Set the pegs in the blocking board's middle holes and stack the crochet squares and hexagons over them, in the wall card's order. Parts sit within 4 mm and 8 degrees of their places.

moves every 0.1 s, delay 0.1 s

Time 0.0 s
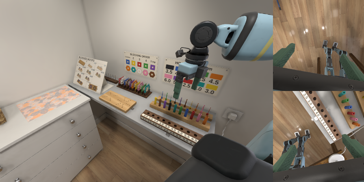C533 R551564342500600499584500555110e617517303 L382560247500600500583500556110e383508171 E467533

hold
B502500500
B508499501
B517499503
B526498504
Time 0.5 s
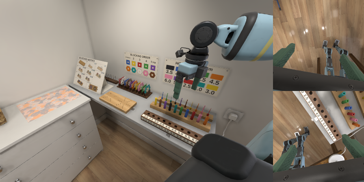C533 R551564342500600500584500555110e617517303 L382560248500600500583500556110e383508171 E467533

B533497505
B540497506
B547497508
B553496508
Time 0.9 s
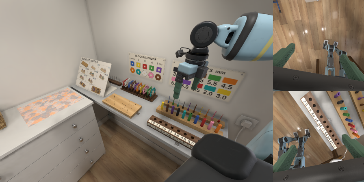C533 R551564342500600500584500555110e618517301 L382560247500600500583500556110e383508169 E467533

B558496509
B562496510
B565495510
B567495510
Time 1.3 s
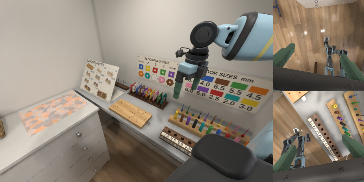C533 R551564342500600499584500555110e619517299 L382560247500600500583500556110e384508168 E467533

B569495511
B569495511
B569495511
B568495511
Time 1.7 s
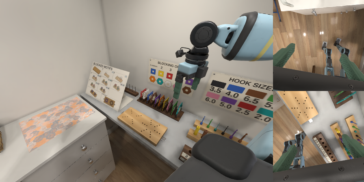C533 R551564342500600499584500555110e619517299 L382560247500600500583500556110e384508168 E467533

B565495510
B561496509
B556496509
B551496508
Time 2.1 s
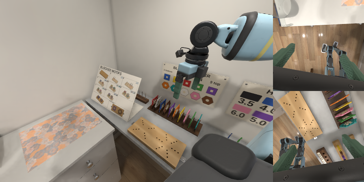C533 R551564342500600499584500555110e617517302 L382560247500600500583500556110e383508170 E467533

B545497507
B538497506
B531497505
B523498504
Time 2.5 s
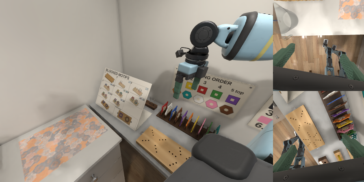C533 R551564342500600499584500555110e618517301 L382560247501600499583500556110e384508169 E467533

B515499502
hold
hold
hold
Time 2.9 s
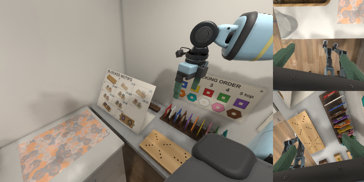C533 R551564342500600499584500555110e617517302 L382560247501600499583500556110e383508170 E467533

hold
hold
hold
hold
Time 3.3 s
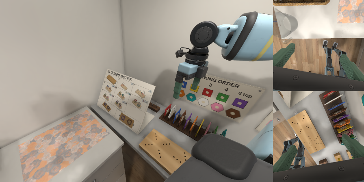C533 R551564342500600499584500555110e617517303 L382560247500600500583500556110e383508171 E467533

hold
hold
hold
R497506507501500501460
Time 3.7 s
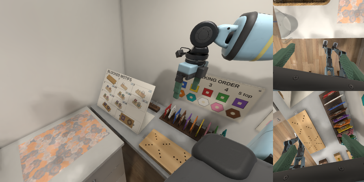C533 R551564342500600499584500555110e617517303 L382560247500600500583500556110e383508171 E467533

R493513514502499503460
R492522524505498505460
R493528533508498508460
R497533538510498509460
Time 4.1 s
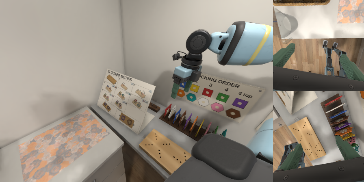C533 R548571350494600505582502556073e616519305 L382560247500600500583500556110e383508171 E467533

R500537540511497509460
R501538540510496507469
R499537540509496506500
R495537540507496504500
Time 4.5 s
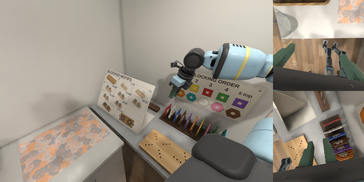C533 R548587367482597518579504561020e618530308 L382560247500600500583500556110e382508171 E467533

R491535540506496503500
R486533542505496502500
R483531541504496501500
R481528538503497501500
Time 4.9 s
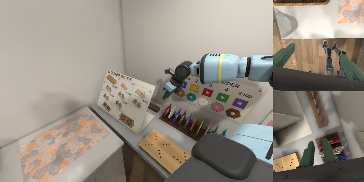C533 R544602384477594524576502565020e609528316 L382560247500600500583500556110e383508171 E467533

R481525534502497501500
R485518525
R489511516501499501500
R494505508
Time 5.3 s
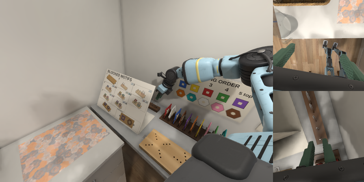C533 R537612397475594525573501568020e594529327 L382560247500600500583500556110e383508171 E467533

R498502503501500500500
hold
hold
R501507500
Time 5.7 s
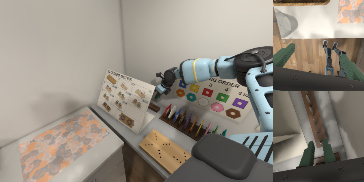C533 R536613399475593526573500568020e592530328 L382560247500600500583500556110e383508171 E467533

R502515500
R502521500
R501523500
R500520500
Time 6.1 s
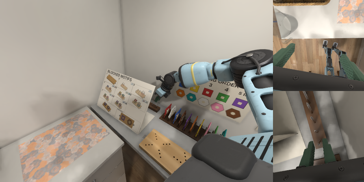C533 R537620399475593526573500568020e591532329 L382560247500600500583500556110e383508171 E467533

R500515500
R500508500
R501503499499500500500
hold
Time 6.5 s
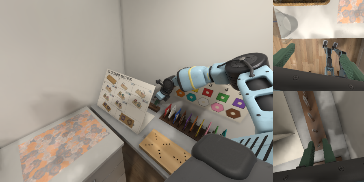C533 R537625399475593526573500568020e590535330 L382560247500600500583500556110e383508171 E467533

R500500500500500500480
hold
R500500500
hold
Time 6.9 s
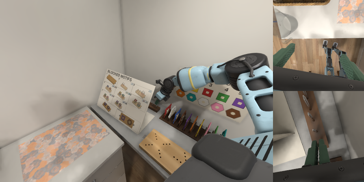C533 R537625399475593526573501568005e590535330 L382560247500600500583500556110e383508171 E467533

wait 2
R500490500
R500479499
R501472495499498500500
R502471488498496500500
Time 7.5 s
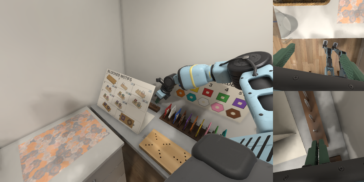C533 R537621398475593526573501568004e591533329 L382560247500600500583500556110e383508171 E467533

R504474472497492500500
R506480456495486500500
R503483447495482501500
R497486443496481502500
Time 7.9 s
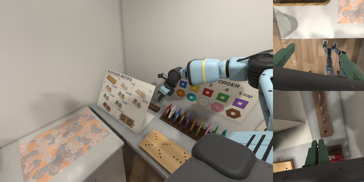C533 R538610387472594518564504577004e602531323 L382560247501600500583500556110e383508171 E467533

R489491443497480503500
R482498444497479503500
R476504446498479502500
R472509449500479502500
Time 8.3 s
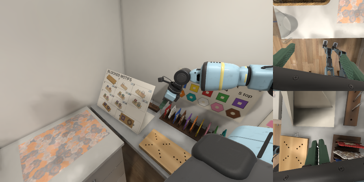C533 R534605362465593505538510592004e613536315 L382560247500600500583500556110e383508171 E467533

R470512451502480502500
R469512452503481502500
R473509453505482501500
R479506457506485500500
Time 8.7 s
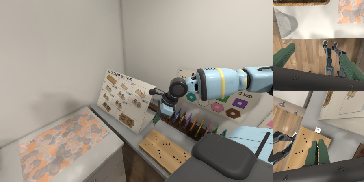C533 R521610340462593496509508599004e610534317 L382560247500600500583500556110e383508171 E467533

R488509470504490500500
R495514484502494500500
R498518493
R499517499
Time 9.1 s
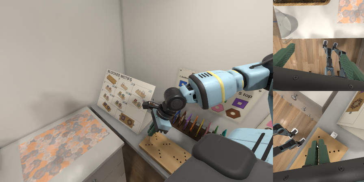C533 R515614327463593496492501600004e605530321 L382560247500600500583500556110e383508171 E467533

R500511501
hold
hold
hold
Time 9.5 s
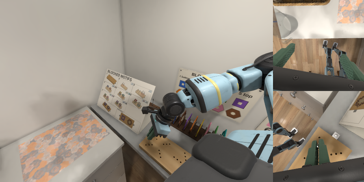C533 R515619326463593496492501600004e603531322 L382560247500600500583500556110e383508171 E467533

R501501500
R502501499
R502502499500500499500
R501504500
R500506501
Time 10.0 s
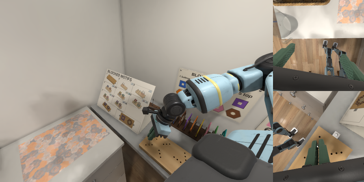C533 R516620326464593496492501600004e602531322 L382560247500600500583500556110e383508171 E467533

R500506500
R500505500
R500505500
R500505500
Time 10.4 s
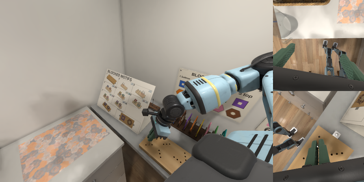C533 R516622326464593496492501600004e602531323 L382560247500600500583500556110e383508171 E467533

R500505500
R500505500
R500505500
R500504500
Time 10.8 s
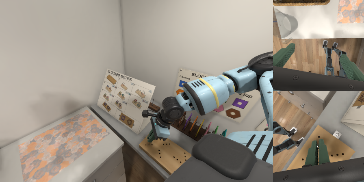C533 R516624326464593496492501600004e600532324 L382560247500600500583500556110e383508171 E467533

hold
hold
R500500500
hold
hold
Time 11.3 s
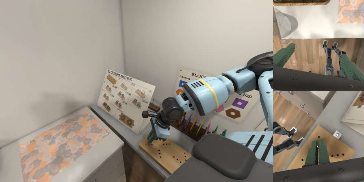C533 R516625326464593496492501600004e600532324 L382560247500600500583500556110e383508171 E467533

hold
R500500500500500500516
hold
hold
hold
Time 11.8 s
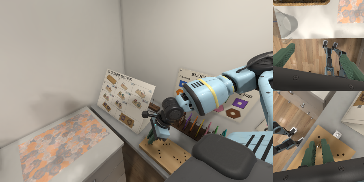C533 R516625326464593496492501600020e600532324 L382560247500600500583500556110e383508171 E467533

hold
R500493500
R500484500
R500474500
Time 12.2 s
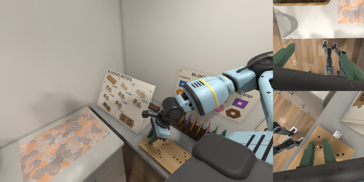C533 R516623326464593496492501600020e601531324 L382560247500600500583500556110e383508171 E467533

R501468502500501500500
R504474514497505501500
R507486528493510503500
R514492540492513503500
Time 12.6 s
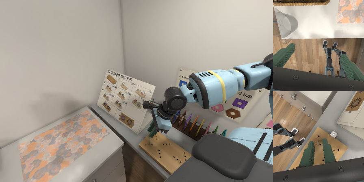C533 R516612329463593496495503600020e606530320 L382560248500600500583500556110e383508171 E467533

R523491546494516503500
R529490547496517502500
R531491546497517501500
R530492548499518499500
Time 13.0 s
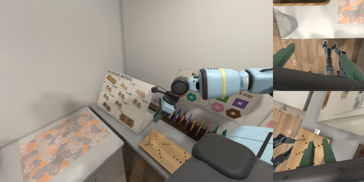C533 R525608348458591496517513598020e614537315 L382560247500600500583500556110e383508171 E467533

R527494550500518498500
R521497553502518498500
R513501555503519497500
R503506556504519497500
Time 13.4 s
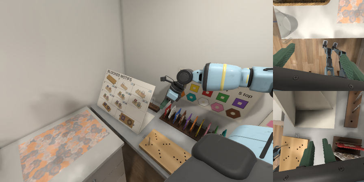C533 R537605370460591506543513589020e614536315 L382560247500600500583500556110e383508171 E467533

R493510556505517497500
R486514552505515497500
R481515545505512498500
R483512534504509498500
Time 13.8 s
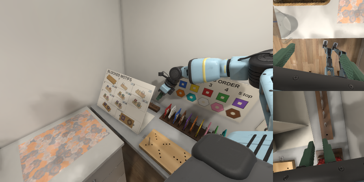C533 R536609394468592521565506576020e597530325 L382560247500600500583500556110e383508171 E467533

R487509522503506499500
R492505511502503500500
hold
R499500501501500500500
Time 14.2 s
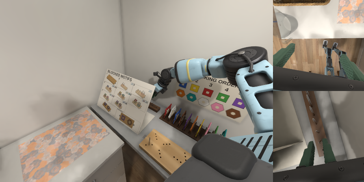C533 R531613404472592528572501569020e586531331 L382560247500600500583500556110e383508171 E467533

R500500500
hold
R500506500
R500513501
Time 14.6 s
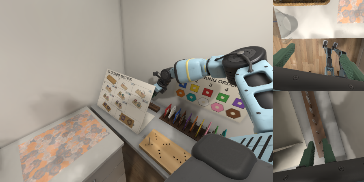C533 R530613405472592529572501569020e585531331 L382560247500600500583500556110e383508171 E467533

R500519501500501499500
R500522500
R500521499501500500500
R500516500
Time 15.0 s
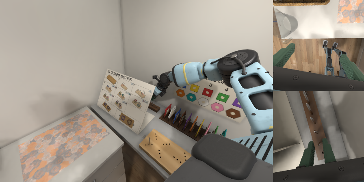C533 R531621405473592529573500568020e583534332 L382560247500600500583500556110e383508171 E467533

R500509500
hold
hold
R500500500500500500480
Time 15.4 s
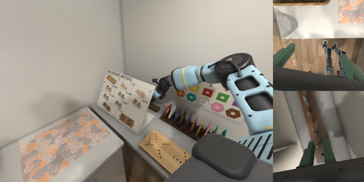C533 R531625405472591530573500569020e583536333 L382560247500600500583500556110e383508171 E467533

R500500500
hold
hold
hold
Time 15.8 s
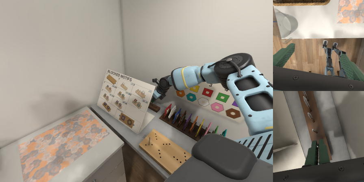C533 R531625405472591530573500569004e583536333 L382560247500600500583500556110e383508171 E467533

hold
R500490500
R500480500
R502473496500498500500
R506471489500496500500
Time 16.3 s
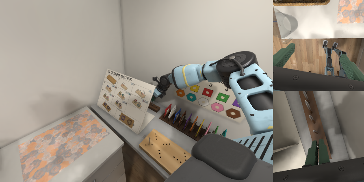C533 R531621405472591530573500569004e584534332 L382560247500600500583500556110e383508171 E467533

R513475476500490500500
R518481462500484500500
R517483455500481500500
R512483454501479501500
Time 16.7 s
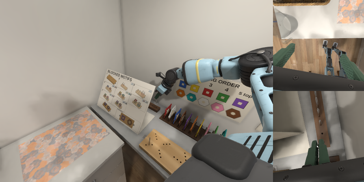C533 R535610395468591526562500578004e597530325 L382560247501600500583500556110e383508171 E467533

R505486455501477501500
R499489457501477501500
R494493459501477500500
R491497460501477500500
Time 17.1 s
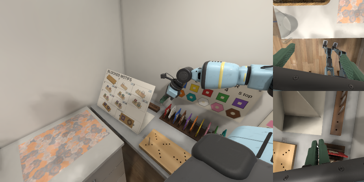C533 R538604375459590516533498594004e614537315 L382560247501600500583500556110e383508171 E467533

R488499461501477500500
R485501462501477500500
R484504462500477499500
R484507461500478499500
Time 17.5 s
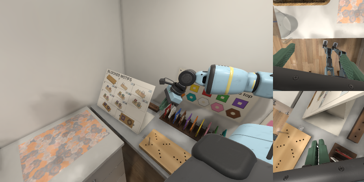C533 R532603358456590503499496600004e618542312 L382560247500600500583500556110e383508171 E467533

R485508459500478499500
R488508457499477499500
R492509454498477499500
R496510452498478498500
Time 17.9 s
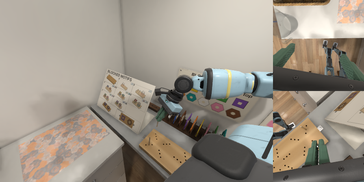C533 R526606340459591488465497594004e616539313 L382560247500600500583500556110e383508171 E467533

R502510452498480498500
R506510455498482499500
R506513468498488500500
R504516483499494500500
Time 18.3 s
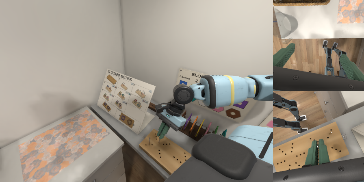C533 R527610319467591474438500578004e617540313 L382560247500600500583500556110e383508171 E467533

R502518494499497499500
R501517499
R500511500
hold
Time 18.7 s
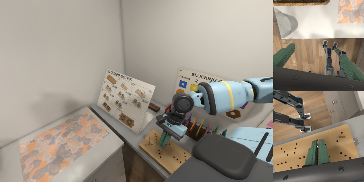C533 R528618314470591471433502574004e615540315 L382560247500600500583500556110e383508171 E467533

R500500500
hold
hold
R499502501501500500500
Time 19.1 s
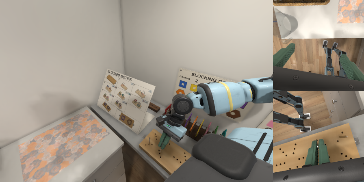C533 R528618314469591471433501574004e615540315 L382560247500600500583500556110e383508171 E467533

R499504501501500501500
R499505500
R500505501
R500505501
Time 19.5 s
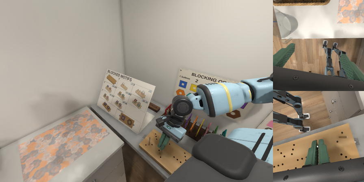C533 R527620315469591472433500574004e614540315 L382560247500600500583500556110e383508171 E467533

R500505500
R500507500
R500500501
hold
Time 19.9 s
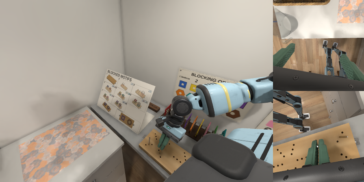C533 R528621315469591472433500574004e614540316 L382560248500600500583500556110e383508171 E467533

R499500500
hold
hold
hold
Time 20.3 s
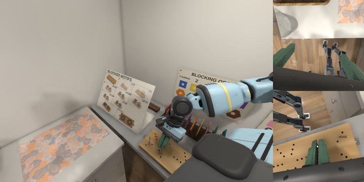C533 R527621315469591472433500574004e614540316 L382560247500600500583500556110e383508171 E467533

R499496500
R499494499
R499496499
R500499500500501500500
hold
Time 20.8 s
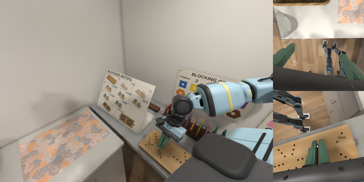C533 R527619315469591472433500574004e614540315 L382560247500600500583500556110e383508171 E467533

R500500500
hold
R500501499
R501503499500500499500
R501505500
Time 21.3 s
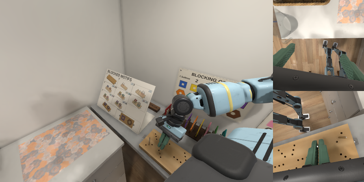C533 R527619314468591472434500575004e614540315 L382560247500600500583500556110e383508171 E467533

R500505501
R500505500
R500507500
R500500501
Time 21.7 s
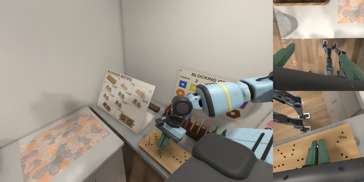C533 R527620315469591472434501575004e613539316 L382560248500600500583500556110e383508171 E467533

hold
hold
R500500499
hold
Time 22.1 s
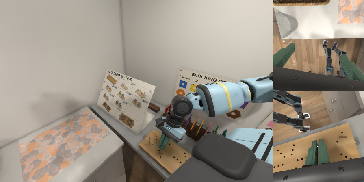C533 R527620314469591472434501575004e614539316 L382560247500600500583500556110e383508171 E467533

hold
R501497500499499500500
R502494500
hold
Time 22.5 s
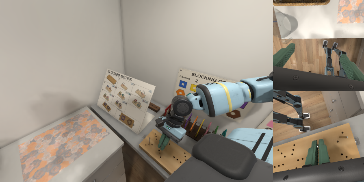C533 R528619314470591471433501574004e614540315 L382560247500600500583500556110e383508171 E467533

R500498500
hold
hold
R500501500
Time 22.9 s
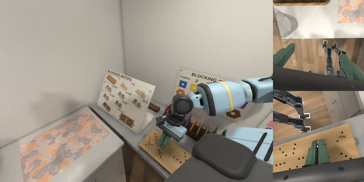C533 R528618315469591471433501574004e614540315 L382560247500600500583500556110e383508171 E467533

R500502500
R500503501
R500504501
R500505500
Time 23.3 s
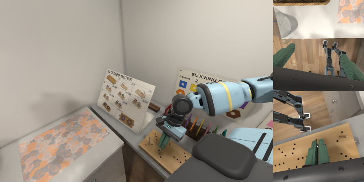C533 R528619315469591471433501574004e614540315 L382560247500600500583500556110e383508171 E467533

R500505500
R500505500
R500506500
R500506500
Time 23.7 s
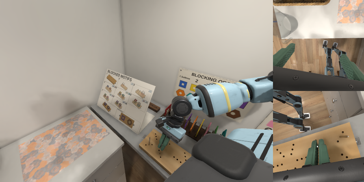C533 R528622315469591471433501574005e613540316 L382560247500600500583500556110e383508171 E467533

R500506500
R500505500
R500505501
R500505501
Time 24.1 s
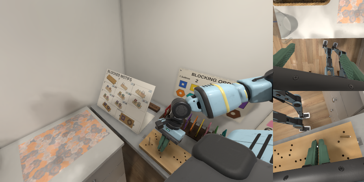C533 R528624315469591471433501574005e612539317 L382560247500600500583500556110e383508171 E467533

hold
hold
R500500500
hold
hold
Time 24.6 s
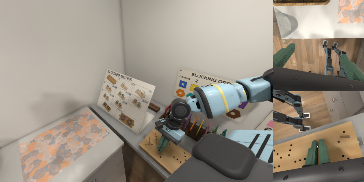C533 R528625315469591471433501574005e611539318 L382560247500600500583500556110e383508171 E467533

hold
R500500500500500500515
hold
hold
hold
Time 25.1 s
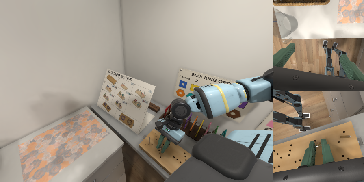C533 R528625315469591471433501574020e611539318 L382560247500600500583500556110e383508171 E467533

hold
R500493500
R500484500
R500474501
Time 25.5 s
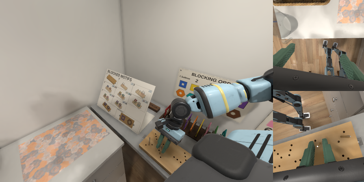C533 R528623315470591471433501574020e612539317 L382560247500600500583500556110e383508171 E467533

R500467503500501500500
R496470517499507499500
R493478533498514497500
R496484545499519497500
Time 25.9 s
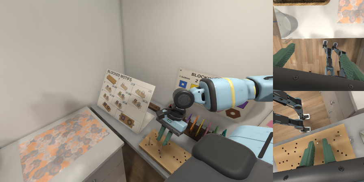C533 R527611318469591472437502577020e615539314 L382560248500600500583500556110e383508171 E467533

R502488551501521498500
R510490551502522498500
R515491549502523499500
R518494547502523499500
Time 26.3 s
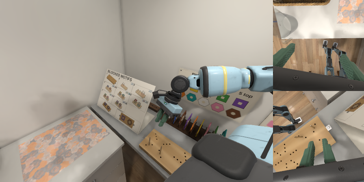C533 R528605339466592483463504593020e613534315 L382560247500600500583500556110e383508171 E467533

R519497545502523499500
R517499544502523500500
R515500544502523500500
R511502544502523500500
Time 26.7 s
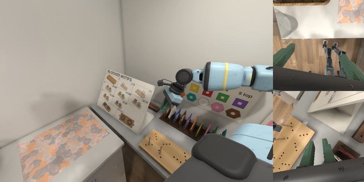C533 R535604359463593498498502600020e615535314 L382560247500600500583500556110e383508171 E467533

R507505545502523501500
R501507546502522501500
R495508547502522501500
R488509548501523502500
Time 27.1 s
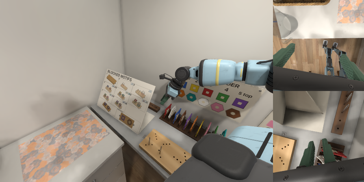C533 R539606379464592513532500595020e608531318 L382560247500600500583500556110e383508171 E467533

R481511549501523502500
R475512546501521502500
R473512541501518502500
R477510531501513502500
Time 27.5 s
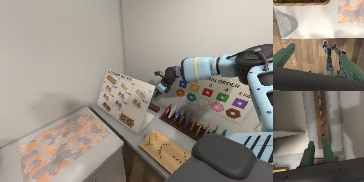C533 R532610400468591525562500579020e589529329 L382560247500600500583500556110e383508171 E467533

R482507521501509501500
R491503511500505500500
hold
hold
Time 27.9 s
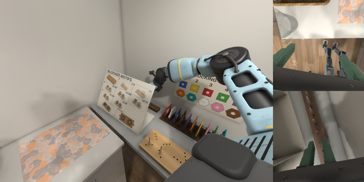C533 R524613410471591530573500568020e577532334 L382560247500600500583500556110e383508171 E467533

hold
hold
R500507500
R500515500
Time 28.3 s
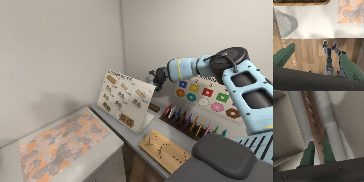C533 R524614411472591530573500568020e576532334 L382560247500600500583500556110e383508171 E467533

R499521500500500501500
R499522500
R500520500
R500515500
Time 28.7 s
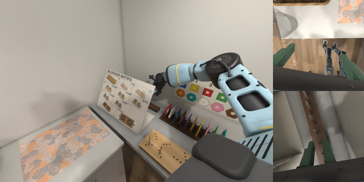C533 R524622410471591530573501568020e576536335 L382560247500600500583500556110e383508171 E467533

R500508500
hold
hold
R500500500500500500480
hold
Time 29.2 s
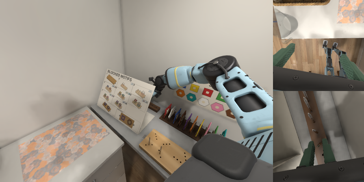C533 R524625411471591530573501568020e575539336 L382560247500600500583500556110e383508171 E467533

hold
hold
hold
hold
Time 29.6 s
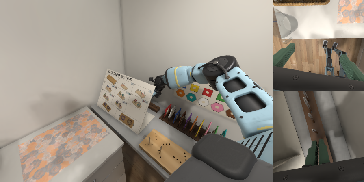C533 R524625411471591530573501568004e575539336 L382560247500600500583500556110e383508171 E467533

R500490500
R501480499
R503473496500498500500
R507474490500496500500
R515481476500492500500
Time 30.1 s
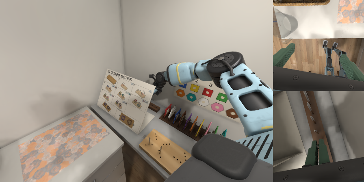C533 R525618410470591530572501569004e577535334 L382560247500600500583500556110e383508171 E467533

R523490461499487500500e543488481 Le500500499
R524492452500483501500
R520490448501482501500
R513490445501481500500
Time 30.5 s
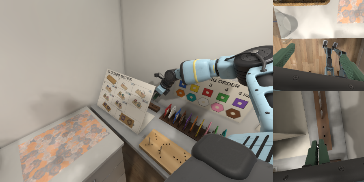C533 R533612395465590525559501581004e595529326 L382560247500600500583500556110e383508171 E467533

R506490444501480500500
R498491443501480500500
R491493443501480500500
R484496444500480500500
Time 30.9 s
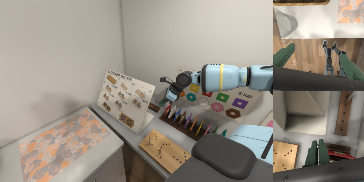C533 R535607371458589515533499594004e615536314 L382560247501600500583500556110e383508171 E467533

R481500446500480499500
R482507449499481498500
R485514455498483498500
R493519470498489499500
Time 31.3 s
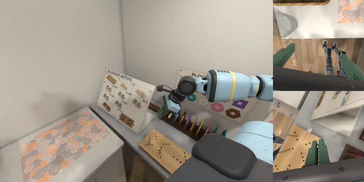C533 R528607347456590503504498600004e619541311 L382560247500600500583500556110e383508171 E467533

R499522486498495500500
R501522496499498500500
R501519500
R500511500
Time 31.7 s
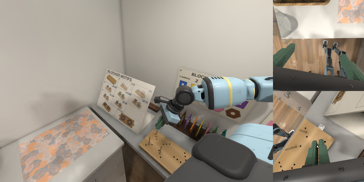C533 R526616338457590496493501600004e617540313 L382560247500600500583500556110e383508171 E467533

hold
R500500500
hold
hold
R500501500
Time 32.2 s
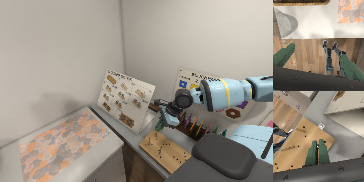C533 R526619338457590496493500600004e616539314 L382560247500600500583500556110e383508171 E467533

R499502499499500501500
R499504499
R500505500
R500505501
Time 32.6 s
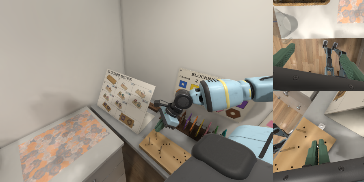C533 R526620338456590496493501600004e615539314 L382560247500600500583500556110e383508171 E467533

R500505500
R500505500
R500505500
R500505500
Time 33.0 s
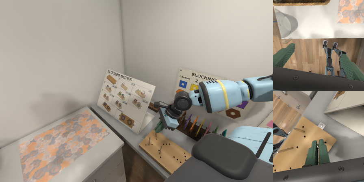C533 R526623338456590496493501600004e615539315 L382560247500600500583500556110e383508171 E467533

R500505500
R500506500
R500505500
R500503500
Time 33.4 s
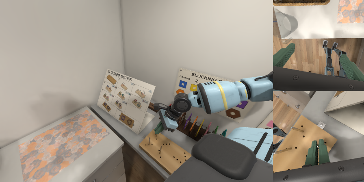C533 R526625338456590496493501600004e613539316 L382560247500600500583500556110e383508171 E467533

hold
hold
R500500500
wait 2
R500500500
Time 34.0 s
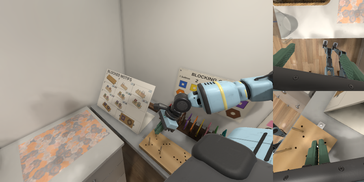C533 R526625338456590496493501600004e613539316 L382560247500600500583500556110e383508171 E467533

R500500500500500500516
hold
hold
hold
hold
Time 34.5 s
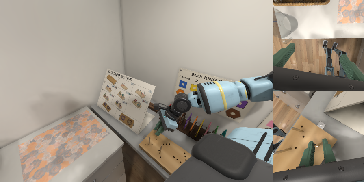C533 R526625338456590496493501600020e613539316 L382560247500600500583500556110e383508171 E467533

R500493500
R500484500
R500474500
R501467501
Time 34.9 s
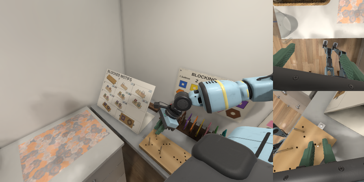C533 R526622338456590496493501600020e615539315 L382560247500600500583500556110e383508171 E467533

R503468510498504501500
R505473522495508503500
R510483536495512504500
R516492547497516504500
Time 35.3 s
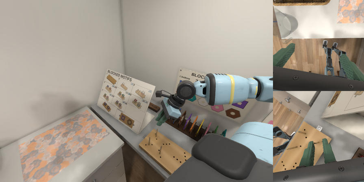C533 R527608343454589495499504600020e619542311 L382560248500600500583500556110e383508171 E467533

R516500552499518503500
R512504555500518502500
R504507556501518501500
R498508556502519500500
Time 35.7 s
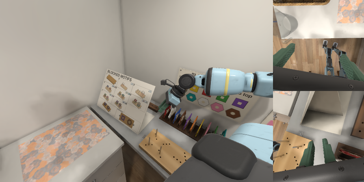C533 R533607365450587505524508597020e616538313 L382560247500600500583500556110e382508171 E467533

R492508556502519500500
R487507555503518500500
R482507554503517499500
R478506552503516499500
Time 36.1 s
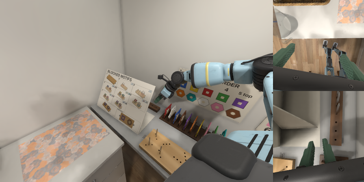C533 R531611390454586521550506587020e600531324 L382560247500600500583500556110e383508171 E467533

R476505547503514500500
R476504542503513500500
R481503532503510500500
R486501522502507500500
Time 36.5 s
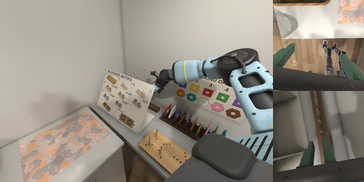C533 R522613410461586533567502574020e580533333 L382560247500600500583500556110e383508171 E467533

R493501511501504500500
R497500503
hold
hold
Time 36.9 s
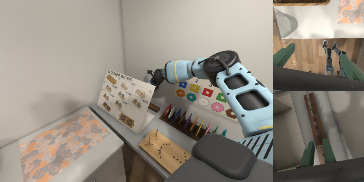C533 R518614417463585537572501569020e573535335 L382560247500600500583500556110e383508171 E467533

R500507500
R500515500500500499500
R501520500
R500522500
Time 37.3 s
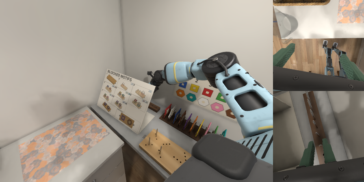C533 R518617417464585537572500569020e572536336 L382560247500600500583500556110e383508171 E467533

R500520500
R500515500
R500507500
hold
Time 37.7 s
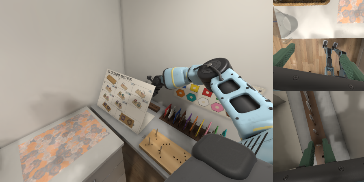C533 R518625417464585537572500569020e571541337 L382560247500600500583500556110e383508171 E467533

hold
R500500500500500500480
hold
hold
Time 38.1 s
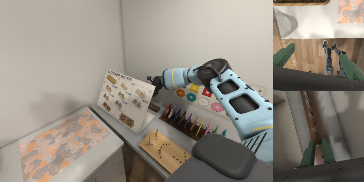C533 R518625417464585537572500569011e571542337 L382560247500600500583500556110e383508171 E467533

hold
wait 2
R500490500
R501479499e503484497
R504472496500499500500e507478495
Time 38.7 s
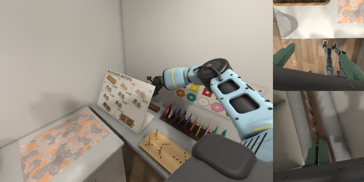C533 R518624416464585537572500569004e571541337 L382560247500600500583500556110e383508171 E467533

R509473490501496499500e516479493
R521481477503492498500e533479488
R531489465504488497500
R533491455505484497500
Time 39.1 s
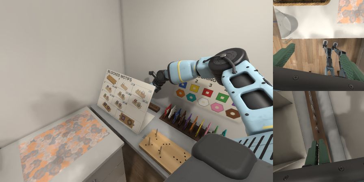C533 R523613412463585537568497574004e580531333 L382560248500600500583500556110e383508171 E467533

R527487450506482497500
R520488446505481497500e550494468
R512489444503481497500e547504468
R504492445502481497500
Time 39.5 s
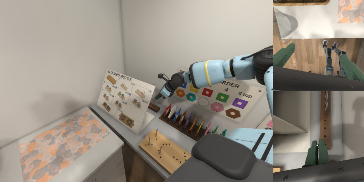C533 R534608390457584534546488588004e603526320 L382560247500600500583500556110e383508171 E467533

R500493446501481497500
R498497445499482497500
R495499444497482498500
R496502441495481499500
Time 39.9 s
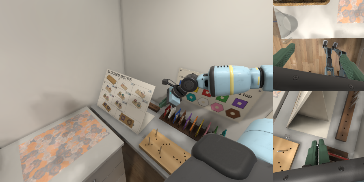C533 R534605366452585522520486597004e618532309 L382560248501600500583500556110e383508171 E467533

R499506439493481499500e507488486
R505509442492483500500e505484486
R512512445492485501500e506486484
R513515459493489501500e506493488
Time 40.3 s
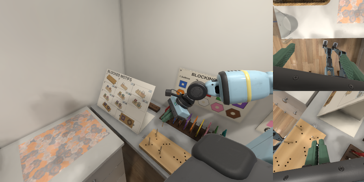C533 R534607340449586501493494600004e623529302 L382560247501600500583500556110e383508171 E467533

R510518475495493501500e502502497
R505520489
R502520497499499500500
R501516500
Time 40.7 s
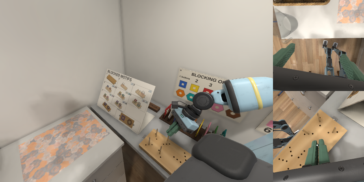C533 R538614327448584489481501598004e624528300 L382560248500600500583500556110e383508171 E467533

hold
hold
hold
hold
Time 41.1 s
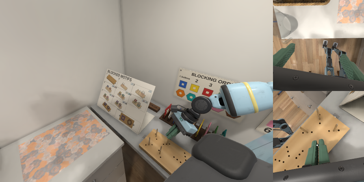C533 R538618327448584489481501598004e624531301 L382560248500600500583500556110e383508171 E467533

R500501500
R499502500500500499500
R499503499501500498500
R499504499
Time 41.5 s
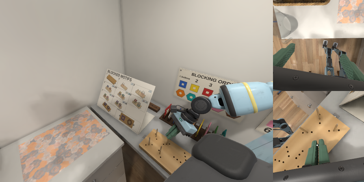C533 R538619327449585489481501598004e624531302 L382560248500600500583500556110e383508171 E467533

R499505500
R500505501
R500505500
R500506500
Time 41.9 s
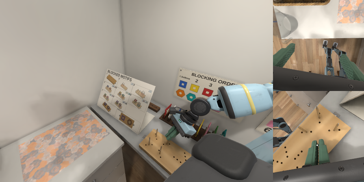C533 R537621327449585489481501598004e624533303 L382560248500600500583500556110e383508171 E467533

R500506500
R500505500
R500505500
R500505500
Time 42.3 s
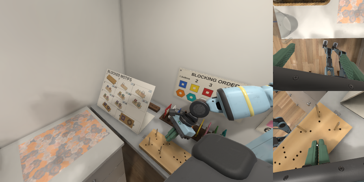C533 R537624327449585489481501598004e624535303 L382560248500600500583500556110e383508171 E467533

R500505500
hold
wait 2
R500500500
hold
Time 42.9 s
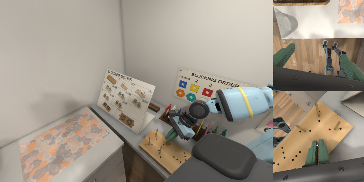C533 R537625327449585489481501598004e624536304 L382560248500600500583500556110e383508171 E467533

hold
hold
R500500500500500500516
hold
hold
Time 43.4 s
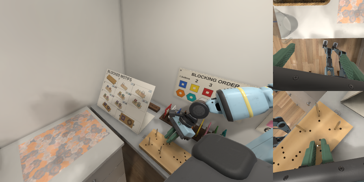C533 R537625327449586489481501598020e624536304 L382560248500600500583500556110e383508171 E467533

hold
R500499501
R500492500
R500483500
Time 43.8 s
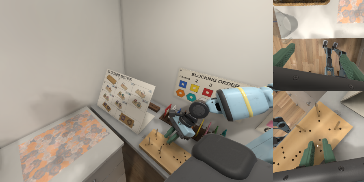C533 R537623327449585489481501598020e624535303 L382560247500600500583500556110e383508171 E467533

R500474501
R500468503499501499500
R501475514498505496500
R503486528496510492500
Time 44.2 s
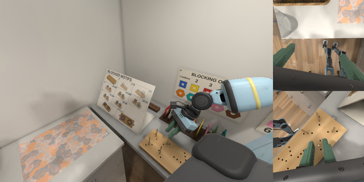C533 R537612328450586490482502598020e624529301 L382560248500600500583500556110e383508171 E467533

R511488537496514489500
R521483541498518488500
R532476533501519490500e495471491
R541472521502518492500e498458477
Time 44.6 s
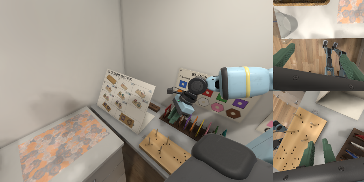C533 R544606344463593496506507600020e622528303 L382560247500600500583500556110e383508171 E467533

R545474509503517495500e502459466
R543480500503516498500e505468461
R534487496503512500500e505478466
R523493495503507501500
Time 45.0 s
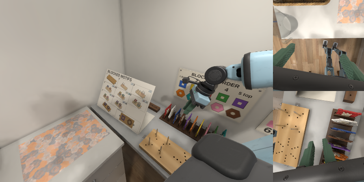C533 R563596348469595508531502595020e623512290 L382560247501600500583500556110e383508171 E467533

R512497497501503500500
R504500499500501500500
hold
hold
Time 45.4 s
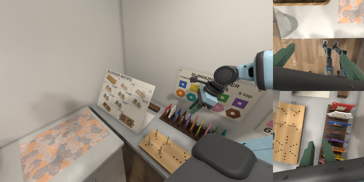C533 R567595347469594512535500594020e624509283 L382560248500600500583500556110e383508171 E467533

hold
B509499509
B523497525
B535496538
B539496541
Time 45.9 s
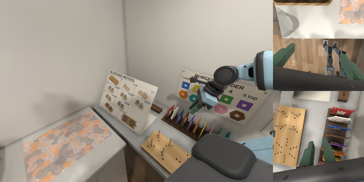C532 R567594347469594512535500594020e623509285 L382560248500600500583500556110e382508173 E467533

B532496533
B515498516
hold
hold
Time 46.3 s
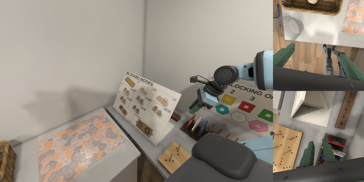C533 R568595346470595511535501594020e625509281 L382561247501600499583500556110e384507169 E467533

R501499498
hold
hold
hold
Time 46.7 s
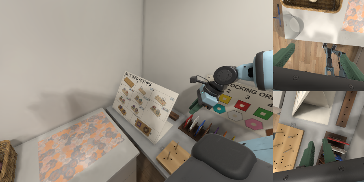C533 R567595347469594511535500594020e624509283 L382560248500600500583500556110e383508171 E467533

hold
hold
hold
R503499509499500498500
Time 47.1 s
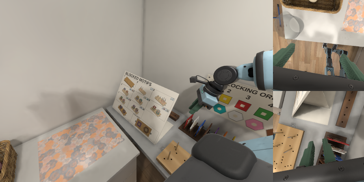C533 R567595347469594511535500594020e624509283 L382560248500600500583500556110e383508171 E467533

R506496518498500495500
R502490528498501493500
R496484537500504493500
R489483544502508495500e481500531
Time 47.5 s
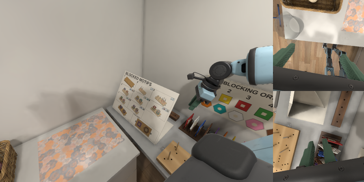C533 R568593354475596509536500593020e622510289 L382560248500600500583500556110e383508171 E467533

R483487547502512498500e476499534
R478497548503515500500e473501535
R475508547503516502500e470503535
R475518544503516504500e468504534
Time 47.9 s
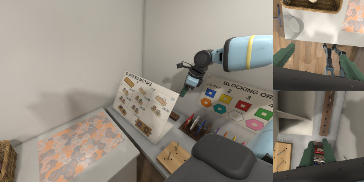C533 R562588374482597515551496586020e612510304 L382560248500600500583500556110e383508171 E467533

R475525541503516505500
R476531538503516505500
R477536535502515505500
R479535530502513505500
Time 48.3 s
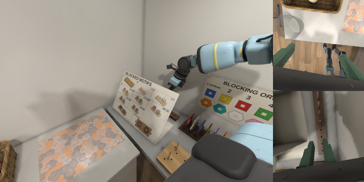C533 R550600394481595523573497569020e594516322 L382560248500600500583500556110e383508171 E467533

R483533525501511505500
R487524519501508504500
R491516512501505502500
R496508506501502501500
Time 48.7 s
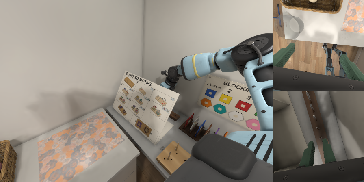C533 R544612403480594527582501558020e586523328 L382560248500600500583500556110e383508171 E467533

hold
hold
hold
R502506500501501500500
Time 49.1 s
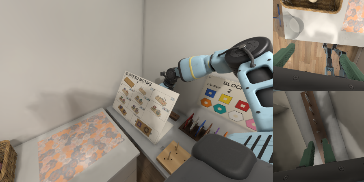C533 R543614404479594528583501556020e585524329 L382560248500600500583500556110e383508171 E467533

R504513501502501500500e497502502
R503520501
R501522500
R501520500
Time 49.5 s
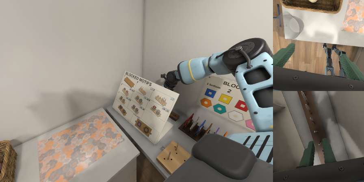C533 R544619405480593530583500556020e584526330 L382560248500600500583500556110e383508171 E467533

R500514500
R500508500
hold
hold
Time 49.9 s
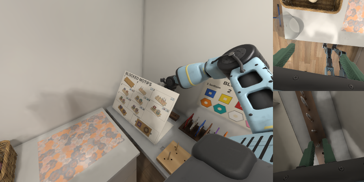C533 R544626405480593530583500556020e583530332 L382560248500600500583500556110e383508171 E467533

R500500499500500500480
hold
R500500500
hold
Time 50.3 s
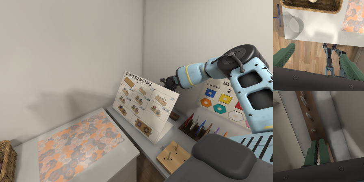C533 R544626404480593530583500556005e583530332 L382560248500600500583500556110e383508171 E467533

hold
hold
R500489500
R500477500
R503468496500499499500
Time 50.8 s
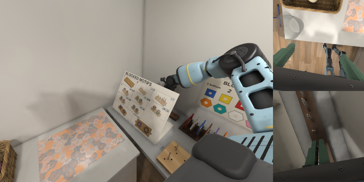C533 R544622405480593530583500556004e583529331 L382560248500600500583500556110e383508171 E467533

R507465491499497498500
R516463480498493497500e521476481
R524462470497489495500
R527462464498487494500
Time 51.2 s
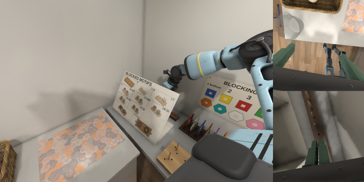C533 R549607398481594527579498562004e590519325 L382560247501600500583500556110e383508171 E467533

R528463462498486494500
R527470459498485495500e533484465
R526476456498484496500e530485463
R523488451498482498500e531492462
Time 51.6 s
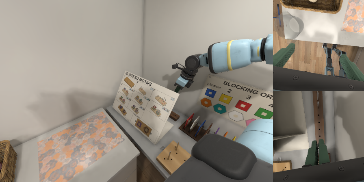C533 R560592381482596521563495578004e605511310 L382560248500600500583500556110e383508171 E467533

R519503447497481500500e531501463
R510515448498482503500e528506467
R501523454499485506500e522509475
R495520466500490508500e516508482
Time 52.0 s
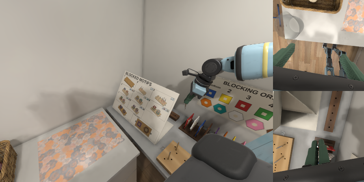C533 R566594360475596514540497592004e619510295 L382560248501600500583500556110e382508171 E467533

R493513478500495508500
R495506489
hold
hold
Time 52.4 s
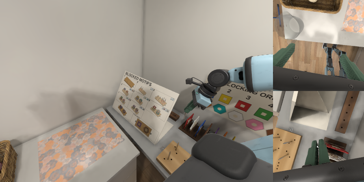C533 R564599351466593512534501594004e624513289 L382560248500600500583500556110e383508171 E467533

hold
R500500500
hold
B499503498
B497507493
B496513487
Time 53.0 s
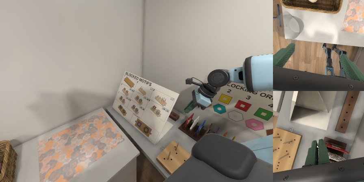C533 R564599351466593511534501594004e623513289 L382560248500600500583500556110e382508171 E467533

B494519482
B492524478
B491527475
B490531471
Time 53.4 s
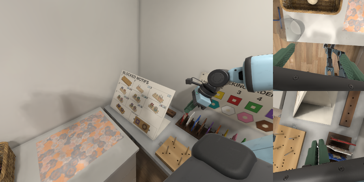C533 R564599351466593511534501594005e624513289 L382560248500600499583500556110e383508171 E467533

B490534469
B489535467
B489536466
B489535466
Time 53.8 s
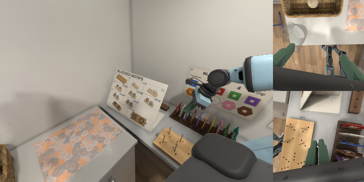C533 R564599351466593512534501594005e624513289 L382560248500600500583500556110e383508171 E467533

B490534468
B490533469
B491530472
B492526476
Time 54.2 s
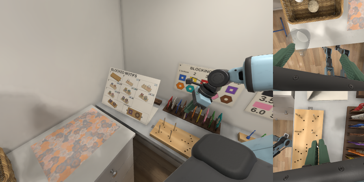C533 R564599351466593512534501594005e624513289 L382560248500600500583500556110e383508171 E467533

B493521480
B495516484
B496511489
B498506495
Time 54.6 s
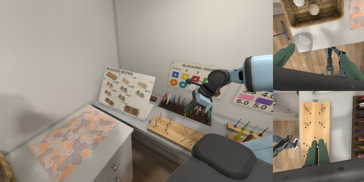C533 R564599351466593512534500594005e624513289 L382560248500600500583500556110e383508172 E467533

hold
hold
hold
hold
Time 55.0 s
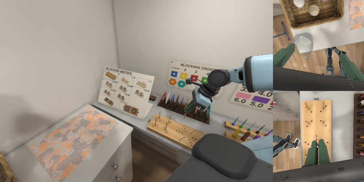C533 R564599351466593512534501594005e624513289 L382560248500600500583500556110e383508171 E467533

hold
R497507499499498500500
R495517498498495499500
R494525492499492500500
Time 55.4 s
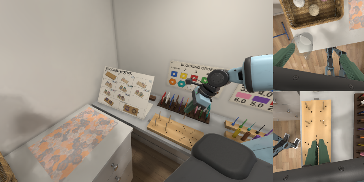C533 R563601351466594510532501595005e624516292 L382560248500600500583500556110e383508171 E467533

R494529486501490501500
R496527487501492501500
R498525493501496501500
R500521498
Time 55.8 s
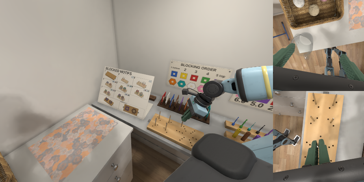C533 R561612347464593506521501598005e624520294 L382560248500600500583500556110e383508171 E467533

R500517500
R500510500
hold
hold
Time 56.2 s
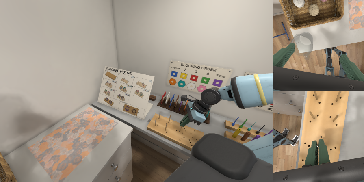C533 R561619346464593506520501598005e625523296 L382560248500600500583500556110e383508171 E467533

hold
hold
R500501501
R500503502499500499500
R500504501
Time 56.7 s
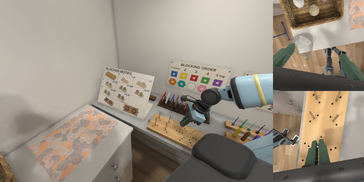C533 R561620346464593506520501598005e625524296 L382560248500600500583500556110e383508171 E467533

R501505501
R501505500
R500505500
R500506500
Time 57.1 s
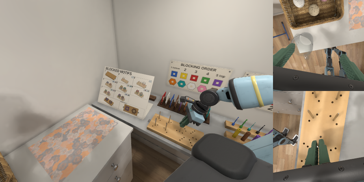C533 R561622346464593506520502598005e625525297 L382560248500600500583500556110e383508171 E467533

R500506500
R500505500
R501505500
R501505500
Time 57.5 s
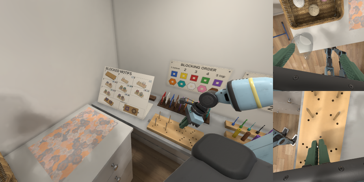C533 R561624346464593506520502598005e624527298 L382560248500600500583500556110e383508171 E467533

R500505500
R500503500
hold
hold
R500501500500500500515
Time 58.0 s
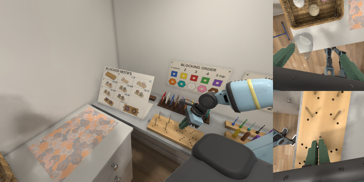C533 R561625346464593506520502598005e625528299 L382560248500600500583500556110e383508171 E467533

hold
hold
hold
R500494499
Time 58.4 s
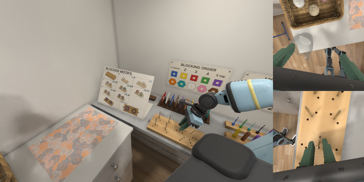C533 R561626346464593506520502598020e624528299 L382560248500600500583500556110e383508171 E467533

R500485499
R500474501
R500466502e499480488
R505464507500504499500e498479488
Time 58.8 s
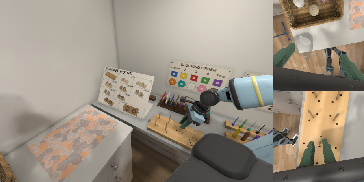C533 R561619346464593506520501598020e625524297 L382560248500600500583500556110e383508171 E467533

R512466518500510498500e497482490
R521468520500515497500
R530468510500517498500
R531470500500515499500
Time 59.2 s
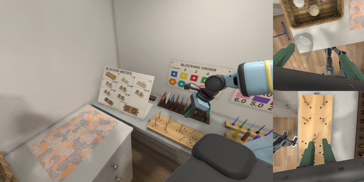C533 R566605352468594510533501595020e623515291 L382560248500600499583500556110e383508171 E467533

R525480494500511499500
R515491495500506499500
R506497498
R501500500499501500500
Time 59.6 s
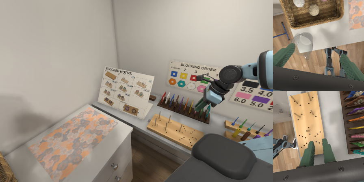C533 R577595352472595516548500588020e624508282 L382560248500600500583500556110e383508171 E467533

hold
hold
B501498502
B502494507
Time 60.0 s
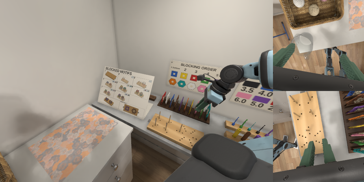C533 R577595351472595515549500587020e624508281 L382560248500600500583500556110e383508171 E467533

B504489513
B506484520
B508478527
B510474532
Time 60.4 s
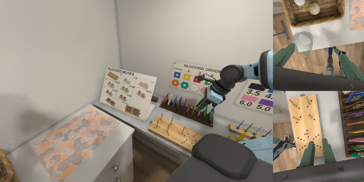C533 R577595351472595515549500587020e624508282 L382560248501600500583500556110e383508171 E467533

B512470536
B513468539
B513466542
B514465543
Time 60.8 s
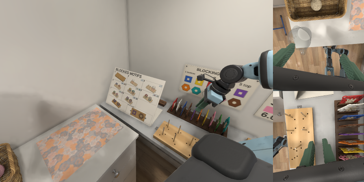C533 R577595351472595515549500587020e624508281 L382560248500600500583500556110e383508171 E467533

B514465543
B513467541
B512469539
B511472535
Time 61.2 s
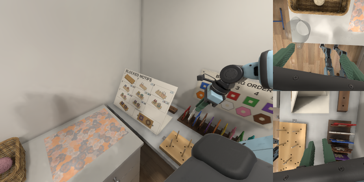C533 R577595351472595515549500587020e623508284 L382560247500600500583500556110e384508170 E467533

B509476530
B507480524
B506485518
B504491512
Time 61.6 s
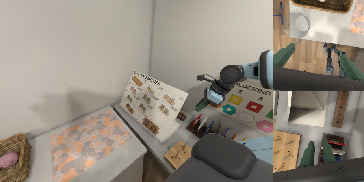C533 R577595351472595515549500587020e623508281 L382560247500600500583500556110e382508171 E467533

hold
hold
hold
hold
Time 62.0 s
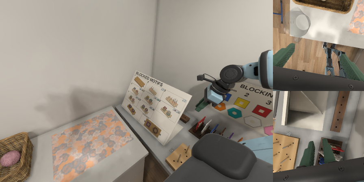C533 R577595351472595515549500587020e624508281 L382560248500600500583500556110e383508171 E467533

hold
hold
hold
hold
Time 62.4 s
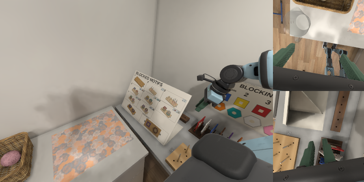C533 R577595351472595515549500587020e624508281 L382560248500600500583500556110e383508171 E467533

R503497508498499497500
R506493517497498495500
R502487528498499493500
R495482537499500492500
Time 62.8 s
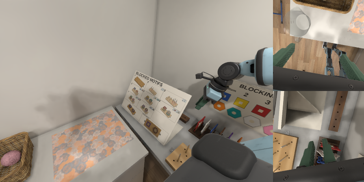C533 R579594355476596513548500588020e623508285 L382560248500600500583500556110e383508171 E467533

R486481543500503494500e480502536
R478485546501507496500e474501539
R474494546501510498500e470502539
R472504544501512500500e467503538
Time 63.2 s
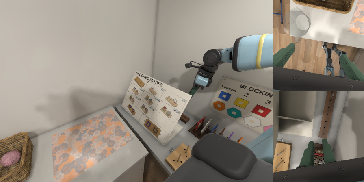C533 R574586373486598513552496585020e614509300 L382560248500600500583500556110e383508171 E467533

R472515543502514502500e465505536
R474523541502515503500e465509534
R478532538502516504500e467516533
R481538536502516504500e469520529
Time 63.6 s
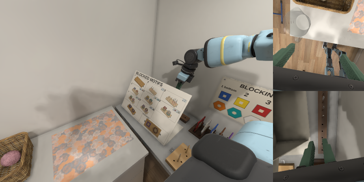C533 R562592391488598516568496573020e599512316 L382560247500600500583500556110e383508171 E467533

R486540530501514504500e473524526
R490538525501512504500e479525521
R494530518501510503500e485521515
R496521512501507502500e489514509
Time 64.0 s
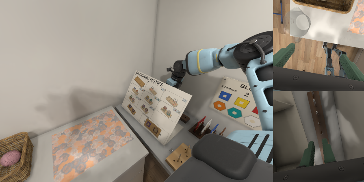C533 R556609405487597520583500556020e587522328 L382560248500600500583500556110e383508171 E467533

R498512506e493508505
R498501503501501501500
hold
hold
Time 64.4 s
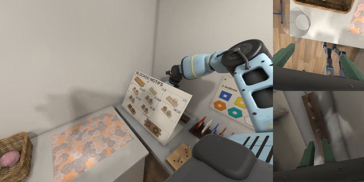C533 R556614407486597521586501551020e584526330 L383560247501600499583500556110e383508171 E467533

R499506503
R498514505
R498520504500501499500
R499522502
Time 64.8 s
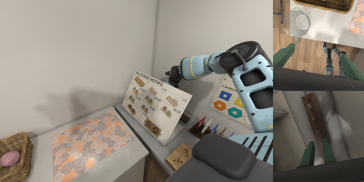C533 R555616409486597522586501551020e583528331 L382559247500600500583500556110e383508171 E467533

R499520500
R500515500
R500508500
R500503500
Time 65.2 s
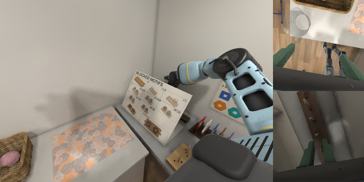C533 R555625409487597522587500550020e581533333 L382559247500600500583500556110e383508171 E467533

hold
R500500500500500500480
hold
hold
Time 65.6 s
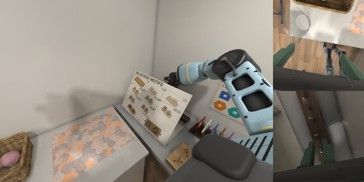C533 R555625409487597522587500550011e580533333 L382559247500600500583500556110e383508171 E467533

hold
hold
hold
hold
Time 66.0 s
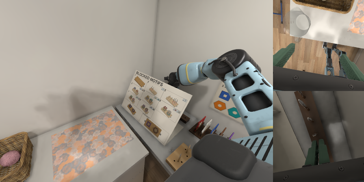C533 R555625409487597522587500550004e580533333 L382559247500600500583500556110e383508171 E467533

hold
hold
hold
hold
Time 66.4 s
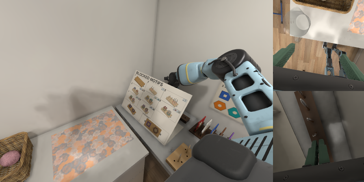C533 R555625409487597522587500550004e580533333 L382559247500600500583500556110e383508171 E467533

hold
hold
R500491500
R500480500
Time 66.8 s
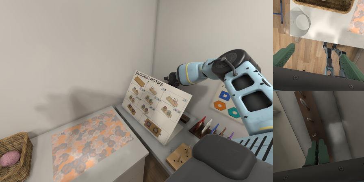C533 R555625409488597522587500550004e580533333 L382559247500600500583500556110e383508171 E467533

R501470498500499500500
R503466495500498499500e507478491
R507461487500496497500e511470486
R511458479499493495500e516467481
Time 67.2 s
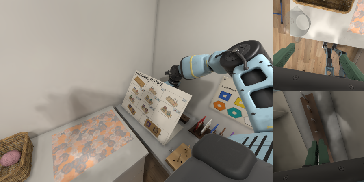C533 R555612408488597522586499552004e583527331 L382560248500600500583500556110e383508171 E467533

R515460471499491494500e523469476
R516457470500489495500e525469472
R518458467500488495500
R521463464500486494500
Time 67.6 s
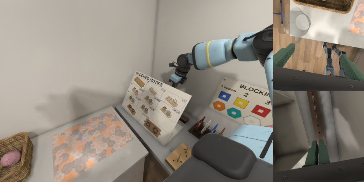C533 R561594396491597521577493564004e592513321 L382560248500600500583500556110e383508171 E467533

R524471461499485495500e533485464
R527482458498484497500e535492463
R528496456498484500500e538501462
R526509455497485503500e537508463
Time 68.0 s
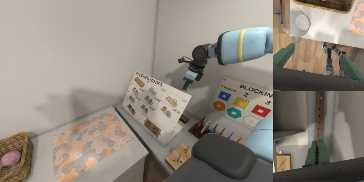C533 R571583379492598518559490580004e607506305 L382560248501600500583500556110e383508171 E467533

R519519457496488506500
R513522462496491508500
R507518471497495508500
R503511480498497506500
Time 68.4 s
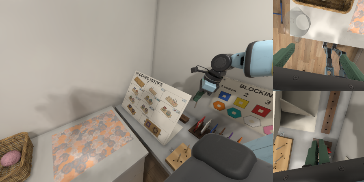C533 R579591361479597512546499589004e621510290 L382560248501600500583500556110e383508171 E467533

R501505490499498503500
hold
hold
hold
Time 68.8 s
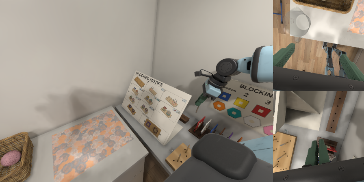C533 R579593357475596510544502590004e624512286 L382560248500600500583500556110e383508171 E467533

B499501499
B498505496
B497510492
B495515488
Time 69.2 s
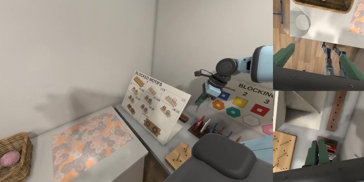C533 R579593357475596510544502590004e624512287 L382560248500600499583500556110e383508171 E467533

B492519484
B491524481
B490528477
B489531475
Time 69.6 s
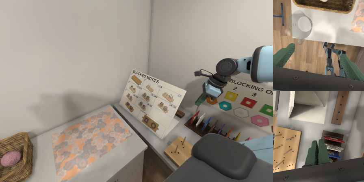C533 R579593357475596510544502590004e624512289 L382560248500600500583500556110e384508171 E467533

B488533473
B487535471
B486536470
B486537470
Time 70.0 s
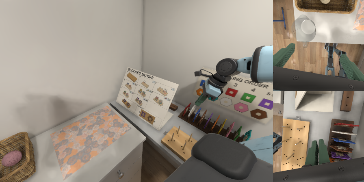C533 R579593357475596510544502590004e624512289 L382560248500600499583500556110e384508171 E467533

B487537470
B488536470
B488534472
B488531474
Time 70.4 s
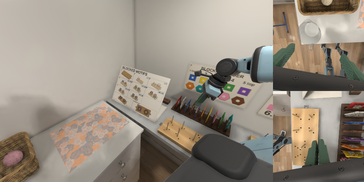C533 R579592357475596510544502590004e625512290 L382560248500600500583500556110e384508172 E467533

B489528477
B491525480
B493521483
B494516486
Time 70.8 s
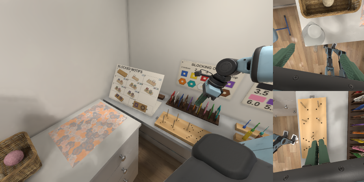C533 R579592358475596510544502590004e624512289 L382560248500600500583500556110e384508172 E467533

B495512490
B497507494
hold
hold
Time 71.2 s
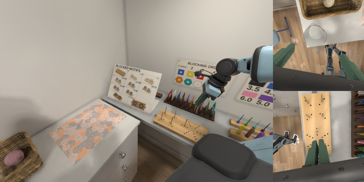C533 R579592358475596510544502590004e624512287 L382560248500600500583500556110e383508172 E467533

hold
hold
hold
R497508498499497499500
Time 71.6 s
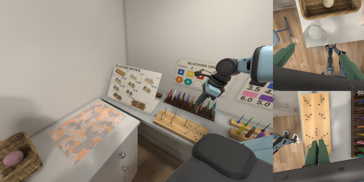C533 R579593357475596510544502590004e624512286 L382560248500600500583500556110e383508171 E467533

R495517496497494498500
R491525486498490498500
R487529477500487499500
R485531474502486501500
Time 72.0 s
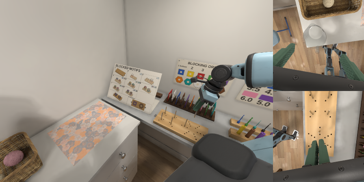C533 R576601353477597505534503594004e624515289 L382560248500600500583500556110e383508171 E467533

R485531477502487502500
R489528486502492502500
R495525495501497501500
R499521499
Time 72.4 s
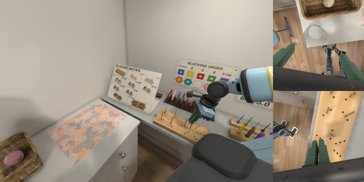C533 R571614345474596504519501598004e625518291 L382560248500600500583500556110e383508171 E467533

R500517499
R500509500500500500500
hold
hold
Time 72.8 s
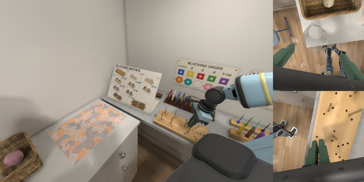C533 R570620345473596504518501598004e625522294 L382560248500600500583500556110e383508171 E467533

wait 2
R497500502
R495500503
R496501502
hold
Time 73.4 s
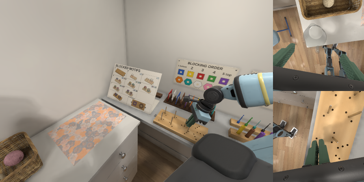C533 R569620345473596504518501598004e625523294 L382560248500600500583500556110e383508171 E467533

hold
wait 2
R500501499
R499502499
R500504500
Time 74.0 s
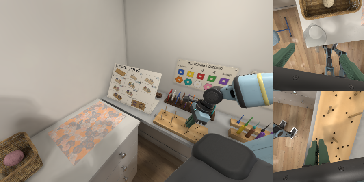C533 R569620345473596504518501598004e625523295 L382560248500600500583500556110e383508171 E467533

R500505500
R500506500
R500506500
R500505500
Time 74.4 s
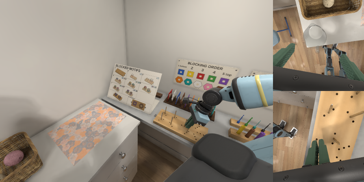C533 R569622345473596504518501598004e625524296 L382560248500600500583500556110e383508171 E467533

R500505500
R500505500
R500505500
R500505500
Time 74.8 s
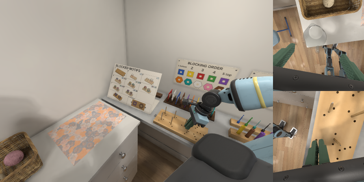C533 R569625345473596504518501598004e625526296 L382560248500600500583500556110e383508171 E467533

R500505500
hold
R500501500
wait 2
R500501500500500501516
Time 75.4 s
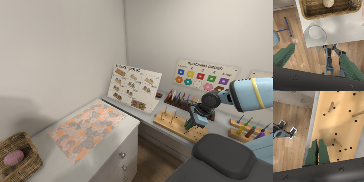C533 R569626345473596504518501598004e625527297 L382560248500600500583500556110e383508171 E467533

hold
hold
hold
R500495500
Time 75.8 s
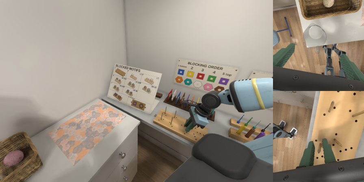C533 R569626345473596504518502598020e625527297 L382560248500600500583500556110e383508171 E467533

R500486500
R500476500e498484492
R500469500
R498468506499502499500
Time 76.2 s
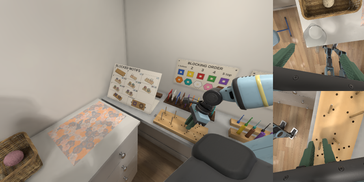C533 R569620345473596504519501598020e625523295 L382560248500600500583500556110e383508171 E467533

R494472518498507499500
R501474523499513500500
R515471518501518501500
R526468505502519501500
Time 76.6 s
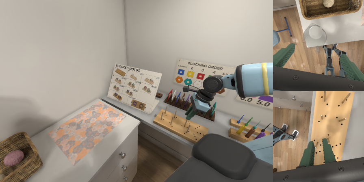C533 R568607351474596505529503596020e625519293 L382560248500600500583500556110e383508171 E467533

R530472490503518501500
R526480484503514502500
R517488484501509502500
R509495489500505501500
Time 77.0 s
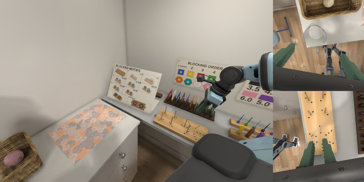C533 R581595349475595516554500584020e625508277 L382560248500600500583500556110e383508171 E467533

hold
hold
R499500500500500500500
hold
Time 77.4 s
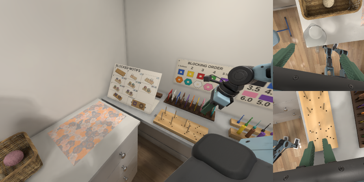C533 R582594347475595517556500583020e625507275 L382560248500600500583500556110e383508171 E467533

B501499501
B502495504
B503491508
B504486512
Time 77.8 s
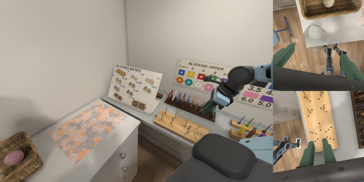C533 R582594347475595517557500583020e626507274 L382560248501600500583500556110e383508171 E467533

B506481515
B508477519
B510474522
B511471525
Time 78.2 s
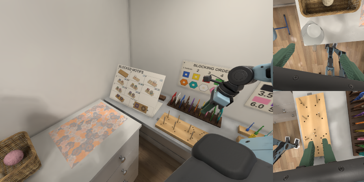C533 R582594347475595517556500583020e625507273 L382560248500600500583500556110e381508171 E467533

R500500501 B511469528
B512467529
B513465531
B513463532
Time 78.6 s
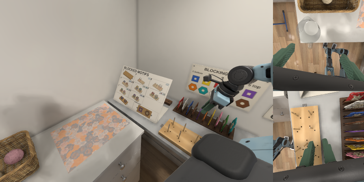C533 R582594347475595517556500583020e625507272 L382560248500600500583500556110e381508171 E467533

B513463532
B513464531
B513465530
B513466529
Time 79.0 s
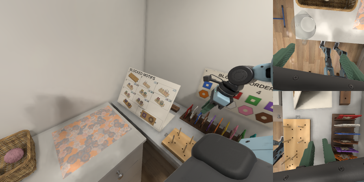C533 R582594347475595517556500583020e625507272 L382560248500600500583500556110e381508171 E467533

B512468528
B510471525
B509475522
B508478519
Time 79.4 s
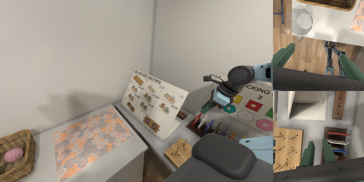C533 R582594347475595517556500583020e625507272 L382560247500600500583500556110e381508170 E467533

B506482516
B504486512
B503491507
B502496503
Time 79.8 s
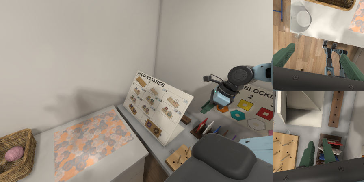C533 R582594347475595517556500583020e625507274 L382560247500600500583500556110e382508171 E467533

hold
hold
hold
hold
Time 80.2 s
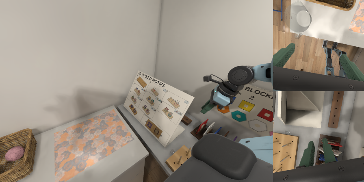C533 R582594347475595517556500583020e626507275 L382560248500600500583500556110e383508171 E467533

hold
hold
R500500500
hold
hold
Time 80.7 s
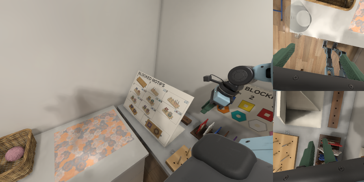C533 R582594347475595517556500583020e626507275 L382560248500600500583500556110e383508171 E467533

R498498508499500498500
R495495517498499496500
R491491528497500495500
R488486536498501495500
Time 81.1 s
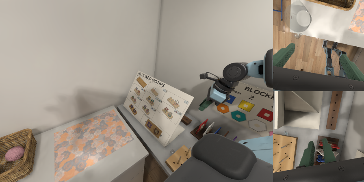C533 R580592354479597514556500583020e623508283 L382560248500600500583500556110e383508171 E467533

R483483541499503495500e484503536
R479482543501505496500e479501538
R476486544501507497500e476502538
R474492545502509499500e472502538
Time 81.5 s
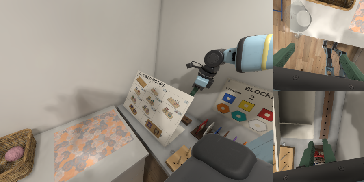C533 R573585370486598515561496579020e617509295 L382560248500600500583500556110e383508171 E467533

R473505545502510501500e469503537
R474513544503511502500
R476523542503512503500
R479530539503512504500
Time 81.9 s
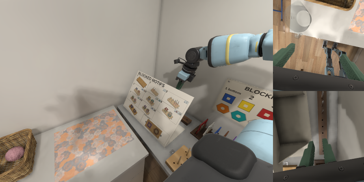C533 R562589389488597519573495568020e604511311 L382560248500600500583500556110e383508171 E467533

R483535536502511505500
R486538534502510505500
R488538530502509504500
R490534526502507503500
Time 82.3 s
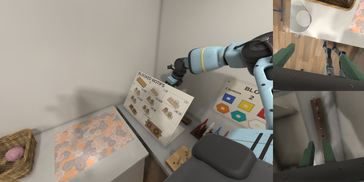C533 R555604404486596523584499555020e591520325 L382560248500600500583500556110e383508171 E467533

R493526519502505503500
R495517512502504502500
R498508506
hold
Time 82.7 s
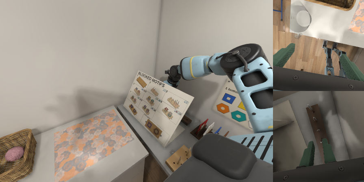C533 R553614412485595526588501548020e584529331 L382560248500600500583500556110e383508171 E467533

hold
hold
R503506500
R505513500500501500500
R504519500e496506503
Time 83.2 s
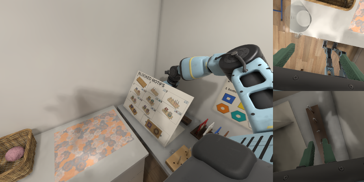C533 R553615412485595526587500548020e584530331 L382560248500600500583500556110e383508171 E467533

R501521501e495509503
R500519500e497510503
R500512501
R500509499
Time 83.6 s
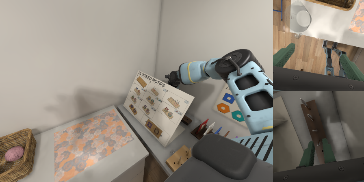C533 R554623412485595527588501547020e583533333 L382560247500600500583500556110e383508171 E467533

hold
hold
R500500500500500500480
hold
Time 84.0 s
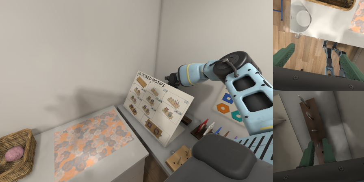C533 R554625412485595527588500548020e582535333 L382560247500600500583500556110e383508171 E467533

hold
hold
hold
hold
R500491500
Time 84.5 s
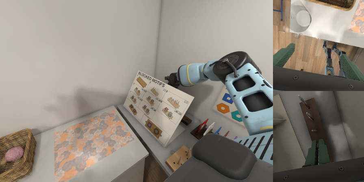C533 R554626412485595527588500548004e582535333 L382560247500600500583500556110e383508171 E467533

R500481500
R501472498
R503467494500499499500
R507463485499497496500
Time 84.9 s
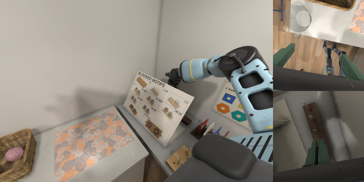C533 R555616411485595527588500548004e584531332 L382560247500600500583500556110e383508171 E467533

R512462476497495494500e514468482
R515461471497494494500
R516460467498493494500
R518462465498492494500
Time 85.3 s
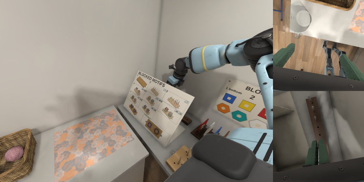C533 R560599401491597523584495555004e591517324 L382560247501600500583500556110e383508171 E467533

R520465463498492494500e525476469
R522471461498492495500e527480466
R524477458498491496500e530486463
R526487455498490498500e533493461
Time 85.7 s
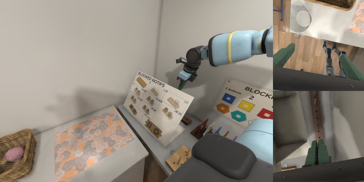C533 R568585384495598521575490565004e603507310 L382560248501600500583500556110e383508171 E467533

R525496454498489500500e533498459
R523508453498489503500e532503459
R519519454498489506500e528506461
R513524460500490508500
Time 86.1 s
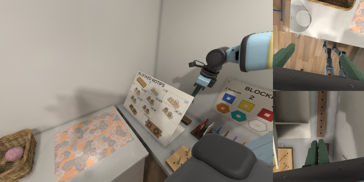C533 R578585365489598518564493576004e617506292 L382560248501600500583500556110e383508171 E467533

R508526466500492509500
R503521475500494507500
R501514484500496505500
R500507492500498503500
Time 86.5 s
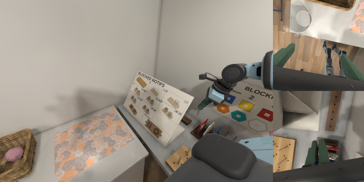C533 R581596351475595516555500584004e627511279 L382560247500600500583500556110e383508171 E467533

hold
hold
hold
B500501499
B498505495
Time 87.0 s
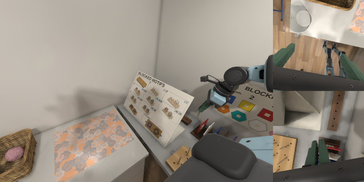C533 R581596350474595516554501584004e627511278 L382560248500600500583500556110e383508171 E467533

B497511490
B495517484
B494521479
B492526475
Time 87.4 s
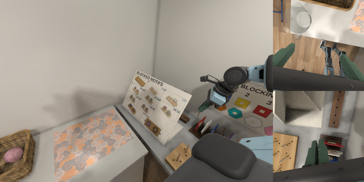C533 R581596350474595516554501584004e627511278 L382560247500600499583500556110e382508171 E467533

B491530472
B491532469
B491534467
B490536465
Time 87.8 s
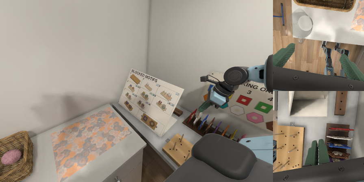C533 R581596350474595516554501584004e627511278 L382560248500600500583500556110e383508171 E467533

B490536465
B490535466
B491533468
B492531470
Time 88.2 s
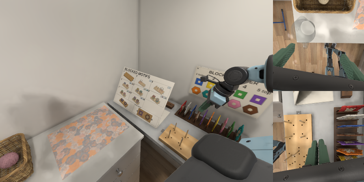C533 R581596350474595516554501584004e627511278 L382560248500600500583500556110e383508171 E467533

B492528473
B493524476
B494520481
B496514486
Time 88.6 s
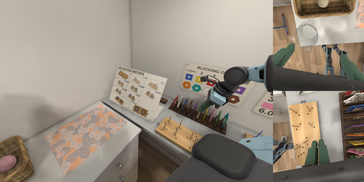C533 R581596350474595516554501584005e627511277 L382560248501600500583500556110e382508171 E467533

B497509491
hold
hold
hold
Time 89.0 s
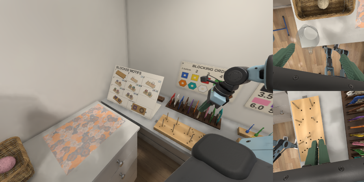C533 R581596350474595516555501584005e627511278 L382560248501600500583500556110e383508171 E467533

hold
hold
hold
R502508505499498500500
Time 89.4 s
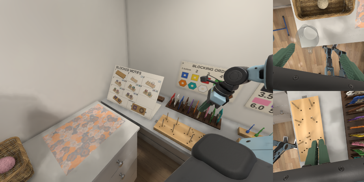C533 R581596350474595516554501584005e627511278 L382560247500600500583500556110e383508171 E467533

R504518508498494499500
R501529497499490500500
R498535484501487501500
R497533483501490501500
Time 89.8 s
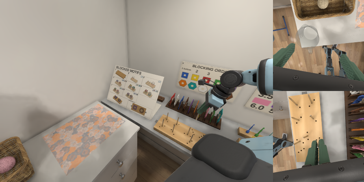C533 R581603351473595512547502588005e628516282 L382560247500600500583500556110e383508171 E467533

R498528489501495501500
R499524495
R500520499500499500500
R500511500
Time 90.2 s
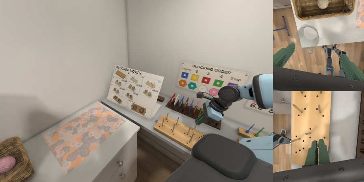C533 R580616345470595511538501593005e629520284 L382560248500600500583500556110e383508171 E467533

hold
hold
hold
hold
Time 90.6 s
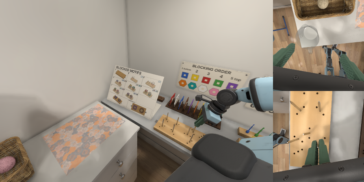C533 R580619345470595511537501593005e629521286 L382560248500600500583500556110e383508171 E467533

R501502501500500499500
R501503501
R500504501
R500505501
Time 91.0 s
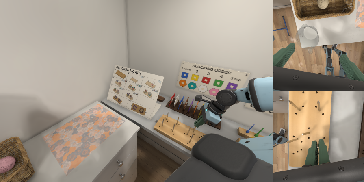C533 R580620346471595511537501593005e629522286 L382560248500600500583500556110e383508171 E467533

R500505500
R500505500
R500506500
R501506500
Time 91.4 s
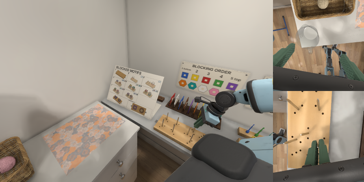C533 R580622346471595511537501593005e629523287 L382560248500600500583500556110e383508171 E467533

R501505500
R500505500
R500505500
R500505500
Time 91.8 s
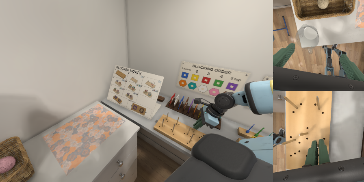C533 R581625346471595511537501593005e629524288 L382560248500600500583500556110e383508171 E467533

R500503500
hold
hold
R500502500500500500515
hold
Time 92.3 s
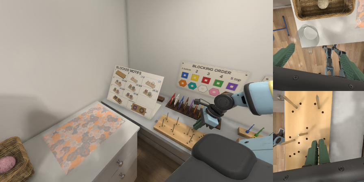C533 R581625346471595511537501593005e629524289 L382560248500600500583500556110e383508171 E467533

R500501500
hold
R500494500
R500484500
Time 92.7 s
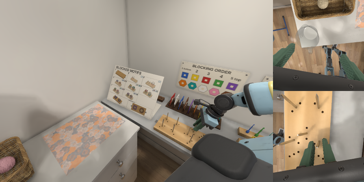C533 R581626346471595511537501593020e629525289 L382560247500600500583500556110e383508171 E467533

R500474500
R501467501
R501466507499503500500
R500470517499508499500
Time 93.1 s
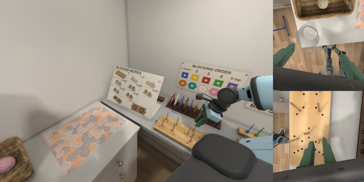C533 R581616346471595511537501593020e629520284 L382560248500600500583500556110e383508171 E467533

R500470513500512499500e494485496
R500465496501514500500
R501465485501512500500
R502473484501508500500
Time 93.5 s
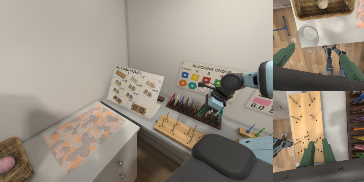C533 R581601349474595515552501585020e627513279 L382560247500600499583500556110e383508170 E467533

R503486490500504500500
R502496497
hold
R500501500500500500500
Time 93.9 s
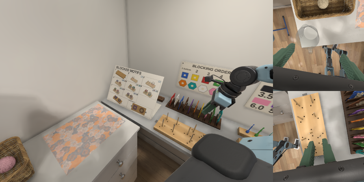C533 R582593345476595518559500581020e626507272 L382560247500600500583500556110e383508171 E467533

hold
hold
R500500500 B501498501
B502494505
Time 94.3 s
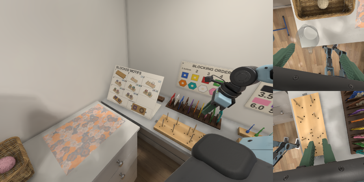C533 R582594345476595518559500581020e626507272 L382560247500600500583500556110e383508171 E467533

B504489511
B506484518
B509479523
B511474527
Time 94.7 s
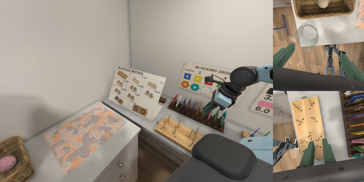C533 R582593345476595518559500581020e627507273 L382560248501600500583500556110e383508171 E467533

B512470530
B513468534
B514466536
B514465536
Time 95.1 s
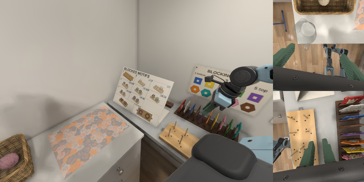C533 R582594345476595518559500581020e626507272 L382560247500600500583500556110e383508171 E467533

B514465536
B514467535
B513469534
B512471531
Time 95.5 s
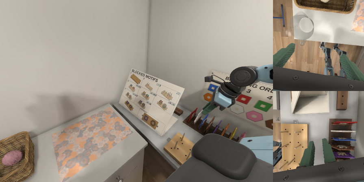C533 R582594345476595518559500581020e626507272 L382560247500600500583500556110e382508171 E467533

B510475526
B508479522
B506484517
B504489511
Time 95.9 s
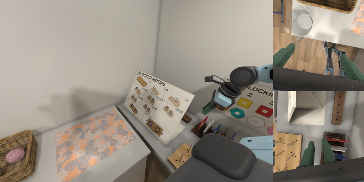C533 R582594345476595518559500581020e626507272 L382560247500600500583500556110e382508170 E467533

B502495505
hold
hold
hold
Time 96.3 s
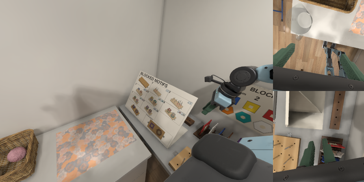C533 R582594345476595518559500581020e626507272 L382560247500600500583500556110e383508171 E467533

hold
hold
hold
hold
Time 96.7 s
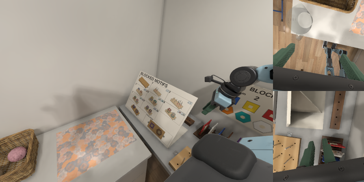C533 R582594345476595518559500581020e626507272 L382560247500600500583500556110e383508171 E467533

R500496508499500498500
R500491519497499496500
R497486531497499493500
R494483541498500492500
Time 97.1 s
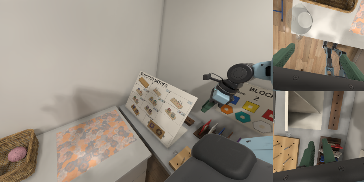C533 R582592349478596516558500581020e625508276 L382560247500600500583500556110e383508171 E467533

R488481546499501493500
R483482548500503495500e481506543
R479487548502505497500e476504541
R476493546503507499500e473503538
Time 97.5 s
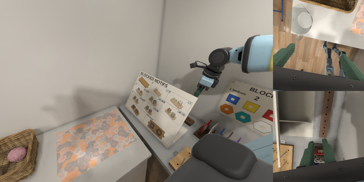C533 R578584368489598514560495580020e619510294 L382560247500600500583500556110e383508171 E467533

R473504546503509502500e470503537
R472511547504510504500
R473522546504510505500
R474529544504511506500
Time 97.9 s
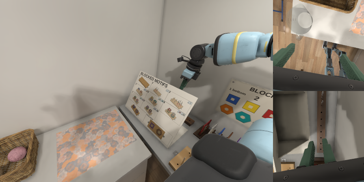C533 R566586391490598519571494570020e602514315 L382560247500600500583500556110e383508171 E467533

R477534541504511506500
R480538539504511506500
R483539535504510506500
R486537531503508506500
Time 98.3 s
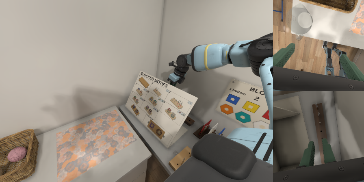C533 R558600406486596525581497558020e592521325 L382560247500600500583500556110e383508171 E467533

R490529524503506505500
R493521516503505504500
R495510509
hold
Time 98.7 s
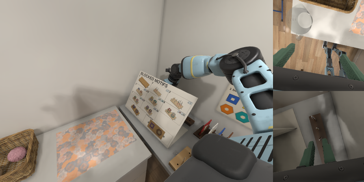C533 R554613416482594529587501549020e584532332 L382560247500600500583500556110e383508171 E467533

hold
hold
R501507501501500500500
R502514502502501500500
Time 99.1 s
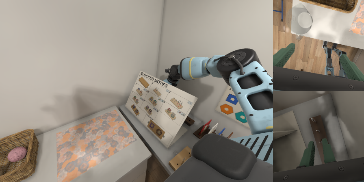C533 R553614417482593531587501549020e583533332 L382560247500600500583500556110e383508171 E467533

R501520502
R500522501e493510505
R500520500
R500515500
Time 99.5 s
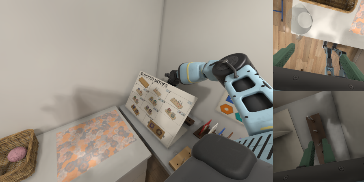C533 R553623418482593532588500548020e582536333 L382560247500600500583500556110e383508171 E467533

R500508500
hold
hold
R500500500500500500480
hold
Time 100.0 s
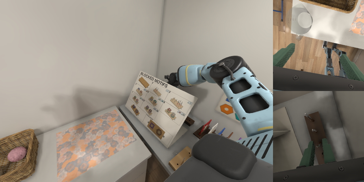C533 R554625418482593532588500548020e581539334 L382560247500600500583500556110e383508171 E467533

hold
hold
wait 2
R500490500
R500480499
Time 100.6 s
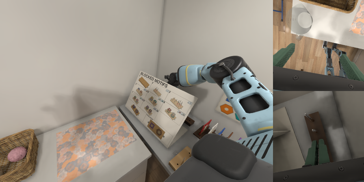C533 R554625418482593532588500548004e581539334 L382560247500600500583500556110e383508171 E467533

R502471497500499499500
R505467493500499498500
R511464483500498495500
R518464473499496492500
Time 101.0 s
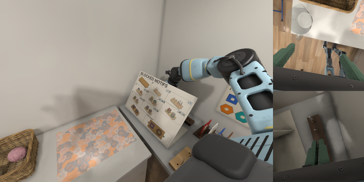C533 R554614416483593532587499549004e584531331 L382560247500600500583500556110e383508171 E467533

R521463467499494492500e524463474
R522462465500493492500
R523464463500493492500
R523467461499493492500
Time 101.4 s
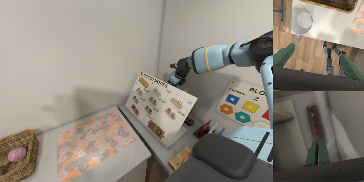C533 R562598403491594532582489556004e595516321 L382560248500600500583500556110e383508171 E467533

R523469459499492493500e527478462
R524474457499491495500e527481459
R525482453498490497500e529488457
R524490451497490500500e530494456
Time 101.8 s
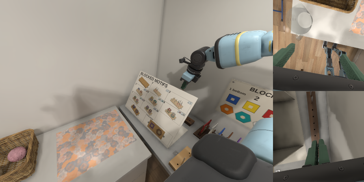C533 R572585386496595531573482566004e608506304 L382560247501600500583500556110e383508171 E467533

R522503450497489504500e531502456
R519513452497490507500e529508458
R516522456496491510500e526513463
R512524463496492512500
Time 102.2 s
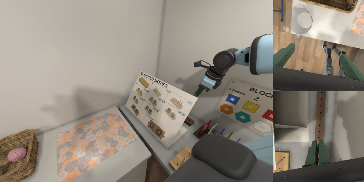C533 R581585364486596526563488577004e621506285 L382560247501600500583500556110e383508171 E467533

R508520473498495510500
R505515483499497507500
R502508492
R500502498
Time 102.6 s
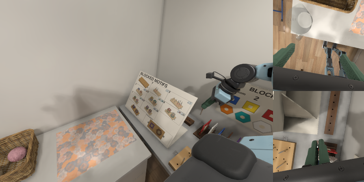C533 R585593352470593521557500582004e629512274 L382560247500600500583500556110e383508171 E467533

hold
hold
hold
B499502498
B498506495
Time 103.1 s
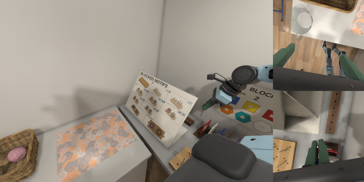C533 R585594351469593521556500583004e629513274 L382560248500600500583500556110e383508171 E467533

B496511491
B495516487
B494520484
B492524481
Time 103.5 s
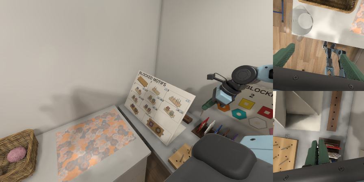C533 R585594351469593521556500583004e629513274 L382560247500600500583500556110e383508171 E467533

B491527479
B491530476
B490532474
B489534472
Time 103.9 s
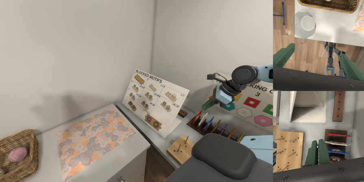C533 R585594351469593521556500583004e629513274 L382560247500600500583500556110e382508171 E467533

B489536471
B489537470
B488538469
B488537469
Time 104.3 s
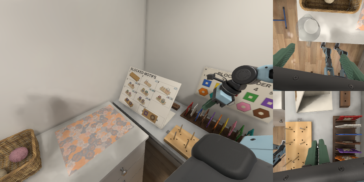C533 R585594351469593521557500583004e629513274 L382560248500600500583500556110e383508171 E467533

B489537470
B489536471
B489534473
B490531475
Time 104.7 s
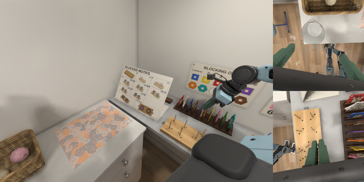C533 R585594351469593521557500582004e629513274 L382560248500600500583500556110e383508171 E467533

B491528477
B492525479
B493522482
B494518485
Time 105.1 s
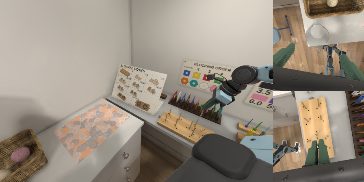C533 R585594352469593521557500582004e629513274 L382560248500600500583500556110e383508171 E467533

B496514489
B497509492
B498505496
hold
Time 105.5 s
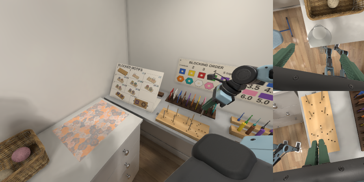C533 R585594352470593521557500582005e629513274 L382560248501600500583500556110e383508171 E467533

hold
hold
hold
hold
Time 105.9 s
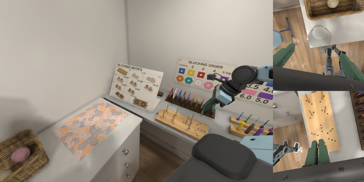C533 R585594351469593521557500582005e629513274 L382560247500600500583500556110e383508171 E467533

R503505505499499500500
R505512509498496500500
R502522500499492500500
R498529487500489500500
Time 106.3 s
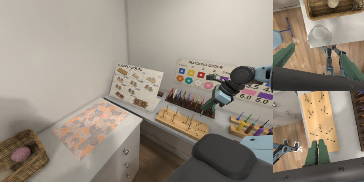C533 R586597354469593518553502585005e630517277 L382560248500600500583500556110e383508171 E467533

R495531478501487500500
R494529478501488501500
R496527485500492501500
R499524494500496500500
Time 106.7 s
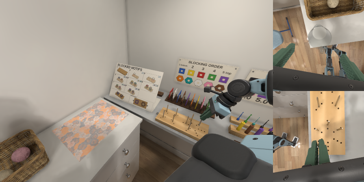C533 R584609346465593513538501592005e632520277 L382560248500600500583500556110e383508171 E467533

R500521499
R500516500
R500509500
hold
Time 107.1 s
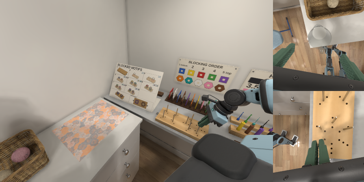C533 R584618344465593512535501594005e632523280 L382560247500600500583500556110e383508171 E467533

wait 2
R500500500
R500502500
R500503500
R500504500
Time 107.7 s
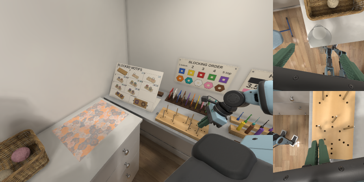C533 R584619344465593512535501594005e632523281 L382560248500600500583500556110e383508171 E467533

R500505500
R500506500
R500506500
R500505500
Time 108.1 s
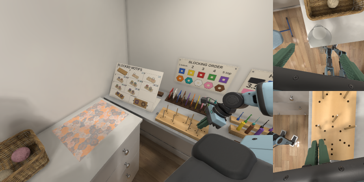C533 R584622344465593512535501594005e632524282 L382560248500600500583500556110e383508171 E467533

R500505500
R500505500
R500505500
R500505500
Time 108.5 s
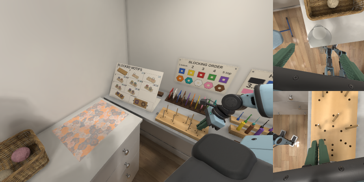C533 R584624344465593512535501594005e632525283 L382560248500600500583500556110e383508171 E467533

R500504500
hold
hold
R500500500
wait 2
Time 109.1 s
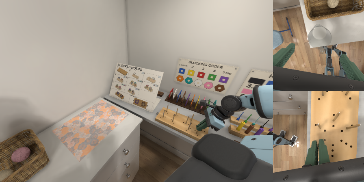C533 R584625344465593512535501594005e632526283 L382560247500600500583500556110e383508171 E467533

hold
R500500500500500500515
hold
hold
hold
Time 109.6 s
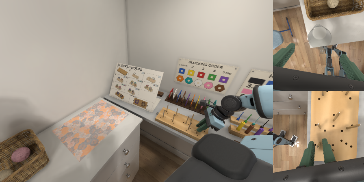C533 R584625344465593512535501594020e632526283 L382560248500600500583500556110e383508171 E467533

R500496500
R500487500
R500477501
R501469502
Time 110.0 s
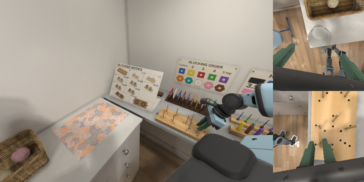C533 R584621344465593512535501594020e632525282 L382560247500600500583500556110e383508171 E467533

R501467504499502499500
R499474507497506498500
R499479502497511498500
R502473486500515499500
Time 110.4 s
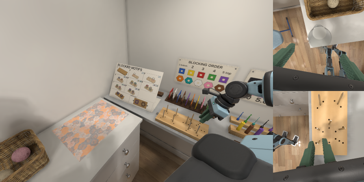C533 R584609346468594512541503591020e631520279 L382560248500600500583500556110e383508171 E467533

R505469476502515499500
R507473478502511500500
R506484488501506500500
R503493496
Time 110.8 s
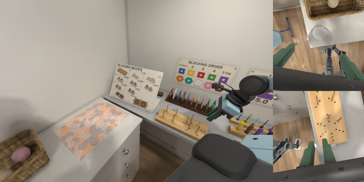C533 R587597338472594520559500581020e629508264 L382560248500600500583500556110e383508171 E467533

hold
hold
hold
hold
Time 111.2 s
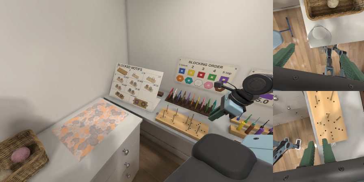C533 R587596338472594520559500581020e628508263 L382560247500600500583500556110e383508171 E467533

B501497503
B503492507
B504488511
B506484514
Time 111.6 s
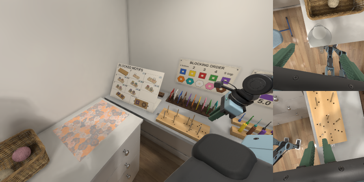C533 R587596338472594520559500581020e629508263 L382560248501600500583500556110e382508171 E467533

R501501501 B507480517
B509477520
B510474523
B511471526
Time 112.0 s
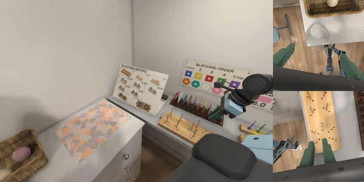C533 R587596338472594520559500581020e628508261 L382560248500600500583500556110e381508171 E467533

B512468529
B513466530
B513465531
B514464532
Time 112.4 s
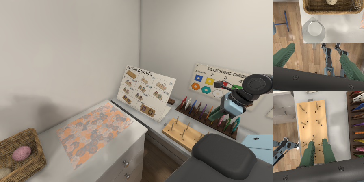C533 R587596338472594520559500581020e628508261 L382560248500600500583500556110e381508171 E467533

B514463533
B514463534
B514463533
B514464532
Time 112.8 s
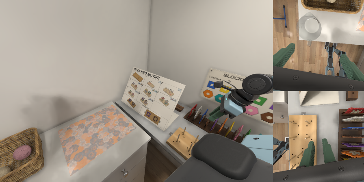C533 R587596338472594520559500581020e628508260 L382560247500600500583500556110e381508171 E467533

B513466531
B513468529
B512470527
B510472525
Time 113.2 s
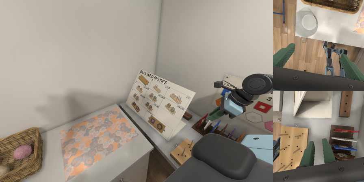C533 R587596338472594520559500581020e628508261 L382560247500600500583500556110e381508171 E467533

B509475522
B508479519
B506483516
B505487512
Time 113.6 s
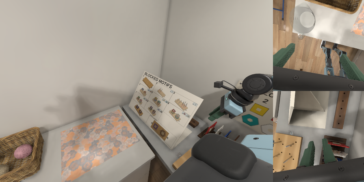C533 R587597338472594520559500581020e628508262 L382560247500600500583500556110e381508171 E467533

B504490508
B502494504
hold
hold
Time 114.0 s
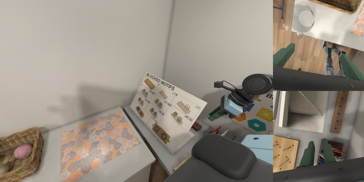C533 R587597338472594520559500581020e628508263 L382560247500600500583500556110e382508170 E467533

hold
hold
hold
hold
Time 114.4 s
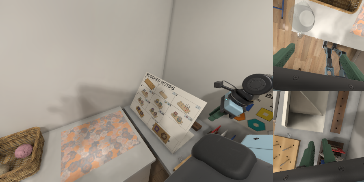C533 R587596338472594520559500581020e629508263 L382560248500600500583500556110e383508171 E467533

hold
hold
R499496508499499498500
R498492517498498496500
R497487528496498494500
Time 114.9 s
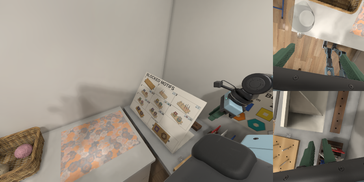C533 R587596339473594519558500581020e628508265 L382560248500600500583500556110e383508171 E467533

R495483537496497492500
R492480543497498491500
R489479545498499491500
R485482546499501493500e482505545
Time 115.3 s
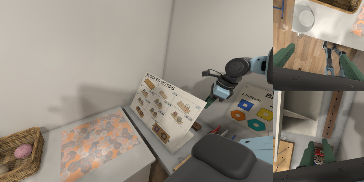C533 R585589354483598513555498584020e625509280 L382560248500600500583500556110e383508171 E467533

R482487548501504495500e478505544
R478496547502507497500e478508542
R476504546503508499500e480516540
R476513545504510502500e479516536
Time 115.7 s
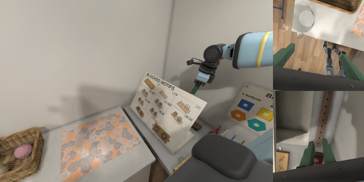C533 R577583374493599513559494580020e616512300 L382560247500600500583500556110e383508171 E467533

R477522544505512505500
R478526543505512506500
R479530542505512507500
R480533541505512508500
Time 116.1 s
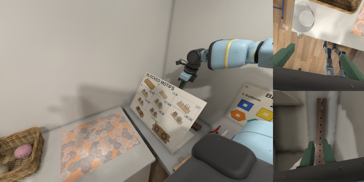C533 R568592393491598520572493569020e605519315 L382560248500600500583500556110e383508171 E467533

R482534539505512508500
R485533536504511507500
R487530532504510506500
R489523525504507505500
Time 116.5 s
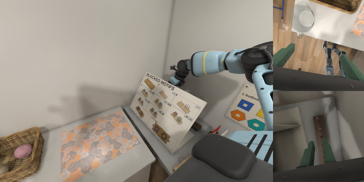C533 R561607410485595527584498554020e593527327 L382560248500600500583500556110e383508171 E467533

R492515517503505504500
R496507509
hold
R499500500
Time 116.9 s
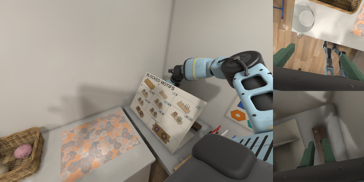C533 R558614418483593531589501546020e587534331 L382560248500600500583500556110e383508171 E467533

hold
R500501500
R501506500
R502512499500501500500
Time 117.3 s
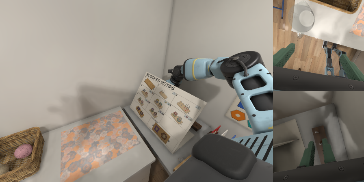C533 R558615418483593532589501546020e587534332 L382560248500600500583500556110e383508171 E467533

R502518499
R501522500
R500519500
R500515500
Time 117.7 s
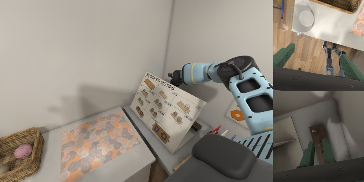C533 R559623418483593532589501545020e586538332 L382560248500600500583500556110e383508171 E467533

R499508500
hold
R500500500501500500500
R500500500501500500480
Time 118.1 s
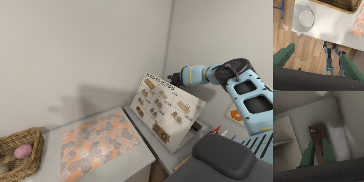C533 R559626418483593532589501546020e585540333 L382560248500600500583500556110e383508171 E467533

hold
hold
hold
hold
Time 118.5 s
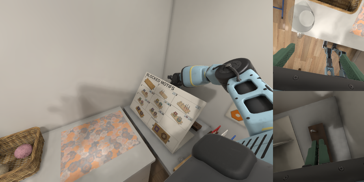C533 R559626418483593533589500546004e585540333 L382560248500600500583500556110e383508171 E467533

hold
R500489500
R501478499
R503469496499499499500e504478494
R507466490499499497500e509473491
R513463478499498494500
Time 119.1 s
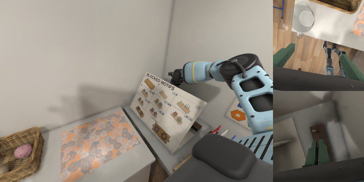C533 R559617417483593532589500546004e587534331 L382560247500600500583500556110e383508171 E467533

R520464466498496491500
R523465461498495490500
R523463461499494491500e528471469
R523464460498493491500e526473466
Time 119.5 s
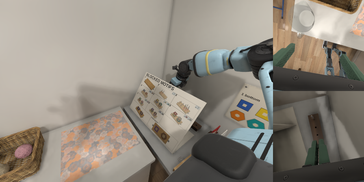C533 R566602405492595530586491551004e598521322 L382561248500600500583500556110e383508171 E467533

R523465459498493491500e524476465
R522466457498492493500e525479462
R522471455497490494500e523482460
R521480452496488497500e521483457
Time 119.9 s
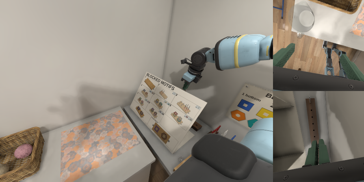C533 R576586387499596529578482561004e610510305 L382560248501600500583500556110e383508171 E467533

R519489449496487500500e523489454
R517502448496486505500e527500453
R514516448496485510500e529509454
R511526452497486513500
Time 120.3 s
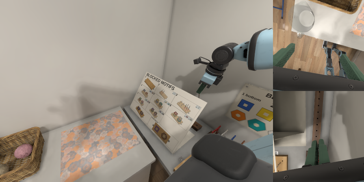C533 R584581365494597524564486575004e621506286 L382560247501600500583500556110e383508171 E467533

R508530457499488513500
R505527467499491511500
R503519478499495508500
R502510489499497505500
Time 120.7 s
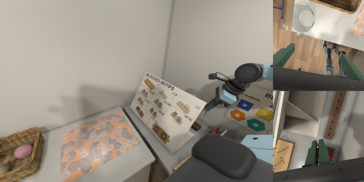C533 R587593347471594519551498586004e630514270 L382560248501600500583500556110e382508171 E467533

R501504496
hold
hold
hold
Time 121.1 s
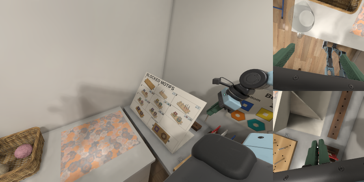C533 R587595344467593517549501587004e632516267 L382560248500600500583500556110e383508171 E467533

B499502498
B498506493
B497511486
B496516480
B494521474
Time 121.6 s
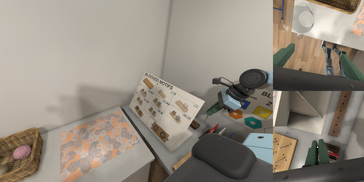C533 R587596344467593517549502587004e632516267 L382560248500600499583500556110e382508171 E467533

B493526469
B492530465
B491532462
B491534459
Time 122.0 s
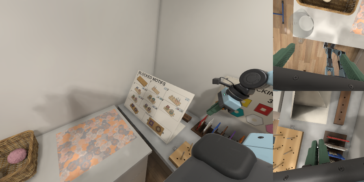C533 R587595344467593517549502587004e632516267 L382560248500600499583500556110e382508171 E467533

B491536456
B491536456
B490536456
B490535458
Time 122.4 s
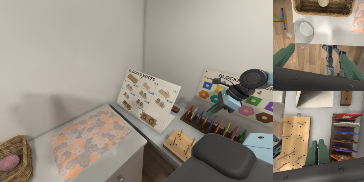C533 R587595344467593517549501587004e632516267 L382560248500600499583500556110e383508171 E467533

B491534460
B492531463
B493528466
B494524471
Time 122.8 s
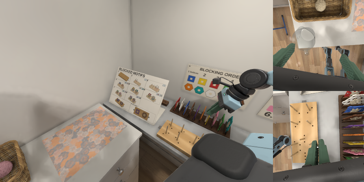C533 R587595344467593517549501587004e632516268 L382560248500600500583500556110e383508172 E467533

B495519476
B496514482
B497509488
B498504495
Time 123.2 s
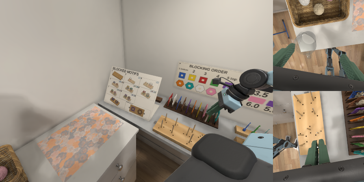C533 R587595344467593517549501587004e632516268 L382560248501600500583500556110e383508171 E467533

hold
hold
hold
hold
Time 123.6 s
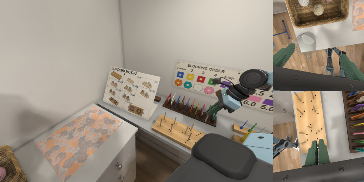C533 R587595344467593517549501587004e632516267 L382560248500600500583500556110e383508171 E467533

hold
R502505505499499500500
R505511509498497500500
R502520505497493500500
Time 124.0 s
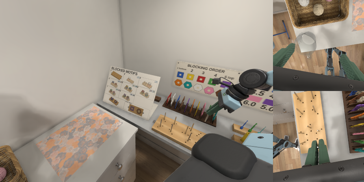C533 R588596345467593516548502588004e632516269 L382560248500600500583500556110e383508171 E467533

R499528497498490500500
R496531490501490500500
R495529488504492500500
R497525492503495500500
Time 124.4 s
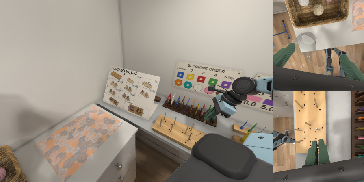C533 R587607344465593510537504593004e633522274 L382560248500600500583500556110e383508171 E467533

R498522497
R500519500
R500515500
R500508499
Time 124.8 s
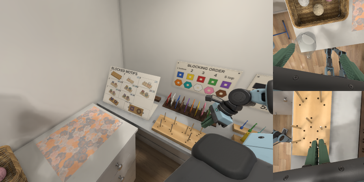C533 R587617342464593511532501595004e634525276 L382560248500600500583500556110e383508171 E467533

hold
R500500500
hold
hold
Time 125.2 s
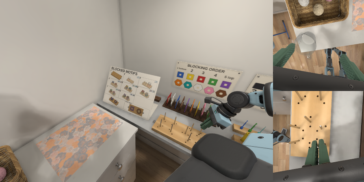C533 R586619342464593511533501595004e634525277 L382560248500600500583500556110e383508171 E467533

hold
R500501500
R500502501500500498500
R499503502
R499504501499500499500
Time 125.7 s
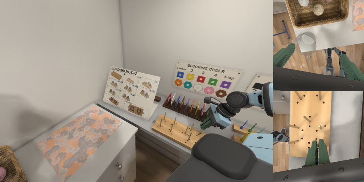C533 R586620342466593511533501595004e633525278 L382560248500600500583500556110e383508171 E467533

R500505501
R500506500
R500506500
R500505500
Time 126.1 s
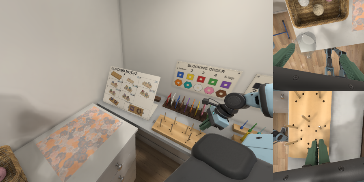C533 R586622342466594510533502595004e633526280 L382560248500600500583500556110e383508171 E467533

R500505500
R500505500
R500505500
R500506500
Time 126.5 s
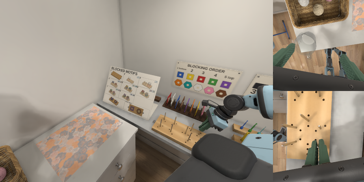C533 R586624342466594510533502595005e633527281 L382560248500600500583500556110e383508171 E467533

hold
R500500500
hold
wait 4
R500500501500500500515
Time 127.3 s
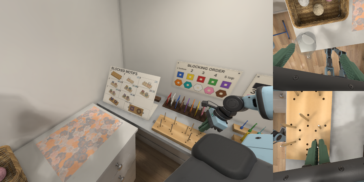C533 R586625342466594510533502595005e633527281 L382560248500600500583500556110e383508171 E467533

hold
hold
hold
hold
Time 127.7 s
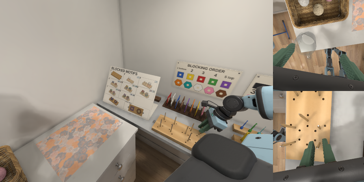C533 R586625343466594510533502595020e633527281 L382560248500600500583500556110e383508171 E467533

R500495500
R500487500
R500477499
R500470500
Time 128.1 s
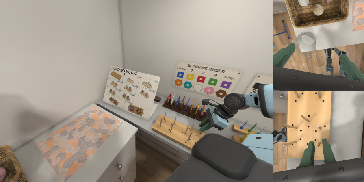C533 R586621342466594510533502595020e633526280 L382560248500600500583500556110e383508171 E467533

R499472505501502500500
R497479514501506501500
R498478513501512502500
R502470503502517502500
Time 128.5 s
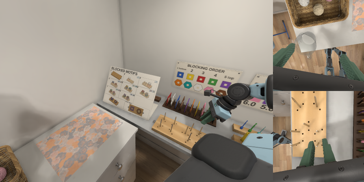C533 R586610346466593513539501592020e633523277 L382560248500600500583500556110e383508171 E467533

R505468488503517502500
R505474475502515502500
R504484473501512501500
R502492479500508501500
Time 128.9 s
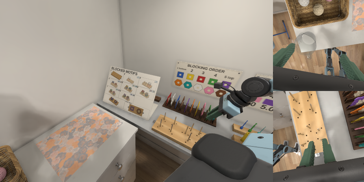C533 R588598340469592524560499580020e632514265 L382560248500600500583500556110e383508171 E467533

R501497488500504501500
hold
R500500499
hold
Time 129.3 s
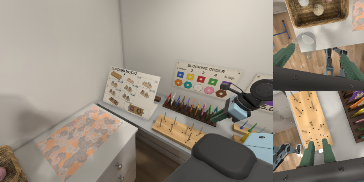C533 R588597335469591526564499577020e630510257 L382560248500600500583500556110e383508171 E467533

hold
B500499502
B502495506
B504490512
B506484518
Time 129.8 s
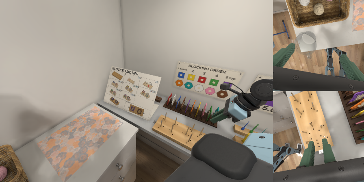C533 R588596336469591526564499577020e630510257 L382560248501600500583500556110e382508172 E467533

B508479523
B509476528
B511472533
B512469537
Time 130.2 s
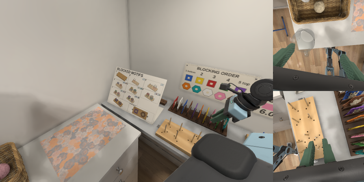C533 R588597335469592526564500577020e630510254 L382560248500600500583500556110e381508172 E467533

B513467539
B514466541
B514465542
B514464543
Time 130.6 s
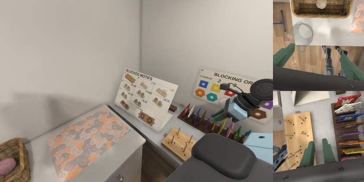C533 R588597335469592526564500577020e629510253 L382560248500600500583500556110e381508172 E467533

B514465541
B514466540
B513468538
B511471535
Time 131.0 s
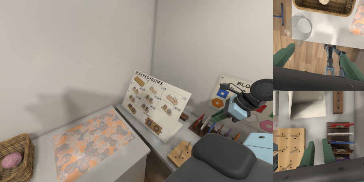C533 R588597335469592526564500577020e629510254 L382560248500600500583500556110e381508171 E467533

B510474531
B508478526
B507482521
B505487515
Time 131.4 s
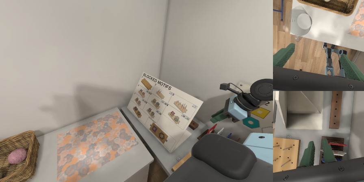C533 R588597335469592526564500577020e630510255 L382560248500600500583500556110e381508171 E467533

B503492510
hold
hold
hold
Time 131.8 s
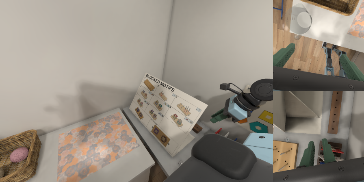C533 R588597335469592526564500577020e630510257 L382560248500600500583500556110e383508171 E467533

hold
hold
R498496509499500498500
R495490519498501496500
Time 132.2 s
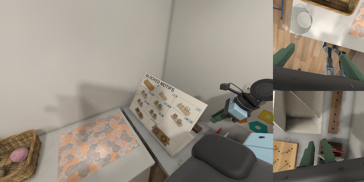C533 R588597336470592526564500577020e630510257 L382560248500600500583500556110e383508171 E467533

R491484531497502495500
R488480540497502493500
R485478546497502493500
R483477548498503493500
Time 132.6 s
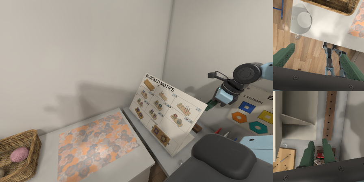C533 R584589350479595523566497575020e627508270 L382560248500600500583500556110e383508171 E467533

R480480549500505494500e482501548
R477485549501506496500e479503547
R476494548501506498500
R477502545502506500500
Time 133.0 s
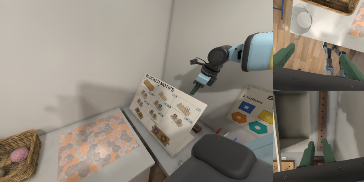C533 R575582372488597522571492570020e620509292 L382560248500600500583500556110e383508171 E467533

R478508543503506502500e482516537
R478515542503506503500e480517535
R479522542504506504500e474511533
R478528543504506505500e470512533
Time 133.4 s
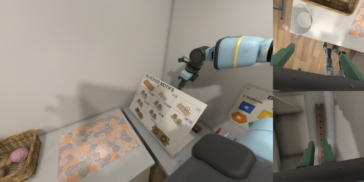C533 R566587390488596526578493562020e610516309 L382560248500600500583500556110e383508171 E467533

R478531544504506505500e468515532
R480536543504507506500e467521532
R481536542504506506500e466523529
R483535538504505506500
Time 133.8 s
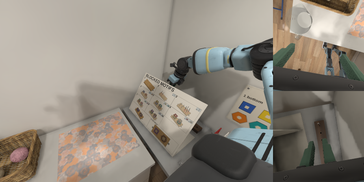C533 R558602409484594531585496553020e597522323 L382560248500600500583500556110e383508171 E467533

R485530533504504506500
R490525523502503504500
R493514515502502502500
R496505507
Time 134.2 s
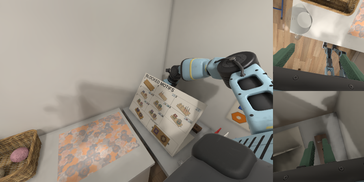C533 R553614421480591535588501547020e585535332 L382561248500600500583500556110e383508171 E467533

R498501502
hold
hold
R501506499
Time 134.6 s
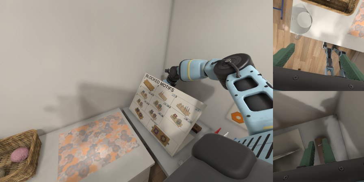C533 R552615422480591536588500547020e583536333 L382561248500600500583500556110e383508171 E467533

R502513499
R502519499
R501521500
R500519499
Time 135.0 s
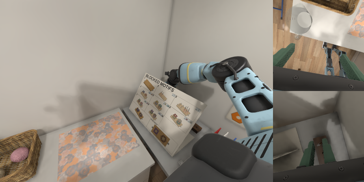C533 R553622422480591536588500547020e582540334 L382561248500600500583500556110e383508171 E467533

R499514500
R499507500
hold
R501500500
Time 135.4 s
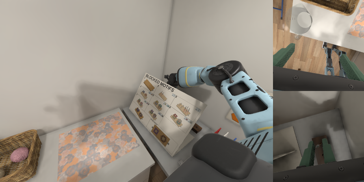C533 R553626422480591536588500547020e582543335 L382561248500600500583500556110e383508171 E467533

R501500500500500500480
hold
hold
hold
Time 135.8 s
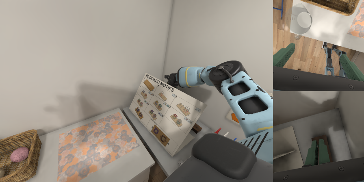C533 R553626422480591537588500547005e582543335 L382561248500600500583500556110e383508171 E467533

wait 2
R500490500
R500480500
R501472497
R505468493500500498500
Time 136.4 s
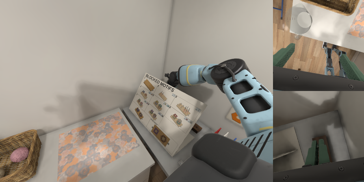C533 R553622422480591537588500547004e583540334 L382561248500600500583500556110e383508171 E467533

R513467482499500495500
R519468470498500493500e522463480 Le500501500
R521467464498500492500
R522466463498500492500
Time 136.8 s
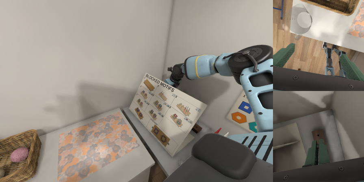C533 R558608414485592536588495547004e590527328 L382561248500600500583500556110e383508171 E467533

R521464462499499493500
R521465462499498494500e527474467
R520466461499497494500e526477465
R519468459499496495500e525480463
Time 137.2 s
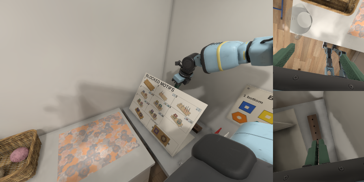C533 R566592398494594535586487549004e603514314 L382560248501600500583500556110e383508171 E467533

R519472456498494497500e526484460
R520476454498493498500e525486456
R519485451498491500500e523488453
R519495449498489503500e524495451
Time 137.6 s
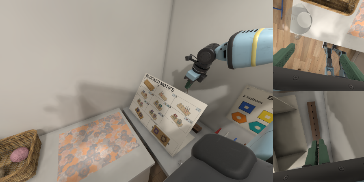C533 R574580379496594533581484556004e614507297 L382560248501600500583500556110e383508171 E467533

R519507451498488507500e527505451
R518518453498487509500e527514454
R515524459498488510500e523518460
R513526466499489510500e518519467
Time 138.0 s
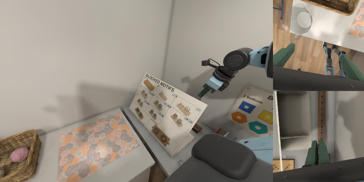C533 R582582358481594530571492570004e626508276 L382560248501600500583500556110e383508171 E467533

R510521475499492507500e513516477
R507514484500495504500e508511485
R503507492500498502500e503505493
Re501501498
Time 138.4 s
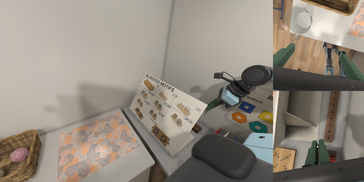C533 R586591346467591526562500579004e632515265 L382560248500600500583500556110e383508171 E467533

hold
hold
hold
B499503497
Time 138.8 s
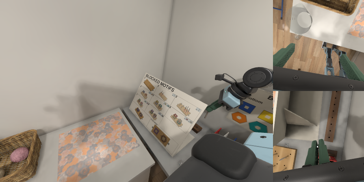C533 R586591346466591525561501579004e632515264 L382560248500600500583500556110e383508171 E467533

B498507492
B496512486
B495516481
B494520476
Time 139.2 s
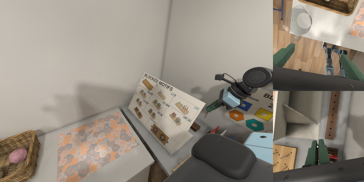C533 R586591346466591525561501579004e632515264 L382560248500600499583500556110e382507171 E467533

B493524472
R500500500 B491528468
B490531464
B490533461
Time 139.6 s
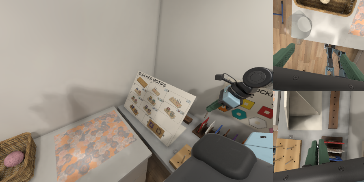C533 R586591346466591525561501579004e632515264 L382560248500600499583500556110e383507171 E467533

B490535459
B490536457
B489537456
B489538456
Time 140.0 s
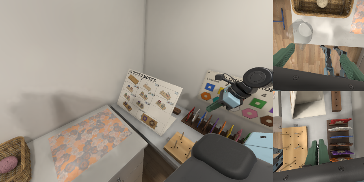C533 R586591346466591526561501579004e632515264 L382560248500600499583500556110e383508171 E467533

B489537456
B490536457
B490534460
B491532463
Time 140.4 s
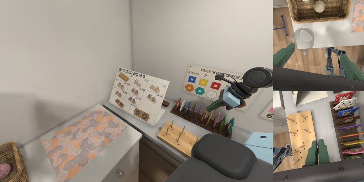C533 R586591346466591526561500579004e632515264 L382560248500600500583500556110e383508172 E467533

B492529466
B492525470
B493521474
B494518479
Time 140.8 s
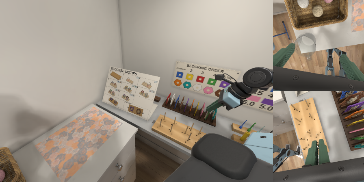C533 R586591346467591526561500579004e633515264 L382560248501600500583500556110e383508171 E467533

B496514484
B497509489
hold
hold
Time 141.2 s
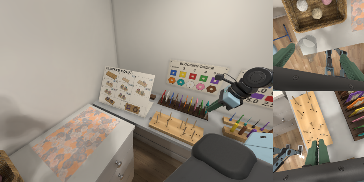C533 R587591346467591526562500579004e633515264 L382561248501600500583500556110e383508172 E467533

hold
hold
hold
R499506503499498500500
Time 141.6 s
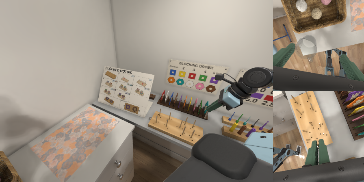C533 R586591346466591525561501579004e632515264 L382560248500600500583500556110e383508171 E467533

R498516506498495500500
R495527504498491500500
R493535498499488500500
R492535490501488500500
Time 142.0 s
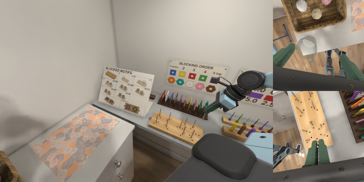C533 R585598347465591521555503583004e633519270 L382560248500600500583500556110e383508171 E467533

R494533485502489500500
R496528489502493501500
R499524496
R500520499
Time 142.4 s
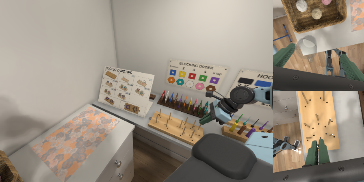C533 R583612343461590517542501591004e635524273 L382560248500600500583500556110e383508171 E467533

R500516500
R500508500
hold
R500500500
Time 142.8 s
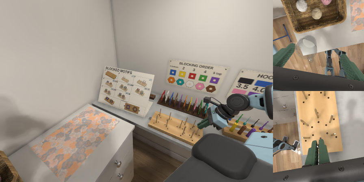C533 R582619342461590517541501591004e634527276 L382560248500600500583500556110e383508171 E467533

hold
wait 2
R501500501500500499500
R501502502
R500504502499500499500
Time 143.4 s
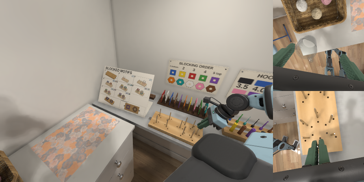C533 R583619343461591517541501591004e634526276 L382560248500600500583500556110e383508171 E467533

R500505501
R500505500
R500505499
R500506500
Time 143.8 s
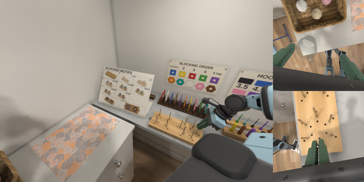C533 R583621343462591516542501591004e634527278 L382560248500600500583500556110e383508171 E467533

R500506500
R500505500
R500505500
R500505500
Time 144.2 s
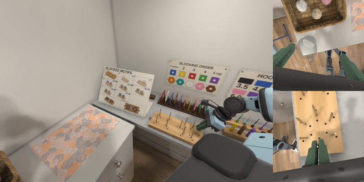C533 R583624343462591516541501591004e634528279 L382560248500600500583500556110e383508171 E467533

R500505500
R500504500
hold
hold
R500500500
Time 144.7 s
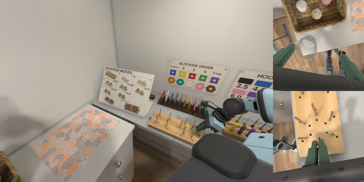C533 R583625343462591516542501591004e634529280 L382560248500600500583500556110e383508171 E467533

hold
hold
hold
R500500500500500500516
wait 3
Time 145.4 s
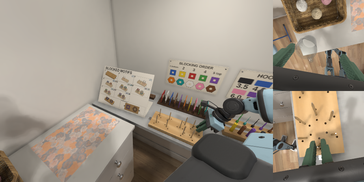C533 R583625343462591516541501591019e634529280 L382560248500600500583500556110e383508171 E467533

R500496500
R500488500
R499478501
R497469501
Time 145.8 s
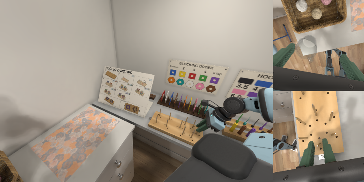C533 R583623343462591516541501591020e634528279 L382560248500600500583500556110e383508171 E467533

R490464501500500500504
R478462504
R468463505500500500505
R462463506
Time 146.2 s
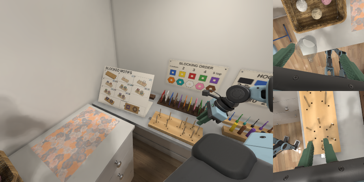C533 R577608344462591516542501591024e634523275 L382560248500600500583500556110e383508171 E467533

R458462507501500500505
R456462507
R457462507500500501504
R460465506500500501500
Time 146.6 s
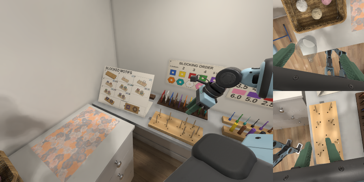C533 R560591347463591517542500591034e631523282 L382560248500600500583500556110e383508171 E467533

R466470506
R475477504
R484485502
R492493501
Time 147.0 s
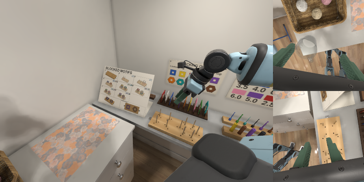C533 R546578349463591517542500591038e628529293 L382560248500600500583500556110e383508171 E467533

hold
hold
hold
hold
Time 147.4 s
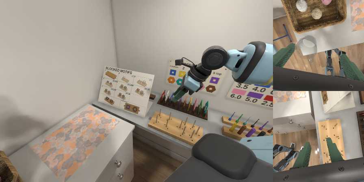C533 R543576349462591517542500591038e628531296 L382560248500600500583500556110e383508171 E467533

R500494500501500500500e502501500 L501493499e504491498
R501483499502500501500e503498500 L501483499501500501500e509477496
R501476499e504495502 L502475499502500501500e513467495
R501477499e502499506 L501476499e514465498
R500485500e499510510 L500485500e512470502
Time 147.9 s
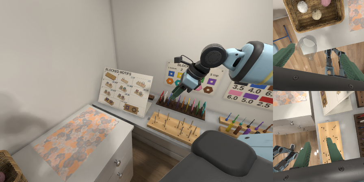C533 R541575353461590520542498591038e626535299 L380558251499600502583500556110e384505173 E467533

R499495502498500499500e496519512 L498495503498500499500e507481506
R499503502e495517510 L498503504e502493507
R499506501499500499500e497509504 L499506502
Re499501501 L500500499500500500500
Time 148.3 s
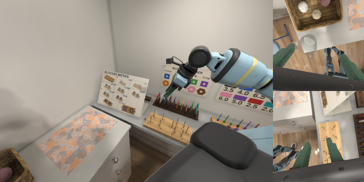C533 R537579360462591517542500591038e621548310 L375562258501600500583500556110e383503182 E467533

L500497498
hold
B500499499
B501497495
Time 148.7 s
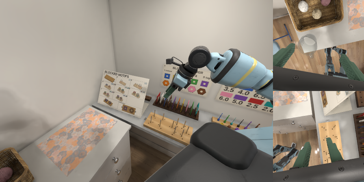C533 R537578360462591518542499591038e621548310 L375562258501600500583500556110e383503182 E467533

B501494489
B502490483
B502486477
B503482470
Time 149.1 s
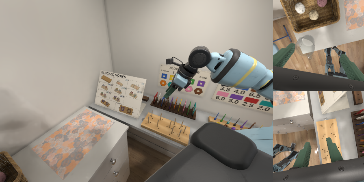C533 R537578359462591518542499591038e621548310 L375562258501600500583500556110e383503182 E467533

B503479464
B504476460
B504473455
B505470450
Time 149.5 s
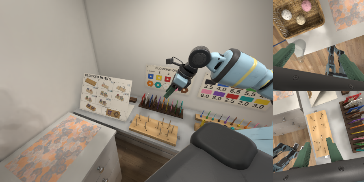C533 R537578359462591518542499591038e621548310 L375562258501600500583500556110e383503182 E467533

B505468446
B505466443
B504464440
B505463438
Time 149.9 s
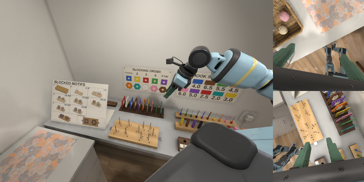C533 R537578359462591518542500591038e621548310 L375562258501600499583500556110e383503182 E467533

B505462437
B505462436
R500500500 B505462435
B505462435
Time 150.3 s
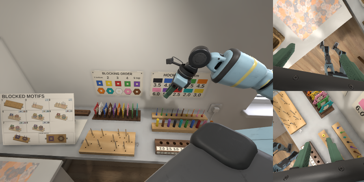C533 R537578359462591518542500591038e621548310 L375562258501600499583500556110e383503182 E467533

B505462437
B505463439
B505464440
B505467443
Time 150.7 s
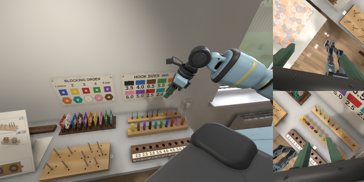C533 R537578359462591518542500591038e621548310 L375562258501600499583500556110e383503182 E467533

B504469447
B504471451
B504473456
B504476461
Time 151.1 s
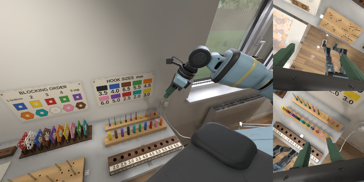C533 R537578359462591518542500591038e621548310 L375562258501600499583500556110e383503182 E467533

B503480465
B503483471
B502487477
B502490484
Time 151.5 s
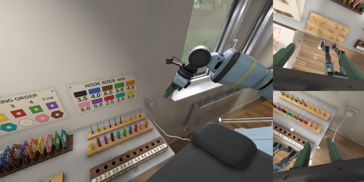C533 R537578359462591518542500591038e621548310 L375562258500600499583500556110e383503181 E467533

B501494490
hold
hold
hold
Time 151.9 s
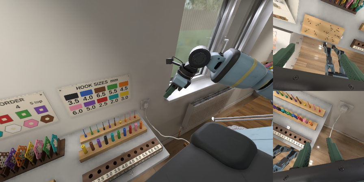C533 R537578359462591518542500591038e621548310 L375562258500600499583500556110e383503181 E467533

E507500
E526502
E556504
E589507
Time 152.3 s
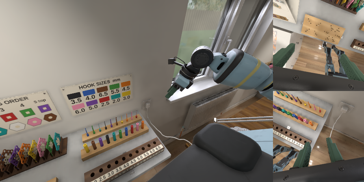C533 R541578358463591519545499590038e623548306 L376562262501600500585500553110e381503186 E469533

E618509
E638510
E649511
E649511
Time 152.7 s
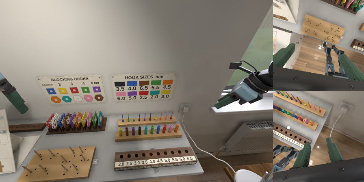C535 R602577320478591535584499554038e647547233 L411561320500600499600500503110e377502252 E499535

E638510
E617509
E588506
E554504
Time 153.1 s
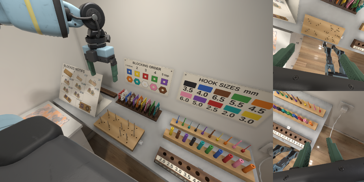C537 R635576256499591542600499504038e629546158 L471560353500600499587500452110e406501312 E530537

hold
hold
hold
hold
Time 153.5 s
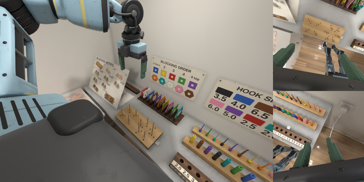C538 R637576230506591541599499486038e614546136 L494560356500600499577500436110e423501328 E540538

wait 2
L497504496497498502493
L493509491494496503480
L488514486491494505500
L484517483489492506483
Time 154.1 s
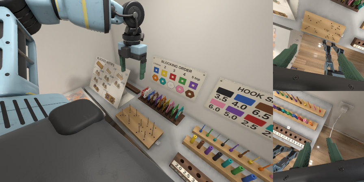C538 R637576230507591541599499485038e614546135 L493562354498600495579499438092e424501328 E541538

L483519480487491507500
L483520479486490508484
L483520479486490508500
L483519480486491507484
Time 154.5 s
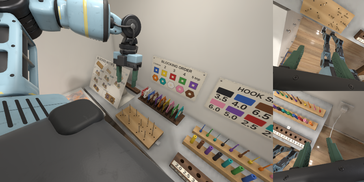C538 R637576230507591541599499485038e614546135 L486570346489596476586497450061e422504330 E541538

L484519480486491507500
L484519479486490507485
L484518479486490508500
L484517480486490508491
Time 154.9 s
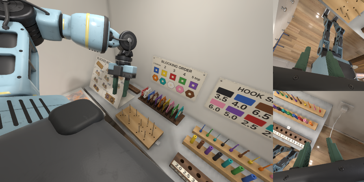C538 R637576230507591541599500485038e614546135 L479578337485587454593497464032e420510333 E541538

L486514480487490507500
L487512480487491507496
L488509480486491508500
L490506480486490508500
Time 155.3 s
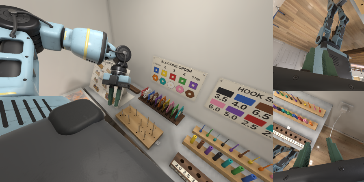C538 R637576230507591541599499485038e614546135 L473585328484574435598502478018e417515334 E541538

L491503480487490508500
L492501479487490508500
L492501480487490508500
L492501480487490508500e492509499
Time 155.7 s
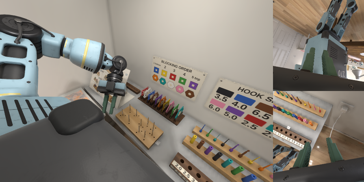C538 R637576230507591541599499485038e614546135 L469587318487557419599511492018e414520335 E541538

L493501480487490507500e491509498
L494500482487490507500
L494499483487490508500
L496498484487491508500
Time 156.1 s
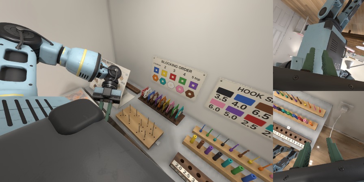C538 R638576230507591541599500485038e614546136 L466587310495538408598522503018e409525335 E541538

L498497485486491508500
L500497487486491508500
L501496488486490508500
L502495489487490507500e492506498
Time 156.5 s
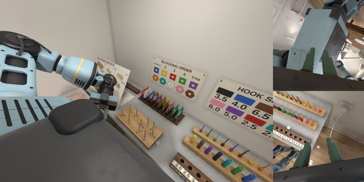C538 R638576230507591541599500485038e614546136 L465586303506516401592537512018e404531333 E541538

L503495490487491507500e495505498
L504495490486491508500e495506499
L505495492486491508500e496506499
L506495494486491507500
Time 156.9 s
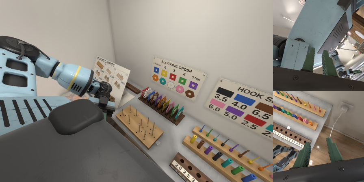C538 R638576230507591541599499485038e614546136 L466584299518499402586548515018e403533333 E541538

L507495496486491507500
L509496498486491507500
L511496499486491507500
L512496501486491507500e498507500
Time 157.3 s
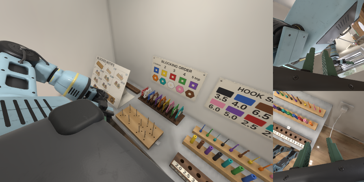C538 R637576230507591541599499485038e614546135 L470581297532481407578561515018e401536332 E541538

L513497503486491507500
L515498505486491507500
L518498508485491507500
L520499510485492507500
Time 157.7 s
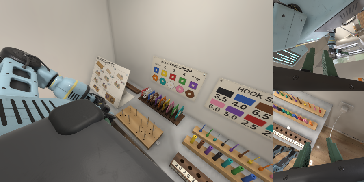C538 R637576230507591541599499485038e614546135 L475580298547466419569571510018e399541332 E541538

L522500513486492508500
L524500517486491508500
L527501520485491507500
L527502520486492507500
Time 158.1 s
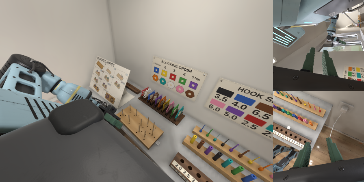C538 R638576230507591541599499485038e614546136 L486580305563454437559581500018e404546335 E541538

L518502513492495505500
hold
hold
hold
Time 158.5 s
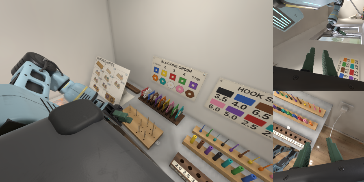C538 R637576230507591541599500485038e614546135 L492580309569452445555584495018e407546337 E541538

L514500512494497503500
L528501525488493506500
L534502531485492508500e530494515
L534501533485491508500e532492514
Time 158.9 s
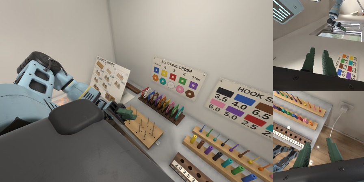C538 R638576230507591541599499485038e614546136 L498580315573451453551585491018e411546340 E541538

L534501535486491508500e527493511
L533502537486491509500e520496507
L532501539485491509500e516497505
L530500539485491508500
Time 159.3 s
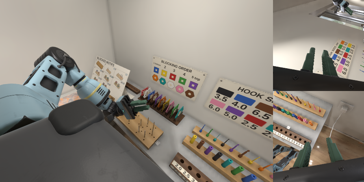C538 R637576230507591541599500485038e613546135 L512581330584453474542588477018e423543345 E541538

L528502539485492508500e517495504
L526502538485492508500e522489504
L524501538485491508500e519488503
L523503538485491508500e513492502
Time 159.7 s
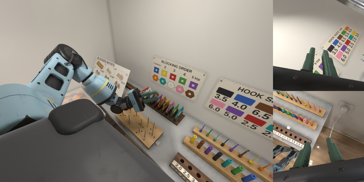C538 R638576230507591541599499485038e614546136 L525582347591459494536585463018e432541347 E541538

L520503537485491507500e509494501
L518502536485492507500
L516504535485492507500
L514506533485492507500
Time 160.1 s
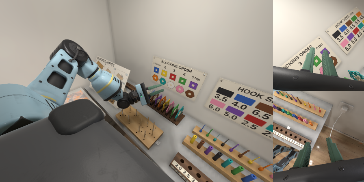C538 R638576230507591541599499485038e614546135 L534583363594470514533579448018e437538348 E541538

L511507530485492507500
L509507529485492507500
L508508528484492507500
L508508528484492507500
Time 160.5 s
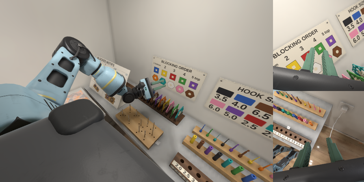C538 R637576230507591541599499485038e614546135 L539586377594485530532569435018e439535348 E541538

L506509526485492507500
L504510524485491507500
L502511521485491507500
L500511519485492507500e503495499
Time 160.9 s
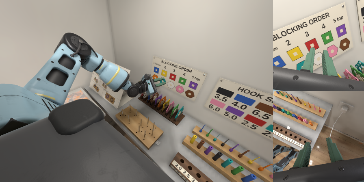C538 R637576230507591541599499485038e614546135 L541590389590503544535555424018e442532347 E541538

L498512517485492507500
L496513515485492507500
L496513515485492507500
L496512514485492507500
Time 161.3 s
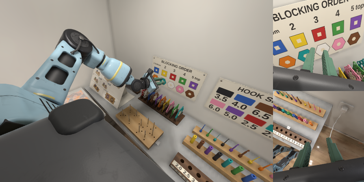C538 R638576230507591541599499485038e614546136 L541596397583523551540540418018e444530347 E541538

L495513512485492507500
L494513510486492507500
L491513507486492508500
L489512505486491508500
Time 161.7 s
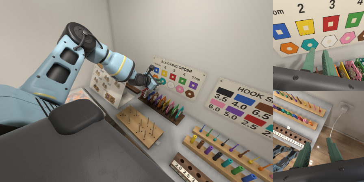C538 R638576230507591541599499485038e614546136 L539601402573542553547526415018e450525346 E541538

L487511502486491508500
L486510500487493507500
L490506500492496505500
hold
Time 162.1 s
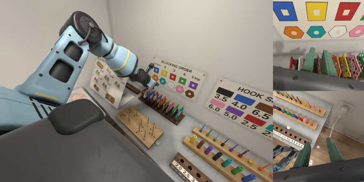C538 R638576230507591541599499485038e614546136 L533606403561561551555513417018e456518343 E541538

L500501500
L500501500500500500500
L500500500
hold
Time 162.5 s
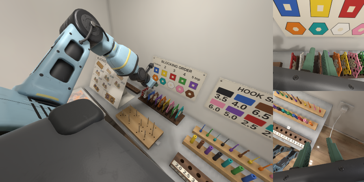C538 R638576230507591541599499485038e614546136 L532606403559563550556512418018e457517342 E541538

hold
hold
hold
L501500500
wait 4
L499498500
L498494501
L496489501501501499500
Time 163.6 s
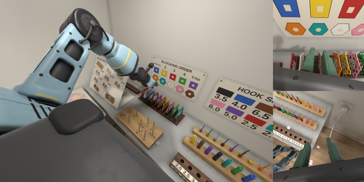C538 R638576230507591541599499485038e614546136 L532606403559563550556512418018e457516342 E541538

L494485502
L493482502502501500500
L491477503502501500500
L489474502502501499500
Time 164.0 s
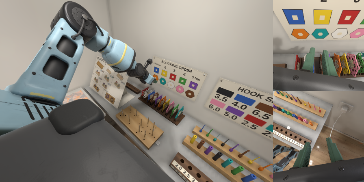C538 R638576230507591541599499485038e614546136 L530599404561562550554514417018e453513341 E541538

L487472501502501499500e482484491
L485469500502502499500e482482489
L484468499503502499500e479482488
L482467498503501499500
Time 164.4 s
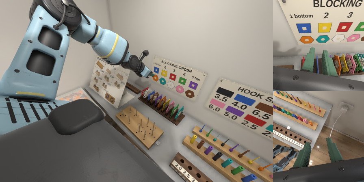C538 R638576230506591541599500485038e614546135 L523586404563559551553516416018e446506337 E541538

L481465497503501499500
L479468495502502499500
L479466493502502499500
L478468491503501499500
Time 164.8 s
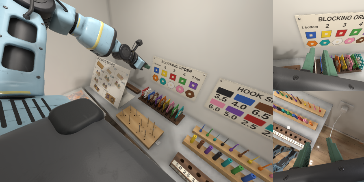C538 R638577231506591541599500485038e614547136 L515571403565556552551518416018e434500331 E541538

L478469489503501499500
L478471488503502499500
L479473487503502498500e466501481
L480475485503502498500e466504481
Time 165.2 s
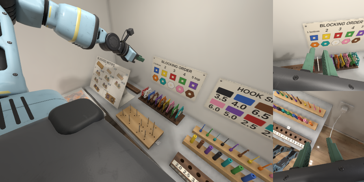C538 R638577231506591541599500485038e614547136 L506558397567552552549521416018e420495322 E541538

L481478484503501498500e468505481
L483477484503502498500e470506481
L485482483503502499500e472510484
L487484483503502499500
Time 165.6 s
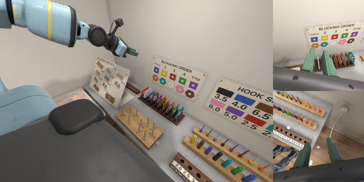C538 R637576230507591541599500485038e614546135 L498548390570548553548523415018e406497313 E541538

L488484484503502498500
L490487484503502498500e477514488
L492488485504502498500e479516490
L494489486504502499500e482516491
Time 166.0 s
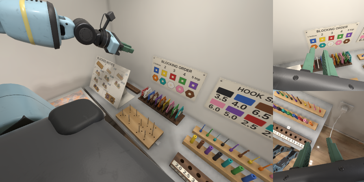C538 R638576230507591541599500485038e614546136 L493541382573543553546526415018e395503306 E541538

L495491486503502499500e484516492
L496491487503502498500e485515493
L497491488504502498500e487513494
L498493490503501499500e490512496
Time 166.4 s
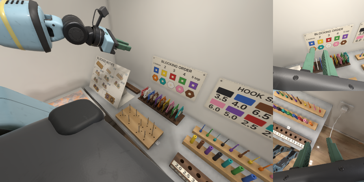C538 R637576230507591541599499485038e614546135 L491537376576538553544530415018e387509302 E541538

L499494491503501499500e492511497
L499495492503501499500e493510497
L499495493e494508498
L499497495501501500500e496506499
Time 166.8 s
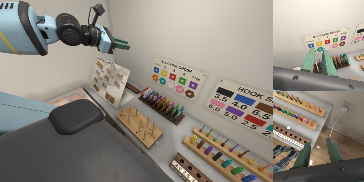C538 R637576230507591541599500485038e614546135 L490534372577535553543533416018e383514301 E541538

L500498497501501500500e498504499
Le499503500
hold
hold
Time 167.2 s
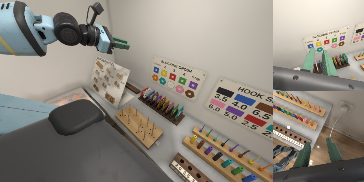C538 R637576230507591541599500485038e613546135 L490534371578534553542534416018e382516300 E541538

hold
L500501501
L502507506498501500500
L504516512495502500500
L506527520491503499500
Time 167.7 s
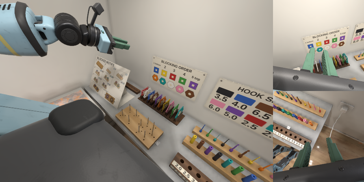C538 R637576230507591541599499485038e613546135 L491536373578535551541532415018e382519305 E541538

L508536525487503500500
L509544525485503501500
L509549521484502502500
L510552516484500504500
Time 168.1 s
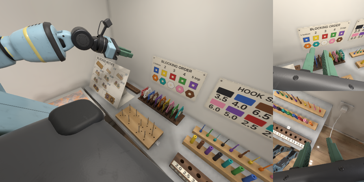C538 R637576230507591541599500485038e613546135 L494550381580543541538517409018e386532316 E541538

L510554512484498507500
L512555509486495509500
L515555509488493510500e530558521
L519552509489491512500
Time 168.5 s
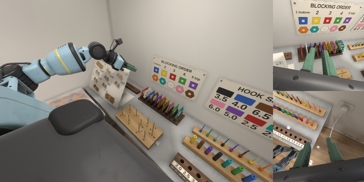C538 R637576230507591541599499485038e613546135 L499574387575559531539499408018e394556328 E541538

L522549510491489513500
L526548513493488513500
L528544517494487513500
L529540520495487512500
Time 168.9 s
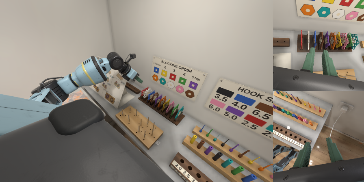C538 R637576230507591541599499485038e614546135 L509596392558576531553494415018e412574337 E541538

L528537521496487510500
L522533518498490508500
L515528513499494505500
L509523509500497502500
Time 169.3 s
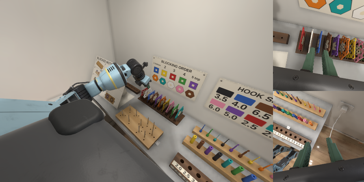C538 R637576230507591541599499485038e613546135 L520612400539585534568499426018e434583341 E541538

L505518505500498501500
L501510503
L501503501
hold
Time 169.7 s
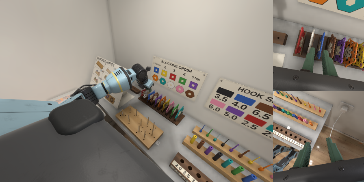C538 R637576230507591541599499485038e614546135 L523620402536587535570500429018e440585341 E541538

hold
L504504498500501500500
L508508497500502500500
L510513500
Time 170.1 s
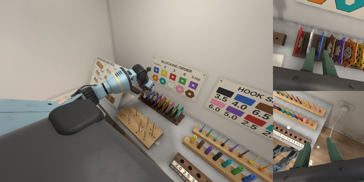C538 R637576230507591541599499485038e614546135 L525621402536586535569500428018e440585341 E541538

L509516505
L508518507
L507518507
L506515506
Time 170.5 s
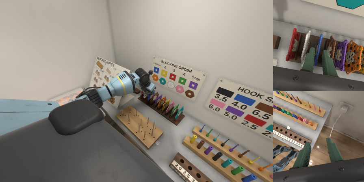C538 R637576230507591541599499485038e614546135 L528629404536587535569500427018e445588341 E541538

L505512505
L503507503
hold
hold
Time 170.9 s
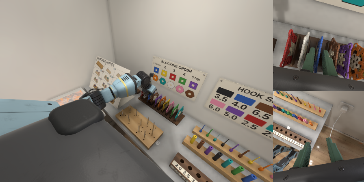C538 R637576230507591541599499485038e613546135 L530633406536587535569500427018e448589340 E541538

L500500500500500500481
L500500500
hold
hold
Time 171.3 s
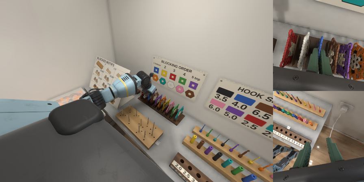C538 R637576230507591541599499485038e614546135 L530633406536587535569500427004e448589340 E541538

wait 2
L500490500
L500478500
L500465500
L500458499
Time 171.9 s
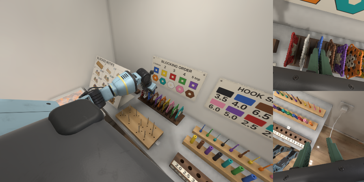C538 R637576230507591541599499485038e613546135 L530626405536586535569500427004e448588341 E541538

L499455498499500499500e498481508
L498457495498500498500
L492466484494500495500
L486479472489500490500
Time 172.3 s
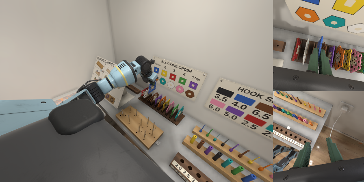C538 R638576230507591541599499485038e614546135 L530608404538586533569497428004e447581344 E541538

L482487465486499486500
L479493462484499485500
L479497464483500484500
L479499467483500484500
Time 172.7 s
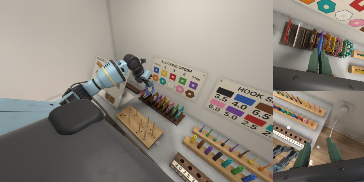C538 R638576230506591541599500485038e614546135 L522602389555582516566468432004e432582341 E541538

L479501471483500484500
L479503474483500483500
L479506478483500483500e464504479
L479507481484500484500
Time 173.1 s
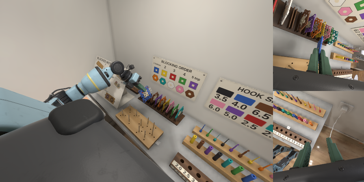C538 R637576230506591541599500485038e614546135 L512603376574567497555437445004e415585333 E541538

L479508484484500484500
L479509487484500484500
L478510490483500484500
L478511492483500483500
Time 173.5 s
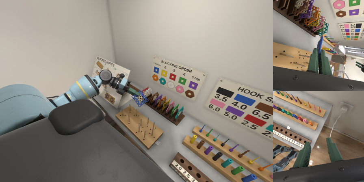C538 R637576230507591541599500485038e614546135 L502607370588545484537414464004e403589323 E541538

L478512494484501483500
L478513496484501484500
L479513498485501485500
L481515499486501486500
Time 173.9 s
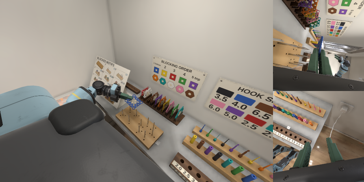C538 R637576230507591541599500485038e614546135 L492612368596517476514402487004e403600314 E541538

L486519500490501490500
L492522500494500494500
L497521500
L500519500
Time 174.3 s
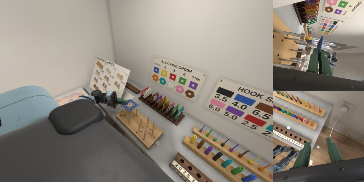C538 R637576230507591541599499485038e614546135 L487621367597500474500400500004e408607310 E541538

L500511500
L500504500
hold
hold
L499505501499501500500
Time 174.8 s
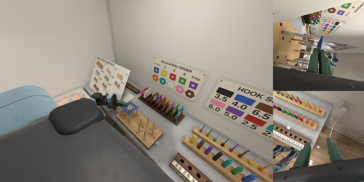C538 R637576230507591541599499485038e614546135 L487624367597500474500400499004e410609310 E541538

L497511503
L498514502499501500500
L499514500
L500514500503500503500
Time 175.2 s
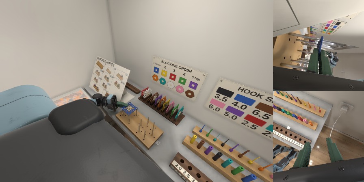C538 R637576230507591541599499485038e614546135 L486628368596500473500400501004e412609311 E541538

L501515500507500506500
L501516500509500508500
L501518499509500509500
L500516499508500508500
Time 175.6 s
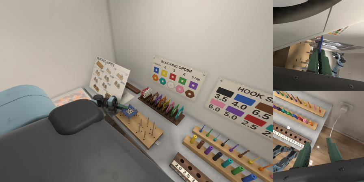C538 R637576230507591541599499485038e614546135 L487635368596509473507401492004e413609312 E541538

L500512499506500506500e494496501
L500506500
L500501500501500501500
hold
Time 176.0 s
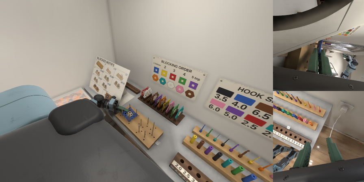C538 R637576230507591541599500485038e614546135 L487640367594520474516403484004e411608312 E541538

hold
L500500500500500500510
L500500500500500500509
hold
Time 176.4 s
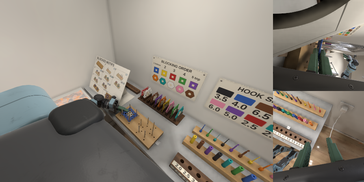C538 R637576230507591541599499485038e613546135 L487640367594521474516403483011e410608311 E541538

hold
hold
L500500500502500503500
L500500501506500506500
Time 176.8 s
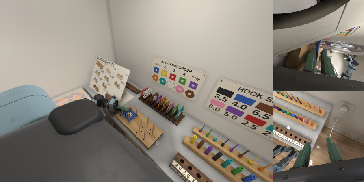C538 R637576230507591541599499485038e613546135 L487640367594521474516403483013e410608311 E541538

L499500501509500508500
L499500502510500509500
L496500505508500508500
L492499508506500506500
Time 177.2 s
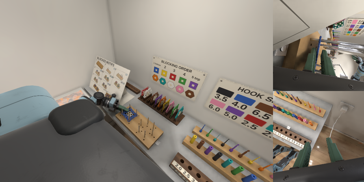C538 R637576230507591541599499485038e614546135 L486640368591534477527408472013e406605311 E541538

L489497511
L487491513501500501500
L491476510
L496460506500500500503
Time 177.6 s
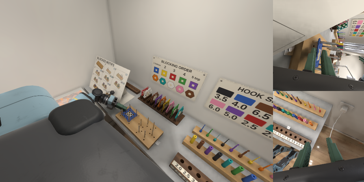C538 R637576230507591541599500485038e614546135 L481637373589540479532411467013e404600314 E541538

L501453503501500502503
L506452502503501504503e486473510
L520462499507502510500e491471515
L533473496511502515500e500473520
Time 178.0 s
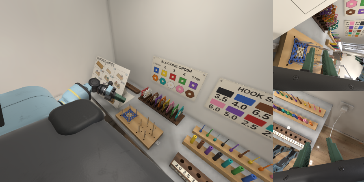C538 R637576230507591541599499485038e614546135 L482619375588543480535413465019e399593317 E541538

L541483494513502518500e510478523
L543490493513502518500
L542496495512503518500
L543499497512503518500
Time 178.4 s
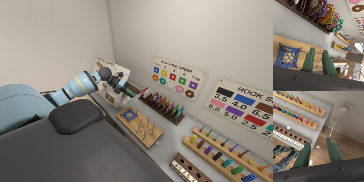C538 R637576230507591541599499485038e614546136 L499611372573567487553432449019e403583327 E541538

L544500501512502517500
L546502505512502518500
L547502510513503518500
L547501514513503518500
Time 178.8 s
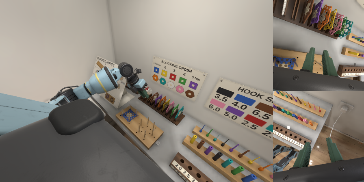C538 R637576230507591541599499485038e614546135 L518611372551586498566459437019e425585338 E541538

L546502519512503518500
L544502522511503517500
L534506519509502513500
L521512514506501508500
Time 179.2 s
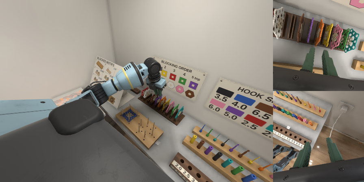C538 R637576230507591541599499485038e614546135 L538612380526596512569490428019e456581344 E541538

L510517509
L505517505501500501500
L502512502501500500500
hold
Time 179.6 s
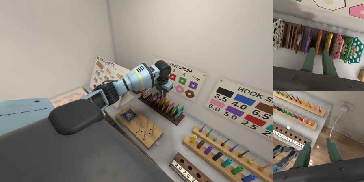C538 R637576230507591541599499485038e614546135 L545618384519597518569500428019e466580343 E541538

hold
hold
L502507502
L504515503
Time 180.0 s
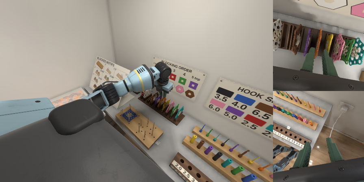C538 R637576230507591541599499485038e614546135 L545619385519596518569500427019e465581343 E541538

L504520503
L504520504
L503519504
L503515503
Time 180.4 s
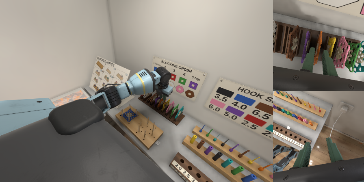C538 R637576230507591541599499485038e614546135 L547628386519596518569500427019e468583341 E541538

L502508502
hold
L500500500
L500500500500500500481
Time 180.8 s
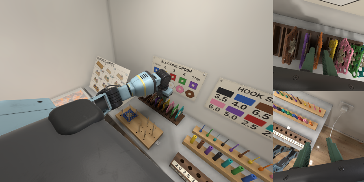C538 R637576230507591541599499485038e614546135 L548631387519596518569500427019e469584340 E541538

hold
hold
hold
hold
hold
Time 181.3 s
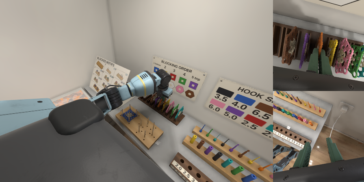C538 R637576230507591541599499485038e614546135 L548631387519596518569500427004e469584340 E541538

L500490499
L500478499
L500464500
L499456500
L499453499499500499500
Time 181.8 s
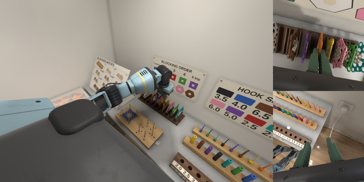C538 R637576230507591541599499485038e614546135 L548622387519596518569500427004e469581341 E541538

L499458497498499498500
L497471493495497493500e488493505
L494485487492496487500
L488494482489495483500
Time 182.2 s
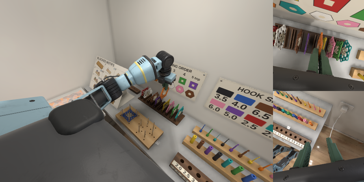C538 R637576230506591541599500485038e613546135 L547604385524596515570494429004e467575344 E541538

L483495479488494481500
L478494477488494480500
L474493474488495480500
L471493472488495481500
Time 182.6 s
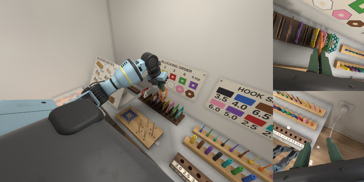C538 R637576230507591541599500485038e613546135 L540601376549587503570463439004e449584342 E541538

L469494471488494481500
L469495471488495481500
L470496472488495482500e440504474
L473499474489495483500
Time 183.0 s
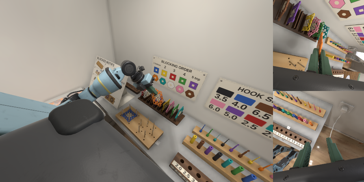C538 R637576230506591541599500485038e614546135 L527599364572569494560434454004e425592334 E541538

L476501475490496484500
L478503476490496484500e467518462
L479507476489495483500e476530452
L481512476489495482500
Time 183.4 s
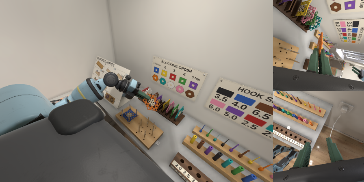C538 R637576230506591541599500485038e614546135 L515598353588548491543415470004e404595319 E541538

L484517478489495481500
L490523480488494481500
L497530483488494481500
L502533487490495484500
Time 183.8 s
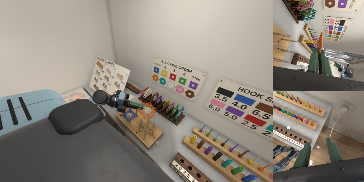C538 R637576230507591541599500485038e614546135 L508605343598519494519402489004e401612294 E541538

L503533492493497489500
L503530495496498494500
L501526498498499497500
L500520499
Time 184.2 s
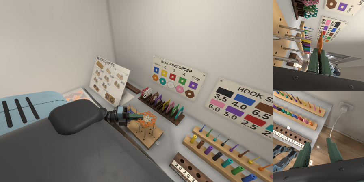C538 R637576230507591541599499485038e614546135 L509619339600501498501400500004e409622277 E541538

L500510500
hold
L500500500
hold
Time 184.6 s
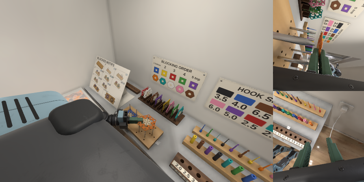C538 R637576230507591541599499485038e614546135 L509624339600500498500400501004e411624276 E541538

L500502500
L501507501
L501511502500499500500
L500512501500499501500
L500512500500500502500
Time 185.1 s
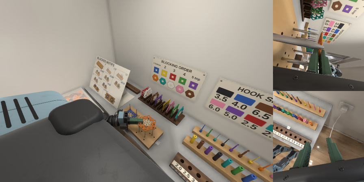C538 R637576230507591541599499485038e614546135 L509627339600500499500400501004e413624275 E541538

L501511500501500506500
L501509500503500510500
L501510500504500512500
L501510500503500512500
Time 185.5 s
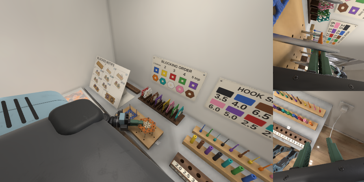C538 R637576230507591541599500485038e614546135 L510632339600509499509400499004e411623277 E541538

L501508500503500509500
L500505500502500506500
L500502500501500503500
hold
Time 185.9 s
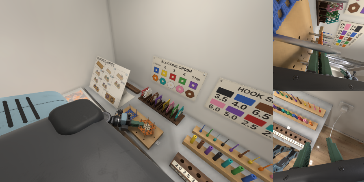C538 R637576230507591541599499485038e614546135 L510635339597522500522403495004e407620280 E541538

hold
L500500500500500500510
L500500500500500500509
hold
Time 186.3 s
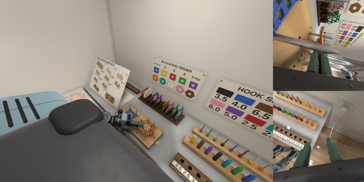C538 R637576230507591541599499485038e614546135 L510635339597523500523403494004e407620280 E541538

hold
hold
L500501500500500503500
L500501500502500507500
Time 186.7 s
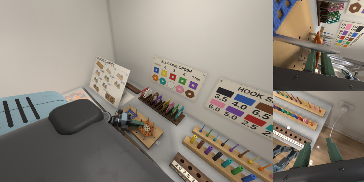C538 R637576230507591541599499485038e614546135 L510636339597524500524403494013e407620280 E541538

L499500500503500510500
L499499500503500513500
L496499501503500512500
L491499503503500509500
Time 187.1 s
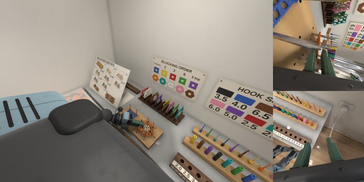C538 R637576230507591541599499485038e614546135 L510635339592539501539409490013e402616286 E541538

L486499503502501506500
L482496504
L485483505
L491467503500500500503
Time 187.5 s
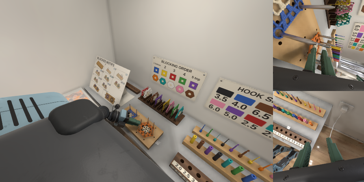C538 R637576230507591541599500485038e614546135 L503634341589546501546412488013e397611289 E541538

L500461509502501502500
L507464518506502505503
L516475528510504509500
L523487535513506512500
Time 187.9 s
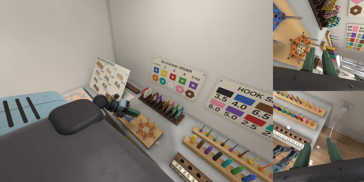C538 R637576230507591541599499485038e614546136 L504618347586550502550415481019e395605297 E541538

L527494534515507514500
L527496529515506515500
L527498523515506515500
L528499519515506515500
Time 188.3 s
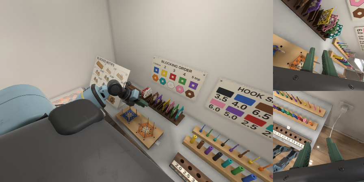C538 R637576230507591541599499485038e614546135 L516616360574567507563434459019e407597319 E541538

L530500515515506515500
L531499513515506515500
L533499512515506515500
L534499512515505515500
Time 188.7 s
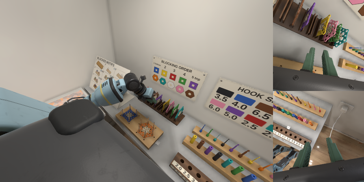C538 R637576230507591541599499485038e614546135 L529616367558580517571462440019e425596331 E541538

L535497514515505515500
L535495516514505515500
L530499516511505513500
L522506513507503509500
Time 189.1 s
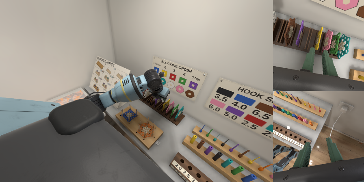C538 R637576230507591541599499485038e614546135 L544615373541586531570492429019e448593338 E541538

L513512509504501504500
L507515506
L503512503
hold
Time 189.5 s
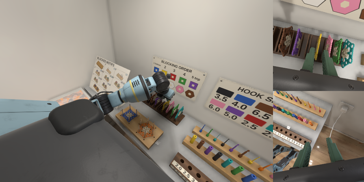C538 R637576230507591541599499485038e614546135 L550620377536586535569500428019e458592338 E541538

hold
hold
L502508502
L504516504
L506522505
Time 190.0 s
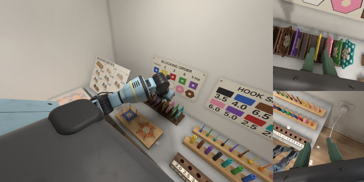C538 R637576230507591541599499485038e614546135 L550622378536586535569500428019e458593337 E541538

L508521507500501500500
L507519507
L506515506
L503509504
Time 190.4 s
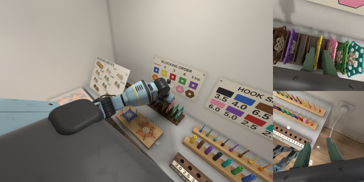C538 R637576230507591541599500485038e614546135 L553631380537586534569500427019e461595336 E541538

hold
hold
L500499499500500500481
L500500500
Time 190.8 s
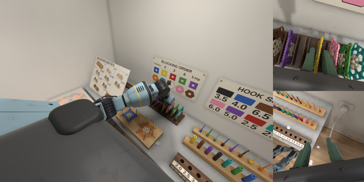C538 R637576230507591541599499485038e614546135 L554633381537586535569500427019e462596335 E541538

hold
hold
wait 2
L500490500
L500478500
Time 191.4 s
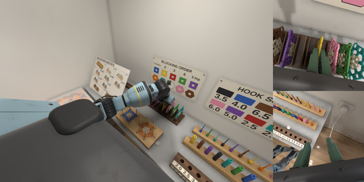C538 R637576230507591541599499485038e614546135 L554633381537586534569500427004e462596335 E541538

L501465500
L500458499
L499454500
L496456499498500498500
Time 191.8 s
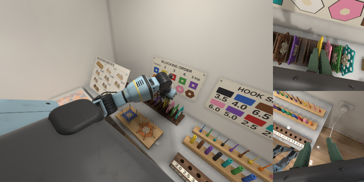C538 R637576230507591541599499485038e614546135 L554616381537586535569500427004e463589339 E541538

L486466497493500494500
L475478495488500489500
L469488492485500486500
L466492491484500484500e455509497
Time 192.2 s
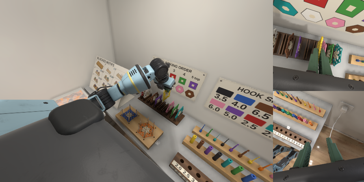C538 R637576230506591541599500485038e613546135 L548604380544586526568487428004e457588340 E541538

L466495490484500484500
L466498490483501484500
L467500490483501484500
L467503489483500484500
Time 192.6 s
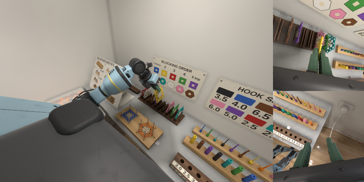C538 R637576230507591541599500485038e613546135 L533602375564577506561454435004e437592337 E541538

L467505489483500484500
L467506490483501484500
L467508491483501485500
L467510492483500485500
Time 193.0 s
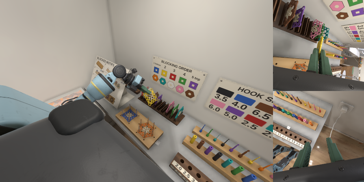C538 R637576230507591541599500485038e614546135 L518603371581558488546426451004e421598328 E541538

L467512493483500484500
L466513494483500484500
L466513496483500484500
L467514498484500484500
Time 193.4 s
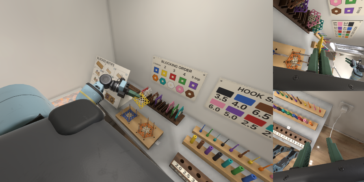C538 R637576230506591541599500485038e613546135 L503608368592532477526407473004e413606316 E541538

L469516500484501485500
L472518502486501487500
L481521502490500492500
L490523501495500496500
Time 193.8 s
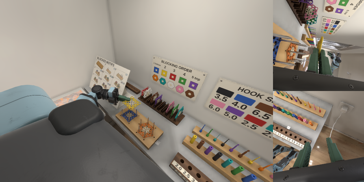C538 R637576230507591541599500485038e614546135 L489615368596505473504400496004e414612309 E541538

L496523500498500498500
L499520500
L501512500
L501504500
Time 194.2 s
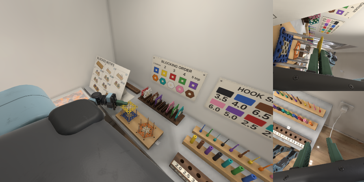C538 R637576230507591541599499485038e613546135 L486625368596499473499400501004e417614308 E541538

hold
hold
L499505501
L499510501
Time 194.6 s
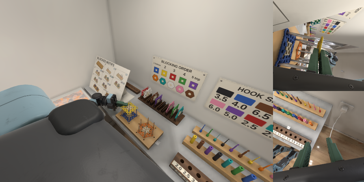C538 R637576230507591541599499485038e614546135 L486626368596500473500400501004e417614309 E541538

L500512501500500501500
L501511501502500502500
L501512500504500504500
L501513499507500507500
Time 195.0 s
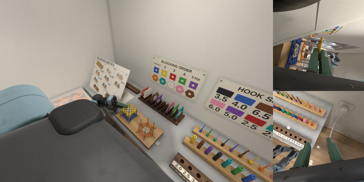C538 R637576230507591541599499485038e613546135 L486631368596502473502400499004e419614309 E541538

L500514499508500509500
L500515499509500509500
L501512500507500507500
L501508500505500505500
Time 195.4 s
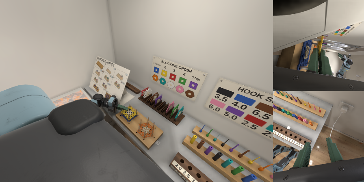C538 R637576230507591541599499485038e614546135 L487638368595518474515402486004e416613309 E541538

L500504500
hold
hold
L500500500
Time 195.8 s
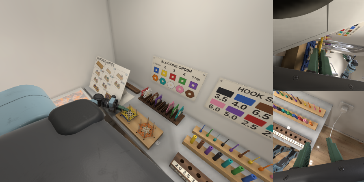C538 R637576230507591541599499485038e614546135 L487639368594521474517403484004e416613309 E541538

L500500500500500500510
L500500500500500500509
hold
hold
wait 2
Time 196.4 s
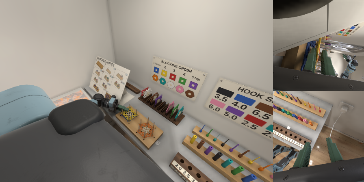C538 R637576230507591541599499485038e614546135 L487639368594521474517403484013e416613309 E541538

L500500500501500500500
L500500500503500503500
L500500500506500506500
L499500501509500508500
L498500502510500509500
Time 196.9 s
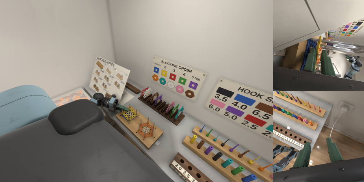C538 R637576230507591541599499485038e613546135 L487639368593526475521405479013e414613308 E541538

L495500505508500508500
L492499509506500506500
L489496511
L488489513
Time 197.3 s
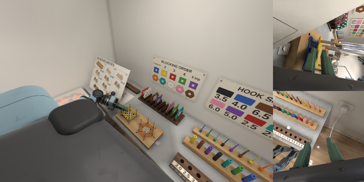C538 R637576230507591541599499485038e614546135 L484639370589540479532411468013e411610309 E541538

L492474510
L497459506500500501503
L505454501501500503500
L515457498502500506503
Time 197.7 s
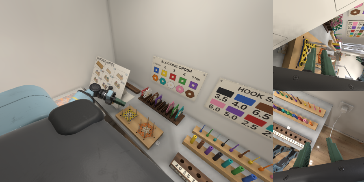C538 R637576230507591541599499485038e614546135 L481628374589541480533412467016e408605312 E541538

L531469495505500511500
L544481493507500515500
L551490491507501516500
L552495491508501517500
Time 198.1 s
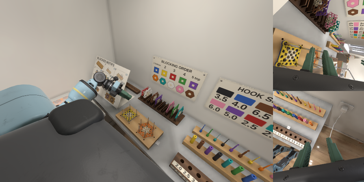C538 R637576230507591541599499485038e614546135 L493614373581556483547420461019e408599319 E541538

L552499491510502517500
L552501491510503516500
L552503491510503516500
L552503491510504515500
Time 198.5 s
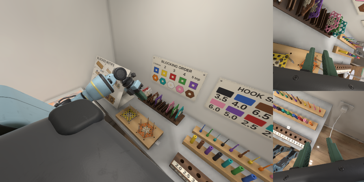C538 R637576230507591541599499485038e614546135 L516613369564576489563441450019e422595331 E541538

L552503490510504515500
L553502490511504515500
L552499491512505514500
L552498490512505514500
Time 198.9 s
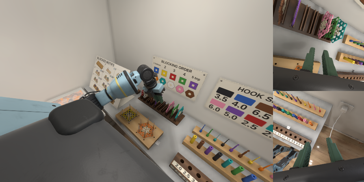C538 R637576230507591541599499485038e614546135 L539614364544590499571465438019e448592338 E541538

L551497490511504514500
L548497491511504513500
L536502494509503509500
L523509496505502505500
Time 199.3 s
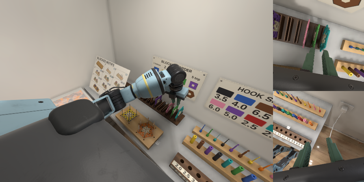C538 R637576230507591541599499485038e613546135 L561613360524596513570492429019e476584338 E541538

L512515499502501502500
L506515501501501501500
L502510501
hold
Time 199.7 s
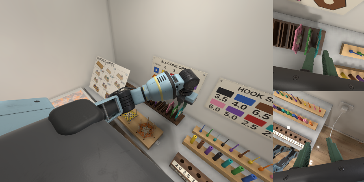C538 R637576230507591541599499485038e614546135 L569618360519597518569500427019e485583335 E541538

hold
hold
L501508502
L503515504500499500500
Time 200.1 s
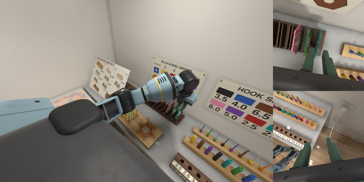C538 R637576230507591541599499485038e614546135 L569619360519597518569500427019e484584335 E541538

L504520505
L505520505
L504519504
L503515503
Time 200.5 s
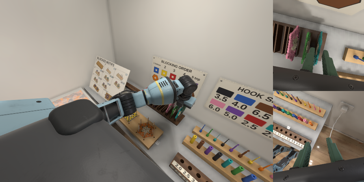C538 R637576230507591541599499485038e613546135 L571628362519597518569500428019e486586333 E541538

L501508501
L500503500
L500500500
L500500500500500500481
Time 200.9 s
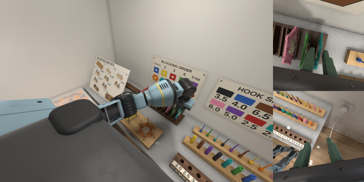C538 R637576230507591541599499485038e614546135 L571631362519597518569500428019e487587332 E541538

hold
hold
hold
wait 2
L500489500
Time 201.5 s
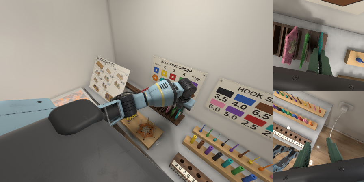C538 R637576230507591541599499485038e614546135 L571631362519597518569500428004e487587332 E541538

L500477500
L500464500
L500456500
L500453500500500499500
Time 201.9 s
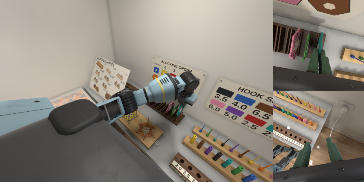C538 R637576230507591541599499485038e614546135 L571619362519596518569500428004e487584333 E541538

L498458500498500497500
L494472503495498492500e487494509
L490485505491496486500e475506510
L484494505489495482500
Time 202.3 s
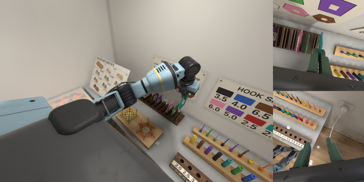C538 R637576230506591541599500485038e613546135 L569603363527595514570490430004e486578337 E541538

L480496502488495481500
L476495498488495481500
L472494494488495480500
L467494490487495480500
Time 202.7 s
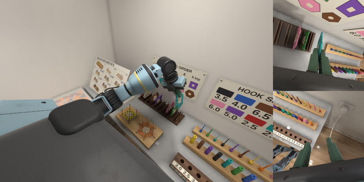C538 R637576230506591541599500485038e613546135 L560601363553585501568458440004e469587339 E541538

L463493488487495481500
L460493485488495481500
L458495482488495481500
L457497479487494481500
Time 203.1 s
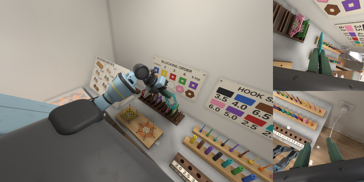C538 R637576230506591541599500485038e613546135 L543598357576564492555429456004e445600333 E541538

L457499478487494481500
L459504478488495481500
L461508478488495481500e462527442
L464514479488494481500e473529434
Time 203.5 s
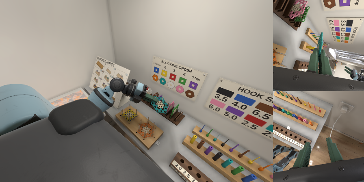C538 R637576230507591541599500485038e614546135 L525598348592538490535410475004e421611316 E541538

L467521481488493481500e483527429
L475531486488493482500e497525429
L483538490489493483500
L490541493492495488500
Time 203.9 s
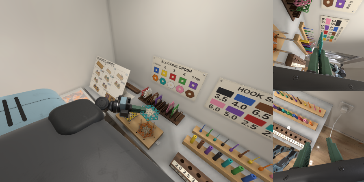C538 R638576230507591541599499485038e614546136 L512609341599510496509401495004e414623286 E541538

L496537497496498494500
L499530499498499497500
L500523499
L500514499
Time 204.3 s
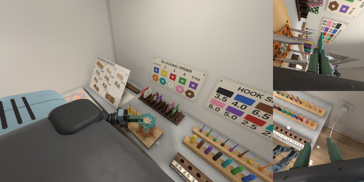C538 R638576230507591541599500485038e614546136 L509623339600500500500400501004e419627272 E541538

hold
hold
hold
hold
L501505501501501500500
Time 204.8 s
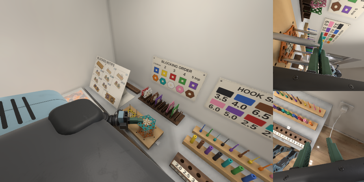C538 R638576230507591541599499485038e614546136 L509626339600500499500400501004e420628271 E541538

L502510501
L501511500
L500510500501500502500
L501509500502500506500
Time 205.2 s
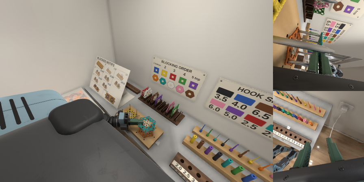C538 R638576230507591541599500485038e614546136 L510629339600500498500400500004e421628271 E541538

L501509500502500510500
L501509500503500512500
L501510500504500511500
L500508500503500509500
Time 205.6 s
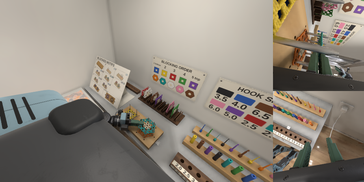C538 R638576230507591541599499485038e614546136 L510634339599515499515401496004e418627273 E541538

L500505499502500507500
L500502500
hold
hold
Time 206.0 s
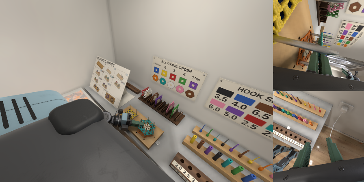C538 R638576230507591541599499485038e614546136 L510636339597523499523403493004e415625275 E541538

hold
L500500500500500500510
L500500500500500500509
hold
hold
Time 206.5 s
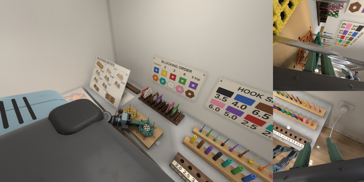C538 R638576230507591541599499485038e614546136 L510635339597523499523403493013e415625275 E541538

L500500500500500502500
L500500500501500506500
L500500500503500510500
L499500500504500513500
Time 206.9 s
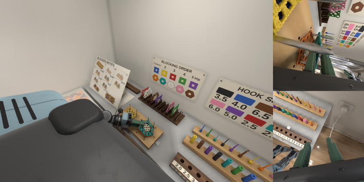C538 R638576230507591541599499485038e614546136 L510635339596529500529405492013e414625276 E541538

L496500501504500512500
L491500503503500510500
L487499504501500506500
L483495505
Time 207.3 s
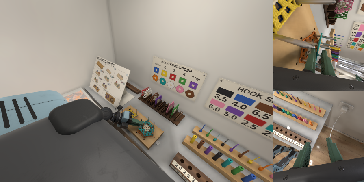C538 R638576230507591541599499485038e614546136 L508635340590544501544411487013e409621281 E541538

L484484504
L489467503
L496459508502501502505
L502462520505502504500
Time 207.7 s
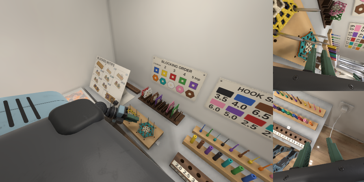C538 R638576230507591541599499485038e614546136 L502625342589545501545412487013e404618284 E541538

L504468529509504507506
L502474533513505510500e505481547
L498477533516505513500e503477544
L495480529516505515500
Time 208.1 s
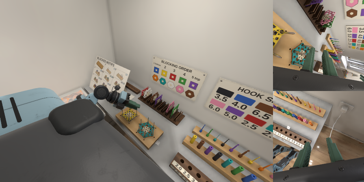C538 R637576230506591541599500485038e613546135 L502612354583556504555421471019e404610301 E541538

L495483526516505515500
L497489526516505515500
L500493529515505516500
L503496533515505517500
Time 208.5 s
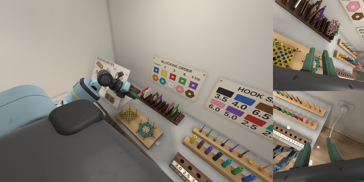C538 R637576230507591541599499485038e614546135 L501606366568572514567446449019e404598317 E541538

L507500538514504516500
L511503542514504516500e533492526
L515507545514505516500
L519510547513505516500
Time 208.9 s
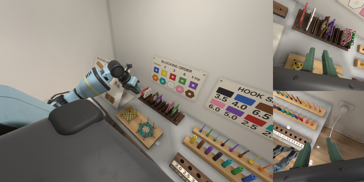C538 R637576230507591541599499485038e614546135 L505607386548584527573480434019e418589333 E541538

L521513548512504514500
L522515546511504513500
L518517540509503510500
L511518530507502506500
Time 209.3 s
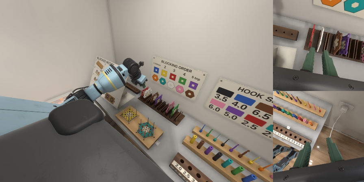C538 R637576230507591541599499485038e613546135 L513612404534586537570503429019e433588339 E541538

L505519521504501503500
L501518514
L500512509501500500500
L500506503
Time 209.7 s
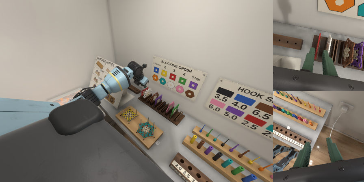C538 R637576230507591541599499485038e613546135 L515619413530586541569510428019e441588340 E541538

L501502500500500500500
hold
hold
L502508502
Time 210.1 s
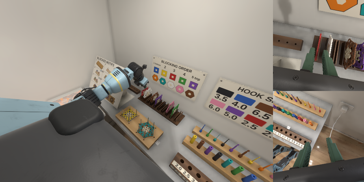C538 R637576230507591541599499485038e613546135 L515620413530586541569510428019e442589340 E541538

L504516505
L506521507
L507521509
L506520509
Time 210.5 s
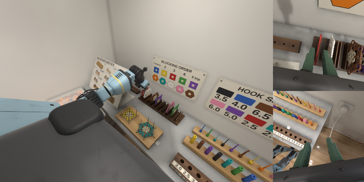C538 R637576230507591541599499485038e613546135 L517627415530586541569510428019e445590339 E541538

L505516507500500500494
L505509502498500498500
L504503499497500497500
hold
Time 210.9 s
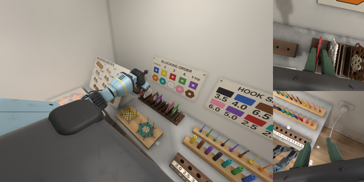C538 R637576230507591541599499485038e613546135 L519633418532586539569508428013e449591339 E541538

L500499499
L500500499500500500487
L500500500
hold
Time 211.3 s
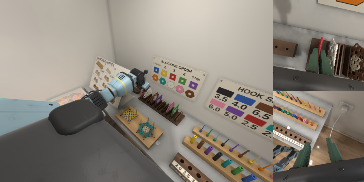C538 R637576230507591541599499485038e613546135 L519633417533586539569506428004e450591339 E541538

hold
hold
hold
hold
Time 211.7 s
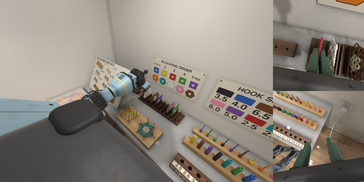C538 R637576230507591541599499485038e614546135 L519633417533586539569506428004e450591339 E541538

hold
L501491499
L501480499
L502465499
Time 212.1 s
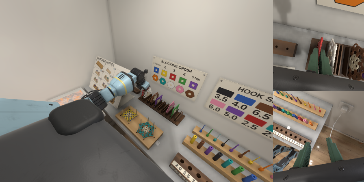C538 R637576230506591541599500485038e613546135 L520630417533586539569506428004e449591339 E541538

L501459498
L502456497
L504457494498500498500
L510464482495501494500
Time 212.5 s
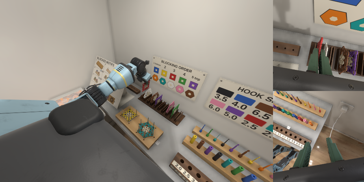C538 R637576230507591541599499485038e613546135 L521612416533586539569506428004e449585342 E541538

L515473469493501490500
L515482459490501486500
L510488456487501484500
L501494457485502483500e475516489
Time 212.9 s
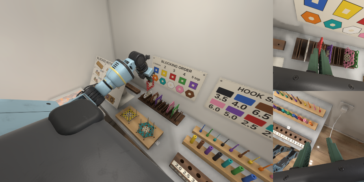C538 R637576230506591541599500485038e613546135 L526601402548583528567485428004e447586342 E541538

L492498459485502483500
L483501462484502483500
L477505465484502484500
L472506469484502484500
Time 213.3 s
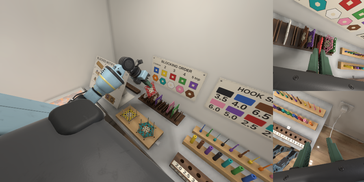C538 R637576230506591541599500485038e614546135 L522601385568573508558453433004e434594336 E541538

L469508473484502484500
L466510477483502484500
L466511480483502485500
L466512483483502486500
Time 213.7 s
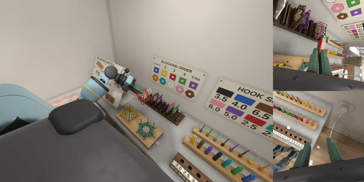C538 R637576230506591541599500485038e614546135 L508604373583554491542426447004e419602324 E541538

L468513487482501486500
L470513491482501486500
L474513494482501486500
L478513497482501487500
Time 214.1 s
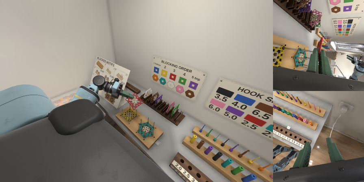C538 R637576230507591541599500485038e614546135 L494609368592531478523408469004e413609312 E541538

L483513500482500487500
L488513503484500489500
L492515503487500491500
L495518503491500494500
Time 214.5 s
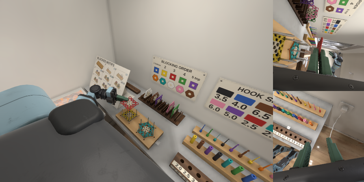C538 R637576230507591541599499485038e614546135 L487615368596507473505400493004e416614308 E541538

L498522502494500496500
L499521501
L500519500
L500511500
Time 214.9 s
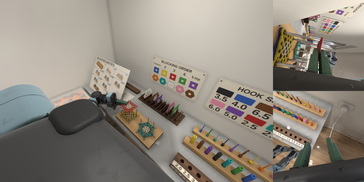C538 R637576230507591541599499485038e614546135 L486624368596500472500400501004e420616308 E541538

hold
L500500500
hold
L500501500
L501505502500499500500
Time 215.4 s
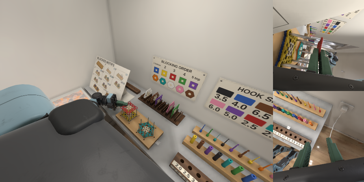C538 R637576230507591541599499485038e614546135 L486626368596500472500400501004e421616308 E541538

L501511504
L501513504
L501512501501500501500
L500512499504500504500
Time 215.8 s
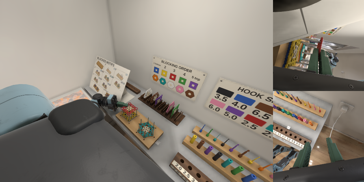C538 R637576230507591541599499485038e614546135 L487630370596500473500400501004e422616310 E541538

L500512500506500506500
L501513500508500508500
L501514500509500509500
L500512500508500508500
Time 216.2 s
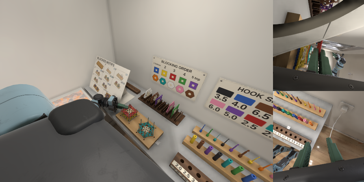C538 R637576230507591541599499485038e614546135 L487635369596510473508401492004e421616310 E541538

L500508500506499506500
L500504501
L500502501
L500501501501499501500
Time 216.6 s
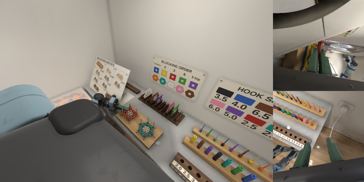C538 R637576230507591541599499485038e614546136 L487639369594520474517403484004e420615309 E541538

hold
hold
L500501502500500500510
L500501502500500500509
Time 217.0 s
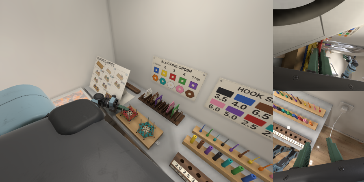C538 R637576230507591541599499485038e614546136 L487639369594521475517403483004e419615309 E541538

hold
hold
L500501500500499501500
L500501500503499503500
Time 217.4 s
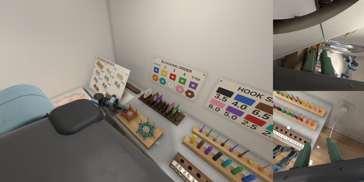C538 R637576230507591541599499485038e614546136 L487639369594521474517403483013e420615309 E541538

L500501500506500506500
L499500501508500508500
L498500502509500510500
L495500505509500509500
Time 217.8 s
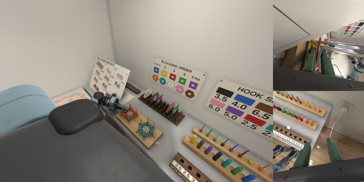C538 R637576230507591541599500485038e614546136 L487639369593530477524406476013e417615308 E541538

L492500508507500506500
L489498512
L488493513
L491478510
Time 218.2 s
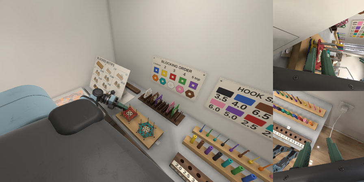C538 R637576230507591541599500485038e614546135 L484638373589541481533412467013e414612309 E541538

L495463505500501501503
L502457500502501503500
L509457496504501506503
L520466491508501511500
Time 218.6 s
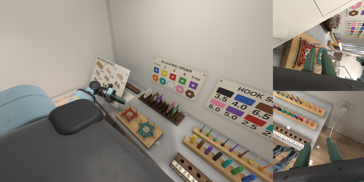C538 R637576230507591541599499485038e614546135 L482625375588543480535413466016e411607313 E541538

L531476488511501515500
L538482492512502517500
L540486499513502517500
L541491509513502517500
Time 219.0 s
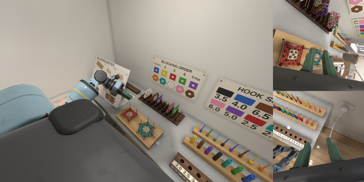C538 R637576230507591541599499485038e614546136 L494613372577563486551428453019e410601319 E541538

L542494516512502518500
L540497525512502518500
L538499531512503518500
L532501538511503518500
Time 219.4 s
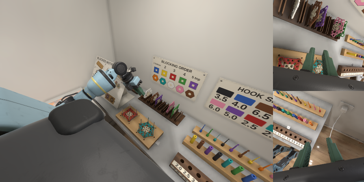C538 R637576230507591541599499485038e614546135 L512610378556583498565454439019e426593334 E541538

L525503543511503518500
L514505548511503518500
L504506548511504517500
L497510538508503513500
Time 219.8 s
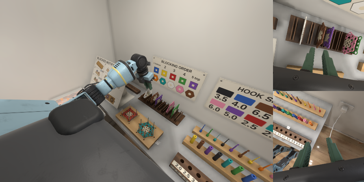C538 R637576230507591541599499485038e614546135 L523611397532594511570484431019e449583343 E541538

L496515525505502508500
L498519513
L500518505
L500513501
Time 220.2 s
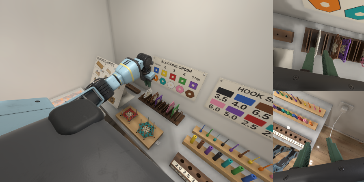C538 R637576230507591541599499485038e614546135 L522617409519597518569500427019e459578344 E541538

hold
hold
hold
L502507501
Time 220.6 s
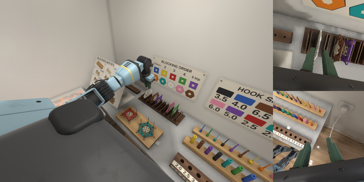C538 R637576230507591541599499485038e614546135 L522619409519596518569500427019e459579344 E541538

L503515502
L504521502
L505521503
L504519503
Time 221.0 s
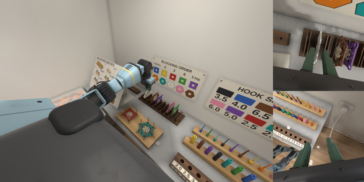C538 R637576230507591541599499485038e614546135 L524626410519596518569500427019e461580343 E541538

L503515503
L501509502
hold
hold
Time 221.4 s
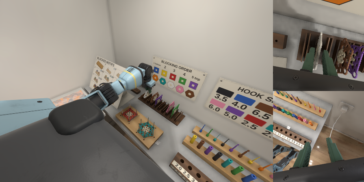C538 R637576230507591541599499485038e614546135 L525631411519596518569500427019e464581342 E541538

L500500500500500500481
hold
hold
hold
hold
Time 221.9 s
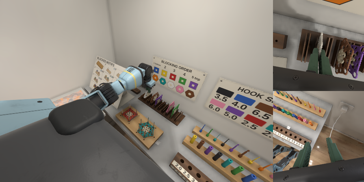C538 R637576230507591541599499485038e614546135 L524631411519596518569500427004e464581342 E541538

hold
L500489500
L500477500
L500463499
L500456499
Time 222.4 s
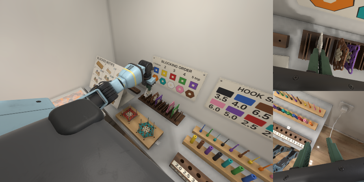C538 R637576230507591541599499485038e614546135 L525624411519596518569500427004e463580343 E541538

L500454498499500499500
L502459495498499497500
L504472485495497492500
L506486475491495487500
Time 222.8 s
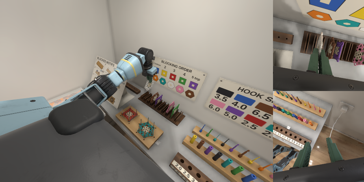C538 R637576230507591541599499485038e614546135 L525605409523596517570496428004e462573346 E541538

L504493467489494483500
L500494462488494481500
L495494459488494480500
L491493457488495480500e458529484
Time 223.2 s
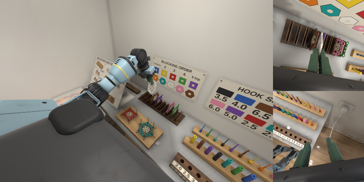C538 R637576230506591541599500485038e614546135 L526602392549587503570463440004e448586342 E541538

L486492455488495480500
L484492455488494480500
L482494455487494480500
L481496455487495480500
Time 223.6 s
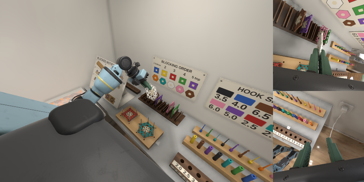C538 R638576230506591541599500485038e614546135 L520598375570571496561437453004e433595334 E541538

L481498457488495480500
L482501459488495480500e475537449
L484506461488495480500
L487511465488495480500
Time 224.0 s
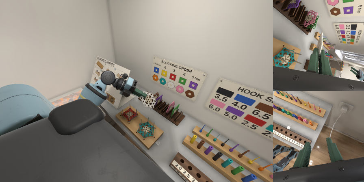C538 R638576230506591541599500485038e614546135 L512598356589546492542414471004e418609316 E541538

L490517469488494480500
L494524473488494480500
L500531479488495481500
L504535485489496483500
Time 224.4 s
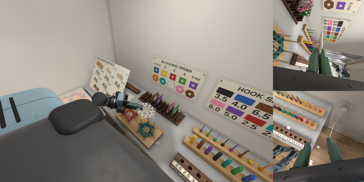C538 R637576230507591541599499485038e614546135 L508606343599516495515402491004e417624287 E541538

L505535491493497489500
L503532495496498494500
L501527498
L501522499
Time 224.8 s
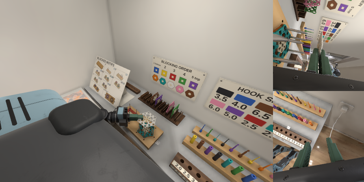C538 R637576230507591541599499485038e614546135 L510621339600500498500400501004e424629271 E541538

L501513500500500500500
L500504500
hold
hold
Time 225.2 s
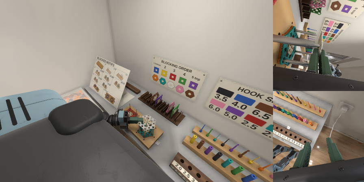C538 R637576230507591541599499485038e614546135 L510625339600500498500400501004e426630269 E541538

L500500500
hold
L500503500
L501508499500500498500
L501511499
L501511500500500500500
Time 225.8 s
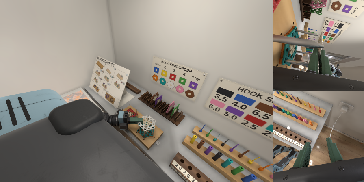C538 R637576230507591541599499485038e614546135 L510627339600499498499400501004e426630269 E541538

L500510501501500504500
L500510500502500508500
L501509500503500510500
L501510500503500512500
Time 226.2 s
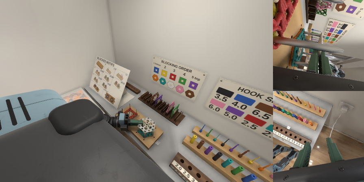C538 R637576230507591541599500485038e614546135 L510631339600504498504400499004e426630269 E541538

L501509500503500511500
L500507500503500508500
L500505499502500505500
L500502500
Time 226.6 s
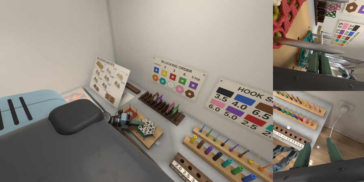C538 R637576230507591541599499485038e614546135 L510635339598519499519402494004e422629271 E541538

hold
hold
hold
L500500500500500500510
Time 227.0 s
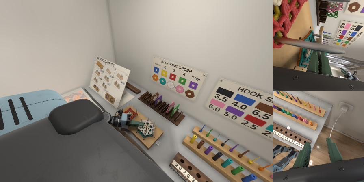C538 R637576230507591541599499485038e614546135 L510636339598521499521402494004e422628271 E541538

L500500500500500500509
hold
hold
L500500500500500502500
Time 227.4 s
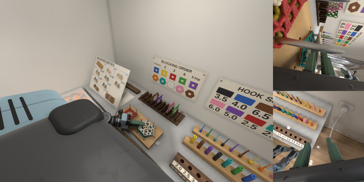C538 R637576230507591541599499485038e614546135 L510636339598521499521402494013e422628271 E541538

L500500500501500506500
L500500500503500510500
L499500500504500513500e492496508
L496500501504500513500
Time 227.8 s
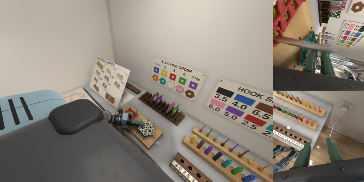C538 R637576230507591541599499485038e614546135 L510636339596529499529405492013e419627273 E541538

L492500503503500510500
L487499504502500506500
L482496505
L484485504
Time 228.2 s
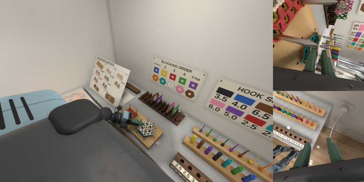C538 R638576230507591541599500485038e614546135 L507636340590543501543411488013e415625277 E541538

L489468503
L497460507501501502504
L506463517504502505500
L517471525508504509505
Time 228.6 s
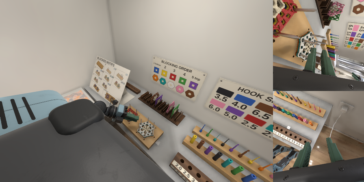C538 R638576230507591541599499485038e614546136 L502624343590544501544411487014e411622282 E541538

L529479528511506513500e519485562
L538483526514507515500e529483562
L542484518515506516500e535482556
L545485509515506516500e541481548
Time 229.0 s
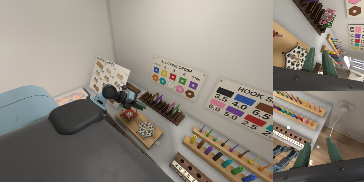C538 R637576230507591541599499485038e614546135 L514614354580560502557424469019e418616307 E541538

L547487502514506515500e548482541
L549489500515506515500e553483533
L548493498515507515500e556484526
L546496499515507515500
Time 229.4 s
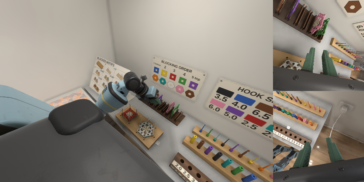C538 R637576230507591541599499485038e614546135 L534608356564576511569449449019e439608325 E541538

L542502502515506515500
L538507508515506514500
L532513514515505514500
L524517516513504512500
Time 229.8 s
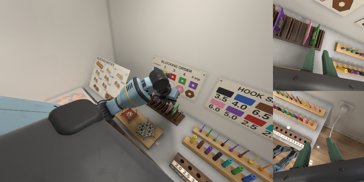C538 R637576230507591541599499485038e613546135 L553609357547585524571479433019e461600332 E541538

L516520515509504508500
L509522511505502504500
L506520507502501502500
L503515503
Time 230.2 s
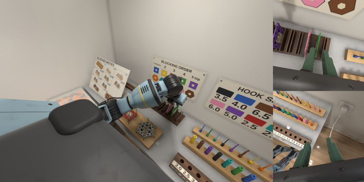C538 R637576230507591541599499485038e613546135 L561617363537586534569499428019e469597332 E541538

L501506501
hold
hold
L500500500
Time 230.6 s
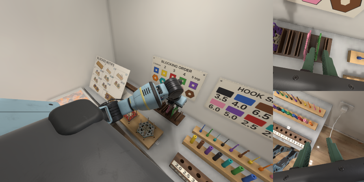C538 R637576230507591541599499485038e614546135 L562621364536587534569500427019e470598332 E541538

L501502501
L503508502
L505515504501499500500
L506520506
L508521507
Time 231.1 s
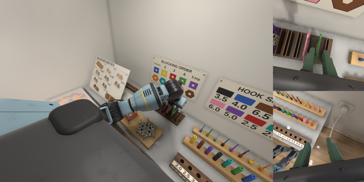C538 R637576230507591541599499485038e614546135 L563624365536586535569500428019e470599331 E541538

L508519507
L506515506
L503508503
hold
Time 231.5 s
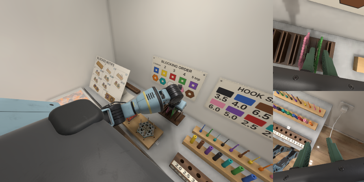C538 R637576230507591541599499485038e613546135 L566632368536586535569501428019e473600329 E541538

L500500500
L500500500500500500481
hold
hold
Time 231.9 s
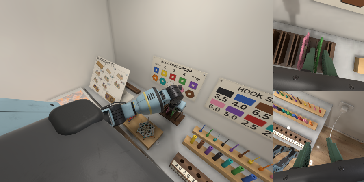C538 R637576230507591541599499485038e613546135 L566633368536586535569501428010e473600329 E541538

hold
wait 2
L500490500
L500477500
L500464500
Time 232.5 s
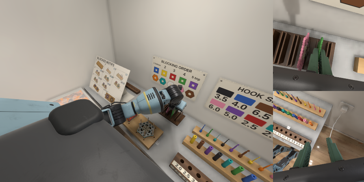C538 R637576230507591541599500485038e613546135 L566631368536586535569501428004e473600329 E541538

L500457500499500500500
L498454500499500499500e503481511
L493456499499500497500
L478467499496500493500
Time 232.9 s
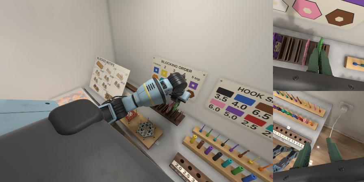C538 R637576230507591541599499485038e613546135 L566613369537586535569500428004e475593333 E541538

L462479500493500487500
L452488500490501483500
L448493498488501481500
L449498497487502481500
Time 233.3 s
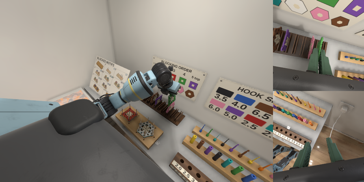C538 R637576230506591541599500485038e614546135 L552603368552581527567480429004e458596335 E541538

L451502497486503482500
L455504498485503482500
L457505498484502483500
L459507499483502484500
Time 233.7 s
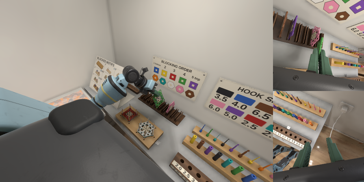C538 R637576230506591541599500485038e614546135 L530603367573567509555448435004e432604328 E541538

L461509499483503484500
L463511500482503485500
L465512501482503485500
L467512501482503486500
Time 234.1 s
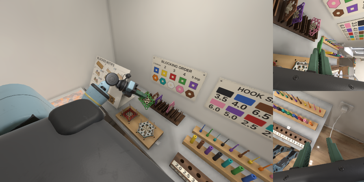C538 R637576230506591541599500485038e614546135 L512607367588547491537422451004e419609317 E541538

L468512501481502486500
L469512503481502487500
L471512504481502487500
L473513505482501488500
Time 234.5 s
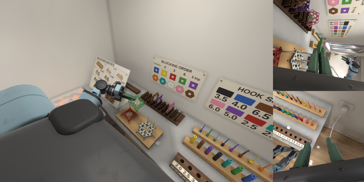C538 R637576230507591541599500485038e614546135 L498612368595523478517405474004e417613310 E541538

L477516505483501490500
L484519503488501494500
L491522502493500497500
L496523501497500498500
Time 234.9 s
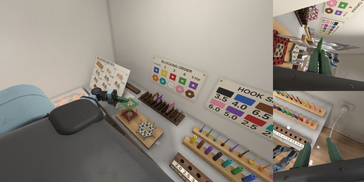C538 R637576230507591541599499485038e614546135 L488619369596502473502400498004e419615309 E541538

L499520500
L500512500
hold
hold
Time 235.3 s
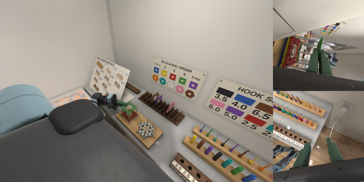C538 R637576230507591541599499485038e614546135 L486627370596500473500400501004e421616309 E541538

hold
L501503498
L502507496500500501500
L502509497501500501500
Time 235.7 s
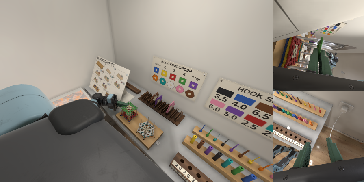C538 R637576230507591541599499485038e614546135 L487628369596500473501400501004e421616309 E541538

L501509499502500502500
L500509500504500505500
L500510500507500507500
L501510499508501508500
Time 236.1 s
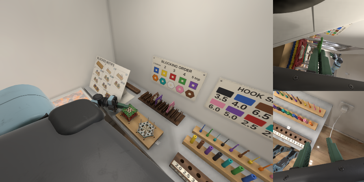C538 R637576230507591541599500485038e614546135 L487632368596507473506400496004e421616308 E541538

L501510499508500508500
L500508499507500507500
L500506499505500505500
hold
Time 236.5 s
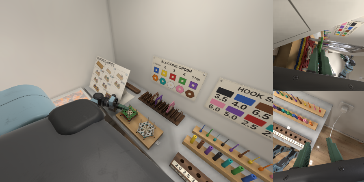C538 R637576230507591541599499485038e614546135 L487636368595520474517403485004e419615308 E541538

hold
hold
L500500500500500500510
L500500500500500500509
hold
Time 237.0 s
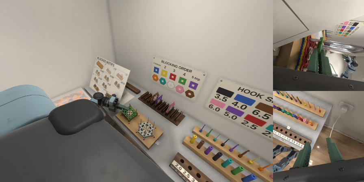C538 R637576230507591541599499485038e614546135 L487636368594522475518403484005e418615307 E541538

hold
L500500500502500502500
L500500500505500504500
L500500501507500507500
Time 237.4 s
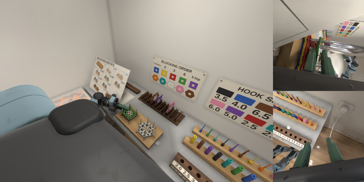C538 R637576230507591541599499485038e614546135 L487636368594523475519403482013e418615307 E541538

L499500501509500509500
L497500503510501509500
L493500507507501507500
L490497511504500504500
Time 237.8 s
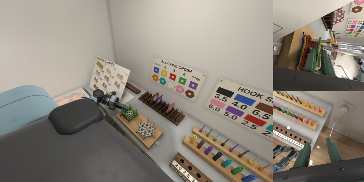C538 R637576230507591541599499485038e614546135 L486636369590538479531410469013e414612308 E541538

L488494513
L489483512
L493465508
L503457502502500503504
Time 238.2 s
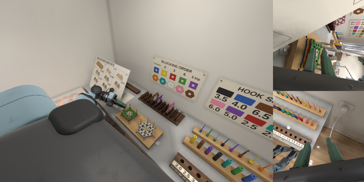C538 R637576230507591541599500485038e614546135 L482633374589541480533412467013e412610311 E541538

L515460496504501507500
L529469492506501511500
L542479491509502515500
L549486494510502516500
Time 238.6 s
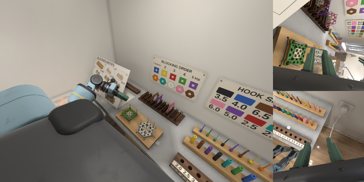C538 R637576230507591541599499485038e614546135 L488616373584551481541417462017e410604315 E541538

L551491499511502516500
L552496502511502516503
L553499505511502516500
L553501506510502516500
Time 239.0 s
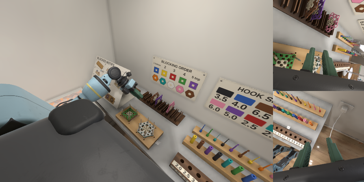C538 R637576230507591541599499485038e614546135 L510612372568572489558437448020e421598328 E541538

L553502507510503516500
L553502506511503517500
L552502503512503517500
L550501499513504517500
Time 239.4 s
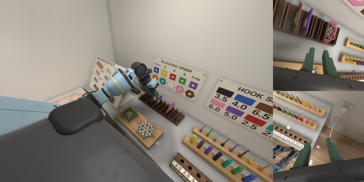C538 R637576230507591541599499485038e614546135 L534612374547588499568463437020e446592338 E541538

L546499494513504517500
L537501492511503515500
L525507493508502511500
L514513496505501506500
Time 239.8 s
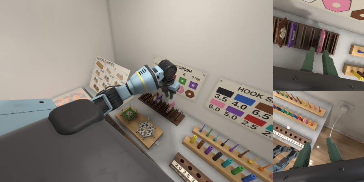C538 R637576230507591541599499485038e613546135 L554612373524596514570493429020e471584339 E541538

L507517500
L502515501
hold
hold
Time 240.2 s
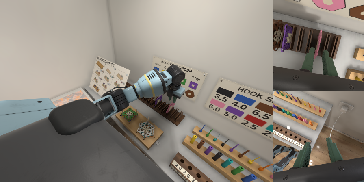C538 R637576230507591541599499485038e614546135 L558619372519596518570500428020e476585337 E541538

L500500500
hold
L500504501
L502511502
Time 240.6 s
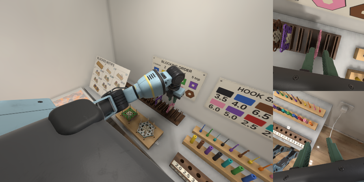C538 R637576230507591541599499485038e614546135 L558619372519596518569500428020e476585337 E541538

L503517503
L504520504
L504520504
L503518503
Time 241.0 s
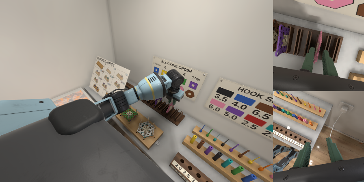C538 R637576230507591541599499485038e614546135 L559625373519596518569500428020e477587336 E541538

L502512502
hold
hold
L500500500500500500480
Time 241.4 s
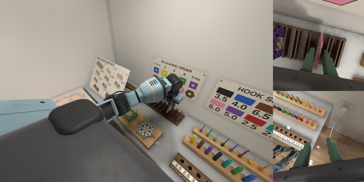C538 R637576230507591541599499485038e614546135 L560631374519596518569500428020e478588335 E541538

hold
hold
hold
hold
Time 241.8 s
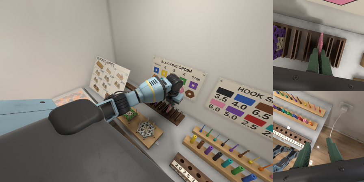C538 R637576230507591541599499485038e614546135 L560631374519596518569500428004e478588335 E541538

hold
L500490500
L500479500
L500466500
L500460499
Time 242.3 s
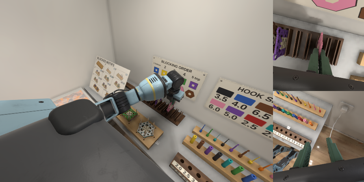C538 R637576230507591541599499485038e614546135 L560622374519596518569500428004e479585336 E541538

L500455500
L500458500499500499500
L499469500496499494500
L498482499493497489500
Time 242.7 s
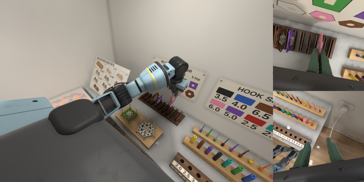C538 R637576230507591541599499485038e614546135 L560606374521596517569498428004e480580338 E541538

L496492498491496485500
L494496497489495482500
L490496494488495481500
L486496491489495481500
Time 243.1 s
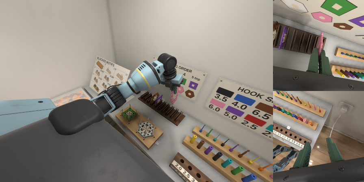C538 R637576230506591541599500485038e614546135 L558603373543590505570471435004e473584339 E541538

L481495487489495481500
L477495484488495482500
L473494482488495482500
L470495480489496482500e454527481
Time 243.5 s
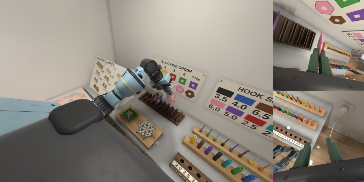C538 R637576230506591541599500485038e614546135 L549600367566575495563441449004e457596335 E541538

L466495477489496482500e452528475
L464496475488495481500
L463499474488495482500
L462501473489495482500
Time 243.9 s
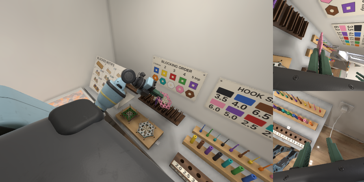C538 R637576230506591541599500485038e614546135 L533598357585552490546418465004e437609324 E541538

L462504473489495482500
L464509474488495482500
L467516476488495481500
L473524479489495482500e495523430
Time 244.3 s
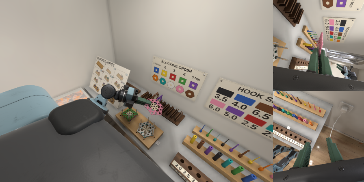C538 R637576230507591541599500485038e614546135 L517600345596525491524404484004e421620301 E541538

L482532485489495483500e508520436
L492538491490495485500
L498538496494496490500
L500533498497498495500
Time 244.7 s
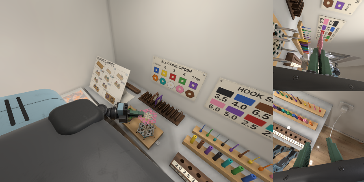C538 R637576230507591541599500485038e614546135 L510615340600500498500400500004e422628274 E541538

L501527499
L501522500
L500511500
L500503500
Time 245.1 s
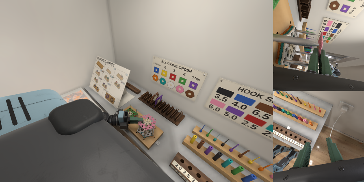C538 R637576230507591541599499485038e614546135 L510625339600498499498400501004e426630269 E541538

hold
hold
L500505500
L500511500
L500512500500500501500
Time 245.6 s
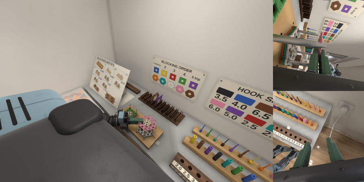C538 R637576230507591541599499485038e614546135 L510627339600498498498400501004e426630269 E541538

L500510500501500502500
L501510500502500506500
L501510500502500509500
L501509500503500511500
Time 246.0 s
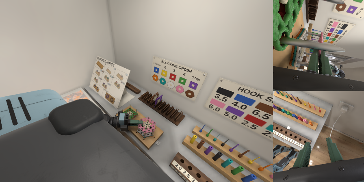C538 R637576230507591541599500485038e614546135 L510632339600504498504400499004e426630269 E541538

L501509500503500511500
L501508500503500510500
L500506500502500507500
L500503500501500504500
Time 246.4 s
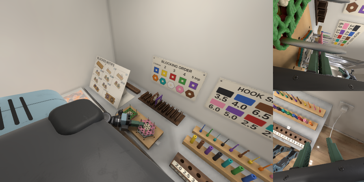C538 R637576230507591541599499485038e614546135 L511635339598519499519402495004e422629271 E541538

hold
hold
hold
hold
L500500500500500499510
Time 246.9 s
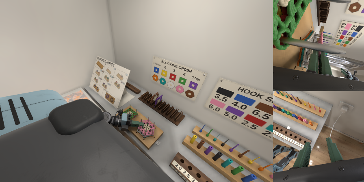C538 R637576230507591541599499485038e614546135 L511636339598522499522403494004e421628272 E541538

L500500500500500500509
L500500500500500500500
hold
L500500500501500502500
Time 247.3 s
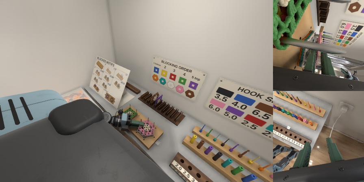C538 R637576230507591541599499485038e614546135 L511636339598521499521402494013e421628272 E541538

L500500500502500506500
L499500500503500509500
L498500501503500512500
L496500501504500513500
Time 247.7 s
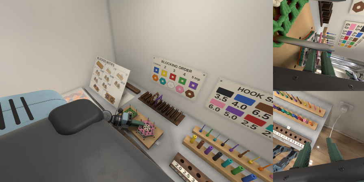C538 R637576230507591541599499485038e614546135 L510636339595531500531405491013e419627273 E541538

L492499502503500510500
L487498503502500506500
L483496505
L484486505500500501500
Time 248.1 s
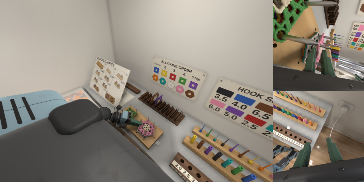C538 R637576230507591541599500485038e614546135 L506635340590543501543411487013e414625277 E541538

L489469503e492495509
L496460508501501502504
L502462518504502505500
L510469529508504509506
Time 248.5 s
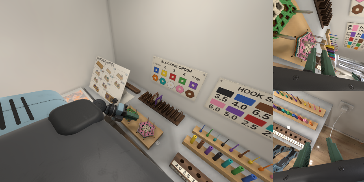C538 R637576230507591541599499485038e613546135 L502622344589546501545412486017e410622282 E541538

L519477536512505513500
L525482537514506515500
L529484532514506516500e527476557
L530487526514506516500e533478549
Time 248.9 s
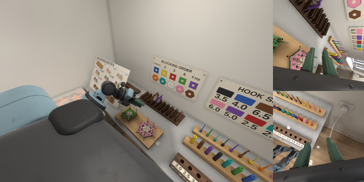C538 R637576230507591541599499485038e613546135 L511612358578562504560427467019e414613307 E541538

L531489523515506516500e536479542
L531492521515506516500
L530493521515506515500
L528498522515506515500
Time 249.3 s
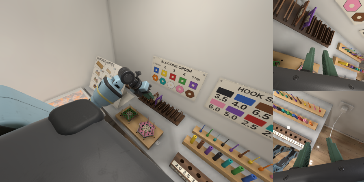C538 R637576230507591541599499485038e614546135 L524608368562578513570453447019e430604327 E541538

L525502524515506515500
L520506527515506514500
L515511530515506514500
L511516528513505512500
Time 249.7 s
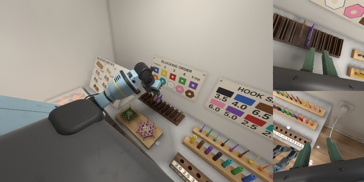C538 R637576230507591541599499485038e613546135 L534610380545586526572483433019e445596336 E541538

L508519522509504508500
L505520514505502504500
L504519508503501502500
L503514504
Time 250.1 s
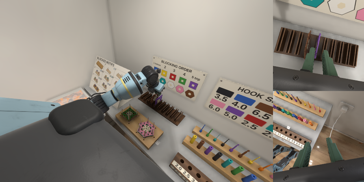C538 R637576230507591541599499485038e613546135 L538618388536587534569499428019e451594337 E541538

L501507501
hold
hold
hold
L503508502
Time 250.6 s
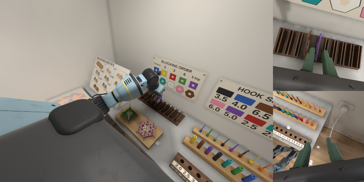C538 R637576230507591541599499485038e614546135 L538621389536586535569500428019e452595336 E541538

L505516504
L507520505
L508520507
L507518508
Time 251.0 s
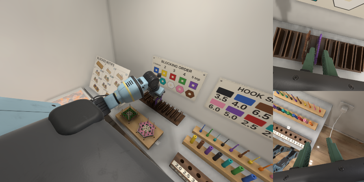C538 R637576230507591541599500485038e614546135 L540626390536586535569500428019e454597335 E541538

L506515506
L504508503
hold
L500500500
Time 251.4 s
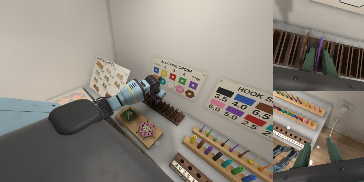C538 R637576230507591541599499485038e613546135 L543633393536586535569500428019e457598334 E541538

L499500500500500500481
hold
L500500500
hold
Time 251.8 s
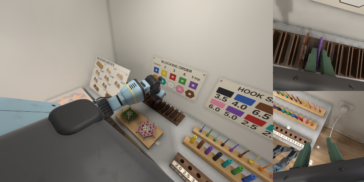C538 R637576230507591541599499485038e614546135 L543633393536586535569500428004e457598334 E541538

hold
hold
L500490500
L500478500
L500464500
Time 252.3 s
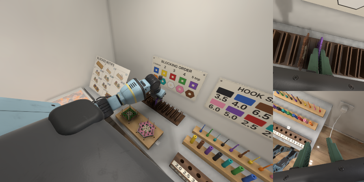C538 R637576230506591541599500485038e614546135 L543629393536586535569500428004e457597335 E541538

L500457499
L499453500499500499500
L494456498498500498500
L480467491496500493500
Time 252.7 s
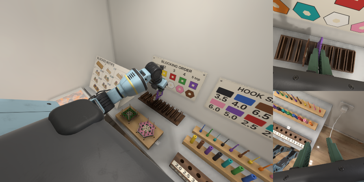C538 R637576230507591541599499485038e613546135 L542611393537586534569499428004e458591338 E541538

L468478484493501487500
L462489479489502483500
L462494476487503481500
L467500475486503482500
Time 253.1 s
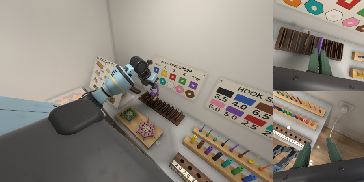C538 R637576230506591541599500485038e614546135 L529602385555580523566476428004e444593337 E541538

L472502476485503483500e457514479
L476505478484503483500
L477507480483503483500
L478508482482502484500
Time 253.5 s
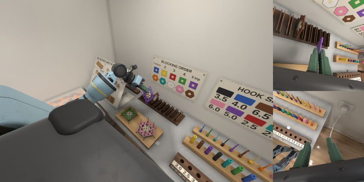C538 R637576230506591541599500485038e613546135 L516603375575566504552445435004e425600328 E541538

L479509485482502485500
L480510487482502485500
L479511490482502485500
L478511493482502486500
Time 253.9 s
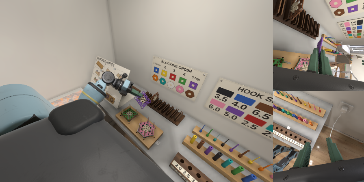C538 R637576230507591541599500485038e613546135 L507607369588545486534419453004e418607318 E541538

L477511495481501487500
L476511498480501487500
L475511500481501487500
L475512502483500488500
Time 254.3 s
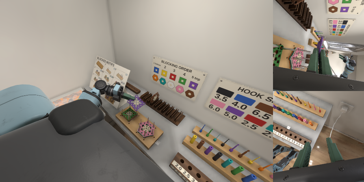C538 R637576230507591541599500485038e614546135 L496612367595520475515403479004e417613310 E541538

L477515503484500490500
L483518504489500493500
L491521503494500496500
L496521501497500499500
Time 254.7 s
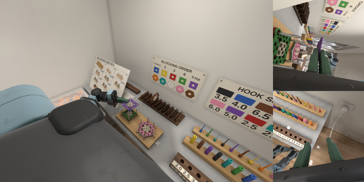C538 R637576230507591541599499485038e614546135 L487619368596502473501400499004e419615308 E541538

L499520500
L500512500
L500504500500500500500
hold
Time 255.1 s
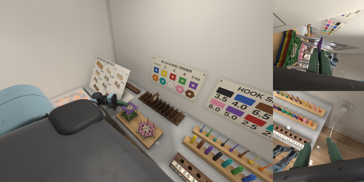C538 R637576230507591541599499485038e614546135 L487626368596501473501400501004e421616308 E541538

hold
L499505500
L498510500
L499511501
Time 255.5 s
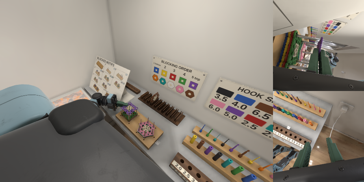C538 R637576230507591541599499485038e614546135 L486627368596501473501400501004e421616308 E541538

L500510501502500502500
L501509500505500505500
L501508499507500507500
L501508499508500508500
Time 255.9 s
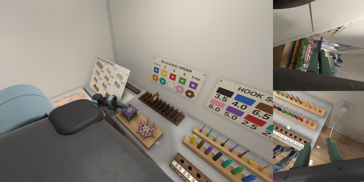C538 R637576230507591541599500485038e613546135 L487632368596507473506400496004e421616308 E541538

L500508499508500508500
L500507499507500507500
L500505500505500505500
hold
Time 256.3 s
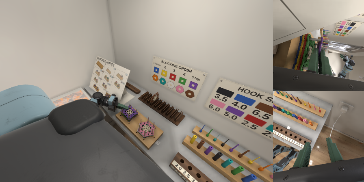C538 R637576230507591541599499485038e614546135 L487635368595520474516403485004e418615307 E541538

L500501500501500501500
hold
hold
L500499500500500500510
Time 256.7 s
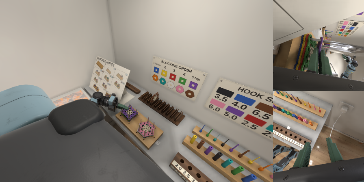C538 R637576230507591541599499485038e614546135 L487635368594522475518403483004e418615307 E541538

L500499500500500500509
L500500500
hold
hold
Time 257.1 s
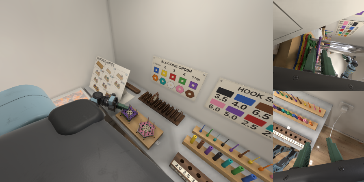C538 R637576230507591541599499485038e614546135 L487635368594522475518403483013e418615307 E541538

L500500500503500503500
L500500500506500506500
L499500501509500508500
L498500502510500510500
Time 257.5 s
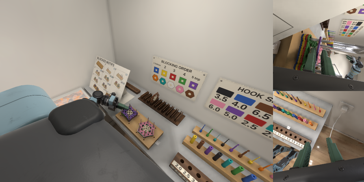C538 R637576230507591541599499485038e614546135 L487635368593529476524406477013e416615307 E541538

L495500506508500508500
L491499510506500505500
L488494512503500503500
L488486512
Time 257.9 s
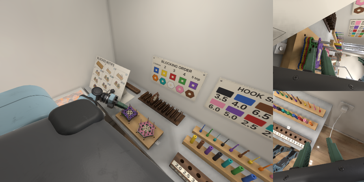C538 R637576230507591541599500485038e614546135 L484635371589541480533412467013e413612308 E541538

L492470509
L499458504501500501505
L514459496505501507500
L529467489508502512500
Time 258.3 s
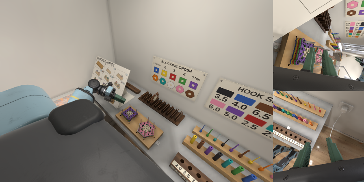C538 R637576230507591541599499485038e614546135 L482621374588544481536413466018e410607312 E541538

L541475490510502516500
L547481496512502518500
L548486505513502519500
L548490513513502519500
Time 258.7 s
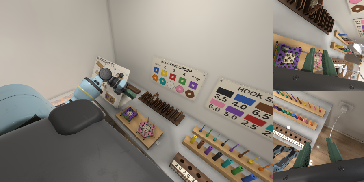C538 R637576230507591541599499485038e614546135 L500611372573567487554432451018e412600321 E541538

L547494520513503519500
L545497525512503519500
L541499529512503519500
L536502530513503519500
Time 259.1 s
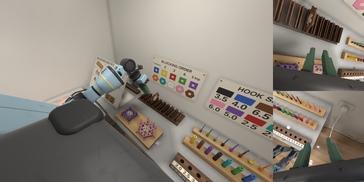C538 R637576230507591541599499485038e614546135 L522608382547588501568464436018e439589339 E541538

L530506530513504519500
L523509528512504518500
L515513521510503515500
L508517514507502510500
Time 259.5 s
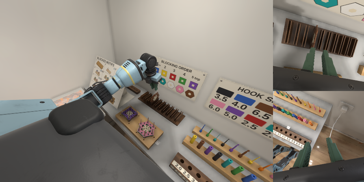C538 R637576230507591541599499485038e613546135 L532610393525596514570492429018e456582343 E541538

L504520508
L502519504501501501500
L501513501
hold
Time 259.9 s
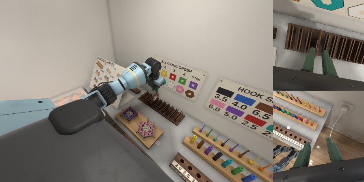C538 R637576230507591541599499485038e614546135 L534618396519597518569500428018e462582343 E541538

hold
hold
L501508501
L502516503
L503520503
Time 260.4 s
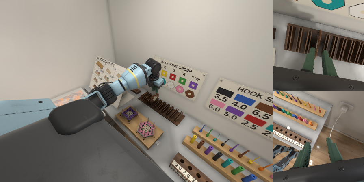C538 R637576230507591541599499485038e614546135 L534620397519596518569500428018e462582342 E541538

L504520504
L504519504
L503516503
L501509502
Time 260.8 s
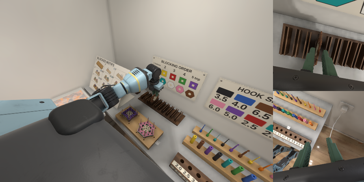C538 R637576230507591541599499485038e614546135 L536628398519597518569500428018e465585341 E541538

hold
hold
L500500500500499500482
hold
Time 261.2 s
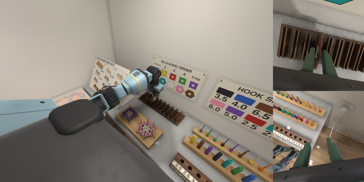C538 R637576230507591541599499485038e614546135 L536631399519596518569500428018e465585340 E541538

hold
hold
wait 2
L500490500
L500479500
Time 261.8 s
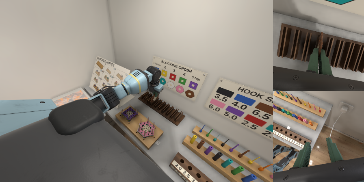C538 R637576230507591541599499485038e614546135 L536631399519596518570500428004e465585340 E541538

L500466500
L500460499
L500455499
L499459499499500499500
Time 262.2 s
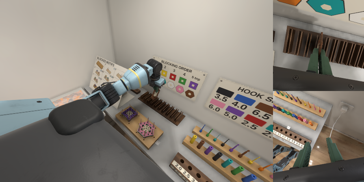C538 R637576230507591541599499485038e614546135 L536617398519596518570500428004e465580342 E541538

L499470497496499494500
L497482494493497489500
L495493490491496485500
L492497486489496482500
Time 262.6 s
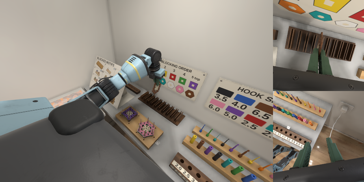C538 R637576230506591541599500485038e613546135 L535604397527595514571490430004e463577344 E541538

L490497481488496481500
L488495477489495481500
L485495472489495481500
L483494469488495482500e459525483
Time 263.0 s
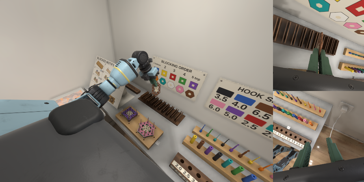C538 R637576230506591541599500485038e613546135 L531602389552585502568459439004e450587341 E541538

L481494466488495482500
L480494463488496482500
L480496460488496482500
L480496459489495481500
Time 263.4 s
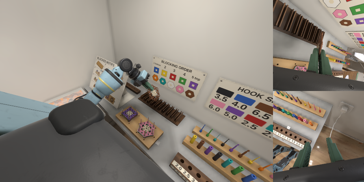C538 R637576230506591541599500485038e614546135 L523600374574567493557432454004e432598332 E541538

L480499458488495481500
L481502459488496482500
L482506461488495482500e485535442
L484511463488495481500e492534436
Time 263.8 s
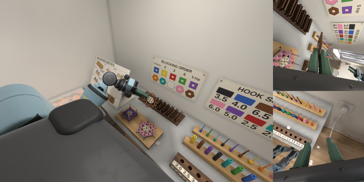C538 R637576230506591541599500485038e614546135 L514599356590542490538412472004e418611313 E541538

L489517468489495482500e499530434
L493523474489494482500
L499531483489495483500
L503536490491495486500
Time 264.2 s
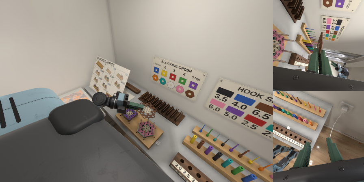C538 R637576230507591541599499485038e614546135 L509605342599514494514401490004e417625284 E541538

L504535495494497491500
L503532498497498495500
L502526499
L501521500499500500500
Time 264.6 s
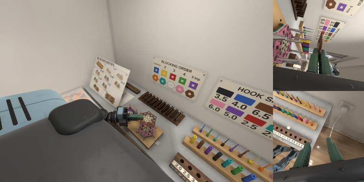C538 R637576230507591541599500485038e614546135 L510620339600498498498400500004e424629270 E541538

L500511500
L500503500
hold
hold
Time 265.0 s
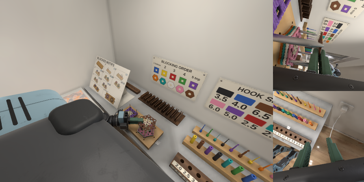C538 R637576230507591541599499485038e614546135 L510626339600498498498400501004e426630269 E541538

L499503500501500501500
L499507500502500502500
L499510500501500502500
L500511499501500502500
L501510499501500506500
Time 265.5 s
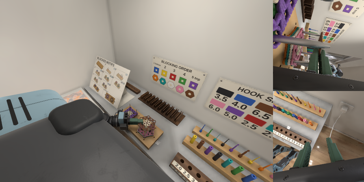C538 R637576230507591541599499485038e614546135 L510628339600500498500400500004e425630269 E541538

L501508500502499509500
L501508500503500511500
L501509500504500512500
L501507500503500510500
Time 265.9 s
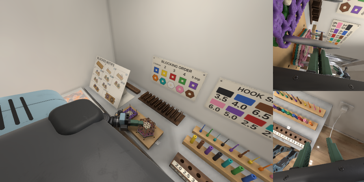C538 R637576230507591541599499485038e614546135 L510632339599512499512401497004e422629270 E541538

L500505500502500507500
L500502500501500504500
hold
L500500500
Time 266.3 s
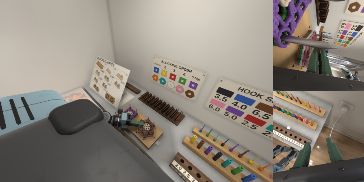C538 R637576230507591541599499485038e614546135 L510635339597523499523403493004e419628272 E541538

hold
hold
L500500500500500500510
L500500500500500500509
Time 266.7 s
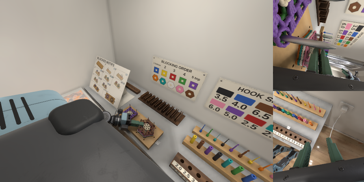C538 R637576230507591541599499485038e614546135 L510635339597523499523403493004e419628272 E541538

hold
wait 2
L500500500501500503500
L500500500502500506500
L499500500503500509500
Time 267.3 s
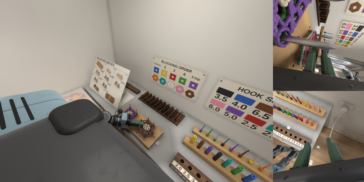C538 R637576230507591541599499485038e614546135 L510635339597525500525403493013e419627272 E541538

L499500500503500511500
L498500501503500512500
L496500502503500510500
L489500503502500506500
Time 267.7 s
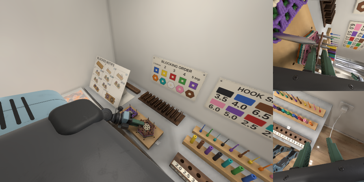C538 R637576230507591541599499485038e614546135 L510635339592540501540409489013e415625277 E541538

L483498504501500503500
L484490504e492496501
L488480504500500500503
L490468503
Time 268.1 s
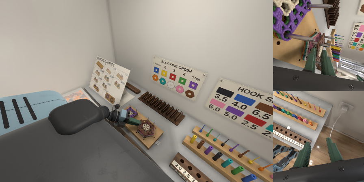C538 R637576230507591541599500485038e614546135 L504633341589545502545412487013e411623278 E541538

L488460503500500500513
L480462505
L472467508500500500515
L467472509
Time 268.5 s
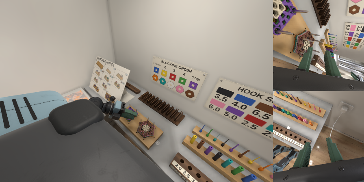C538 R637576230507591541599499485038e613546135 L497617342589546502545412487029e406619283 E541538

L468476509500501500507
L475483508
L483489505
L492495502
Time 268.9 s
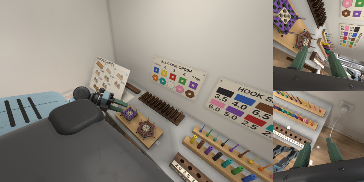C538 R637576230507591541599499485038e614546135 L484607346589546502546412487050e400614285 E541538

L498498501
hold
hold
hold
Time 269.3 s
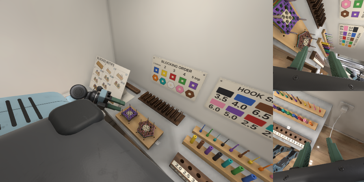C538 R637576230507591541599500485038e613546135 L482606347589546501545412487050e399613285 E541538

hold
hold
hold
hold
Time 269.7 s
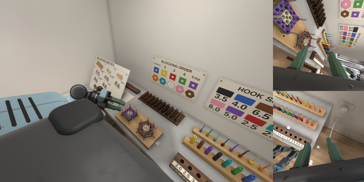C538 R637576230507591541599499485038e613546135 L482606347589546502545412487050e399613285 E541538

hold
hold
hold
hold
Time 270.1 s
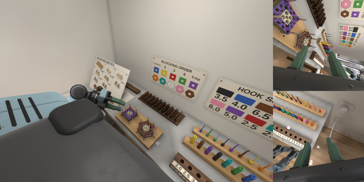C538 R637576230507591541599499485038e614546135 L482606347589546502545412487050e399613285 E541538

hold
hold
hold
hold
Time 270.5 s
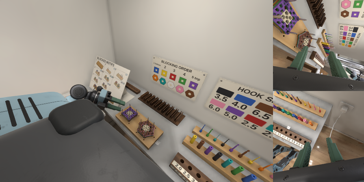C538 R637576230507591541599499485038e614546135 L482606347589546502545412487050e399613285 E541538

done
